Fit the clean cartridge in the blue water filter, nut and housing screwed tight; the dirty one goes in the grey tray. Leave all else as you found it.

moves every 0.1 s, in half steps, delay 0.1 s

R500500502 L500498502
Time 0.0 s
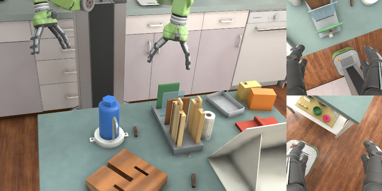C534 R412654549523589460432485428126t518426647i518574647m482574647r482426647e432631635 L532647519488599489401489508126t518574647i518426647m482426647r482574647e521599599

B504500500
B513500500
B526500500
B538500500
B546500500
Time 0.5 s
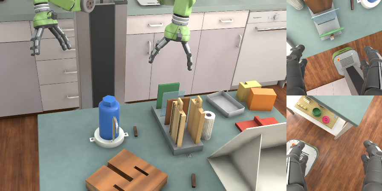C534 R415654541523588459432484428126t518426647i518574647m482574647r482426647e435631626 L534646511488599489401489508126t518574647i518426647m482426647r482574647e524599590

B550500500
B549500500
B543500500
B533500500
B522500500
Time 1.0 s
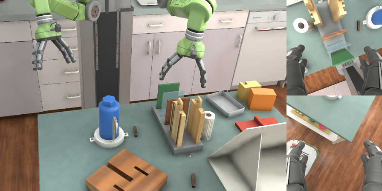C534 R423655516523589460432485428126t518426647i518574647m482574647r482426647e443631604 L543647486488599490401489508126t518574647i518426647m482426647r482574647e532599568

hold
hold
hold
hold
R501500496
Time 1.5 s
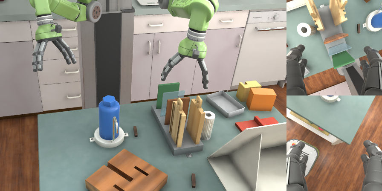C534 R423654516523588459432485428126t518426647i518574647m482574647r482426647e444631602 L543646486488599489401489508126t518574647i518426647m482426647r482574647e533599566

hold
hold
hold
hold
hold
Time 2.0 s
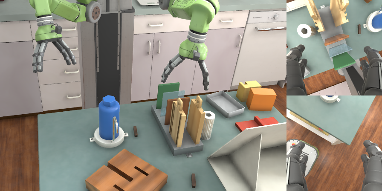C534 R424654515523589460432485428126t518426647i518574647m482574647r482426647e444631601 L543647485488599490401489508126t518574647i518426647m482426647r482574647e533599565

hold
R502494492500498502500t500505500i500495500m500495500r500505500
R504488480501496504500t500511500i500489500m500489500r500511500
R510482463501492504500t500512500i500489500m500489500r500511500e462504467
R514480452501490504500t500510499i500489499m500489499r500511499
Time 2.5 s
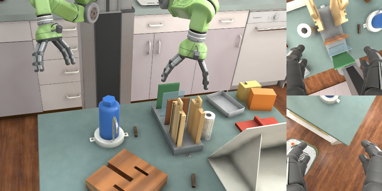C534 R425652510522589461436483425109t518437647i518563647m482563647r482437647e439632598 L543646485488599490401489508126t518574647i518426647m482426647r482574647e533599565

R520480461503490507500t500507500i500489500m500489500r500511500
R527478477502488509500t500505500i500489500m500489500r500511500
R541470480504482511500t500505500i500488500m500488500r500512500
R555464473505476515500t500506500i500489500m500489500r500511500
R562462448507472516500t500507500i500489500m500489500r500511500
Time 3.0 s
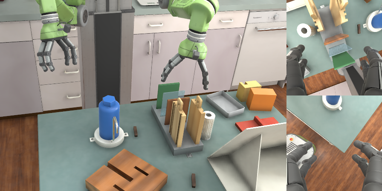C534 R436645501518593468451480415084t518447647i518546647m482546647r482454647e430632586 L543646485488599490401489508126t518574647i518426647m482426647r482574647e533599565

R565466426507472516500t500508500i500488500m500488500r500512500
R568466418507470514500t500509500i500488500m500488500r500512500
R573464424509468514500t500509500i500488500m500488500r500512500
R581460435511462517500t500509500i500495500m500495500r500505500
R587458445510456519500t500510500i500495500m500495500r500505500
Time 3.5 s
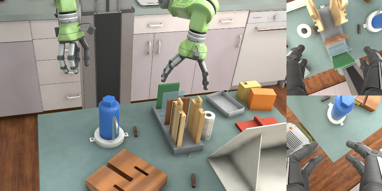C534 R454637483512597481478483404057t518459647i518532647m482532647r482468647e433619558 L543647485488599490401489508126t518574647i518426647m482426647r482574647e533599566

R586464443511456517500t500512500i500496500m500496500r500504500
R582474434512460513500t500503500i500493499m500493499r500507499
R579486425512462511500t500514497i500476493m500476493r500524493
R573496424512464511500t500504500i500499500m500499500r500501500
R560516437510468508500t500512498i500489497m500489497r500511497
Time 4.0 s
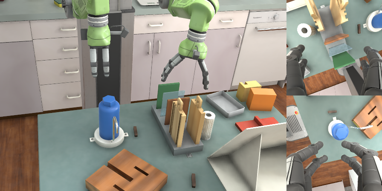C534 R476632466502600496516495401027t518474645i518517644m482517644r482483644e447600534 L543647485488599489401489508126t518574647i518426647m482426647r482574647e533599566

R542534458507474506500t500497501i500512503m500512503r500488503
R518538481504484501500
R501530496
R494516501
R496506501
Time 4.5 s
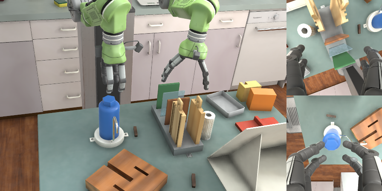C534 R482639460500600500528500404041t518471646i518528647m482528647r482472647e452601527 L543646485488599489401489508126t518574647i518426647m482426647r482574647e533599566

hold
hold
R497508503
R492518507
R488534510500502500500e492520509
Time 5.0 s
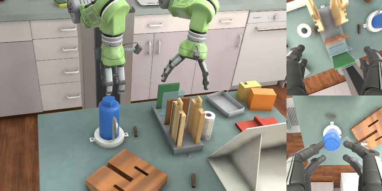C534 R482641460500600500528500404041t518471646i518528647m482528647r482472647e451603527 L543647485488599490401489508126t518574647i518426647m482426647r482574647e533599566

R485546511e491524514
R490546510
R494542507500502500500
R497532503
R497524503
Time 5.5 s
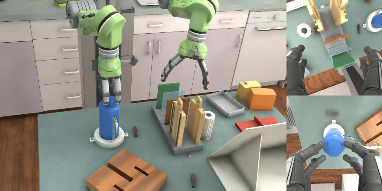C534 R479653462500600500527500404041t518471646i518528647m482528647r482472647e449610530 L543647485488599490401489508126t518574647i518426647m482426647r482574647e533599566

R500510502
R500502502
hold
Rt500502500i500497500m500497500r500503500
Rt500508500i500492500m500492500r500508500
Rt500511500i500488500m500488500r500512500
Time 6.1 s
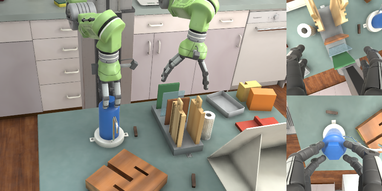C534 R479654462500600500527500404039t518472646i518527647m482527647r482473647e449610531 L543647485488599490401489508126t518574647i518426647m482426647r482574647e533599566

Rt500511500i500488500m500488500r500512500
Rt500503500i500498500m500498500r500502500
Rt500509496i500487494m500487494r500514494
Rt500522489i500469483m500469483r500532483
R500498502t500532481i500455470m500456470r500545470
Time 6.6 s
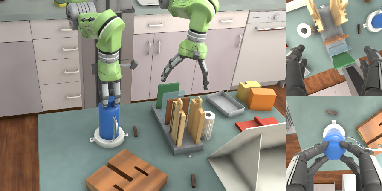C534 R479654462500600500527500404020t518482646i518518646m482517646r482482646e449611531 L543647485488599490401489508126t518574647i518426647m482426647r482574647e533599566

Ri500457471
Ri500458472m500458472
hold
Rr500542472
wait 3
R500494502
R499490504
hold
hold
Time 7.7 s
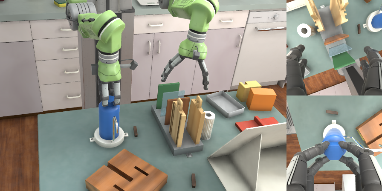C534 R479655462500600500527500404017t519483645i518516645m482516645r482484645e449611531 L543647485488599490401489508126t518574647i518426647m482426647r482574647e533599566

hold
R500490502498456500500
R500490502498410500500
R499490504500392500500
R499490504500390500500
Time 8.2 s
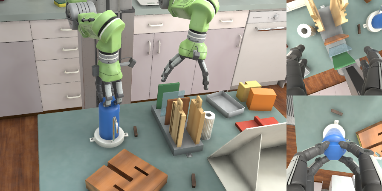C534 R479655462500600500563500422017t520484645i518517645m482515645r482483645e449609532 L543647485488599490401489508126t518574647i518426647m482426647r482574647e533599566

R499490504500388500500
R499490504500388500500
R499490504500390500500
R499490504500392500500
R499490504500390502500e500472498 Le501502494
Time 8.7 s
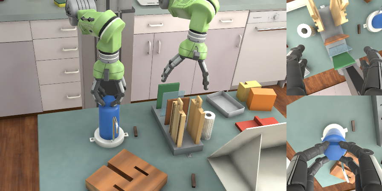C534 R479654462500600500598500521017t520484645i518517645m482515645r482483645e448605532 L543647485488599490401489508126t518574647i518426647m482426647r482574647e533599566

R497490503498390502500t498529484m501459473r501543471
R497490503500390500500
R497490503500390500500
R498490502500390500500
R498490502498392500500
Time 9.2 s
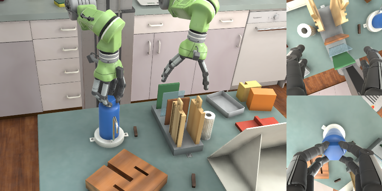C534 R479654462500600500543500590017t519484645i518517645m482516645r482483645e448600533 L543647485488599490401489508126t518574647i518426647m482426647r482574647e533599566

R498490502498392500500
R498490502500392502500
R498490502500390502500
R498490502498390500500
R498490502498390500500
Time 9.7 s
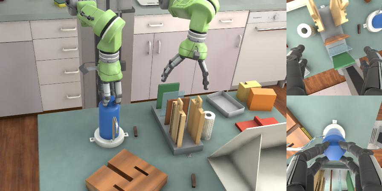C534 R479654462500600500447500585017t519484645i518517645m482516645r482483645e448596533 L543647485488599490401489508126t518574647i518426647m482426647r482574647e533599566

R498490502498390500500
R500490502500390500500
R500490502500392500500
R500490502498392500500e501496496
R500490502498390500500
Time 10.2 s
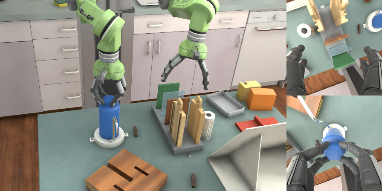C534 R479654462500600500400500501017t519483645i518516645m482516645r482483645e448593533 L543647485488599490401489508126t518574647i518426647m482426647r482574647e533599566

R500490502500390500500e501496494
R500490502500398500500t499523489i501466481m501467482r501534481e501498494 Le501492496
R500490502498432500500t500508497i500487495m500488495r500513495e501498496
R500490502498470500500t500499500i500500501m500500501r500500501e501494496
Rt500499500i500501500m500501500r500499500
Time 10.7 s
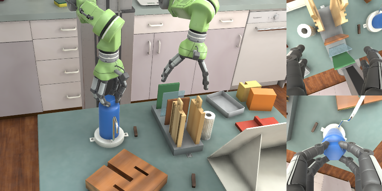C534 R479654462500600500430500429019t519482645i518517646m482516646r482482646e448593534 L543647485488599490401489508126t518574647i518426647m482426647r482574647e533599566

Rt500499499i500501499m500501499r500499499
Rt500499500i500502499m500501499r500499499
Rt500495500i500506500m500506500r500496500
Rt499493501i500507501m500508500r500494500
Rt499495501
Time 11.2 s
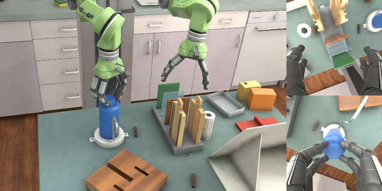C534 R479653462500600499431500428030t519477646i518523646m482522646r482477646e448592533 L543647485488599490401489508126t518574647i518426647m482426647r482574647e533599566

R499502504502508500500m500504500r500497500
R499500504500544500500
R499500504500584500500
R499500504500604500500
R500498502500608500500t500499500
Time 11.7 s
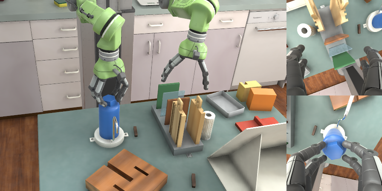C534 R479653462500600500408500462035t518474646i518526646m482526646r482474646e448595533 L543647485488599490401489508126t518574647i518426647m482426647r482574647e533599566

R498498502500610500500
R500498502500610500500
R500498502500610500500
R500498502500608500500
R500498502498608500500
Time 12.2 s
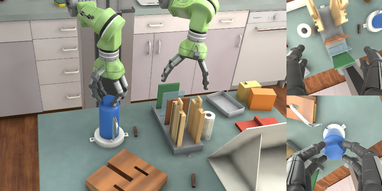C534 R479653462500600500425500566036t518474646i518526646m482526646r482474646e448600532 L543647485488599490401489508126t518574647i518426647m482426647r482574647e533599566

R499498504500608500500
R499500504500608500500
R498500502500608500500
R500498502500610500500
R500498502500610500500
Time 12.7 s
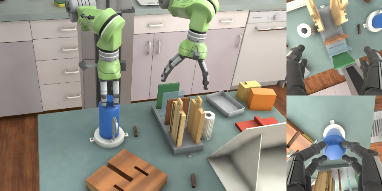C534 R479653462500600500505500600036t518474646i518526646m482526646r482474646e448605532 L543647485488599490401489508126t518574647i518426647m482426647r482574647e533599566

R500498502500608500500
R500498502500608500500
R500498502500608500500
R500500502500608500500
R500498502498610500500
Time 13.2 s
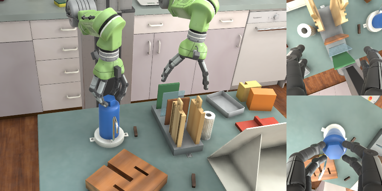C534 R479653462500600500591500541036t518474646i518526646m482526646r482474646e449609531 L543647485488599490401489508126t518574647i518426647m482426647r482574647e533599566

R500498502500610500500
R500498502500608498500
R500498502500608500500
R497498503500608500500
R500498502500608500500
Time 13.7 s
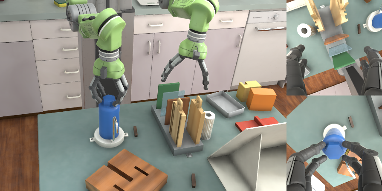C534 R479653462500600500584500445036t518474646i518526646m482526646r482474646e449613530 L543647485488599490401489508126t518574647i518426647m482426647r482574647e533599566

R500498502500608500500
R500498502498602500500t500502500i500497500m500499500r500502500
R499498504498566500500t500508500i500492500m500493500r500508500
R499498504500528500500t500512500i500488500m500489500r500511500
Rt500512500i500489500m500489500r500511500
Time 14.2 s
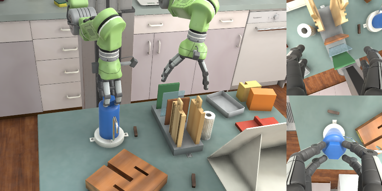C534 R479653462500600500528500404024t518480646i518520647m482521646r482480646e450615530 L543647485488599490401489508126t518574647i518426647m482426647r482574647e533599566

Rt500505500i500498500m500491500r500504500
Rt500511495i500482492m500485494r500517493
Rt500524487i500464479m500467482r500534481
Rt500527485i500461476m500464478r500537478
Rt500523488i500465481m500468483r500533482
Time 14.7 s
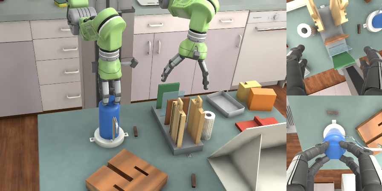C534 R479653462500600500528500404017t519484646i518517646m482517646r482483646e450615529 L543647485488599490401489508126t518574647i518426647m482426647r482574647e533599566

R498498502i500466481m500469483
R498500502t500524487i500464479m500467481r500534480
Rt499523488i500465480m500468482r500533481
Rt499524487i500464479m500467481r500534480
Rt499527485i500460475m500463477r500538476
Rt500524488i500464480m500467482r500534481
R498500502500478500500t500528484i500458474m500461476r500540475
R498498502500434500500t499531481i500455469m500458471r500543470
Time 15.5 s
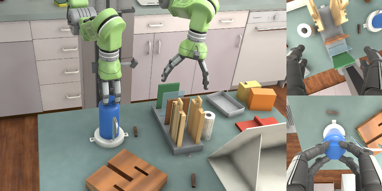C534 R479653462500600500530500404017t519484646i518517646m482517645r482483646e450615529 L543647485488599490401489508126t518574647i518426647m482426647r482574647e533599566

R498498502500402500500m500458472
R500498502500392500500t499528484i500457472m500461475r500541474
R500498502500392500500t499529483i500457471m500460474r500541473
R500498502500390500500t499530482i500455469m500458472r500543471
R500498502500390500500
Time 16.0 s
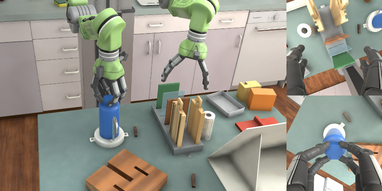C534 R479653462500600500593500463016t519485645i518517646m482516645r482484645e449612530 L543647485488599490401489508126t518574647i518426647m482426647r482574647e533599566

R500498502500390500500t499527484i500458473m500462476r500540475
R500498502500390500500t499530482i500455469m500458472r500543471
R500498502500392502500
R500498502500392502500t499525486i501461476m501464479r501537478
R499498504500390500500t499521490i501466482m501470484r501532483
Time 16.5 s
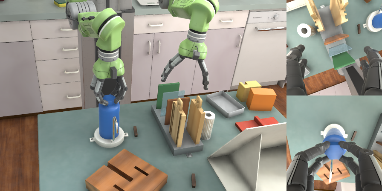C534 R479653462500600500575500566016t519485645i518517646m482516645r482484645e449609531 L543647485488599490401489508126t518574647i518426647m482426647r482574647e533599566

R499498504500390500500t499523488i501464479m501468482r501534481
R500498502500392500500t499526486i501460476m501464478r501538477
R499498504500392500500t499529483i501456471m501460474r501542473
R499498504498390500500t499530482i501455469m501458472r501543471
R499498504498390500500t499528485i501458474m501462476r501540475
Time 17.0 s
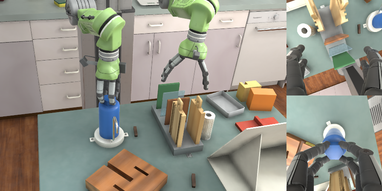C534 R479653462500600500484500599016t519485645i518517646m482516645r482484645e448605532 L543647485488599490401489508126t518574647i518426647m482426647r482574647e533599566

R499498504500392500500t499530482i501455469m501458472r501543471
R499498504500392502500i501455469m501458472r501543471
R497498503500390500500i501455469m501458472r501543471
R497498503500390500500i501455469m501458472r501543471
R497498503500390500500
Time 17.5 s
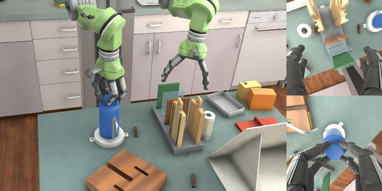C534 R479653462500600500413500549016t519485645i518517646m482516645r482484645e448601532 L543647485488599490401489508126t518574647i518426647m482426647r482574647e533599566

R497498503498392500500
R497498503500392500500
R498498502500390500500
R498498502500390500500
R497498503500414500500t499516493i501474488m501476489r501525489
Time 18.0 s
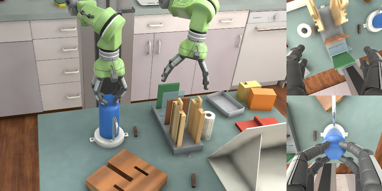C534 R479653462500600500412500453016t519485645i518517646m482516645r482484645e448596533 L543647485488599490401489508126t518574647i518426647m482426647r482574647e533599566

R498498502500454500500t500499500i500499500m500499500r500501500
Ri500501500m500501500r500499500
Rt500499500i500501500m500501500r500499500
Rt500499500i500501500m500502500r500500499
Rt500498500i500502500m500502500r500499500
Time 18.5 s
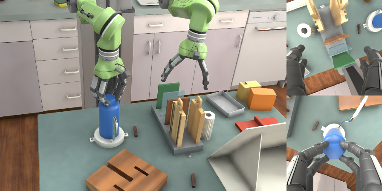C534 R479652462500600500430500429022t519482646i518519646m482519646r482480646e448595533 L543647485488599490401489508126t518574647i518426647m482426647r482574647e533599566

Rt499493500i500507500m500507500r500494500e498474502
Rt499492500i500508500m500507500r500493500e498474502
Ri500505500r500493500
Rt500498500r500497500
hold
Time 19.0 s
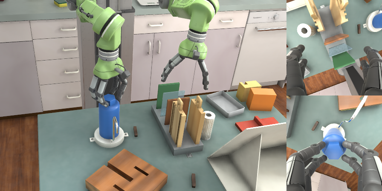C534 R479653462500600500430500429037t518473646i518526646m482526646r482473646e448593533 L543647485488599490401489508126t518574647i518426647m482426647r482574647e533599566

R499500504500522500500
R499500504500566500500t500500501m500500501r500501501
R500498502500598500500
R500498502498608500500
R500498502498608500500
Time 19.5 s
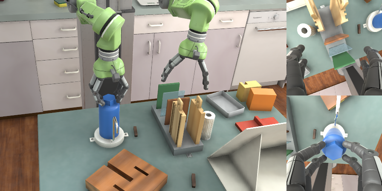C534 R479653462500600500402500482037t518474647i518526646m482526647r482474647e448596533 L543647485488599490401489508126t518574647i518426647m482426647r482574647e533599566

R500498502500608500500
R500498502500608500500e502510492
R500498502500610500500
R500498502500610500500
R500498502500608500500
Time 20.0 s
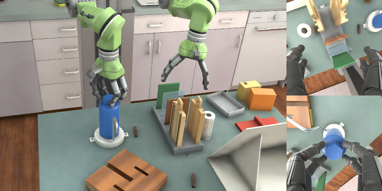C534 R479653462500600500432500573037t518474647i518526646m482526647r482474647e448600532 L543647485488599490401489508126t518574647i518426647m482426647r482574647e533599566

R500500502500608500500
R499500504500610500500
R499498504500608500500
R500498502498608500500
R500498502498610500500
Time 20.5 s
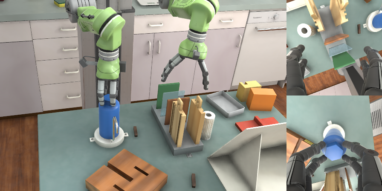C534 R479653462500600500525500597037t518474647i518526646m482526647r482474647e448605532 L543647485488599490401489508126t518574647i518426647m482426647r482574647e533599566

R500498502500608500500
R500498502500608498500
R500500502500608500500
R500500502500610500500
R500498502500610500500
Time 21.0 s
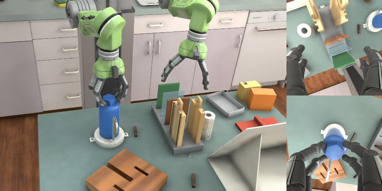C534 R479653462500600500595500531037t518474647i518526646m482526647r482474647e449609531 L543647485488599490401489508126t518574647i518426647m482426647r482574647e533599566

R500498502500608498500
R498498502500608498500
R498498502500608500500
R499498504500608500500
R500498502500608500500
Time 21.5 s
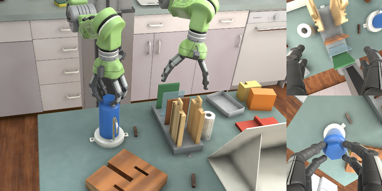C534 R479653462500600500578500437037t518474647i518526646m482526647r482474647e449613530 L543647485488599490401489508126t518574647i518426647m482426647r482574647e533599566

R500498502500610500500
R500498502500586500500t500506500i500495500m500494500r500506500
R499498504500544500500t500512500i500489500m500488500r500512500
R500498502500514500500t500513500i500488500m500487500r500513500
Rt500504499i500495499m500494498r500506498
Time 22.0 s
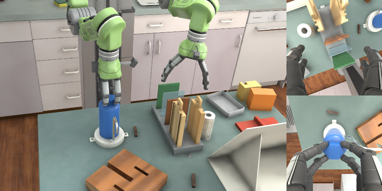C534 R479653462500600500527500404022t518482648i518519647m482519647r482481648e450615529 L543647485488599490401489508126t518574647i518426647m482426647r482574647e533599566

R500498502500476500500t500514493i500480491m500480490r500521490
R500500502500434500500t500527485i500464479m500463478r500538477
R500498502498402500500t500533480i500454469m500455469r500546468
R499496504498390500500
R500496502500390500500m500457471
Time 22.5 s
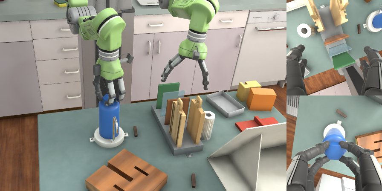C534 R479653462500600499578500437017t520485645i518518645m482516645r482483646e449613530 L543647485488599490401489508126t518574647i518426647m482426647r482574647e533599566

R500496502500390500500t499530482
R499494504500390500500
R499494504500390500500
R499496504500390500500
R499496504500390502500
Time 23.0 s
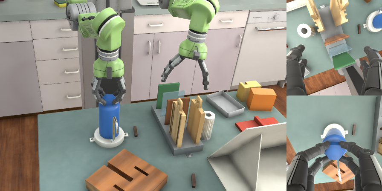C534 R479653462500600500595500533017t520485645i518518645m482516645r482483646e449610531 L543647485488599490401489508126t518574647i518426647m482426647r482574647e533599566

R499496504500392502500
R499496504500390500500
R499496504500390500500
R497496503500390500500
R497496503500390500500
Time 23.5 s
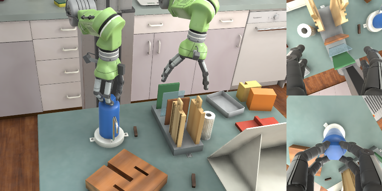C534 R479653462500600500513500599017t520485645i518518645m482516645r482483646e449606532 L543647485488599490401489508126t518574647i518426647m482426647r482574647e533599566

R497496503498392502500
R497496503498392502500
R497496503500390500500
R498496502500390500500
R498496502500390500500
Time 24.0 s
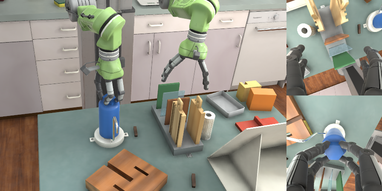C534 R479653462500600500430500572017t520485645i518518645m482516645r482483646e448602532 L543647485488599490401489508126t518574647i518426647m482426647r482574647e533599566

R497494503498390500500
R498496502498390500500
R498494502500390500500
R498496502500390502500
R500496502498390500500
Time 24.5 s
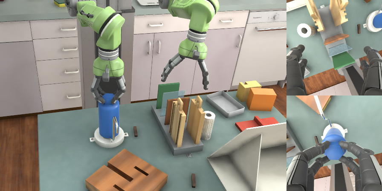C534 R479652462500600500402500479017t520485645i518518645m482516645r482483646e448597533 L543647485488599490401489508126t518574647i518426647m482426647r482574647e533599566

R501496504500390500500
R500494502500416500500
R500494502500458500500
R500494502
hold
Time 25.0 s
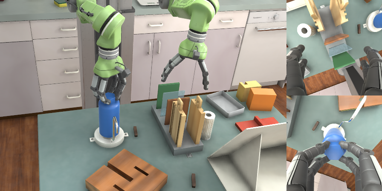C534 R479651462500600500431500428017t520485645i518518645m482516645r482483646e448594533 L543647485488599490401489508126t518574647i518426647m482426647r482574647e533599566

hold
hold
R498486502
R497470503t498530482i501456469m501457471r501545469
R499446504i501456469m501457471r501545469
R499428504i501456469m501457471r501545469
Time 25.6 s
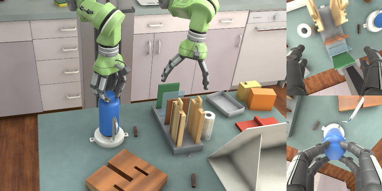C534 R479647462500600500430500428017t519485645i518518645m482516645r482484646e448592533 L543647485488599490401489508126t518574647i518426647m482426647r482574647e533599566

R500414502i501456470m501457471r501545469
R500410502500504500500i501456470m501457471r501545469
R498416500500522500500t499530483i501456470m501457471r501545469
R492430498502538500500i501456470m501457471r501545469
R471448492502540500500i501456470m501457471r501545469
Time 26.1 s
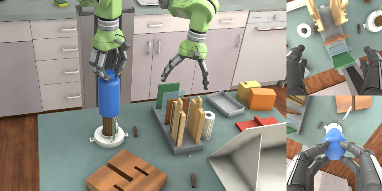C534 R479626462500600499423500436017t519485645i518518645m482516645r482484646e448580531 L543647485488599490401489508126t518574647i518426647m482426647r482574647e533599566

R446462484500540500500i501456470m501457471r501545469
R417488485500556500500i501456470m502457471r501545469
R400512491500576500500i501456470m502457471r501545469
R398538507502586500500i502456470m502457471r502545469
R407554525502588500500i502456470m502457471r502545469
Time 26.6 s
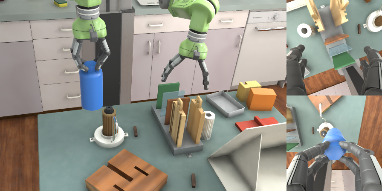C534 R460622458500600500401500485017t519485645i518518645m482516645r482484646e440583531 L543647485488599490401489508126t518574647i518426647m482426647r482574647e533599566

R422570539500588500500i502456470m502457471r502545469
R437580544500588500500i502456470m502457471r502545469
R455590539502586500500i502456470m502457471r502545469
R469592532502580502500i502456470m502457471r502545469
R482584519502564502500i502456470m502457471r502545469
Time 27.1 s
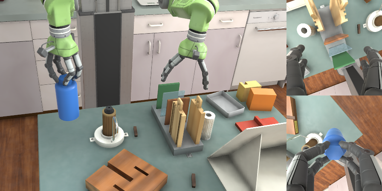C534 R443643467501600500421501561017t519485645i518518645m482516645r482484646e433603542 L543646485488599490401489508126t518574647i518426647m482426647r482574647e533599566

R492568509500542500500i502456470m502457471r502545469
R499546504500520500500i502456470m502457471r502545469
R501530504i502456469m502457471r502545469
R502516502i502456469m502457471r502545469
R502510502500500500500t498530483i502456469m502457471r502545469
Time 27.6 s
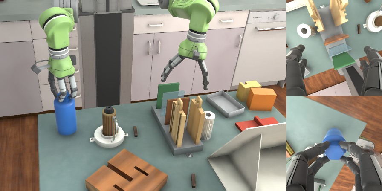C534 R441658469501600501439500580017t519485645i518517645m482516645r482484646e432611544 L543647485488599490401489508126t518574647i518426647m482426647r482574647e533599566

R502504502i502456470m502457472r502545469
Ri502456470m502457472r502545469
R500498502i502456470m502457471r502545469
Ri502456469m502457471r502544469
Rt499523488i502464479m502465480r502536479
Rt500508497i501486495m501487495r501514495
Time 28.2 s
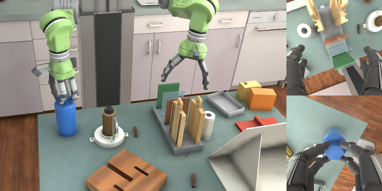C534 R441659469501600501439500580018t519484646i518518646m482517646r482483646e432612544 L543647485488599490401489508126t518574647i518426647m482426647r482574647e533599566

Rt500499500i500500501m500500501r500500501
Rt500499500i500501500m500501500r500499500
Rt500499500i500501500m500501500r500499500
Rt500499499i500502499m500502499r500499499
Rt500495500i500505500m500506500r500495500
Rt499492500i500508500m500509500r500492499
Rt499492501r500492500
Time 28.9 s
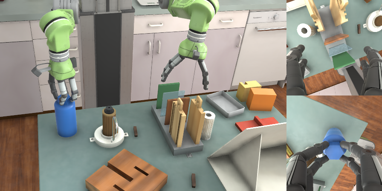C534 R441659469501600501439500580027t519479646i518522646m482521646r482479646e432611544 L543647485488599490401489508126t518574647i518426647m482426647r482574647e533599566

Rt499496500i500503500m500504500r500496500
Rt500499500
R500488502
R500476502500502500500t500501500i500498500m500498500r500502500
R502464502500516500500t500503500i500496500m500496500r500504500
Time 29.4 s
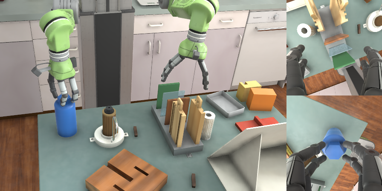C534 R441657469501600501440500580037t518474646i518527646m482527646r482473646e432610544 L543647485488599490401489508126t518574647i518426647m482426647r482574647e533599566

R503454503500536500500m500496500r500504500
R510454502500564500500t500503500i500496500m500496500r500504500
R516460499500586500500t500503500i500496500m500496500r500504500e507482487
R523466497500594502500t500503500m500496500r500504500
R529472496502596502500t500503500i500497500
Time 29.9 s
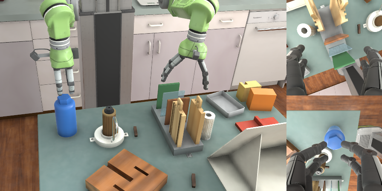C534 R444647468501600500488500599028t518478646i518522646m482522646r482479646e434606542 L543646485488599490401489508126t518574647i518426647m482426647r482574647e533598566

R536480495502598500500t500503500i500495499m500495499r500505499
R538482494500598500500t500513495i500480492m500479492r500521492
R538486496500598500500t500501500i500498500m500497500r500503500
R538490496500598500500t500510496i500485494m500485494r500515494
R540494494500596500500t500494503i500510504m500511504r500489504
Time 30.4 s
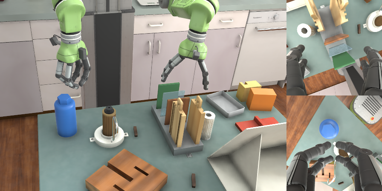C534 R453642467500600500570500571008t518486644i518510643m482509643r482491643e438607537 L543647485488599490401489508126t518574647i518426647m482426647r482574647e533598566

R540496494500596500500i500508503
R542498497500598500500
R540500496500598500500
R540504494498598500500
R540506494498598500500
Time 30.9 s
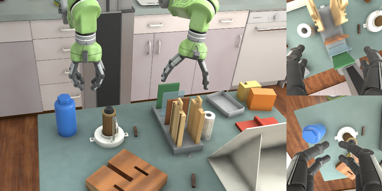C534 R465643465500600500598500481021t518482646i518518646m482518646r482482646e443608533 L543647485488599490401489508126t518574647i518426647m482426647r482574647e533598566

R538510496500598498500
R536512495500598498500
R534516495498598500500
R533520497498598500500
R529526498500598500500
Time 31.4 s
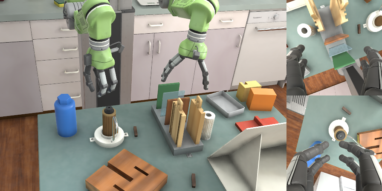C534 R474646463500600500553500416021t518481646i518518646m482519646r482482646e448612530 L543647485488599490401489508126t518574647i518426647m482426647r482574647e533598566

R525528499500598500500
R516532499498596500500
R508536502498588500500
R503534503498554498500
R499526504500520498500
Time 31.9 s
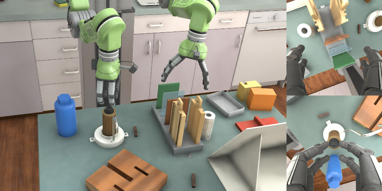C534 R479655462500600500473500404021t518481646i518518646m482519646r482482646e450619529 L543647485488599490401489508126t518574647i518426647m482426647r482574647e533598566

R497514503500504500500
hold
hold
hold
R500504502500506500500
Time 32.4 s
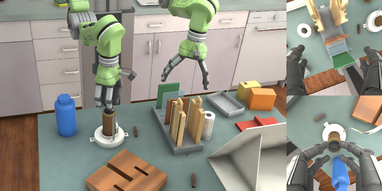C534 R479658462500600500470500405021t518481646i518518646m482519646r482482646e449619530 L543647485488599490401489508126t518574647i518426647m482426647r482574647e533598566

R500510502500510500500
R500514502500508500500
R500514502
R499512504500502500500
R499510504
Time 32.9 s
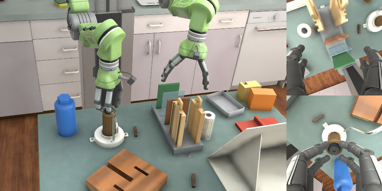C534 R479662462500600500464500407021t518481646i518518646m482519646r482482646e449620530 L543647485488599490401489508126t518574647i518426647m482426647r482574647e533598566

hold
R500500502
hold
Rt500504500i500496500m500496500r500504500
R500500502
Rt500504500i500496500m500495500r500505500
Rt500504500i500496500m500495500r500505500
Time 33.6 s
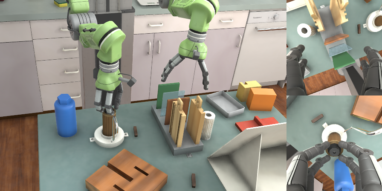C534 R479663462500600500464500407014t518485646i518515646m482515646r482485646e449620530 L543647485488599490401489508126t518574647i518426647m482426647r482574647e533598566

Rt500504500i500496500m500495500r500505500
Rt500504500i500496500m500495500r500505500
Rt500504500i500496500m500495500r500505500
Rt500504500i500496500m500495500r500505500
Rt500504500i500496500m500494500r500505500
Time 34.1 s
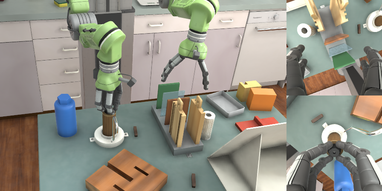C534 R479663462500600500464500407003t518491646i518510646m482510647r482491647e449620530 L543647485488599490401489508126t518574647i518426647m482426647r482574647e533598566

Rt500504500i500496500r500501500
Rt500502499i500498499m500496498r500504498
Rt500506497i500492496m500491495r500509495
Rt500509495i500487493m500485492r500514493
Rt500510495i500485493m500484492r500516492
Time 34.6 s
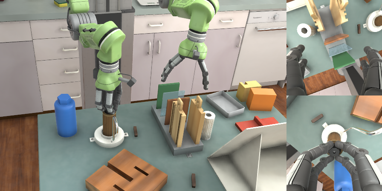C534 R479663462500600500464500407000t519493646i518509647m482508647r482492647e449620530 L543647485488599490401489508126t518574647i518426647m482426647r482574647e533598566

Rt500507496i500487494m500486493r500514493
Rt499507497i500486494m500485493r500515493
Ri500485493m500484492r500516492
Rt499507497
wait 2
R500498502498466500500
R500498502498430500500
R500498502500416500500t499505497i500487494m500487493r500514493
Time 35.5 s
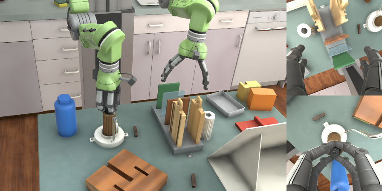C534 R479663462500600499488499401000t519495645i518509647m482508647r482492647e449620531 L543647485488599490401489508126t518574647i518426647m482426647r482574647e533598566

R500498502500414500500t499506497i500486494m500485493r500515493
R500498502500414500500i500485493m500484492r500516492
R500498502500422500500
R499498504500450500500
hold
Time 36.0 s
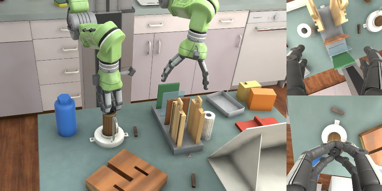C534 R479663462500600500553500415000t519495645i518509647m482508647r482492647e449620531 L543647485488599490401489508126t518574647i518426647m482426647r482574647e533598566

Ri500487494m500486493r500514493
R499498504500500500500t499505498i500488495m500487494r500513494
Rt499503498i500490495m500489495r500511495
R500498502500492500500t499505497i500487494m500487493r500514493
R500498502500456500500t499506497i500486493m500485493r500515493
R499498504500416500500t499505498i500487495m500487494r500514494
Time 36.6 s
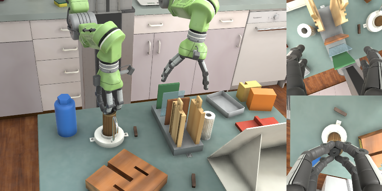C534 R479663462500600500565500424000t519495645i518509646m482508647r482492647e449620531 L543647485488599490401489508126t518574647i518426647m482426647r482574647e533598566

R499498504500396500500t499504498i500489495m500488494r500512494
R499498504500392500500t499505498i500487495m500487494r500514494
R499498504500392500500t499506497i500486493m500485493r500515493
R499498504500392500500t499507497i500485493r500516493
R499498504500392500500m500484492r500516492
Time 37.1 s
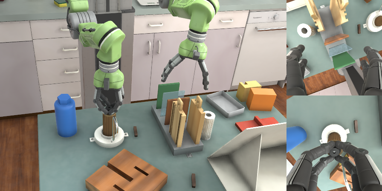C534 R479663462500600500599500511000t519495645i518509647m482508647r482492647e449619531 L543647485488599490401489508126t518574647i518426647m482426647r482574647e533598566

R499498504500390500500
R499498504500390500500
R499498504500392500500
R499498504500392500500
R499498504500390502500
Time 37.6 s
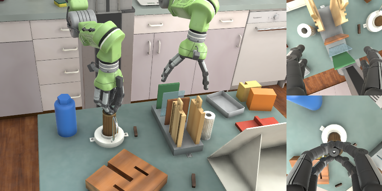C534 R479663462500600500544500590000t519495645i518509647m482508647r482492647e449618531 L543647485488599490401489508126t518574647i518426647m482426647r482574647e533598566

R500498502500392500500
R498498502500392500500
R498498502500390500500
R500498502500390500500
R500498502500392500500
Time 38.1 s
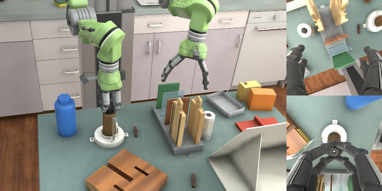C534 R479663462500600500440500580000t519495645i518509647m482508647r482492647e449616532 L543647485488599490401489508126t518574647i518426647m482426647r482574647e533598566

R500498502500392500500e500496500
R500498502498392500500
R500498502498392500500
R500498502500390500500
R500498502500390500500
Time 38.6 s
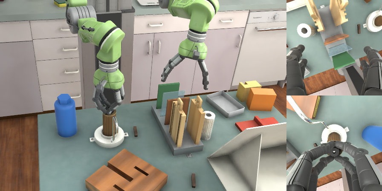C534 R479663462500600500400500503000t519495645i518509647m482508647r482492647e448614532 L543647485488599490401489508126t518574647i518426647m482426647r482574647e533598566

R500498502500392500500
R500498502500396500500m500485492
R500500502500418500500t499502498i500491495m500490495r500510495
R500500502498444500500t499494500i500500498m500501498r500500498
R500498502500458500500t499489501i500507500m500508500r500493500
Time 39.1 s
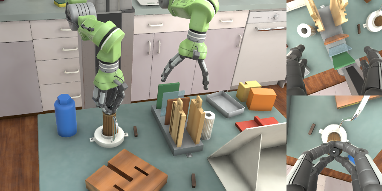C534 R479663462500600500429500430000t519495645i518509646m482508646r482492646e448611532 L543647485488599490401489508126t518574647i518426647m482426647r482574647e533598566

R502498502500460500500t499488502i500508501m500509500r500491500
R500498502500460500500t500491502i500508501m500510501
R500498502500472500500t500497500i500504500r500496500
R500498502500488500500i500501500m500502500e500472502 Le501502496
R499498504t500501500m500499500
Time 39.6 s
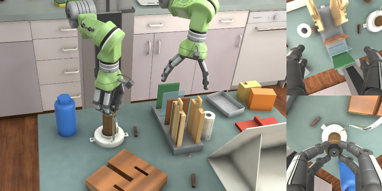C534 R479663462500600500451500413018t519483646i518517646m482518647r482484646e448608533 L543647485488599490401489508126t518574647i518426647m482426647r482574647e533599566

hold
hold
hold
R498498502498546500500
R498498502498592500500
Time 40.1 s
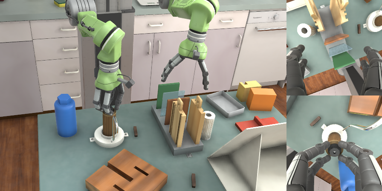C534 R479663462500600500441500420017t519484647i518517647m482516647r482484646e448608533 L543647485488599490401489508126t518574647i518426647m482426647r482574647e533599566

R500498502500610500500
R500498502500610500500
R500498502500610500500
R500498502500612500500
R500498502500612500500
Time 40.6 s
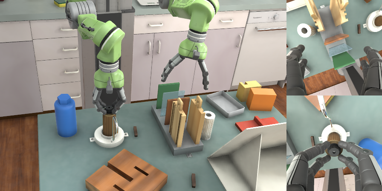C534 R479663462500600500400500508017t519484647i518517647m482516647r482484646e448611532 L543647485488599490401489508126t518574647i518426647m482426647r482574647e533599566

R500498502500612500500
R498500502500612500500
R500498502498612500500
R500498502500612500500
R500498502500610500500
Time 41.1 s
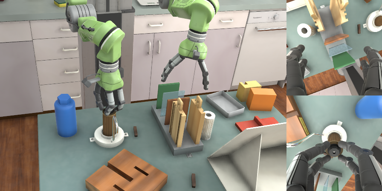C534 R479663462500600500456500590017t519484647i518517647m482516647r482484646e448613532 L543647485488599490401489508126t518574647i518426647m482426647r482574647e533599566

R500498502500612500500
R500500502500612500500
R500498502500612500500
R500498502500612500500
R500498502500612500500
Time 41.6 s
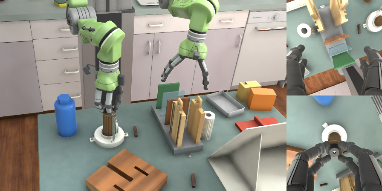C534 R479663462500600500554500584017t519484647i518517647m482516647r482484646e449616532 L543647485488599490401489508126t518574647i518426647m482426647r482574647e533599566

R500498502500612500500
R500498502500612500500
R497500503500610500500
R498498502498610500500
R500498502498612500500
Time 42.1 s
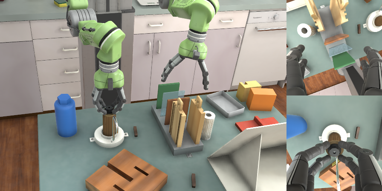C534 R479663462500600500600500498017t519484647i518517647m482516647r482484646e449617531 L543647485488599490401489508126t518574647i518426647m482426647r482574647e533599566

R500498502500612498500
R500498502500612498500t500503500i500497500m500497500r500502500
R500498502500612500500t500505500i500495500m500495500r500504500
R500498502500612500500t500505500
R500498502500612500500t500505500i500495500m500495500r500504500
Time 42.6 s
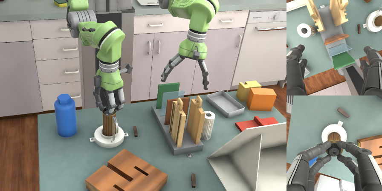C534 R479663462500600500540500408008t519488647i518512647m482512647r482487646e449618531 L543647485488599490401489508126t518574647i518426647m482426647r482574647e533599566

R498498502500596500500t500505500i500495500m500495500r500504500
R498498502500520500500t500505500i500495500m500495500r500504500
R500498502500438500500t500506500i500495500m500495500r500504500
R500500502500396500500t500501500i500499500m500495500r500504500
R499500504500388500500r500504500
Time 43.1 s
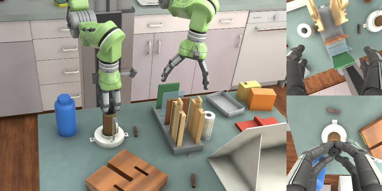C534 R479662462500600500552500414001t519492648i518509648m482508647r482491647e449618531 L543647485488599490401489508126t518574647i518426647m482426647r482574647e533599566

R499500504500388500500t499504499i500497499m500497499r500501500
R499500504500388500500t499507497i500490496m500492496r500506497
R499500504500388500500t499511495i500485493m500487493r500511494
R499500504500388500500t499513494i500481491m500483491r500514493
R499500504500388500500
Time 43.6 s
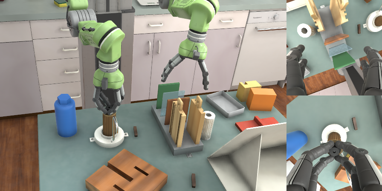C534 R479662462500600500600500500001t519493647i518510648m482507647r482492646e449617531 L543647485488599490401489508126t518574647i518426647m482426647r482574647e533599566

R499500504500388500500r500514493
R497500503500388502500
R497500503498388502500
R497500503498388500500
R497500503500390500500
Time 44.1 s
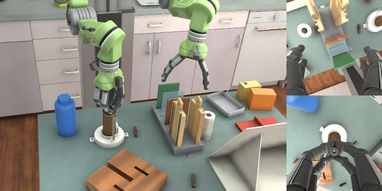C534 R480662462500600500542500591001t519493647i518510648m482507647r482492646e449615532 L543647485488599490401489508126t518574647i518426647m482426647r482574647e533599566

R497500503500388500500
R496500501500388500500
R496500501500388500500
R496500501498388500500
R496500501498388500500
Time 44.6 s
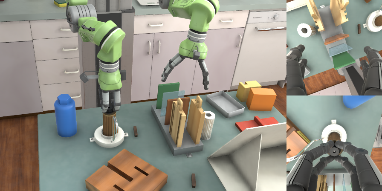C534 R480662462500600500444500583001t519493647i518510648m482507647r482492646e448613532 L543647485488599490401489508126t518574647i518426647m482426647r482574647e533599566

R496500501500388500500
R496500499500388500500
R496500499500390500500
R496500499498388500500
R496500499498388500500
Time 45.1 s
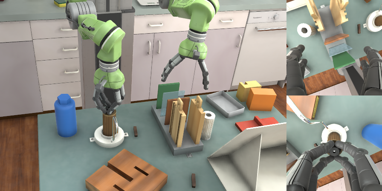C534 R479662462500600500400500506001t519493647i518510648m482506647r482492646e448610533 L543646485488599490401489508126t518574647i518426647m482426647r482574647e533599566

R498500500500388500500
R498500500500388500500
R498500500500388500500t499507496i500487494m500490495r500509496
R498500500500396500500t499498498i500498497m500501498r500499498
R500500500500434500500t499492499i500505499m500509499r500492500
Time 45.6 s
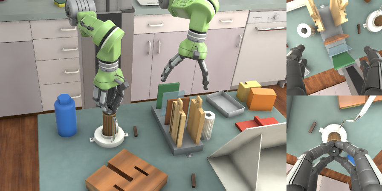C534 R479662462500600500447500415002t519492646i518510647m482506646r482491646e448607533 L543647485488599490401489508126t518574647i518426647m482426647r482574647e533599566

Rt499491500i500507499m500511500r500491500
R500498502500496500500t499490501i500508500m500512501
Rt500496501i500504501m500507501r500496501
Rt500499500i500501500m500502500
R500498502500508500500t500501500m500499500
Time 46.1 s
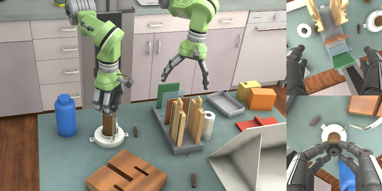C534 R479662462500600500451500413018t518483647i518517647m482518647r482483647e448606533 L543647485488599490401489508126t518574647i518426647m482426647r482574647e533599566

R500498502500546500500r500501500
R500498502500588500500
R500498502498606500500
R500498502498610500500
R500498502500612500500
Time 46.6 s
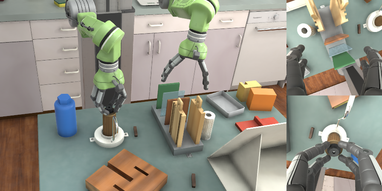C534 R479662462500600500403500477017t518483647i518516646m482517647r482484647e448609533 L543647485488599490401489508126t518574647i518426647m482426647r482574647e533599566

R500498502500612500500
R500500502500612500500
R500498502500612500500
R500498502500612500500
R498498502500612500500
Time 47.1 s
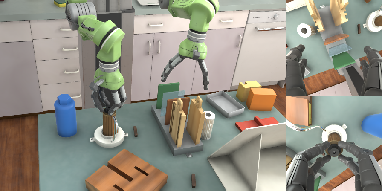C534 R479662462500600500424500565017t518483647i518516646m482517647r482484647e448612532 L543647485488599490401489508126t518574647i518426647m482426647r482574647e533599566

R500498502500612500500
R500498502500610500500
R500500502500610500500
R500498502500612500500
R500498502500612500500
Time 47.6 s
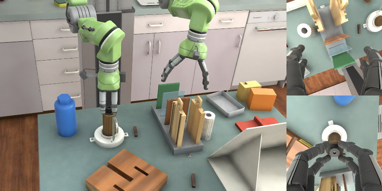C534 R479662462500600500515500599017t518483647i518516646m482517647r482484647e449614532 L543647485488599490401489508126t518574647i518426647m482426647r482574647e533599566

R500498502500612500500
R500498502500612500500
R499500504500612500500
R500498502500612500500
R500498502500612500500
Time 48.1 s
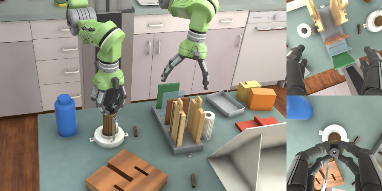C534 R479662462500600500593500537017t518483647i518516646m482517647r482484647e449616531 L543647485488599490401489508126t518574647i518426647m482426647r482574647e533599566

R498498502500610500500
R500498502498612500500
R500498502498612500500
R499500504500612500500t500503500i500498500m500497500r500503500
R500498502500612498500t500506500i500496500m500495500r500505500
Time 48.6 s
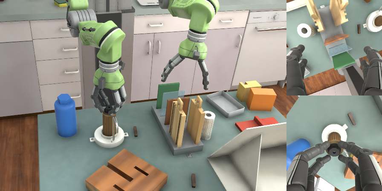C534 R479662462500600500580500440016t518484647i518516646m482516647r482484647e449618531 L543647485488599490401489508126t518574647i518426647m482426647r482574647e533599566

R500498502500612498500i500496500m500495500r500505500
R500498502500612500500t500506500i500496500m500495500r500505500
R498498502500596500500t500506500i500496500m500495500r500506500
R499498504500520500500t500506500i500496500m500495500r500505500
R500498502500438500500t500505500i500496500m500495500r500506500
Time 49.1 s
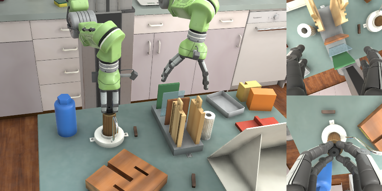C534 R479662462500600500517500401002t518493647i518510646m482509647r482491647e449618531 L543647485488599490401489508126t518574647i518426647m482426647r482574647e533599566

R500500502500396500500i500495500m500495499
R500500502500388500500i500495500m500495499r500501499
R500500502500388500500t500505498i500496498m500494498r500506497
R500500502500388500500t500509496i500490495m500489495r500512494
R497500503500388500500t499513494i500485492m500484492r500518492
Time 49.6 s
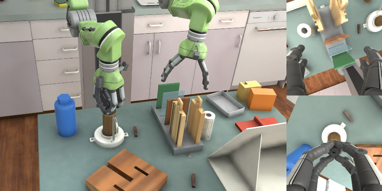C534 R479662462500600500592500460000t519495647i518509647m482508647r482492647e449617531 L543647485488599490401489508126t518574647i518426647m482426647r482574647e533599566

R499500504500388500500t499512494r500518491
R499500504500388500500m500484492
R499500504500388500500
R497500503500388500500
R497500503500388500500
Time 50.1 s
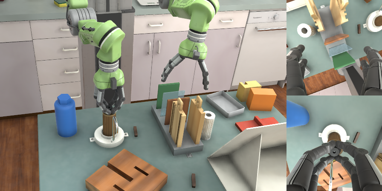C534 R479662462500600500581500558000t520497646i518509647m482507647r482493647e449616531 L543647485488599490401489508126t518574647i518426647m482426647r482574647e533599566

R498500502500390500500
R498500502500388502500
R498500502498388502500
R498500502500388500500
R498500502500388500500
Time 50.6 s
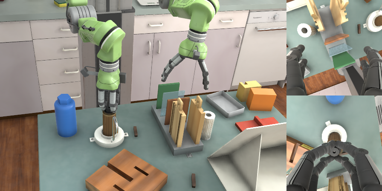C534 R479662462500600500493500600000t520497646i518509647m482507647r482493647e449614532 L543647485488599490401489508126t518574647i518426647m482426647r482574647e533599566

R498500502500388500500
R498500502500388500500
R498500502498388500500
R498500502498388500500
R498500502500388502500
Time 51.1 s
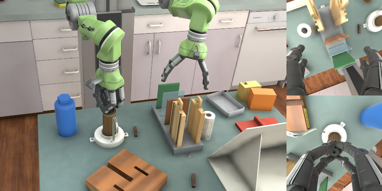C534 R479662462500600500411500545000t520497646i518509647m482507647r482493647e448611532 L543647485488599490401489508126t518574647i518426647m482426647r482574647e533599566

R498500500500388502500
R498500500500390500500
R498500500500388500500
R498500500498388500500t499509495r500517492
R498500500498388500500t499504497i500490495m500490494r500511494
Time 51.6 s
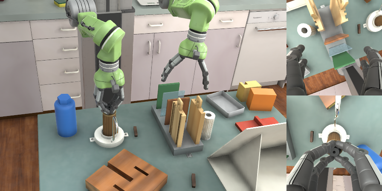C534 R479662462500600500415500447000t520497646i518509647m482507647r482493647e448608533 L543646485488599490401489508126t518574647i518426647m482426647r482574647e533599566

R500500500500396500500t499494499i500499498m500501498r500500498
R500500502500434500500t499488500i500506499m500508499r500492499
R500498502500474500500t499487501i500508500m500510500r500491500
Rt499488501i500509501m500511501
Rt499495501i500504501m500505501
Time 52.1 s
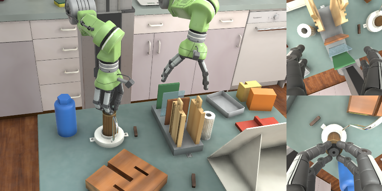C534 R479662462500600500452500412016t519484646i518516646m482515646r482485647e448606533 L543647485488599490401489508126t518574647i518426647m482426647r482574647e533599566

R499498504500510500500t500499500r500499500
R500498502500546500500t500502500i500499500m500499500
R500498502498588500500
R500498502498608500500
R500500502500610498500
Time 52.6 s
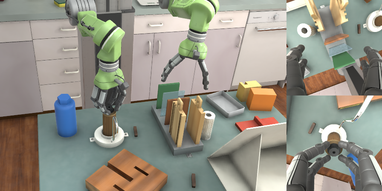C534 R479662462500600499414499449017t519484646i518517647m482517647r482483647e448608533 L543647485488599490401489508126t518574647i518426647m482426647r482574647e533599566

R500498502500612498500
R500498502500612500500
R500498502500612500500
R500498502500612500500
R500498502500612500500
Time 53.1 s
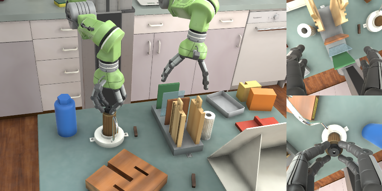C534 R479662462500600500412500548017t519484646i518516647m482516646r482483647e448611532 L543647485488599490401489508126t518574647i518426647m482426647r482574647e533599566

R500500502500612500500
R500500502500612500500
R500498502500610500500
R500498502500610500500
R499498504500612500500
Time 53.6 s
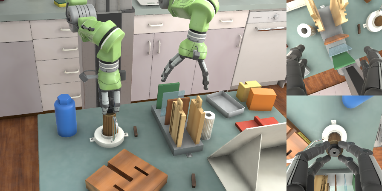C534 R479662462500600500495500600017t519484646i518516647m482516646r482483647e448614532 L543647485488599490401489508126t518574647i518426647m482426647r482574647e533599566

R500498502500612500500
R500498502500612500500
R500498502500612500500
R500498502500610500500
R500500502500612500500
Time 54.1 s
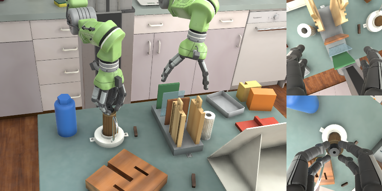C534 R479662462500600500583500556017t519484646i518516647m482516646r482483647e449616532 L543647485488599490401489508126t518574647i518426647m482426647r482574647e533599566

R500498502500612500500
R498498502500612500500
R498498502500612500500
R499498504500612498500
R499498504498610500500
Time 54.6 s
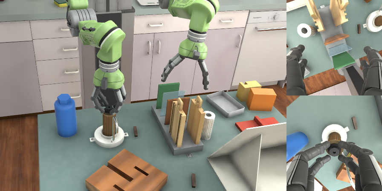C534 R479662462500600500591500458017t519484646i518516647m482516646r482483647e449617531 L543647485488599490401489508126t518574647i518426647m482426647r482574647e533599566

R500498502498612500500
R500498502500612500500t500502500i500497500m500497500r500503500
R500498502500610498500t500505500i500495500m500495500r500505500
R500500502500604500500r500505500
R500498502500566500500t500505500i500495500m500495500r500505500
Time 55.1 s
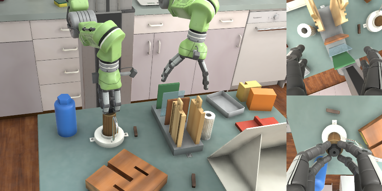C534 R479662462500600500512500401009t519488646i518513647m482513647r482487647e449618531 L543647485488599490401489508126t518574647i518426647m482426647r482574647e533599566

R500498502500524500500t500505500i500495500m500495500r500505500
Rt500505500i500495500m500495500r500505500
Rt500505500i500495500m500495500r500505500
R499498504500492500500t500501500i500499500m500499500r500502499
R499500504500454500500t500504498i500493497m500493497r500508497
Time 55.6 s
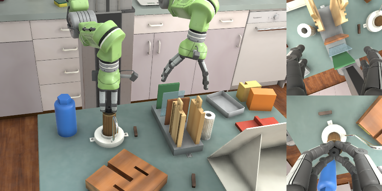C534 R479662462500600500504500400000t519494647i518509647m482508647r482491647e449618531 L543647485488599490401489508126t518574647i518426647m482426647r482574647e533599566

R500500502500412500500t500505498i500490496m500491496r500510496
R500498502500392500500
R499498504500390500500t500506498i500489496m500491496r500510496
R499498504500388500500
R499498504500388500500i500489495
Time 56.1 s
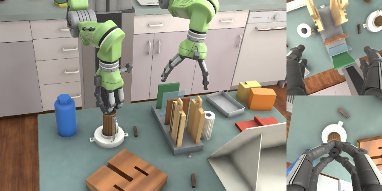C534 R479662462500600500582500442000t519495646i518509647m482507647r482492647e449618531 L543647485488599490401489508126t518574647i518426647m482426647r482574647e533599566

R499498504500388500500m500490496r500510496
R499498504500388500500
R499498504500388500500
R498498502500388500500
R498498502500388502500
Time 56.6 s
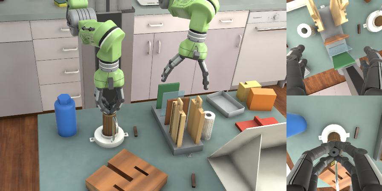C534 R479662462500600500592499540000t520495646i518509647m482506647r482492647e449616531 L543647485488599490401489508126t518574647i518426647m482426647r482574647e533599566

R498498502498388502500
R498498502500388500500
R498498502500388500500
R498498502500388500500
R498498502500388500500
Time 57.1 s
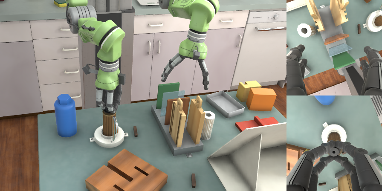C534 R479662462500600500502500600000t520496646i518509647m482506647r482492647e449614532 L543647485488599490401489508126t518574647i518426647m482426647r482574647e533599566

R498498502498390500500
R498498502498390500500
R498498502500388500500
R500496500500388500500
R500496500498388500500
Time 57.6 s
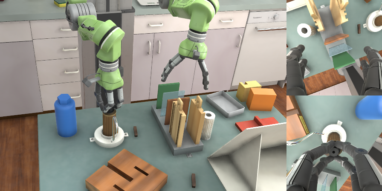C534 R479662462500600501422500562000t520496646i518509647m482506647r482492647e448611532 L543647485488599490401489508126t518574647i518426647m482426647r482574647e533599566

R500498500498388500500
R500498500498388500500
R500496500500390500500
R500496502500390500500
R500498502500388500500
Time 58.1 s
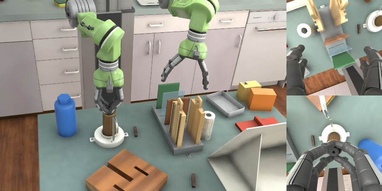C534 R479661462500600500406500466000t520496646i518509647m482506647r482492647e448608532 L543647485488599490401489508126t518574647i518426647m482426647r482574647e533599566

R500500502498388500500
R502498502498396500500
R502494502500434500500
R500492502500474500500
R500492502500496500500
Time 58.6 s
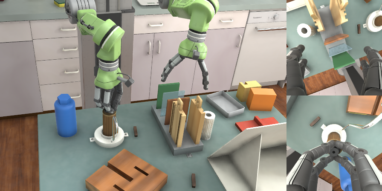C534 R479661462500600500451500413000t520496646i518509647m482506647r482492647e448605533 L543646485488599490401489508126t518574647i518426647m482426647r482574647e533599566

R500492502t499503499i500491497m500494498r500508497
hold
hold
Rm500494497
hold
R502496502
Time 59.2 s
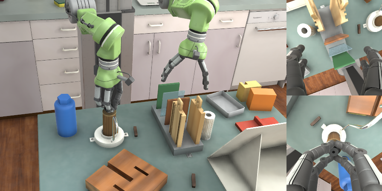C534 R479660462500600500451500413000t520495647i518508648m482505647r482492648e448605533 L543647485488599490401489508126t518574647i518426647m482426647r482574647e533599566

R501488504
R499476504500504500500 Lt500497500i500503500m500503500r500497500
R497460503498526500500t499504498i500491496r500509496 Lt500492500i500509500m500509500r500491500
R495448503494546499500 Lt500488500i500512500m500512500r500488500
R487442503492548498500 L492492500t500489500i500511500m500511500r500489500
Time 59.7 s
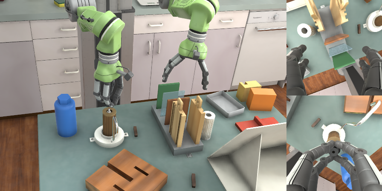C534 R479653462500600498437498423000t520495647i518508648m482505647r482492647e448603534 L543647485488599490401489508116t518566647i518434647m482434647r482566647e533599566

R472440506492542498500i500490496m500493497r500510496 L482484498498502500500t500492500i500511500m500511500r500489500
R447440507488536498500t499505497i500489495m500492496 L461478490494504499500t500494500i500511500m500511500r500489500
R422444510484532497500t499506497i500488495m500491496r500511495 L440478483492506498500t500495500i500511500m500511500r500489500
R404456510484536497500 L419480477492506498500t500495500i500511500m500511500r500489500
R393472512485544495500 L404484471490508498500t500493500i500511500m500511500r500489500
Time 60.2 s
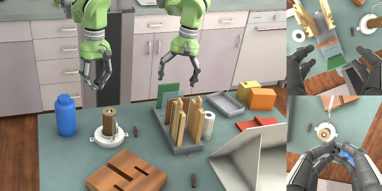C534 R463638463501599485414494450000t520495646i518508648m482505647r482492647e440603541 L531642481489598486401490512089t518555647i518450647m482450647r482550647e528598565

R391488512486552491500 L398488468490508498500t500492500i500511500m500511500r500489500
R394500510484556488500 L398492468490508498500t500491500i500505500m500505500r500495500
R406512509486552489500 L400498469490508498500t500491500i500505500m500505500r500495500
R422518510488544489500 L400506471488508498500t500491500i500504500m500504500r500497500
R449520508491530492500 L400512471488508499500t500503500i500502500m500502500r500498500
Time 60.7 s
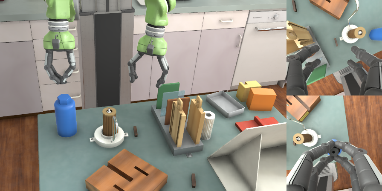C534 R437638465502596472400500494000t520495646i518508648m482505647r482492647e431612552 L504641471490597478402495520066t518542647i518461647m482461647r482540647e518599560

R474518505495518497500t499504498i500491496m500494497r500509496 L402518471488508499500t500492499i500517497m500517497r500483497
R491510502498510500500 L406530472490508498500t500498500i500501500m500501500r500499500
L416544474490508498500t500495500r500501500
L441556481490508498500t500499500
L467562491490506498500
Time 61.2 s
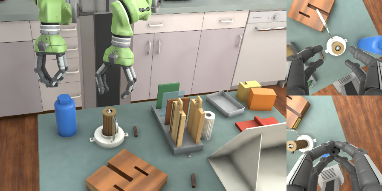C534 R434641465501595470400502503000t520495646i518508648m482505647r482492647e430614554 L481651463491595471404499528059t518538647i518464647m482464647r482536647e508600555

L488550498
L500532502
L503514505
hold
hold
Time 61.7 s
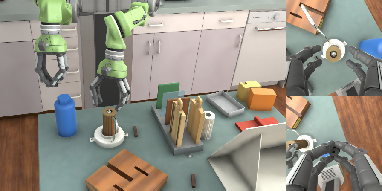C534 R434641465501595470400502503000t520495646i518508648m482505647r482492647e430614554 L479658463491595469404501529059t518538647i518463647m482463647r482537647e507604556

hold
hold
L503498503
hold
R503498503 L503496505
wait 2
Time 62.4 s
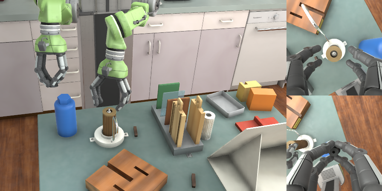C534 R434641465501595470400502503000t520495646i518508648m482505647r482492647e430614554 L479658463491595469404500529059t518538647i518463647m482463647r482537647e507604557

hold
L502506500
L502516500
L502530502
L502540502
L502542502
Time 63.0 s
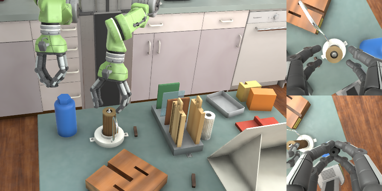C534 R434641465501595470400502503000t520495646i518508648m482505647r482492647e430614554 L480663463491595469404501529059t518538647i518463647m482463647r482537647e507605556

L502540502
L502530502
L501518504
L501508504
hold
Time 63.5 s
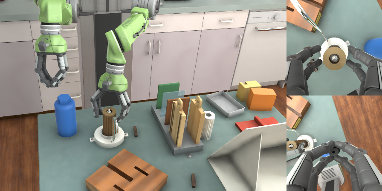C534 R434641465501595470400502503000t520495646i518508648m482505647r482492647e430614554 L480672463491595469404500529059t518538647i518463647m482463647r482537647e507607556

L502498502
Lt500497500i500503500m500503500r500497500
Lt500492500i500509500m500509500r500492500
Lt500488500i500512500m500512500r500488500
Lt500488500i500512500m500512500r500488500
Lt500488500i500513500m500513500r500488500
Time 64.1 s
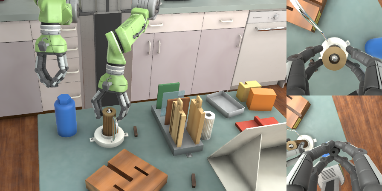C534 R434641465501595470400502503000t520495646i518508648m482505647r482492647e430614554 L480672463491595469404500529041t518529647i518471647m482471647r482529647e507607556

Lt500497500i500502500m500502500r500498500
Lt500493498i500511497m500511497r500490497
Lt500485493i500522490m500523490r500478491
Lt500477490i500533484m500533484r500468485
Li500530486m500531486
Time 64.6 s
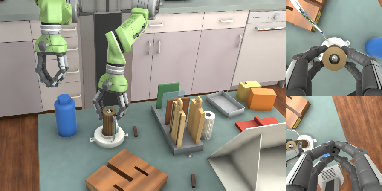C534 R434641465501595470400502503000t520495646i518508648m482505647r482492647e430614554 L480672463491595469404500529026t519521646i518479646m482479646r482522646e507607556

Lm500530486
Lt499480492
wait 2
L502486502
L502472502
L502448502
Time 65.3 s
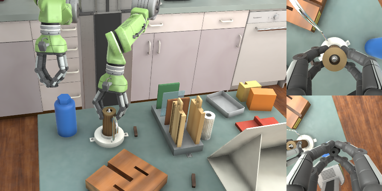C534 R434641465501595470400502503000t520495646i518508648m482505647r482492647e430614554 L480670463491595469404500529025t519521646i518480646m482479646r482522646e507606556

L502428502
L502414502
L502410502
L502406502
L509408504502496500500
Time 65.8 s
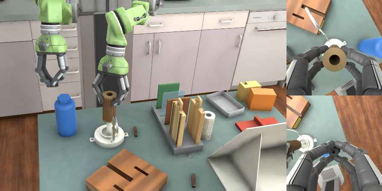C534 R434641465501595470400502503000t520495646i518508648m482505647r482492647e430614554 L480651463491594469404500529025t519521646i518480645m482479646r482522646e507601556

L539422519502488500500
L573442534504482501500
L592462546506480501500
L600472548506478501500
L602484548504478501500
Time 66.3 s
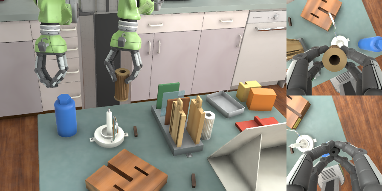C534 R434641465501595470400502503000t520495646i518508648m482505647r482492647e430614554 L495635470494595470401499516025t519521646i518480645m482479646r482522646e514599562

L602490548504478499500
L602496548504478499500
L602498548504478499500
L602500548504478499500
L602502548504478499500
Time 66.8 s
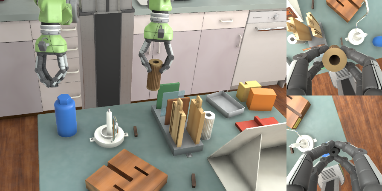C534 R434641465501595470400502503000t520495646i518508648m482505647r482492647e430614554 L521633482499596472400498496025t519521646i518480645m482479646r482522646e523602573

L604508551504476499500
L604510551504476499500
L602512548504478499500i501528488m501530486r501469486
L600516548502478498500
L600518548502478498500
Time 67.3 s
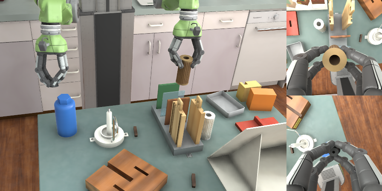C534 R434641465501595470400502503000t520495646i518508648m482505647r482492647e430614554 L548635495504597475403498476025t519521646i518480645m482479646r482522646e529604581

L600522548502478498500
L598526547502478498500
L594532547500478498500
L593536544501478496500
L589544543501478496500
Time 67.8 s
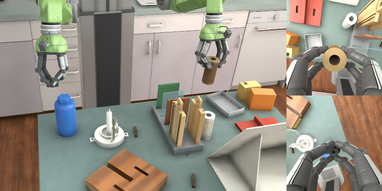C534 R434641465501595470400502503000t520495646i518508648m482505647r482492647e430614554 L577643509510597477411499455025t519520646i518480645m482479646r482522646e534608587

L583556540500478498500
L574566536500478498500
L552570525500480498500
L530568514498484498500
L510552508
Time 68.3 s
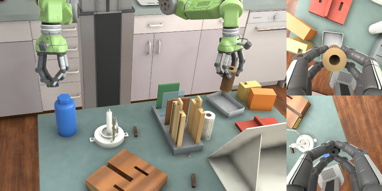C534 R434641465501595470400502503000t520495646i518508648m482505647r482492647e430614554 L593659517514597480420500441025t519520646i518480645m482479646r482522646e537614589

L501532504498496498500
L498514502
hold
hold
hold
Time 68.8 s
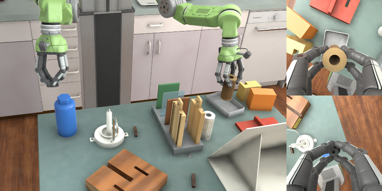C534 R434641465501595470400502503000t520495646i518508648m482505647r482492647e430614554 L594665517516597480421500438025t519520646i518480645m482479646r482522646e537616590

hold
hold
L498498502
Li501527488m501530486r501469485
L498498502
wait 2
L500510502498500498500
L502522502499500496500i501527488m501530486r501469485
L501534504i501527488m501530486r501469485
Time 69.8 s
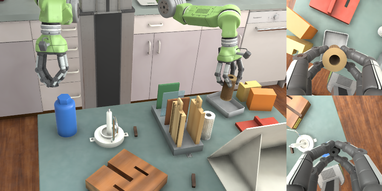C534 R434641465501595470400502503000t520495646i518508648m482505647r482492647e430614554 L594667517517596479421501438025t519520646i518480645m482479646r482522646e536617591

L500540502i501527488m501530486r501469485
L498536502i501527488m501530486r501469485
L500522502i501527488m501530486r501469485
L500514502i501527488m501530486r501469485
L500510502i501527488m501530486r501469485
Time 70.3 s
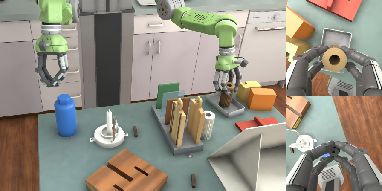C534 R434641465501595470400502503000t520495646i518508648m482505647r482492647e430614554 L594675517518596480421501438025t519520646i518480645m482479646r482522646e536619591

Li501527488m501530486r501469485
Li501527488m501530486r501469485
Li501527488m501530486r501469485
Li502527488m501530486r501469485
Lt499485494i501521492m501523490r501476490
Lt500495498i500507498m500508497r500491497
Lt500501500i500499500m500499500r500501500
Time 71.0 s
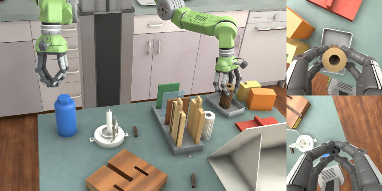C534 R434641465501595470400502503000t520495646i518508648m482505647r482492647e430614554 L594676517518596479421501438025t519521646i518480646m482479646r482522646e536619591

Lt500501500i500499500m500499500
Lt500502500i500499500m500499500r500502500
Lt500502500i500499500m500498500r500503500
Lt500506500i500494500m500494500r500506500
Lt499509500i500491500m500491500r500510500
Li500491500r500507500
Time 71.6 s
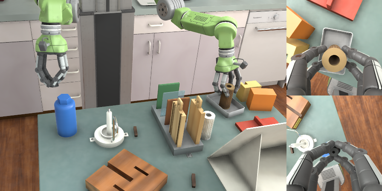C534 R434641465501595470400502503000t520495646i518508648m482505647r482492647e430614554 L594677517518596480421501438036t519526646i518474646m482474646r482527646e536619591

Lt499504501i500495501r500503501
L500496502t500501501m500499501
L500488502
L500474502t500503500i500497500m500497500r500503500
L500450502t500506500i500495500m500495500r500506500
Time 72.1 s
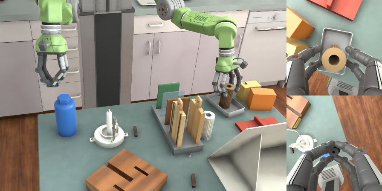C534 R434641465501595470400502503000t520495646i518508648m482505647r482492647e430614554 L594675517518596479421501438049t518532647i518467647m482468647r482532647e535619591

L498430498500496502500
L489416483498474512500t500503500
L477414462495450523500
L464426437496436530500
L453446421500432531500
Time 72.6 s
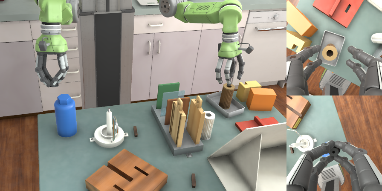C534 R434641465501595470400502503000t520495646i518508648m482505647r482492647e430614554 L591656512512597480439491421059t518537647i518463647m482463647r482537647e540612583

L445464411502432531500
L444476408502434531500
L442488406504434529500
L442500408506432528500
L443516410508432528500
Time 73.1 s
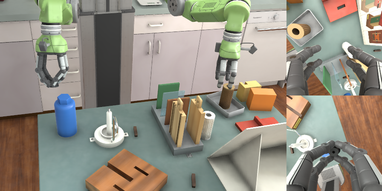C534 R434641465501595470400502503000t520495646i518508648m482505647r482492647e430614554 L576649487496599486500486401059t518537647i518463647m482463647r482538647e545603561

L448532415509434526500
L460548436510440522500
L476558460508450518500
L489550483504470511500
L497534497
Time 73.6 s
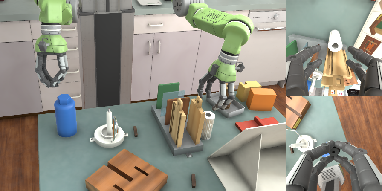C534 R434641465501595470400502503000t520495646i518508648m482505647r482492647e430614554 L566660469482598490552501415059t518537647i518463647m482463647r482538647e547599548

L501518504
L501506504
hold
hold
L500506502
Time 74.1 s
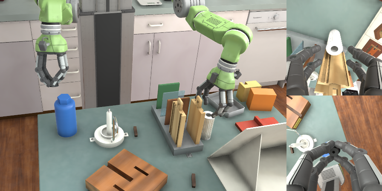C534 R434641465501595470400502503000t520495646i518508648m482505647r482492647e430614554 L566663469482598488554500416059t518537647i518463647m482463647r482538647e547600548

L500516502
L499528504
L499540504
L499542504
L500538502
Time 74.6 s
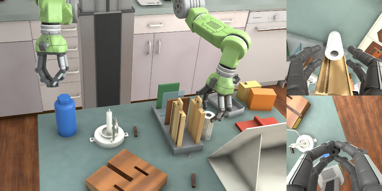C534 R434641465501595470400502503000t520495646i518508648m482505647r482492647e430614554 L566671469481598489554500416059t518537647i518463647m482463647r482538647e548601547

L500528502
L500518502
L499508504
L499502504
hold
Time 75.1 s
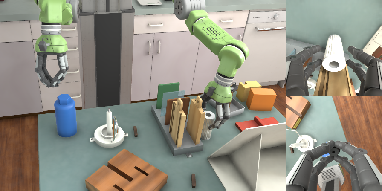C534 R434641465501595470400502503000t520495646i518508648m482505647r482492647e430614554 L566677469481598488554500416059t518537647i518463647m482463647r482538647e548601547

Lt500497500i500503500m500503500r500497500
Lt500491500i500509500m500509500r500492500
Lt500488500i500512500m500512500r500488500
Lt500488500i500512500m500512500r500488500
Lt500488500i500513500m500512500r500488500
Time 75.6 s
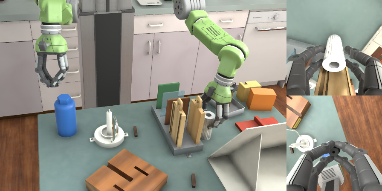C534 R434641465501595470400502503000t520495646i518508648m482505647r482492647e430614554 L566677469482598488554500416037t518526647i518473647m482473647r482528647e548601547

Lt500498499i500503499m500502499r500498499
Lt500493498i500510497m500510497r500491497
Lt500486494i500520492m500520492r500481493
Lt500480492i500528488m500528488r500473489
Lt500484494i500522491m500522491r500478492
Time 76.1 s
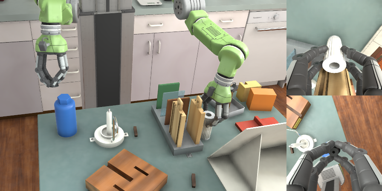C534 R434641465501595470400502503000t520495646i518508648m482505647r482492647e430614554 L566677469482598488554500416026t519521646i518479646m482479645r482521645e548601547

Lt500486495i500520492m500520493r500481493
hold
hold
L500488502
L500474502
L499452504
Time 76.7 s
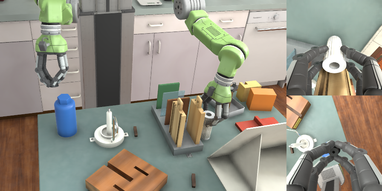C534 R434641465501595470400502503000t520495646i518508648m482505647r482492647e430614554 L566675469482598488554500416026t519521646i518479646m482480646r482521645e548601547

L499432504
L501410504500500502500t499485494i500522491m500521492r500479492
L501396506t499483493i500525489m500524490r500476490
L498390510500496500500t499481492i500528487m500527488r500473489
L493388515502490498500t499480491i500529486m500529487r500472488
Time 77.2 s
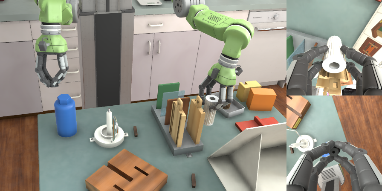C534 R434641465501595470400502503000t520495646i518508648m482505647r482492647e430614554 L566651470482597487555499416025t519520645i518479646m482480645r482521645e547598549

L479392520504486499500
L464400525504482501500
L438418524504480501500
Re500502498 L416438521504478499500e456482515
L399458513504478499500
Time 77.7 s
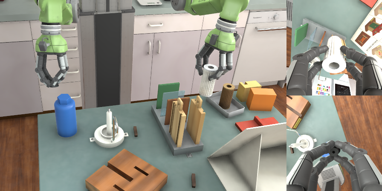C534 R434641465501595470400502503000t520495646i518508648m482505647r482492647e430615554 L556629475484598486566500425025t519520645i518479646m482480645r482520645e540593553

L390474507502478498500
L387490501502480500500
L389496495502480500500
L392500489502478500500
L390502487502478500500
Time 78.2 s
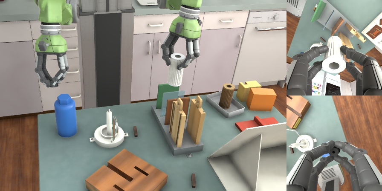C534 R434641465501595470400502503000t520495646i518508648m482505647r482492647e430615554 L524625474489598485581500442025t519520645i518479646m482480645r482520645e526596553

L391504483502480500500
L394508481500480500500t499483493i501526488m501525489r501476490
L394512478500480500500t499486495i501522491m501521492r501480493
L395516476500478500500t499484494i501525489m501524490r501477491
L399524476500478500500t499481492i501528487m501527488r501474489
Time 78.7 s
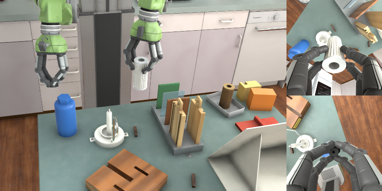C534 R434641465501595470400502503000t520495646i518508648m482505647r482492647e430615554 L498627468492599485590500457025t519520645i518479646m482480645r482521645e512596547

L407534478498480500500t499480492i501530486m501528487r501472488
L430546483498484502500i501530486m501528487r501473488
L459550489498488502500i501530486m501528487r501473488
L482544496
L498530502
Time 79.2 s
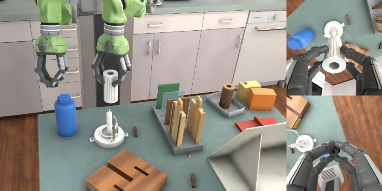C534 R434641465501595470400502503000t520495646i518508648m482505647r482492647e430615554 L479638462496599484596500471025t519520645i518479646m482480645r482520645e503597544

L503514503t499483493i501526488m501525489r501476490
L503504503t499487495i501521492m501519493r501482494
Li501521492m501519493r501482494
Li501521491m501519492r501482493
Li501521492m501520493r501481493
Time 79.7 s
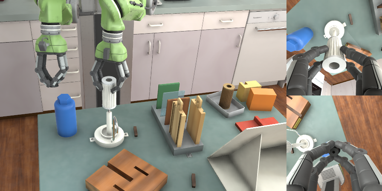C534 R434641465501595470400502503000t520495646i518508648m482505647r482492647e430615554 L479641462495599484596500471025t519521646i518479646m482480646r482521646e504598545

Li501521492m501520493r501481493
L503498505i501521492m501520493r501481493
L505498505i501521491m501520492r501481493
Li501521491m501520492r501481493
Li501521491m501520492r501481493
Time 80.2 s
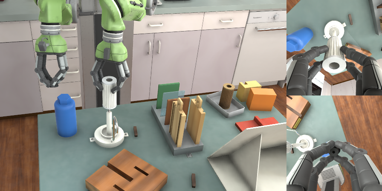C534 R434641465501595470400502503000t520495646i518508648m482505647r482492647e430615554 L480641462495599483596500471025t519521646i518479646m482479646r482521646e504598545

Li501521492m501520493r501481493
Li501521492m501520493r501481493
L502502502i501521492m501520493r501481493
L502510502498500502500i501521492m501520492r501481493
L501522504i501521492m501520492r501481493
L501530504i501521491m501520492r501481493
L501534504i501521491m501520492r501481493
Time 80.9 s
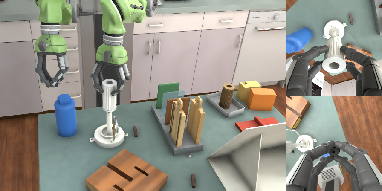C534 R434641465501595470400502503000t520495646i518508648m482505647r482492647e430615554 L480646462494598483596500471025t519521646i518479646m482479646r482521646e504600546

L502536502i501521492m501520493r501481493
L502542502i501521492m501520493r501481493
L502548502i501521492m501520493r501481493
L501554504i501521491m501520492r501481493
L501560504t499485494i501522490m501521491r502480492
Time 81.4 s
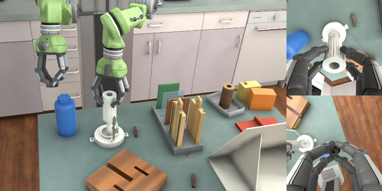C534 R434641465501595470400502503000t520495646i518508648m482505647r482492647e430615554 L480658462494598483596500471025t519520646i518479646m482479646r482521646e505604547

L502560502i502522491m502521492r502480493
L502550502t499483493i501525489m501524490r502477490
L502538502t499481492i501528487m501527488r501474489
L502524502t499480492i501530486m501529487r501472488
L502512502t499486495i502522491m502520492r502481493
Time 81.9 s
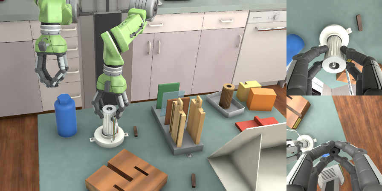C534 R434641465501595470400502503000t520495646i518508648m482505647r482492647e430615554 L480671462495598483596500471025t519520645i518479646m482480645r482520645e505605547

L502506502i502521492m502519493r502482493
L501506504i502521492m502519493r502482493
Li502521492m502519493r502482493
Li502521492m502519493r502481494
Li502520492m502519493r502481494
Li502521492m502519493r502481493
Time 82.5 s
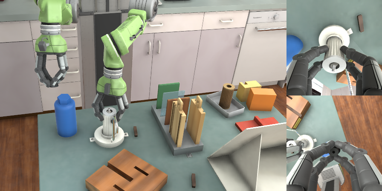C534 R434641465501595470400502503000t520495646i518508648m482505647r482492647e430615554 L480672462494598482596500471026t519521646i518479646m482479646r482521646e505606548

Lt500493498i501511497m501510497r501490497
Lt500499500i500501500m500501500r500499500
Lt500501500i500499500m500499500r500501500
Lt500502500i500499500m500499500r500501500
Lt500502500i500498500m500498500r500502500
L502500502t500503500i500498500m500498500r500502500
Lt500509500i500491500m500491500r500508500
Li500491500m500490500r500510500
Li500493500m500493500r500507500
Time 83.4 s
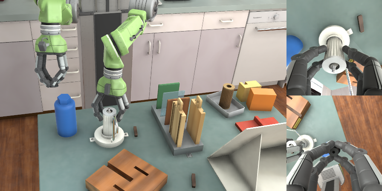C534 R434641465501595470400502503000t520495646i518508648m482505647r482492647e430615554 L480673462494598483596500471039t519528646i518473646m482473646r482527646e505606548

hold
L502492502
L502484502
L502468502
L502448502
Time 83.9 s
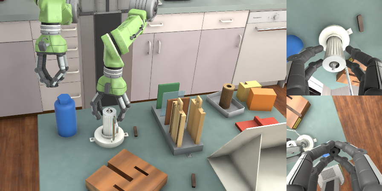C534 R434641465501595470400502503000t520495646i518508648m482505647r482492647e430615554 L480671462494598483596500471048t519532646i518468646m482468646r482532646e505605548

L503430507500496502500
L503416513497488503500
L509412526497480503500
L517414546497474505500
L525428565498472508500
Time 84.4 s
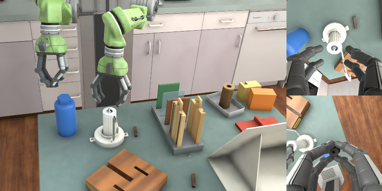C534 R434641465501595470400502503000t520495646i518508648m482505647r482492647e430615554 L481648467494598479599503484048t519532646i518468646m482468646r482532646e506607553

L530442580498474508500
R505492503500498502500 L532456589499474506500
R512486502502492502500 L535470593499472506500
R531480500505484505500 L535482595498472508500
R556476498509474508500 L535492597498474508500
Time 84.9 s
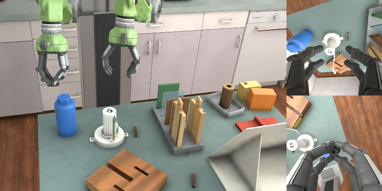C534 R436639465501596471400501499000t520495646i518508648m482505647r482492647e431613552 L488638488493596474599509505048t519532646i518468646m482468646r482532646e512616571

R581480493512464509500 L534502591500476508500
R600488493516456510500 L531512576501478506500
R610500491516452510500 L523518554501484504500
R612514491516450510500t499505498i500490496m500493497r500510496 L511520533502490502500
R606532492517450508500i500489496m500492497 L505514517
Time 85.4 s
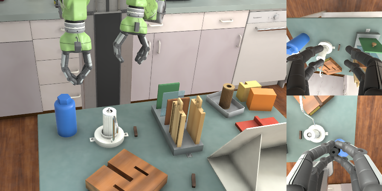C534 R460637463501599484407494463000t520495646i518508648m482505647r482492647e440604541 L495640507491595471596516523048t519532646i518468646m482468646r482532646e517623587

R595552494518452504500t499506498i500488495m500491496r500511495 L503506507500498500500
R573566495516454501500
R544572497512458501500
R520564500508470500500
R505546503502484498500
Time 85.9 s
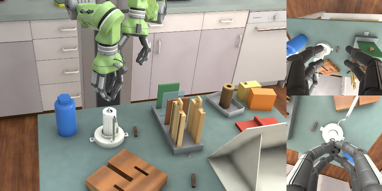C534 R479653462499600499431499428000t520495647i518508648m482505647r482492648e449603532 L496641507492595471596516525048t519532646i518468646m482468646r482532646e517623588

R500526502
Rt499505498i500490496m500493497r500510496
Rt499504498i500491496m500494497r500509496
L500500502
hold
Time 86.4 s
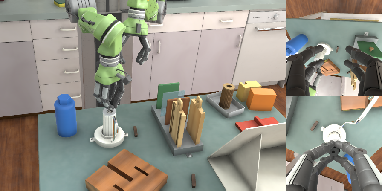C534 R480658462500600499434499425000t520495647i518508648m482505647r482492648e448604533 L495641508492595471596516525048t519532646i518468646m482468646r482532646e517623588

hold
hold
R497498503 L498498502
hold
hold
L500500502
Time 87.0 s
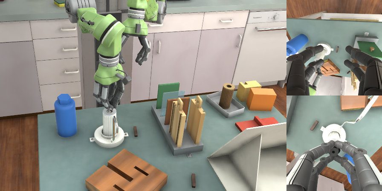C534 R479658462500600499434499425000t520495647i518508648m482505647r482492648e448605533 L495641508492595471596516525048t519532646i518468646m482468646r482532646e517623588

hold
R500500502500498500500
R500504500500480500500
R498506500500466500500
R500510502500470500500
R500514502500484500500
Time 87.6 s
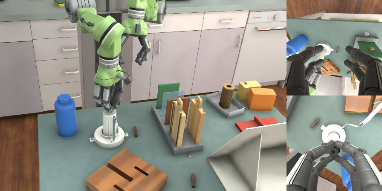C534 R479660462500600500448500415000t520495647i518508648m482505647r482492648e448604533 L495641507492595471596516525048t519532646i518468646m482468646r482532646e517623588

R500514502500494500500
R500514502
hold
R502502500t499505498i500489496m500493497r500510496
Rm500492497r500511496
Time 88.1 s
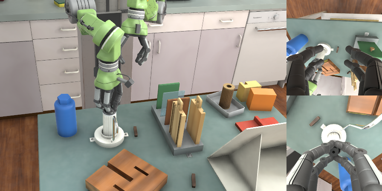C534 R479662462500600500450500413000t520495647i518508648m482505647r482492647e448605533 L495641507492595471596516525048t519532646i518468646m482468646r482532646e517623588

Rt499506497i500488495m500491496r500512495
R502500502500508500500
R502500502500546500500
R502500502500586500500
R502500502500608498500e500504498 Le500502498
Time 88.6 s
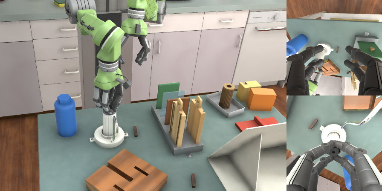C534 R479662462500600500426500433000t520495647i518508648m482505647r482492647e448606532 L495641508492595471596516525048t519532646i518468646m482468646r482532646e517623588

R502500500500612498500
R502500500500614500500
R502500500500614500500
R502500500498612500500
R502500498498612500500
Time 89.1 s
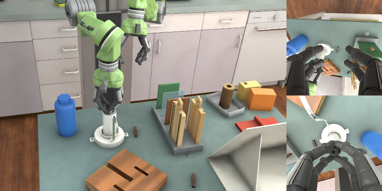C534 R479662462500600500404500528000t520495647i518508648m482505647r482492647e448608532 L495641508492595471596516525048t519532646i518468646m482468646r482532646e517624588

R500500498500614500500
R500500498500614500500
R500500498500614500500
R500500498500612500500
R498500498498614500500
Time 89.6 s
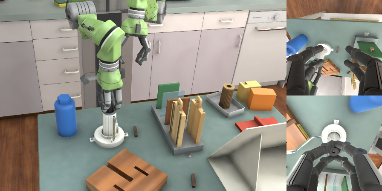C534 R479662462500600501474499597000t520496646i518509648m482506647r482492647e448611532 L495641508492595471596516525048t519532646i518468646m482468646r482532646e517624588

R498500500498614500500
R498500500500614500500
R498500500500612500500
R498500500500612500500
R498500500500614500500
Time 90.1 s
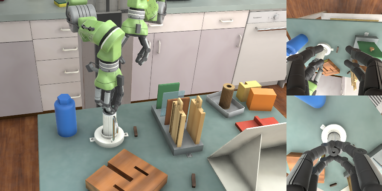C534 R480662462501600500569500573000t520495646i518508648m482505647r482492647e449614532 L495641508492595471596516525048t519532646i518468646m482468646r482532646e517624588

R498500500500614502500
R498500502500614502500
R498500502500612500500
R498500502500612500500
R497500503500612500500
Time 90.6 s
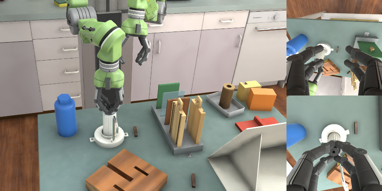C534 R480662462500600500595500468000t520495646i518508648m482505647r482492647e449615531 L495641508492595471596516525048t519532646i518468646m482468646r482532646e517624588

R497500503500612500500
R497500503500612500500
R499500504500612500500
R499500504500612500500
R499500504500610500500
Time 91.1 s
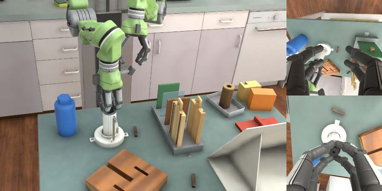C534 R479662462500600500522500402000t520495646i518508648m482505647r482492647e449617531 L495641508492595471596516525048t519532646i518468646m482468646r482532646e517624588

R499500504500610500500t499502498i500492496m500496497r500507496
R501500504500604500500t499494500i500501498m500504499r500498498
R502500502500566500500t499489500i500507499m500510500r500492499
R502498502500524500500t499488501i500508500m500511501r500491500
R500498502i500509500m500511501
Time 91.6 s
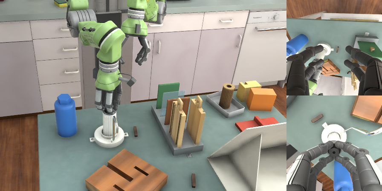C534 R479662462500600500463500407014t519485647i518514647m482514647r482486646e449618531 L495641508492595471596516525048t519532646i518468646m482468646r482532646e517624588

R500498502t500497500i500504500m500505500
R500498502500492500500m500501500r500499500
R500498502500454500500
R500498502500414500500
R500498502500394500500
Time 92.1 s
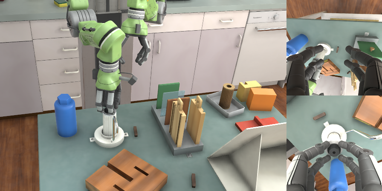C534 R479662462500600500494500400018t519483646i518517647m482517647r482484647e449617531 L495641507492595471596516525048t519532646i518468646m482468646r482532646e517624588

R500498502500388500500
R500498502500388500500
R502498502500390500500
R500500502500390500500
R500498502500388500500
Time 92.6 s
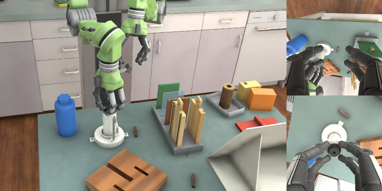C534 R479662462500600500582500443018t519483646i518517647m482517647r482484647e449616531 L495641508492595471596516525048t519532646i518468646m482468646r482532646e517624588

R500498502500388500500
R502498502500388500500
R500498502500390500500
R500498502500388500500
R499500504500388500500
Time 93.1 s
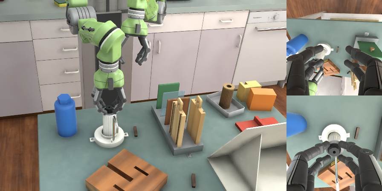C534 R479662462500600500591500541018t519483646i518517647m482517647r482484647e449615531 L495641508492595471596516525048t519532646i518468646m482468646r482532646e517624588

R499500504500390500500
R500498502500390500500
R500498502498388500500
R500498502498388500500
R500498502500390500500
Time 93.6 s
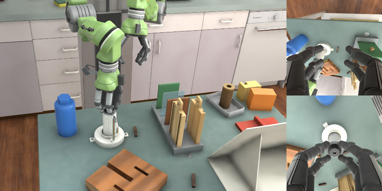C534 R479663462500600500513500599018t519483646i518517647m482517647r482484647e448613532 L495641507492595471596516525048t519532646i518468646m482468646r482532646e517624588

R502498502500390500500
R502498502500388500500
R500500502498388500500
R500498502498390500500
R499498504500390500500
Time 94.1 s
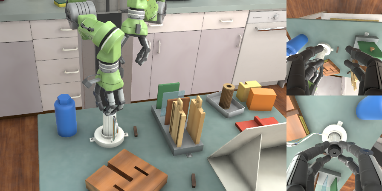C534 R479663462500600500422500563018t519483646i518517647m482517647r482484647e448610532 L495641507492595471596516525048t519532646i518468646m482468646r482532646e517624588

R500498502500388500500
R500500502500388500500
R500498502498388500500t500502500i500497500m500497500r500503500
R500498502498388500500t500504500i500495500m500495500r500505500
R500498502500390500500t500504500m500495500r500505500
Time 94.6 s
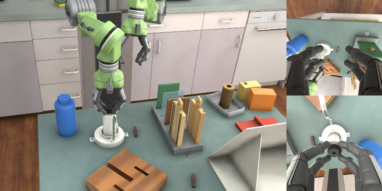C534 R479663462500600500406500466014t519485646i518515647m482515647r482486647e448607533 L495641507492595471596516525048t519532646i518468646m482468646r482532646e517624588

R500498502500390500500t500504500i500495500m500495500r500505500
R500498502500404500500t500504500i500495500m500495500r500505500
R500500502500480500500t500504500i500495500m500495500r500505500
R500500502500562500500t500504500i500495500m500495500r500506499
R500500502500604500500t500504500i500495500m500495500r500506499
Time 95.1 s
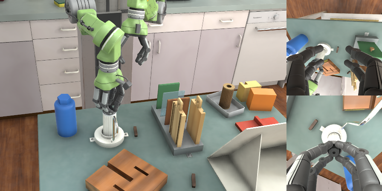C534 R479662462500600500419500441001t519492646i518509647m482509647r482490648e448605532 L495641508492595471596516525048t519532646i518468646m482468646r482532646e517624588

R500500502500612500500t500504500i500500499
R502502502500612500500t500501499i500496498m500495498r500506498
R502502502500612500500t499504498i500491496m500490495r500511495
R500502502500614500500t499507496i500485493m500485492r500515492
R500502502500612500500i500484493m500484492r500516492
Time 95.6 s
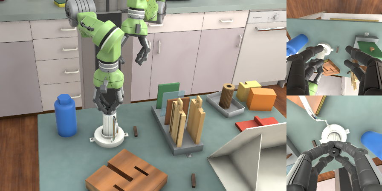C534 R479662462500600500404500529000t519493646i518509647m482508648r482491648e448609532 L495641508492595471596516525048t519532646i518468646m482468646r482532646e517624588

R500502502500612500500
R500502500500612500500i500485493
R500502500500612500500
R500502500500612500500
R500502500500614500500
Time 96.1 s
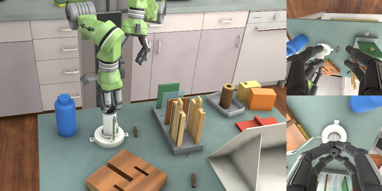C534 R479662462500600500474500597000t519493646i518509647m482508648r482490648e448612532 L495641508492595471596516525048t519532646i518468646m482468646r482532646e517624588

R500502500500612500500
R500500500500612500500
R500500500500614500500
R498502500500614500500
R498502500500612500500
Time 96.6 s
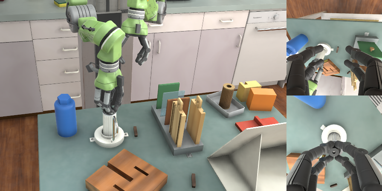C534 R479662462500600500569500572000t519493646i518509647m482508648r482491648e449614531 L495641508492595471596516525048t519532646i518468646m482468646r482532646e517624588

R498500500500612500500
R498500502500612500500
R498500502498612500500
R498500502498612500500
R498500502500612500500
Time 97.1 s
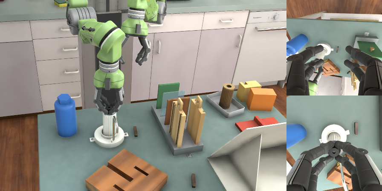C534 R479662462500600500598500478000t519493646i518509647m482508648r482491648e449616531 L495641508492595471596516525048t519532646i518468646m482468646r482532646e517624588

R498500502500612500500
R498500502500612500500
R498500502500612500500
R500500502500612500500
R500500502500610500500m500485492
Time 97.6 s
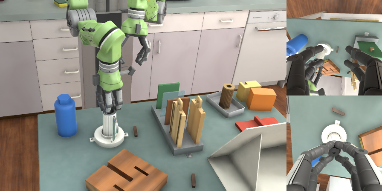C534 R479663462500600500532500405000t519493646i518509647m482508648r482490648e449617531 L495641508492595471596516525048t519532646i518468646m482468646r482532646e517624588

R500500502500610500500t500504498i500490496m500490495r500511495
R500500502500604500500t500496499i500500498m500500497r500501497
R499500504500566500500t500491501i500507500m500507499r500494499
R499500504500524500500t499490501i500508500m500509499r500493499
Ri500509501m500509501r500492501
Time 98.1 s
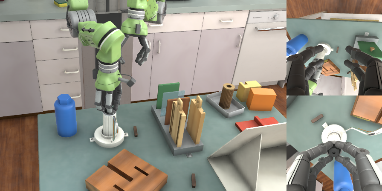C534 R479663462500600500463500407011t519486646i518513646m482512646r482487646e449618531 L495641507492595471596516525048t519532646i518468646m482468646r482532646e517624588

Rt500498500i500504500m500505500r500496500
Rm500501500r500499500
R500498500500492500500
R500498500500456500500
R500498502498414500500
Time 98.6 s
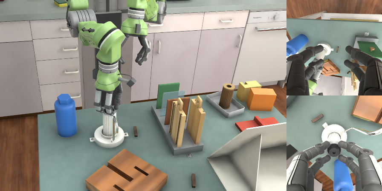C534 R479663462500600500476500403017t519484646i518517646m482517646r482483646e449618531 L495641508492595471596516525048t519532646i518468646m482468646r482532646e517624588

R501498504498392500500
R501498504500388502500
R500498502500390502500
R500498502500390500500
R500500502500388500500
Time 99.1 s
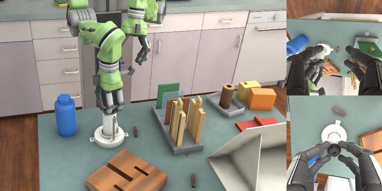C534 R479663462500600500569500427017t519484646i518517646m482517646r482483646e449617531 L495641508492595471596516525048t519532646i518468646m482468646r482532646e517624588

R500498502500388500500
R500498502500390500500
R500498502500390500500
R500498502500388500500
R500498502500388500500
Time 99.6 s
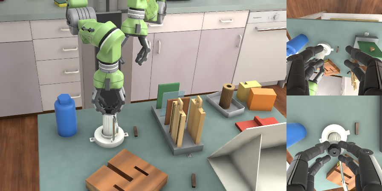C534 R479663462500600500595500531017t519484646i518517646m482517646r482483646e449615531 L495641508492595471596516525048t519532646i518468646m482468646r482532646e517624588

R500500502500390500500
R502498502500390500500
R502498502498388500500
R500498502498388500500
R499498504500388500500
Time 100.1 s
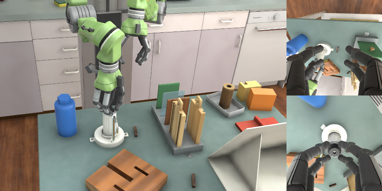C534 R479663462500600500533500594017t519484646i518517646m482516646r482483646e448613532 L495641507492595471596516525048t519532646i518468646m482468646r482532646e517624588

R500498502500390502500
R500500502500390500500
R502498502500388500500
R500498502498388500500
R500498502498390500500
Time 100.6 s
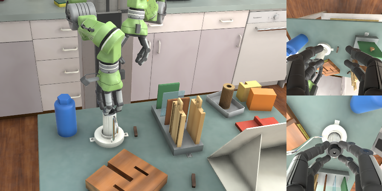C534 R479663462500600500436500577017t519484646i518517646m482516646r482483646e448611532 L495641507492595471596516525048t519532646i518468646m482468646r482532646e517624588

R500498502500390500500
R500498502500388500500
R499500504500388500500
R500498502500388500500
R502498502500390500500
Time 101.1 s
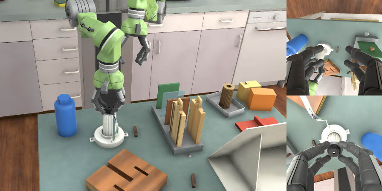C534 R479663462500600500401500486017t519484646i518517646m482516646r482483646e448608532 L495641508492595471596516525048t519532646i518468646m482468646r482532646e517624588

R500498502500390500500t500502500i500498500m500498500r500502500
R500498502498388500500t500505500i500496500m500496500r500504500
R500498502498396500500i500496500r500504500
R499498504500434500500t500505500i500496500m500496500r500504500
Rt500505500i500496500m500496500r500505500
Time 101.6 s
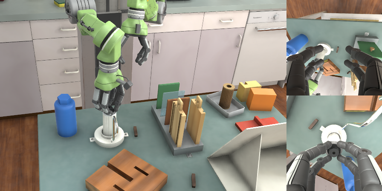C534 R479663462500600500450500413007t519489646i518513646m482512646r482488646e448605533 L495641508492595471596516525048t519532646i518468646m482468646r482532646e517624588

R500498502500496500500i500496500m500496500
Rt500505500i500496500m500496500r500505500
Rt500505500i500495500m500499500r500505500
R500500502500508500500t499500500i500495500m500501500r500505500
R500502502500546500500t500502499i500499499m500498499r500502499
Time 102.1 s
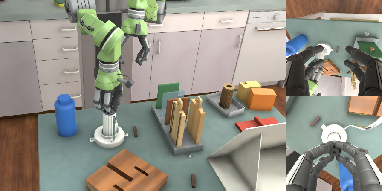C534 R479662462500600500449500414000t519493647i518509647m482511647r482492647e448605533 L495641508492595471596516525048t519532646i518468646m482468646r482532646e517624588

R500502500500588500500t500506497i500493496m500491497r500508496
R500502500500608500500t500511495i500487493m500485494r500514493
R500500502500612500500t500513494i500483492m500482492r500517491
R500500502500612500500
R500500500500612500500
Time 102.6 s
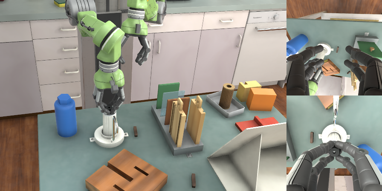C534 R479663462500600500401500488000t520496646i518509647m482510647r482491647e448608532 L495641507492595471596516525048t519532646i518468646m482468646r482532646e517624588

R500500500500612500500
R500500500498612500500
R500500500498612500500
R500500500500612500500
R500500500500612500500
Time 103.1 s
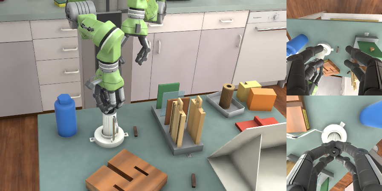C534 R479663462500600500438500578000t520497645i518509647m482510647r482491647e448611532 L495641508492595471596516525048t519532646i518468646m482468646r482532646e517624588

R500500500500614500500
R500500500500612500500
R500500500500612502500
R500500500500612502500
R500500500500612500500
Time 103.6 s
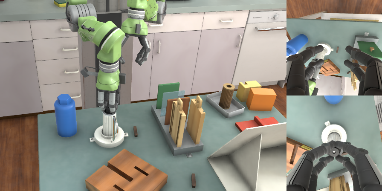C534 R479663462500600500535500594000t520497645i518509647m482510647r482491647e449613532 L495641508492595471596516525048t519532646i518468646m482468646r482532646e517624588

R498500500500612500500
R498500502500612500500
R500500502500612500500
R500500502500612500500
R500500502500610500500
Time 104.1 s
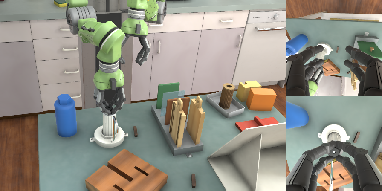C534 R479663462500600500598500518000t520497645i518509647m482510647r482491647e449615531 L495641508492595471596516525048t519532646i518468646m482468646r482532646e517624588

R500500502500610500500
R500500502500612500500
R500500502500612500500
R500500502500612500500
R500500502500612500500
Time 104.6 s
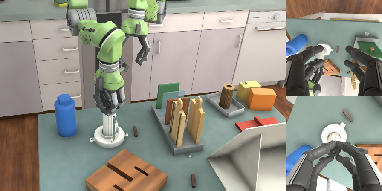C534 R479663462500600500559500419000t520497645i518509647m482510647r482491647e449617531 L495641508492595471596516525048t519532646i518468646m482468646r482532646e517624588

R500500502500612500500
R500500502500610498500
R500500502500610498500
R500500502500604500500
R500500502500566500500
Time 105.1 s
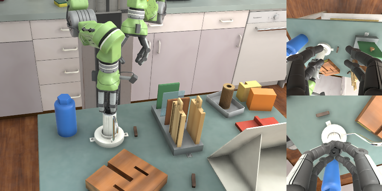C534 R479663462500600500473500404000t520497645i518508646m482510647r482491647e449618531 L495641508492595471596516525048t519532646i518468646m482468646r482532646e517624588

hold
R500500502498504500500
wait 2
Rt499508496i500484492
Rt499503497i500489494m500489494r500512494
Rt499494500i500500498m500499498r500501498
Rt499488501i500507500m500506500r500494500
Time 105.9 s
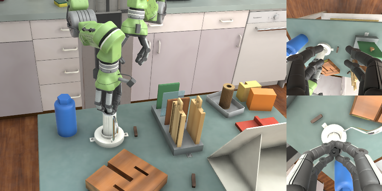C534 R479663462500600500462500407000t520496645i518508646m482509646r482491647e449618531 L495641508492595471596516525048t519532646i518468646m482468646r482532646e517624588

Rt499487502i500509501m500507501r500493500
Rt499488502m500508501r500492501
Rt499492501i500504501m500504501r500493501
Ri500501500r500498500
R502500502500492500500
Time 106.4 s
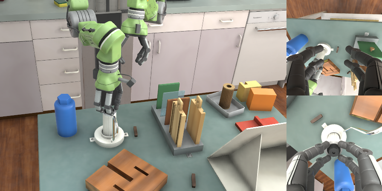C534 R479663462500600499463500407020t518481647i518516647m482517647r482483647e449618531 L495641508492595471596516525048t519532646i518468646m482468646r482532646e517624588

R502500502500454500500t500502500m500499500
R500500502500412500500t500504499
R500498502500392500500
R500498502500388500500
R500500502500388500500t500503499i500495499m500494498r500504499
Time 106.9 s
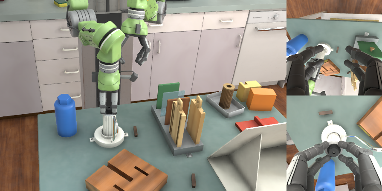C534 R479663462500600500525500403017t518483646i518516646m482517647r482483646e449617531 L495641508492595471596516525048t519532646i518468646m482468646r482532646e517624588

R500498502500388500500t500507497i500489496m500487495r500511496
R499498504500386500500t500511496i500483493m500482492r500516493
R501498504500386500500t500498501i500504501m500501500r500497501
R499498504500388502500i500506502m500509503
R497498503500388502500t500493503i500508502m500511504
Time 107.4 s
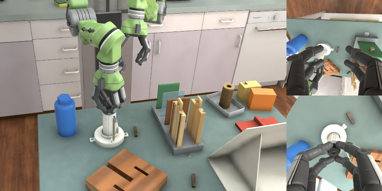C534 R480663462500600500596500472008t518488645i518512645m482509644r482491643e449616531 L495641507492595471596516525048t519532646i518468646m482468646r482532646e517624588

R500498502500386500500i500504501m500506502
R500500502500388500500t500502501i500498501m500498501r500501501
R500500502500388500500t500505500i500495500m500495500r500504501
R500500502500394500500i500495500m500495500
R500500502500434500500t500506500i500494500m500494500r500505500
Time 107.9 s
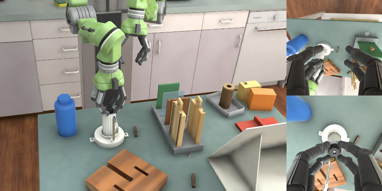C534 R479663462500600500573500568012t518487647i518514647m482513647r482486647e449614531 L495641508492595471596516525048t519532646i518468646m482468646r482532646e517624588

R501500504500476500500t500505500i500495500m500495500r500501500
R502500502500496500500t500505500i500495500m500494500
R500500502t500506500i500494500m500494500
Rt500502499i500497499m500497499r500503499
R498502502500506500500t500506497i500491496m500491496r500510497
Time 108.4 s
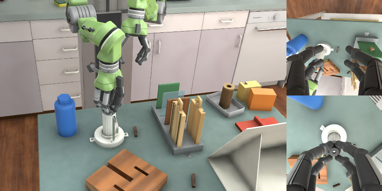C534 R479663462500600500558500582001t518492648i518509648m482508648r482488647e449614531 L495641508492595471596516525048t519532646i518468646m482468646r482532646e517624588

R498502502500534500500t500510494i500485492m500485492r500515493
R498502502500564500500t500512494i500482491m500483491r500516493
R498502502500580500500r500516492
R498502502500584500500
R498500502500584502500
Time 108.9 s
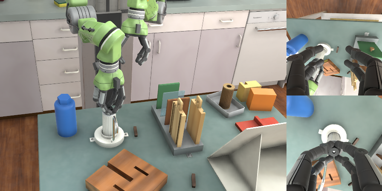C534 R479663462501600500588499548001t519493646i518509647m482508647r482490646e449615531 L495641508492595471596516525048t519532646i518468646m482468646r482532646e517624588

R498500502500584502500
R498500502500584500500
R498500502500584500500
R498500502500584500500
R500500502500584500500
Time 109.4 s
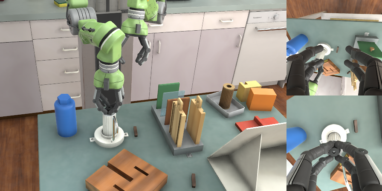C534 R479663462500600500597500475001t519493646i518509647m482508647r482490646e449616531 L495641508492595471596516525048t519532646i518468646m482468646r482532646e517624588

R500500502500582500500
R500500502500582500500
R499500504500582500500
R499500504500576500500
R500500502500550500500
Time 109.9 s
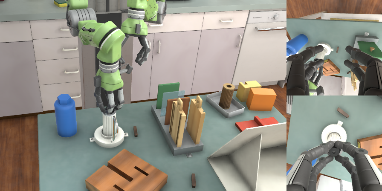C534 R479663462500600500554500416000t519492647i518509647m482508647r482490646e449617531 L495641507492595471596516525048t519532646i518468646m482468646r482532646e517624588

hold
R500498502500490500500
hold
hold
hold
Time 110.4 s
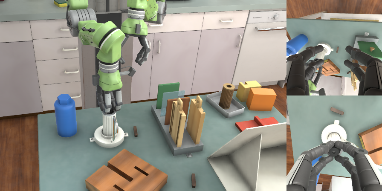C534 R479663462500600500546500411000t519493646i518509647m482508647r482490646e449617531 L495641507492595471596516525048t519532646i518468646m482468646r482532646e517624588

hold
R499498504500518500500
R499498504500536500500
R500498502500546500500t499510495i500484492m500484492r500514493
R502498502500546500500t499511494i500483491m500483491r500516492
R500498502500536500500
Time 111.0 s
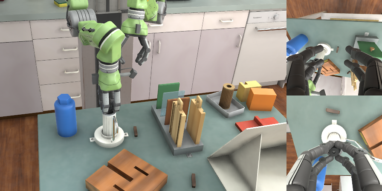C534 R479663462500600500520500402000t519492647i518508647m482509647r482491646e449617531 L495641508492595471596516525048t519532646i518468646m482468646r482532646e517624588

R500498502500524500500m500482491
R500498502500500500500
R500498502500492500500
hold
hold
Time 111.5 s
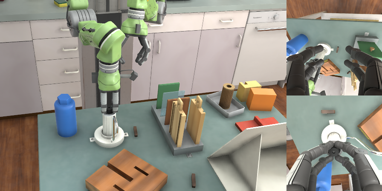C534 R479663462500600500515500401001t519492646i518508647m482508647r482490646e449617531 L495641508492595471596516525048t519532646i518468646m482468646r482532646e517624588

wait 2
Rt499509496i500487493m500486493r500512494
Rt499500498i500498497m500498497r500502498
Rt499491500i500508499m500508499r500493500
Rt499489501i500511500m500511500r500490501
Rt500488501i500512501m500512501r500489501
Rt500495501i500507501m500506501r500494501
Rt500499500i500502500r500498500
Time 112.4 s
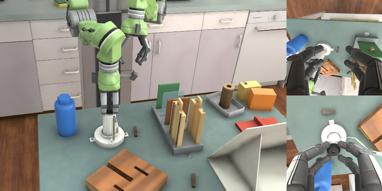C534 R479663462500600500515500401022t518480647i518519646m482519647r482481647e449617531 L495641508492595471596516525048t519532646i518468646m482468646r482532646e517624588

Rt500501500
R502490502
R502480502t500499500i500501500m500501500r500499500
R500464502500480500500t500494500i500507500m500507500r500494500
R495452503500452500500t500491500i500509500m500509500r500491500
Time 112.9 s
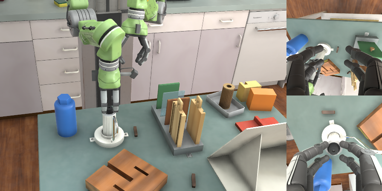C534 R479659462500600500520500402026t518479647i518521646m482521647r482479647e449616530 L495641507492595471596516525048t519532646i518468646m482468646r482532646e517624588

R489448504500428500500
R484452507500410500500
R476456507500400500500
R468460507500398500500
R463464511500398502500
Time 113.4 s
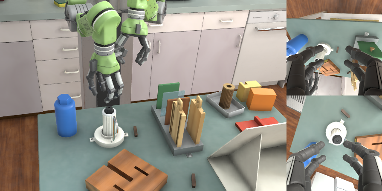C534 R474647463501600500584499446041t518472647i518528646m482528647r482472647e447610531 L495641508492595471596516525048t519532646i518468646m482468646r482532646e517624588

R459468512500396502500
R457474511500396502500
R455478511500398500500
R453482510502400500500
R452486512502398502500
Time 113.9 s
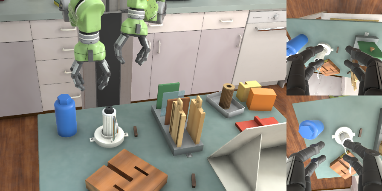C534 R462640465501600500593499536041t518472647i518528646m482528647r482471647e441603535 L495641508492595471596516525048t519532646i518468646m482468646r482532646e517624588

R450492512500396502500
R450496512500398500500
R452500512500398500500
R452506512500398502500
R452514512500398502500e482468527 Le500502498
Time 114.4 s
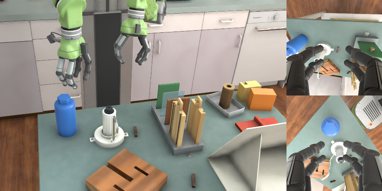C534 R449640468500600500525500597041t518472647i518528646m482528647r482471647e435598541 L495641508492595471596516525048t519532646i518468646m482468646r482532646e517624588

R457522511500398500500e483478523
R467532509498400500500e488502516
R478542508498402500500
R489538506500430502500
R497530503500468502500
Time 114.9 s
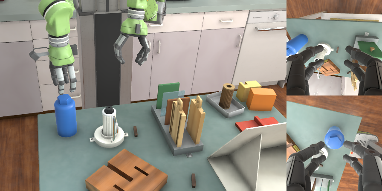C534 R441649469500600500444500583041t518472647i518528646m482528647r482471647e432597545 L495641507492595471596516525048t519532646i518468646m482468646r482532646e517624588

R502518502
R502506502
hold
hold
R500506502500504500500
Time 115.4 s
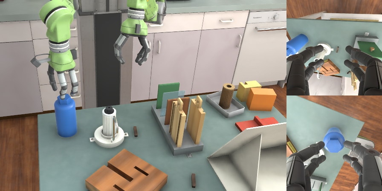C534 R441652469500600500441500581041t518472647i518528646m482528647r482471647e432598546 L495641508492595471596516525048t519532646i518468646m482468646r482532646e517624588

R498514500500506500500
R498522500
R500526500
R502524502
R502518502498502500500
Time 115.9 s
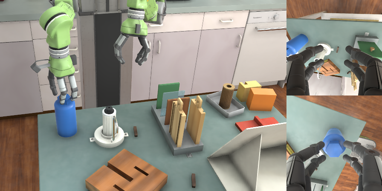C534 R441658469500600500443500582041t518472647i518528646m482528647r482471647e432601545 L495641507492595471596516525048t519532646i518468646m482468646r482532646e517624588

R502510502
R499504504500500500500
R500498502
Rt500503500i500498500m500497500r500503500
R502498502t500509500i500492500m500491500r500509500
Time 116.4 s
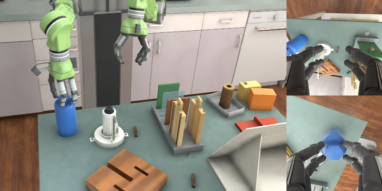C534 R441659469500600500444500583040t518472647i518528646m482528647r482472647e432602545 L495641508492595471596516525048t519532646i518468646m482468646r482532646e517624588

Rt500512500i500488500m500487500r500512500
Rt500513500i500488500m500487500r500512500
Rt500506500i500490500m500494500r500505500
Rt500502499i500498499m500497498r500502499
Rt500514493i500480491m500478490r500520491
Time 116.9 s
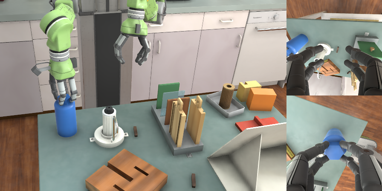C534 R441659469500600500444500583021t518482648i518519648m482519648r482481647e432602546 L495641508492595471596516525048t519532646i518468646m482468646r482532646e517624588

Rt500527485i500464479m500462478r500537479
Rt500535479i500455469m500453468r500547468
Rm500454468r500545469
hold
Rt499532481i500455470r500544470
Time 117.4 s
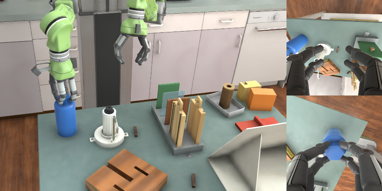C534 R441659469500600500444500583016t519485646i518517646m482517646r482484646e432602546 L495641507492595471596516525048t519532646i518468646m482468646r482532646e517624588

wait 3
R500488502
R502476502500498500500
R502458502500488500500
R504442499500474500500
R510424490500456500500
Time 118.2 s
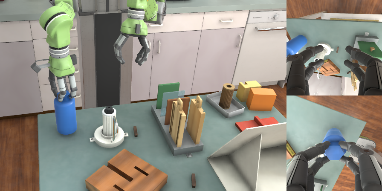C534 R441653469500600500439500579016t519485646i518517646m482517646r482484646e432598545 L495641507492595471596516525048t519532646i518468646m482468646r482532646e517624588

R520412482500442500500e509462469
R532408474500436500500e515460460 Le500504498
R543414470500434500500
R554420468500434500500
R564426471500434500500e528448455
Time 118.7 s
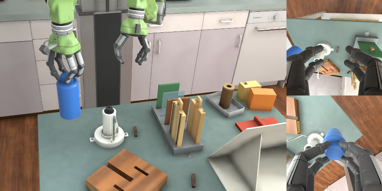C534 R449631462500600500407500536016t519485646i518517646m482517646r482484646e437585535 L495641507492595471596516525048t519532646i518468646m482468646r482532646e517624587

R574434479500434500500
R584444489498434500500
R591462505498434500500e540476484
R590482517498436500500
R573508522500444500500
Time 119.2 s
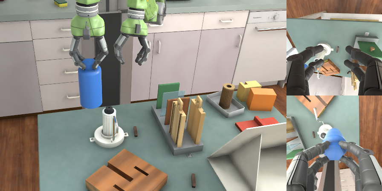C534 R470618459500600500403500476016t519485646i518517646m482517646r482484646e446576530 L495641507492595471596516525048t519532646i518468646m482468646r482532646e517625588

R551528521500454498500
R524532513500472498500
R507524506500486498500
R500512502
R500502502498500500500i501455469m501454468r501544470e500506498 Le502494502
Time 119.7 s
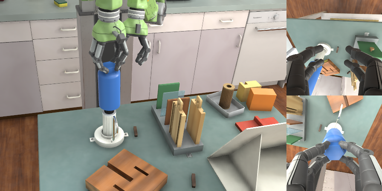C534 R479624462500600500415501448016t519485646i518517646m482517646r482484646e449579531 L495641507492595471596516525048t519532646i518468646m482468646r482532646e517625587

hold
R499498504
R499500504500500500500
hold
R499508504
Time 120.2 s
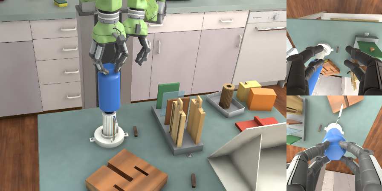C534 R479624462500600500414500448016t519485646i518517646m482516646r482484646e449580531 L495641508492595471596516525048t519532646i518468646m482468646r482532646e517624588

R499520504500498502500
R499536504498494502500
R501548504498488502500
R499562504500482500500i501455469m501454468r501544470
R500566502500478500500i501455469m501454468r501544470
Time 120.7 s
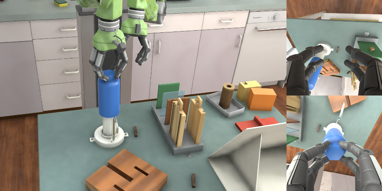C534 R479633462499600499418499443016t519485646i518517646m482516646r482484646e449586532 L495641508492595471596516525048t519532646i518468646m482468646r482532646e517624588

R500570502500478500500i501455469m501454468r501544470
R502564502498478500500t498531482i501455469m501454468r501544470
R499550504498482500500i501455469m501454468r501544470
R499534504500490500500i501455469m501454468r502544470
R500520502500496500500i502455469m502454468r502544470
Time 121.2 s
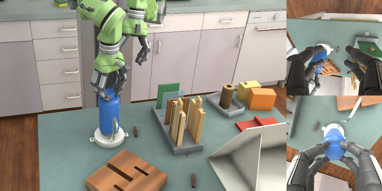C534 R479650462499600499430499429016t519485646i518517646m482517646r482484646e448593533 L495641507492595471596516525048t519532646i518468646m482468646r482532646e517624588

R500512502i502455469m502454468r502544470
R500510502i502455469m502454468r502544470
R500508502i502455469m502454468r502544470
R499504504t500532481i500456470
hold
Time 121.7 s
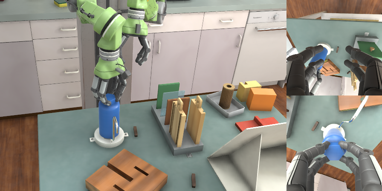C534 R479653462499600499430499428016t519485646i518517646m482517646r482484646e448594533 L495641508492595471596516525048t519532646i518468646m482468646r482532646e517624588

hold
R499504504500546500500
R499504504500592500500
R499504504498612498500
R499504504498616498500
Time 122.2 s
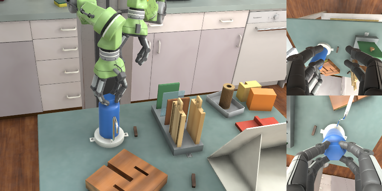C534 R479653462499600499407499463016t519485645i518517646m482516646r482484645e448597533 L495641508492595471596516525048t519532646i518468646m482468646r482532646e517624588

R499504504500616498500
R499504504500616500500
R499504504500614500500
R499502504498614500500
R499502504498616498500
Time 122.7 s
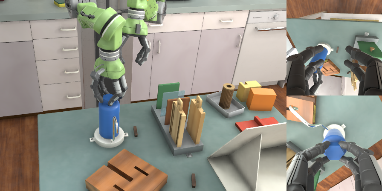C534 R479653462499600499421500561016t520485646i518517646m482516646r482484646e448601533 L495641508492595471596516525048t519532646i518468646m482468646r482532646e517624588

R499502504498616498500
R499502504500616500500
R499502504500614500500
R499502504500614500500
R499502504498616500500
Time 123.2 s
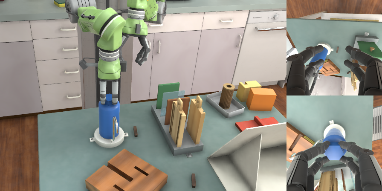C534 R479653462500600499513501599016t520485646i518517645m482516646r482484646e449606532 L495641508492595471596516525048t519532646i518468646m482468646r482532646e517624588

R499502504498616500500
R499502504500614500500
R499502504500614498500
R499500504498614500500
R499500504498616500500
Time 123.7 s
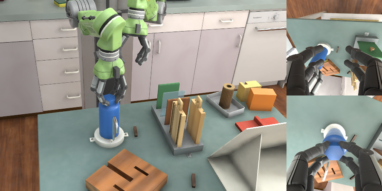C534 R479653462500600499592500538016t519485645i518517645m482516646r482484646e449609531 L495641508492595471596516525048t519532646i518468646m482468646r482532646e517624588

R499500504500614500500
R500500502500614498500
R500500502498614498500
R500500502498614500500
R502500502500614500500
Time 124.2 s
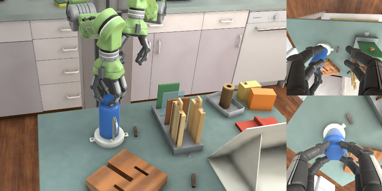C534 R479653462500600499579499439016t520485645i518517645m482516646r482484646e449612531 L495641508492595471596516525048t519532646i518468646m482468646r482532646e517624588

R500500502500614500500
R500500502498612498500
R500500502498614500500
R500500502498606500500t499525487i501464480m501464479r501536479
R500500502500570500500t500509496i500486495m500486495r500514495
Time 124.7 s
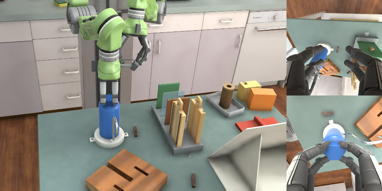C534 R479654462499600499479499402016t520485645i518517646m482516646r482484646e450614530 L495641508492595471596516525048t519532646i518468646m482468646r482532646e517624588

R500500502500530500500t500499500i500500501m500500501r500500501
Rt500499500i500501500m500501500r500499500
Rt500499500i500501500m500501500r500499500
Rt500499499i500502499m500501499r500499499
Rt500495500i500505500m500506500r500495500
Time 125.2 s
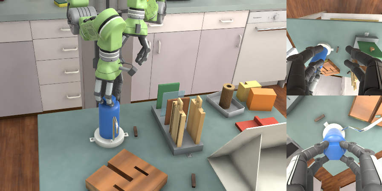C534 R479653462499600499466499406022t520482646i518520646m482519647r482481646e450615530 L495641508492595471596516525048t519532646i518468646m482468646r482532646e517624588

Rt499492500i500508500m500508500r500492500
Rt499492501
Rt499496501i500503500m500503500r500496500
R500496502500492500500r500499500
R500496502500456500500
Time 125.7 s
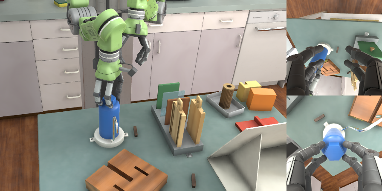C534 R479654462499600499469499405037t519473647i518527646m482526647r482473646e450615530 L495641508492595471596516525048t519532646i518468646m482468646r482532646e517624588

R500498502500416500500
R502498502500394500500
R499498504500390502500
R500496502500390502500
R500498502502392500500
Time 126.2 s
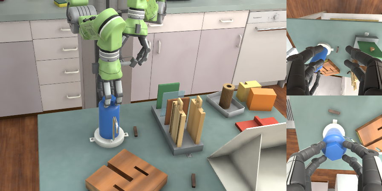C534 R479653462499600499555499416037t519474647i518526646m482526647r482474646e449613530 L495641508492595471596516525048t519532646i518468646m482468646r482532646e517624588

R500498502502392500500
R499498504500392502500
R502498502500392502500
R502498502500392500500
R500498502502390500500
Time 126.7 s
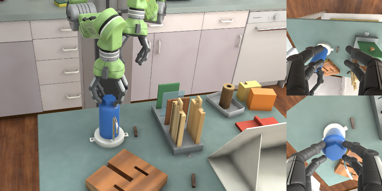C534 R479653462500600499600500501037t519474647i518526646m482526647r482474646e449611531 L495641508492595471596516525048t519532646i518468646m482468646r482532646e517624588

R500498502500390502500
R500498502500392502500
R499498504500392502500
R499498504502390502500
R500498502502392500500
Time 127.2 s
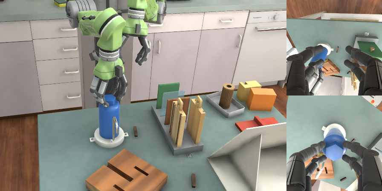C534 R479653462499600499553501585037t519474647i518526646m482526647r482474646e449608532 L495641508492595471596516525048t519532646i518468646m482468646r482532646e517624588

R502498502500392500500
R500500502500392500500
R500498502500390502500
R500496502500390502500
R499498504500392500500
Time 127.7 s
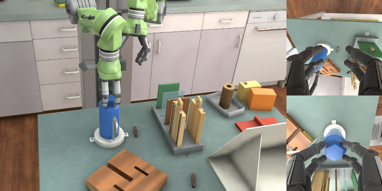C534 R479653462499600499457501590037t519474647i518526646m482526647r482474646e449604532 L495641507492595471596516525048t519532646i518468646m482468646r482532646e517624588

R500498502500392500500
R500498502500392502500
R501498504500390502500
R500498502500392500500
R500498502502398500500t500503500i500498500m500497500r500502500
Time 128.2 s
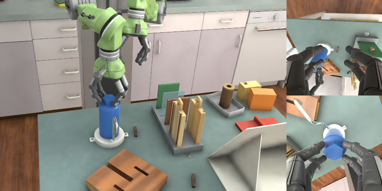C534 R479653462500600499401500513037t519474647i518526646m482526647r482474646e448601533 L495641508492595471596516525048t519532646i518468646m482468646r482532646e517624588

R500498502500432502500t500509500i500493500m500492500r500508500
R500498502500472500500t500512500i500489500m500488500r500511500
R500500502500494500500t500511500i500489500m500489500r500511500
R500498502500508500500t500500499i500496500m500495500r500504500
R500498502500546500500t500508497i500491497m500490496r500509497
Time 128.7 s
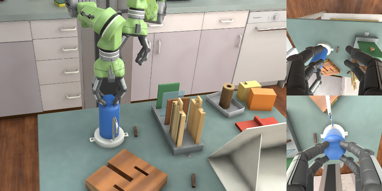C534 R479653462499600499401499487022t519481647i518519647m482519648r482482647e448599533 L495641508492595471596516525048t519532646i518468646m482468646r482532646e517624588

R500500502500586500500t500522490i500473487m500471485r500527487
R500500502498606500500t500534481i500459474m500457471r500541473
R500498502498608500500t500535478i500456470m500454467r500544469
R500498502498608500500t499534479m500455468r500543470
R500498502498610498500m500455469r500543471
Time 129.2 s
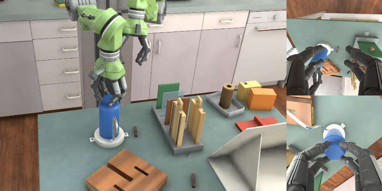C534 R479653462499600499425500566016t520485646i518517645m482517646r482484645e449603532 L495641507492595471596516525048t519532646i518468646m482468646r482532646e517624588

R500496502498610498500
R500496502500610498500t499533480
R500496502500610500500
R499496504498608500500
R499496504498608500500
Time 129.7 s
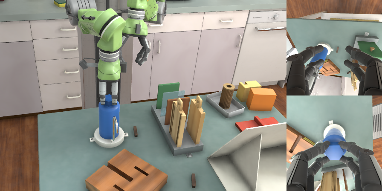C534 R479654462499600499516501599016t520485646i518517645m482516646r482484645e449607532 L495641507492595471596516525048t519532646i518468646m482468646r482532646e517624588

R499496504498610498500
R499496504498610498500
R499496504498610500500
R499496504498610500500
R499496504498608500500
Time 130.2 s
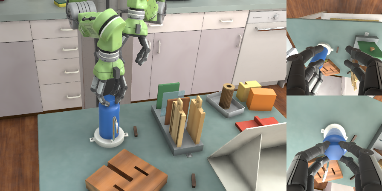C534 R479654462499600499592501539016t520485646i518517645m482516646r482484645e449610531 L495641507492595471596516525048t519532646i518468646m482468646r482532646e517624588

R499496504498608500500
R502496502498610500500
R502496502498610498500
R500496502498610498500
R500496502498608500500
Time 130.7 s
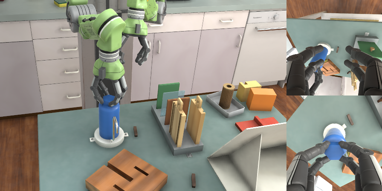C534 R479654462500600500583500444016t520485646i518517645m482517646r482484645e449613530 L495641508492595471596516525048t519532646i518468646m482468646r482532646e517624588

R502496502498608500500
R502496502498610500500
R502496502498610500500
R500496502500608500500
R500496502500602500500t499525487i501465481m501464479r501534481
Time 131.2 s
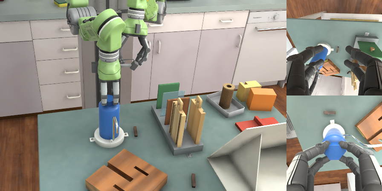C534 R479654462500600499497499400016t520485646i518517645m482516646r482484645e450615530 L495641507492595471596516525048t519532646i518468646m482468646r482532646e517624588

R500496502498568500500t499509496i500487495m500486495r500513495
R500496502498528502500t500499500i500500501m500500501r500500501
Rt500499500i500501500m500501500r500499500
R502498502500502500500t500499500i500502500m500501500r500499500
Rt500499499i500502499m500502499r500499499
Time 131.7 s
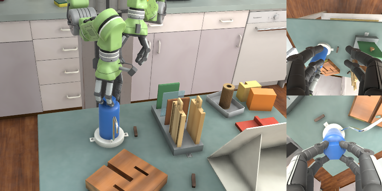C534 R479654462499600499467499406022t520481646i518519646m482519647r482481646e450615530 L495641508492595471596516525048t519532646i518468646m482468646r482532646e517624588

Rt500495499i500505499m500505499r500495499
R500498502t499492500i500508500m500507499r500492500
Rt499494501i500506501r500492501
R499498504500492500500i500503501r500496501
R499498504500454500500m500501501
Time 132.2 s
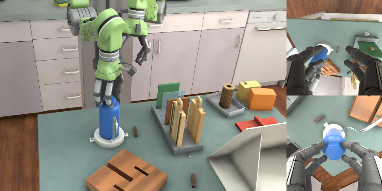C534 R479654462500600499468499405036t519474647i518526646m482526646r482473647e450615530 L495641507492595471596516525048t519532646i518468646m482468646r482532646e517624588

R500498502500416502500
R500500502500396502500
R501500504502392502500
R500498502502390502500
R500498502502390500500
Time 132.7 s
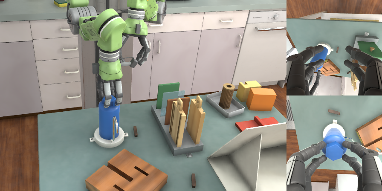C534 R479654462499600499563500422036t519474647i518526646m482526647r482474647e450614530 L495641508492595471596516525048t519532646i518468646m482468646r482532646e517624588

R500498502500392500500
R499498504500392500500
R499498504500390502500
R500498502500390502500
R500498502502392502500
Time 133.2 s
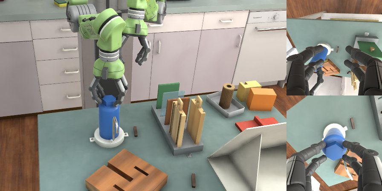C534 R479654462500600499600501501036t519474647i518526646m482526647r482474647e449612531 L495641508492595471596516525048t519532646i518468646m482468646r482532646e517624588

R500498502502392502500
R502500502500390500500
R502498502500392500500
R500498502500392502500
R500498502500392502500
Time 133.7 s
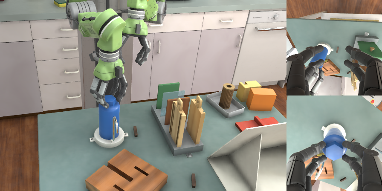C534 R479654462500600499553501585036t519474647i518526646m482526647r482474647e449609531 L495641507492595471596516525048t519532646i518468646m482468646r482532646e517624588

R499498504502392502500
R499498504502392500500
R500498502500390500500
R500500502500390500500
R500498502500390502500
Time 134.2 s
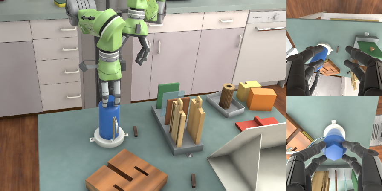C534 R479654462500600499457500590036t519474647i518526646m482526647r482474647e449606532 L495641507492595471596516525048t519532646i518468646m482468646r482532646e517624588

R500498502500392502500
R502498502500392500500
R502498502500392500500
R500498502500392502500
R499498504500398502500t500503500i500498500m500497500r500503500
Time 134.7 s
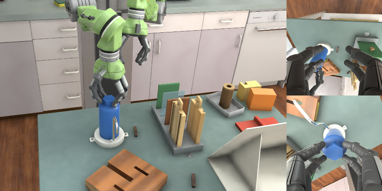C534 R479654462499600499401499513036t519474647i518526646m482526647r482474647e448602533 L495641508492595471596516525048t519532646i518468646m482468646r482532646e517624588

R500498502500432500500t500509500i500492500m500491500r500508500
R500498502500472500500t500512500i500488500m500487500r500512500
R500498502500494500500t500511500i500488500r500512500
Rt500509496i500488495m500487494r500513495
Rt500521488i500471484m500469482r500529484
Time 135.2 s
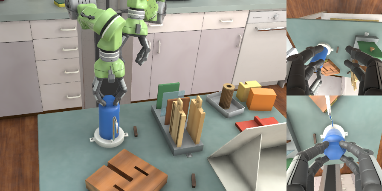C534 R479654462499600499402499481020t519482648i518518647m482518648r482482647e448601533 L495641508492595471596516525048t519532646i518468646m482468646r482532646e517624588

Rt500532480i500457471m500455469r500542471
R500498502500508500500t500532480i500457471m500456469r500542470
R500496502500542500500t499531481i500458472m500456470r500542471
R500496502498580500500r500541472
R500496502498598500500t499530482
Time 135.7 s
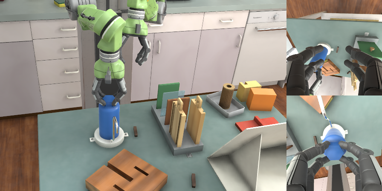C534 R479654462499600499401499511016t519484645i518517645m482517646r482484645e448603533 L495641507492595471596516525048t519532646i518468646m482468646r482532646e517624588

R500496502498602498500
R500496502498604498500
R500496502500604498500
R500496502500602500500
R500496502498602500500
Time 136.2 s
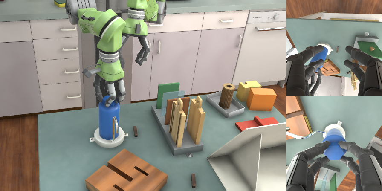C534 R479654462499600500451500587016t520484645i518517645m482517646r482484645e449606532 L495641507492595471596516525048t519532646i518468646m482468646r482532646e517624588

R500496502498602500500
R500496502498600498500
R499496504498584500500
R499496504498566500500
R500496502498556500500
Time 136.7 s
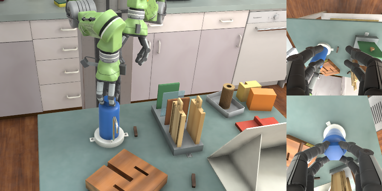C534 R479654462499600499529501596016t520484645i518517645m482517645r482484645e449609532 L495641507492595471596516525048t519532646i518468646m482468646r482532646e517624588

R500496502498554500500
R499496504500554500500
R500496502500552500500
R500496502498546500500
R499496504498538500500
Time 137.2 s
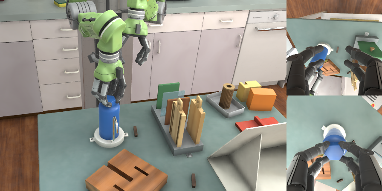C534 R479654462499600499572501569016t520484645i518517645m482517646r482484645e449610531 L495641507492595471596516525048t519532646i518468646m482468646r482532646e517624588

R499496504498534500500
R500496502498534500500
R499496504498534500500
R499494504500534500500
R500494502500532500500
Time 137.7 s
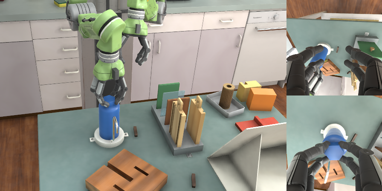C534 R479654462500600500588500547016t520484645i518517645m482517646r482484645e449611531 L495641507492595471596516525048t519532646i518468646m482468646r482532646e517624588

R500494502498532500500
R499494504498534502500
R502494502498534502500
R502496502498534500500
R499494504498534500500
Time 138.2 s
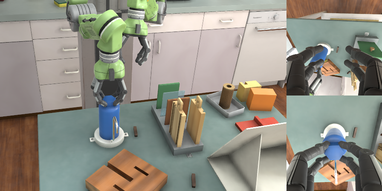C534 R479655462500600499599500515016t519484645i518516645m482517646r482484645e449612531 L495641507492595471596516525048t519532646i518468646m482468646r482532646e517624588

R500494502500536500500
R500494502500534500500
R499494504498526500500
R500494502498520500500
R500494502498516502500
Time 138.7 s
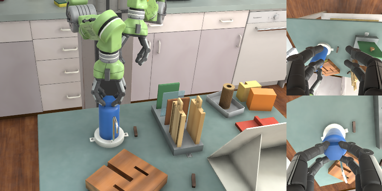C534 R479655462500600500600500495017t519484645i518516645m482517646r482484645e449613531 L495641507492595471596516525048t519532646i518468646m482468646r482532646e517624588

R500494502498514502500
R500494502500514500500t499531482i501459473m501456470r501541472
R500494502500516500500i501459473m501456470r501541472
R500494502498516500500i501460473m501456470r501541472
R500498502500500500500i501460473m501456470r501540472
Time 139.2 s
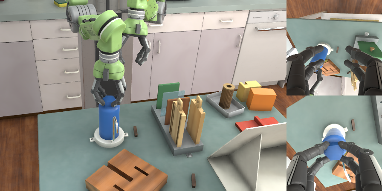C534 R479655462500600500599500486017t518482645i518515645m482517646r482484645e449613531 L495641507492595471596516525048t519532646i518468646m482468646r482532646e517624588

Ri501460474m501456470r501540473
Ri501460474m501456471r501541473
Ri501460474m501456471r501541473
Ri501460474m501456471r501541473
Rt499529484i501463477m501459474r501538476
Rt500514494i501481492m501479491r501519492
Rt500499500i500500501m500500501r500500501
Ri500501500m500501500r500499500
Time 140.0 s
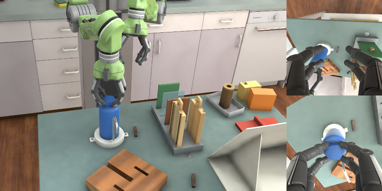C534 R479654462500600500599500489019t519482646i518516645m482518646r482483646e449612530 L495641508492595471596516525048t519532646i518468646m482468646r482532646e517624588

Rt500499500i500502500m500501500r500499500
Rt500499499i500502499m500501499r500499499
Rt500497500i500503500m500503500r500497500
Rt500489500i500511500m500511500r500488500
Rt500484501i500520501m500517500r500479500
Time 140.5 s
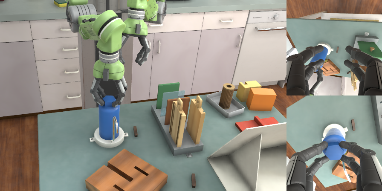C534 R479655462500600500599500487029t519477646i518521646m482523646r482479646e449613530 L495641507492595471596516525048t519532646i518468646m482468646r482532646e517624588

Rt500486501m500516500r500482500
Ri500511500m500510500r500489500
Ri500504500m500504500r500497500
hold
R499492504t500499500
R499482504
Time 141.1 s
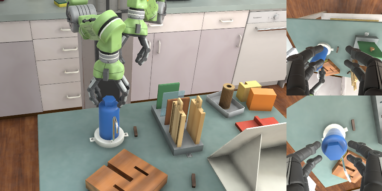C534 R479654462500600500599500487059t519463647i518538646m482538646r482462646e449612530 L495641508492595471596516525048t519532646i518468646m482468646r482532646e517624588

R499462504496500499500
R501444504495502497500
R498424512487506493500
R491412525479510492500
R481422549474512488500
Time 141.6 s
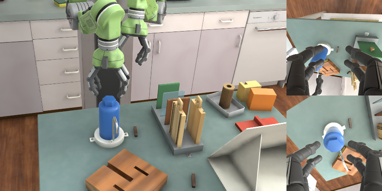C534 R479641463503600492599496485060t519462647i518538646m482538646r482462646e448610534 L495641507492595471596516525048t519532646i518468646m482468646r482532646e517624588

R472440574474514488500
R468466581478512489500
R472484574482510490500
R479496553488506491500
R487502534493504494500
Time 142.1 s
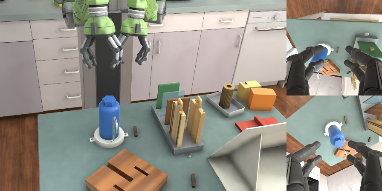C534 R472629480512595470595481477060t519462647i518538646m482538646r482462646e439619554 L495641508492595471596516525048t519532646i518468646m482468646r482532646e517624588

R492504517
R498502508500502500500
hold
hold
hold
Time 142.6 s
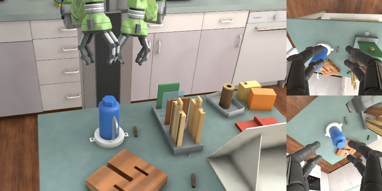C534 R471629483513594468595478476060t519462647i518538646m482538646r482462646e438621556 L495641507492595471596516525048t519532646i518468646m482468646r482532646e517624588

hold
hold
hold
hold
hold
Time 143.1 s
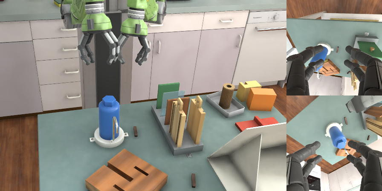C534 R471629483513594468595478476060t519462647i518538646m482538646r482462646e438621556 L495641507492595471596516525048t519532646i518468646m482468646r482532646e517624588

hold
hold
hold
hold
hold
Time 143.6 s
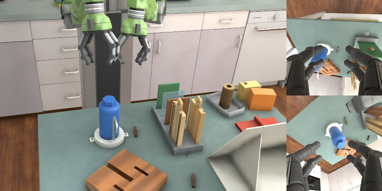C534 R471629483513594468595478476060t519462647i518538646m482538646r482462646e438621556 L495641508492595471596516525048t519532646i518468646m482468646r482532646e517624588

done
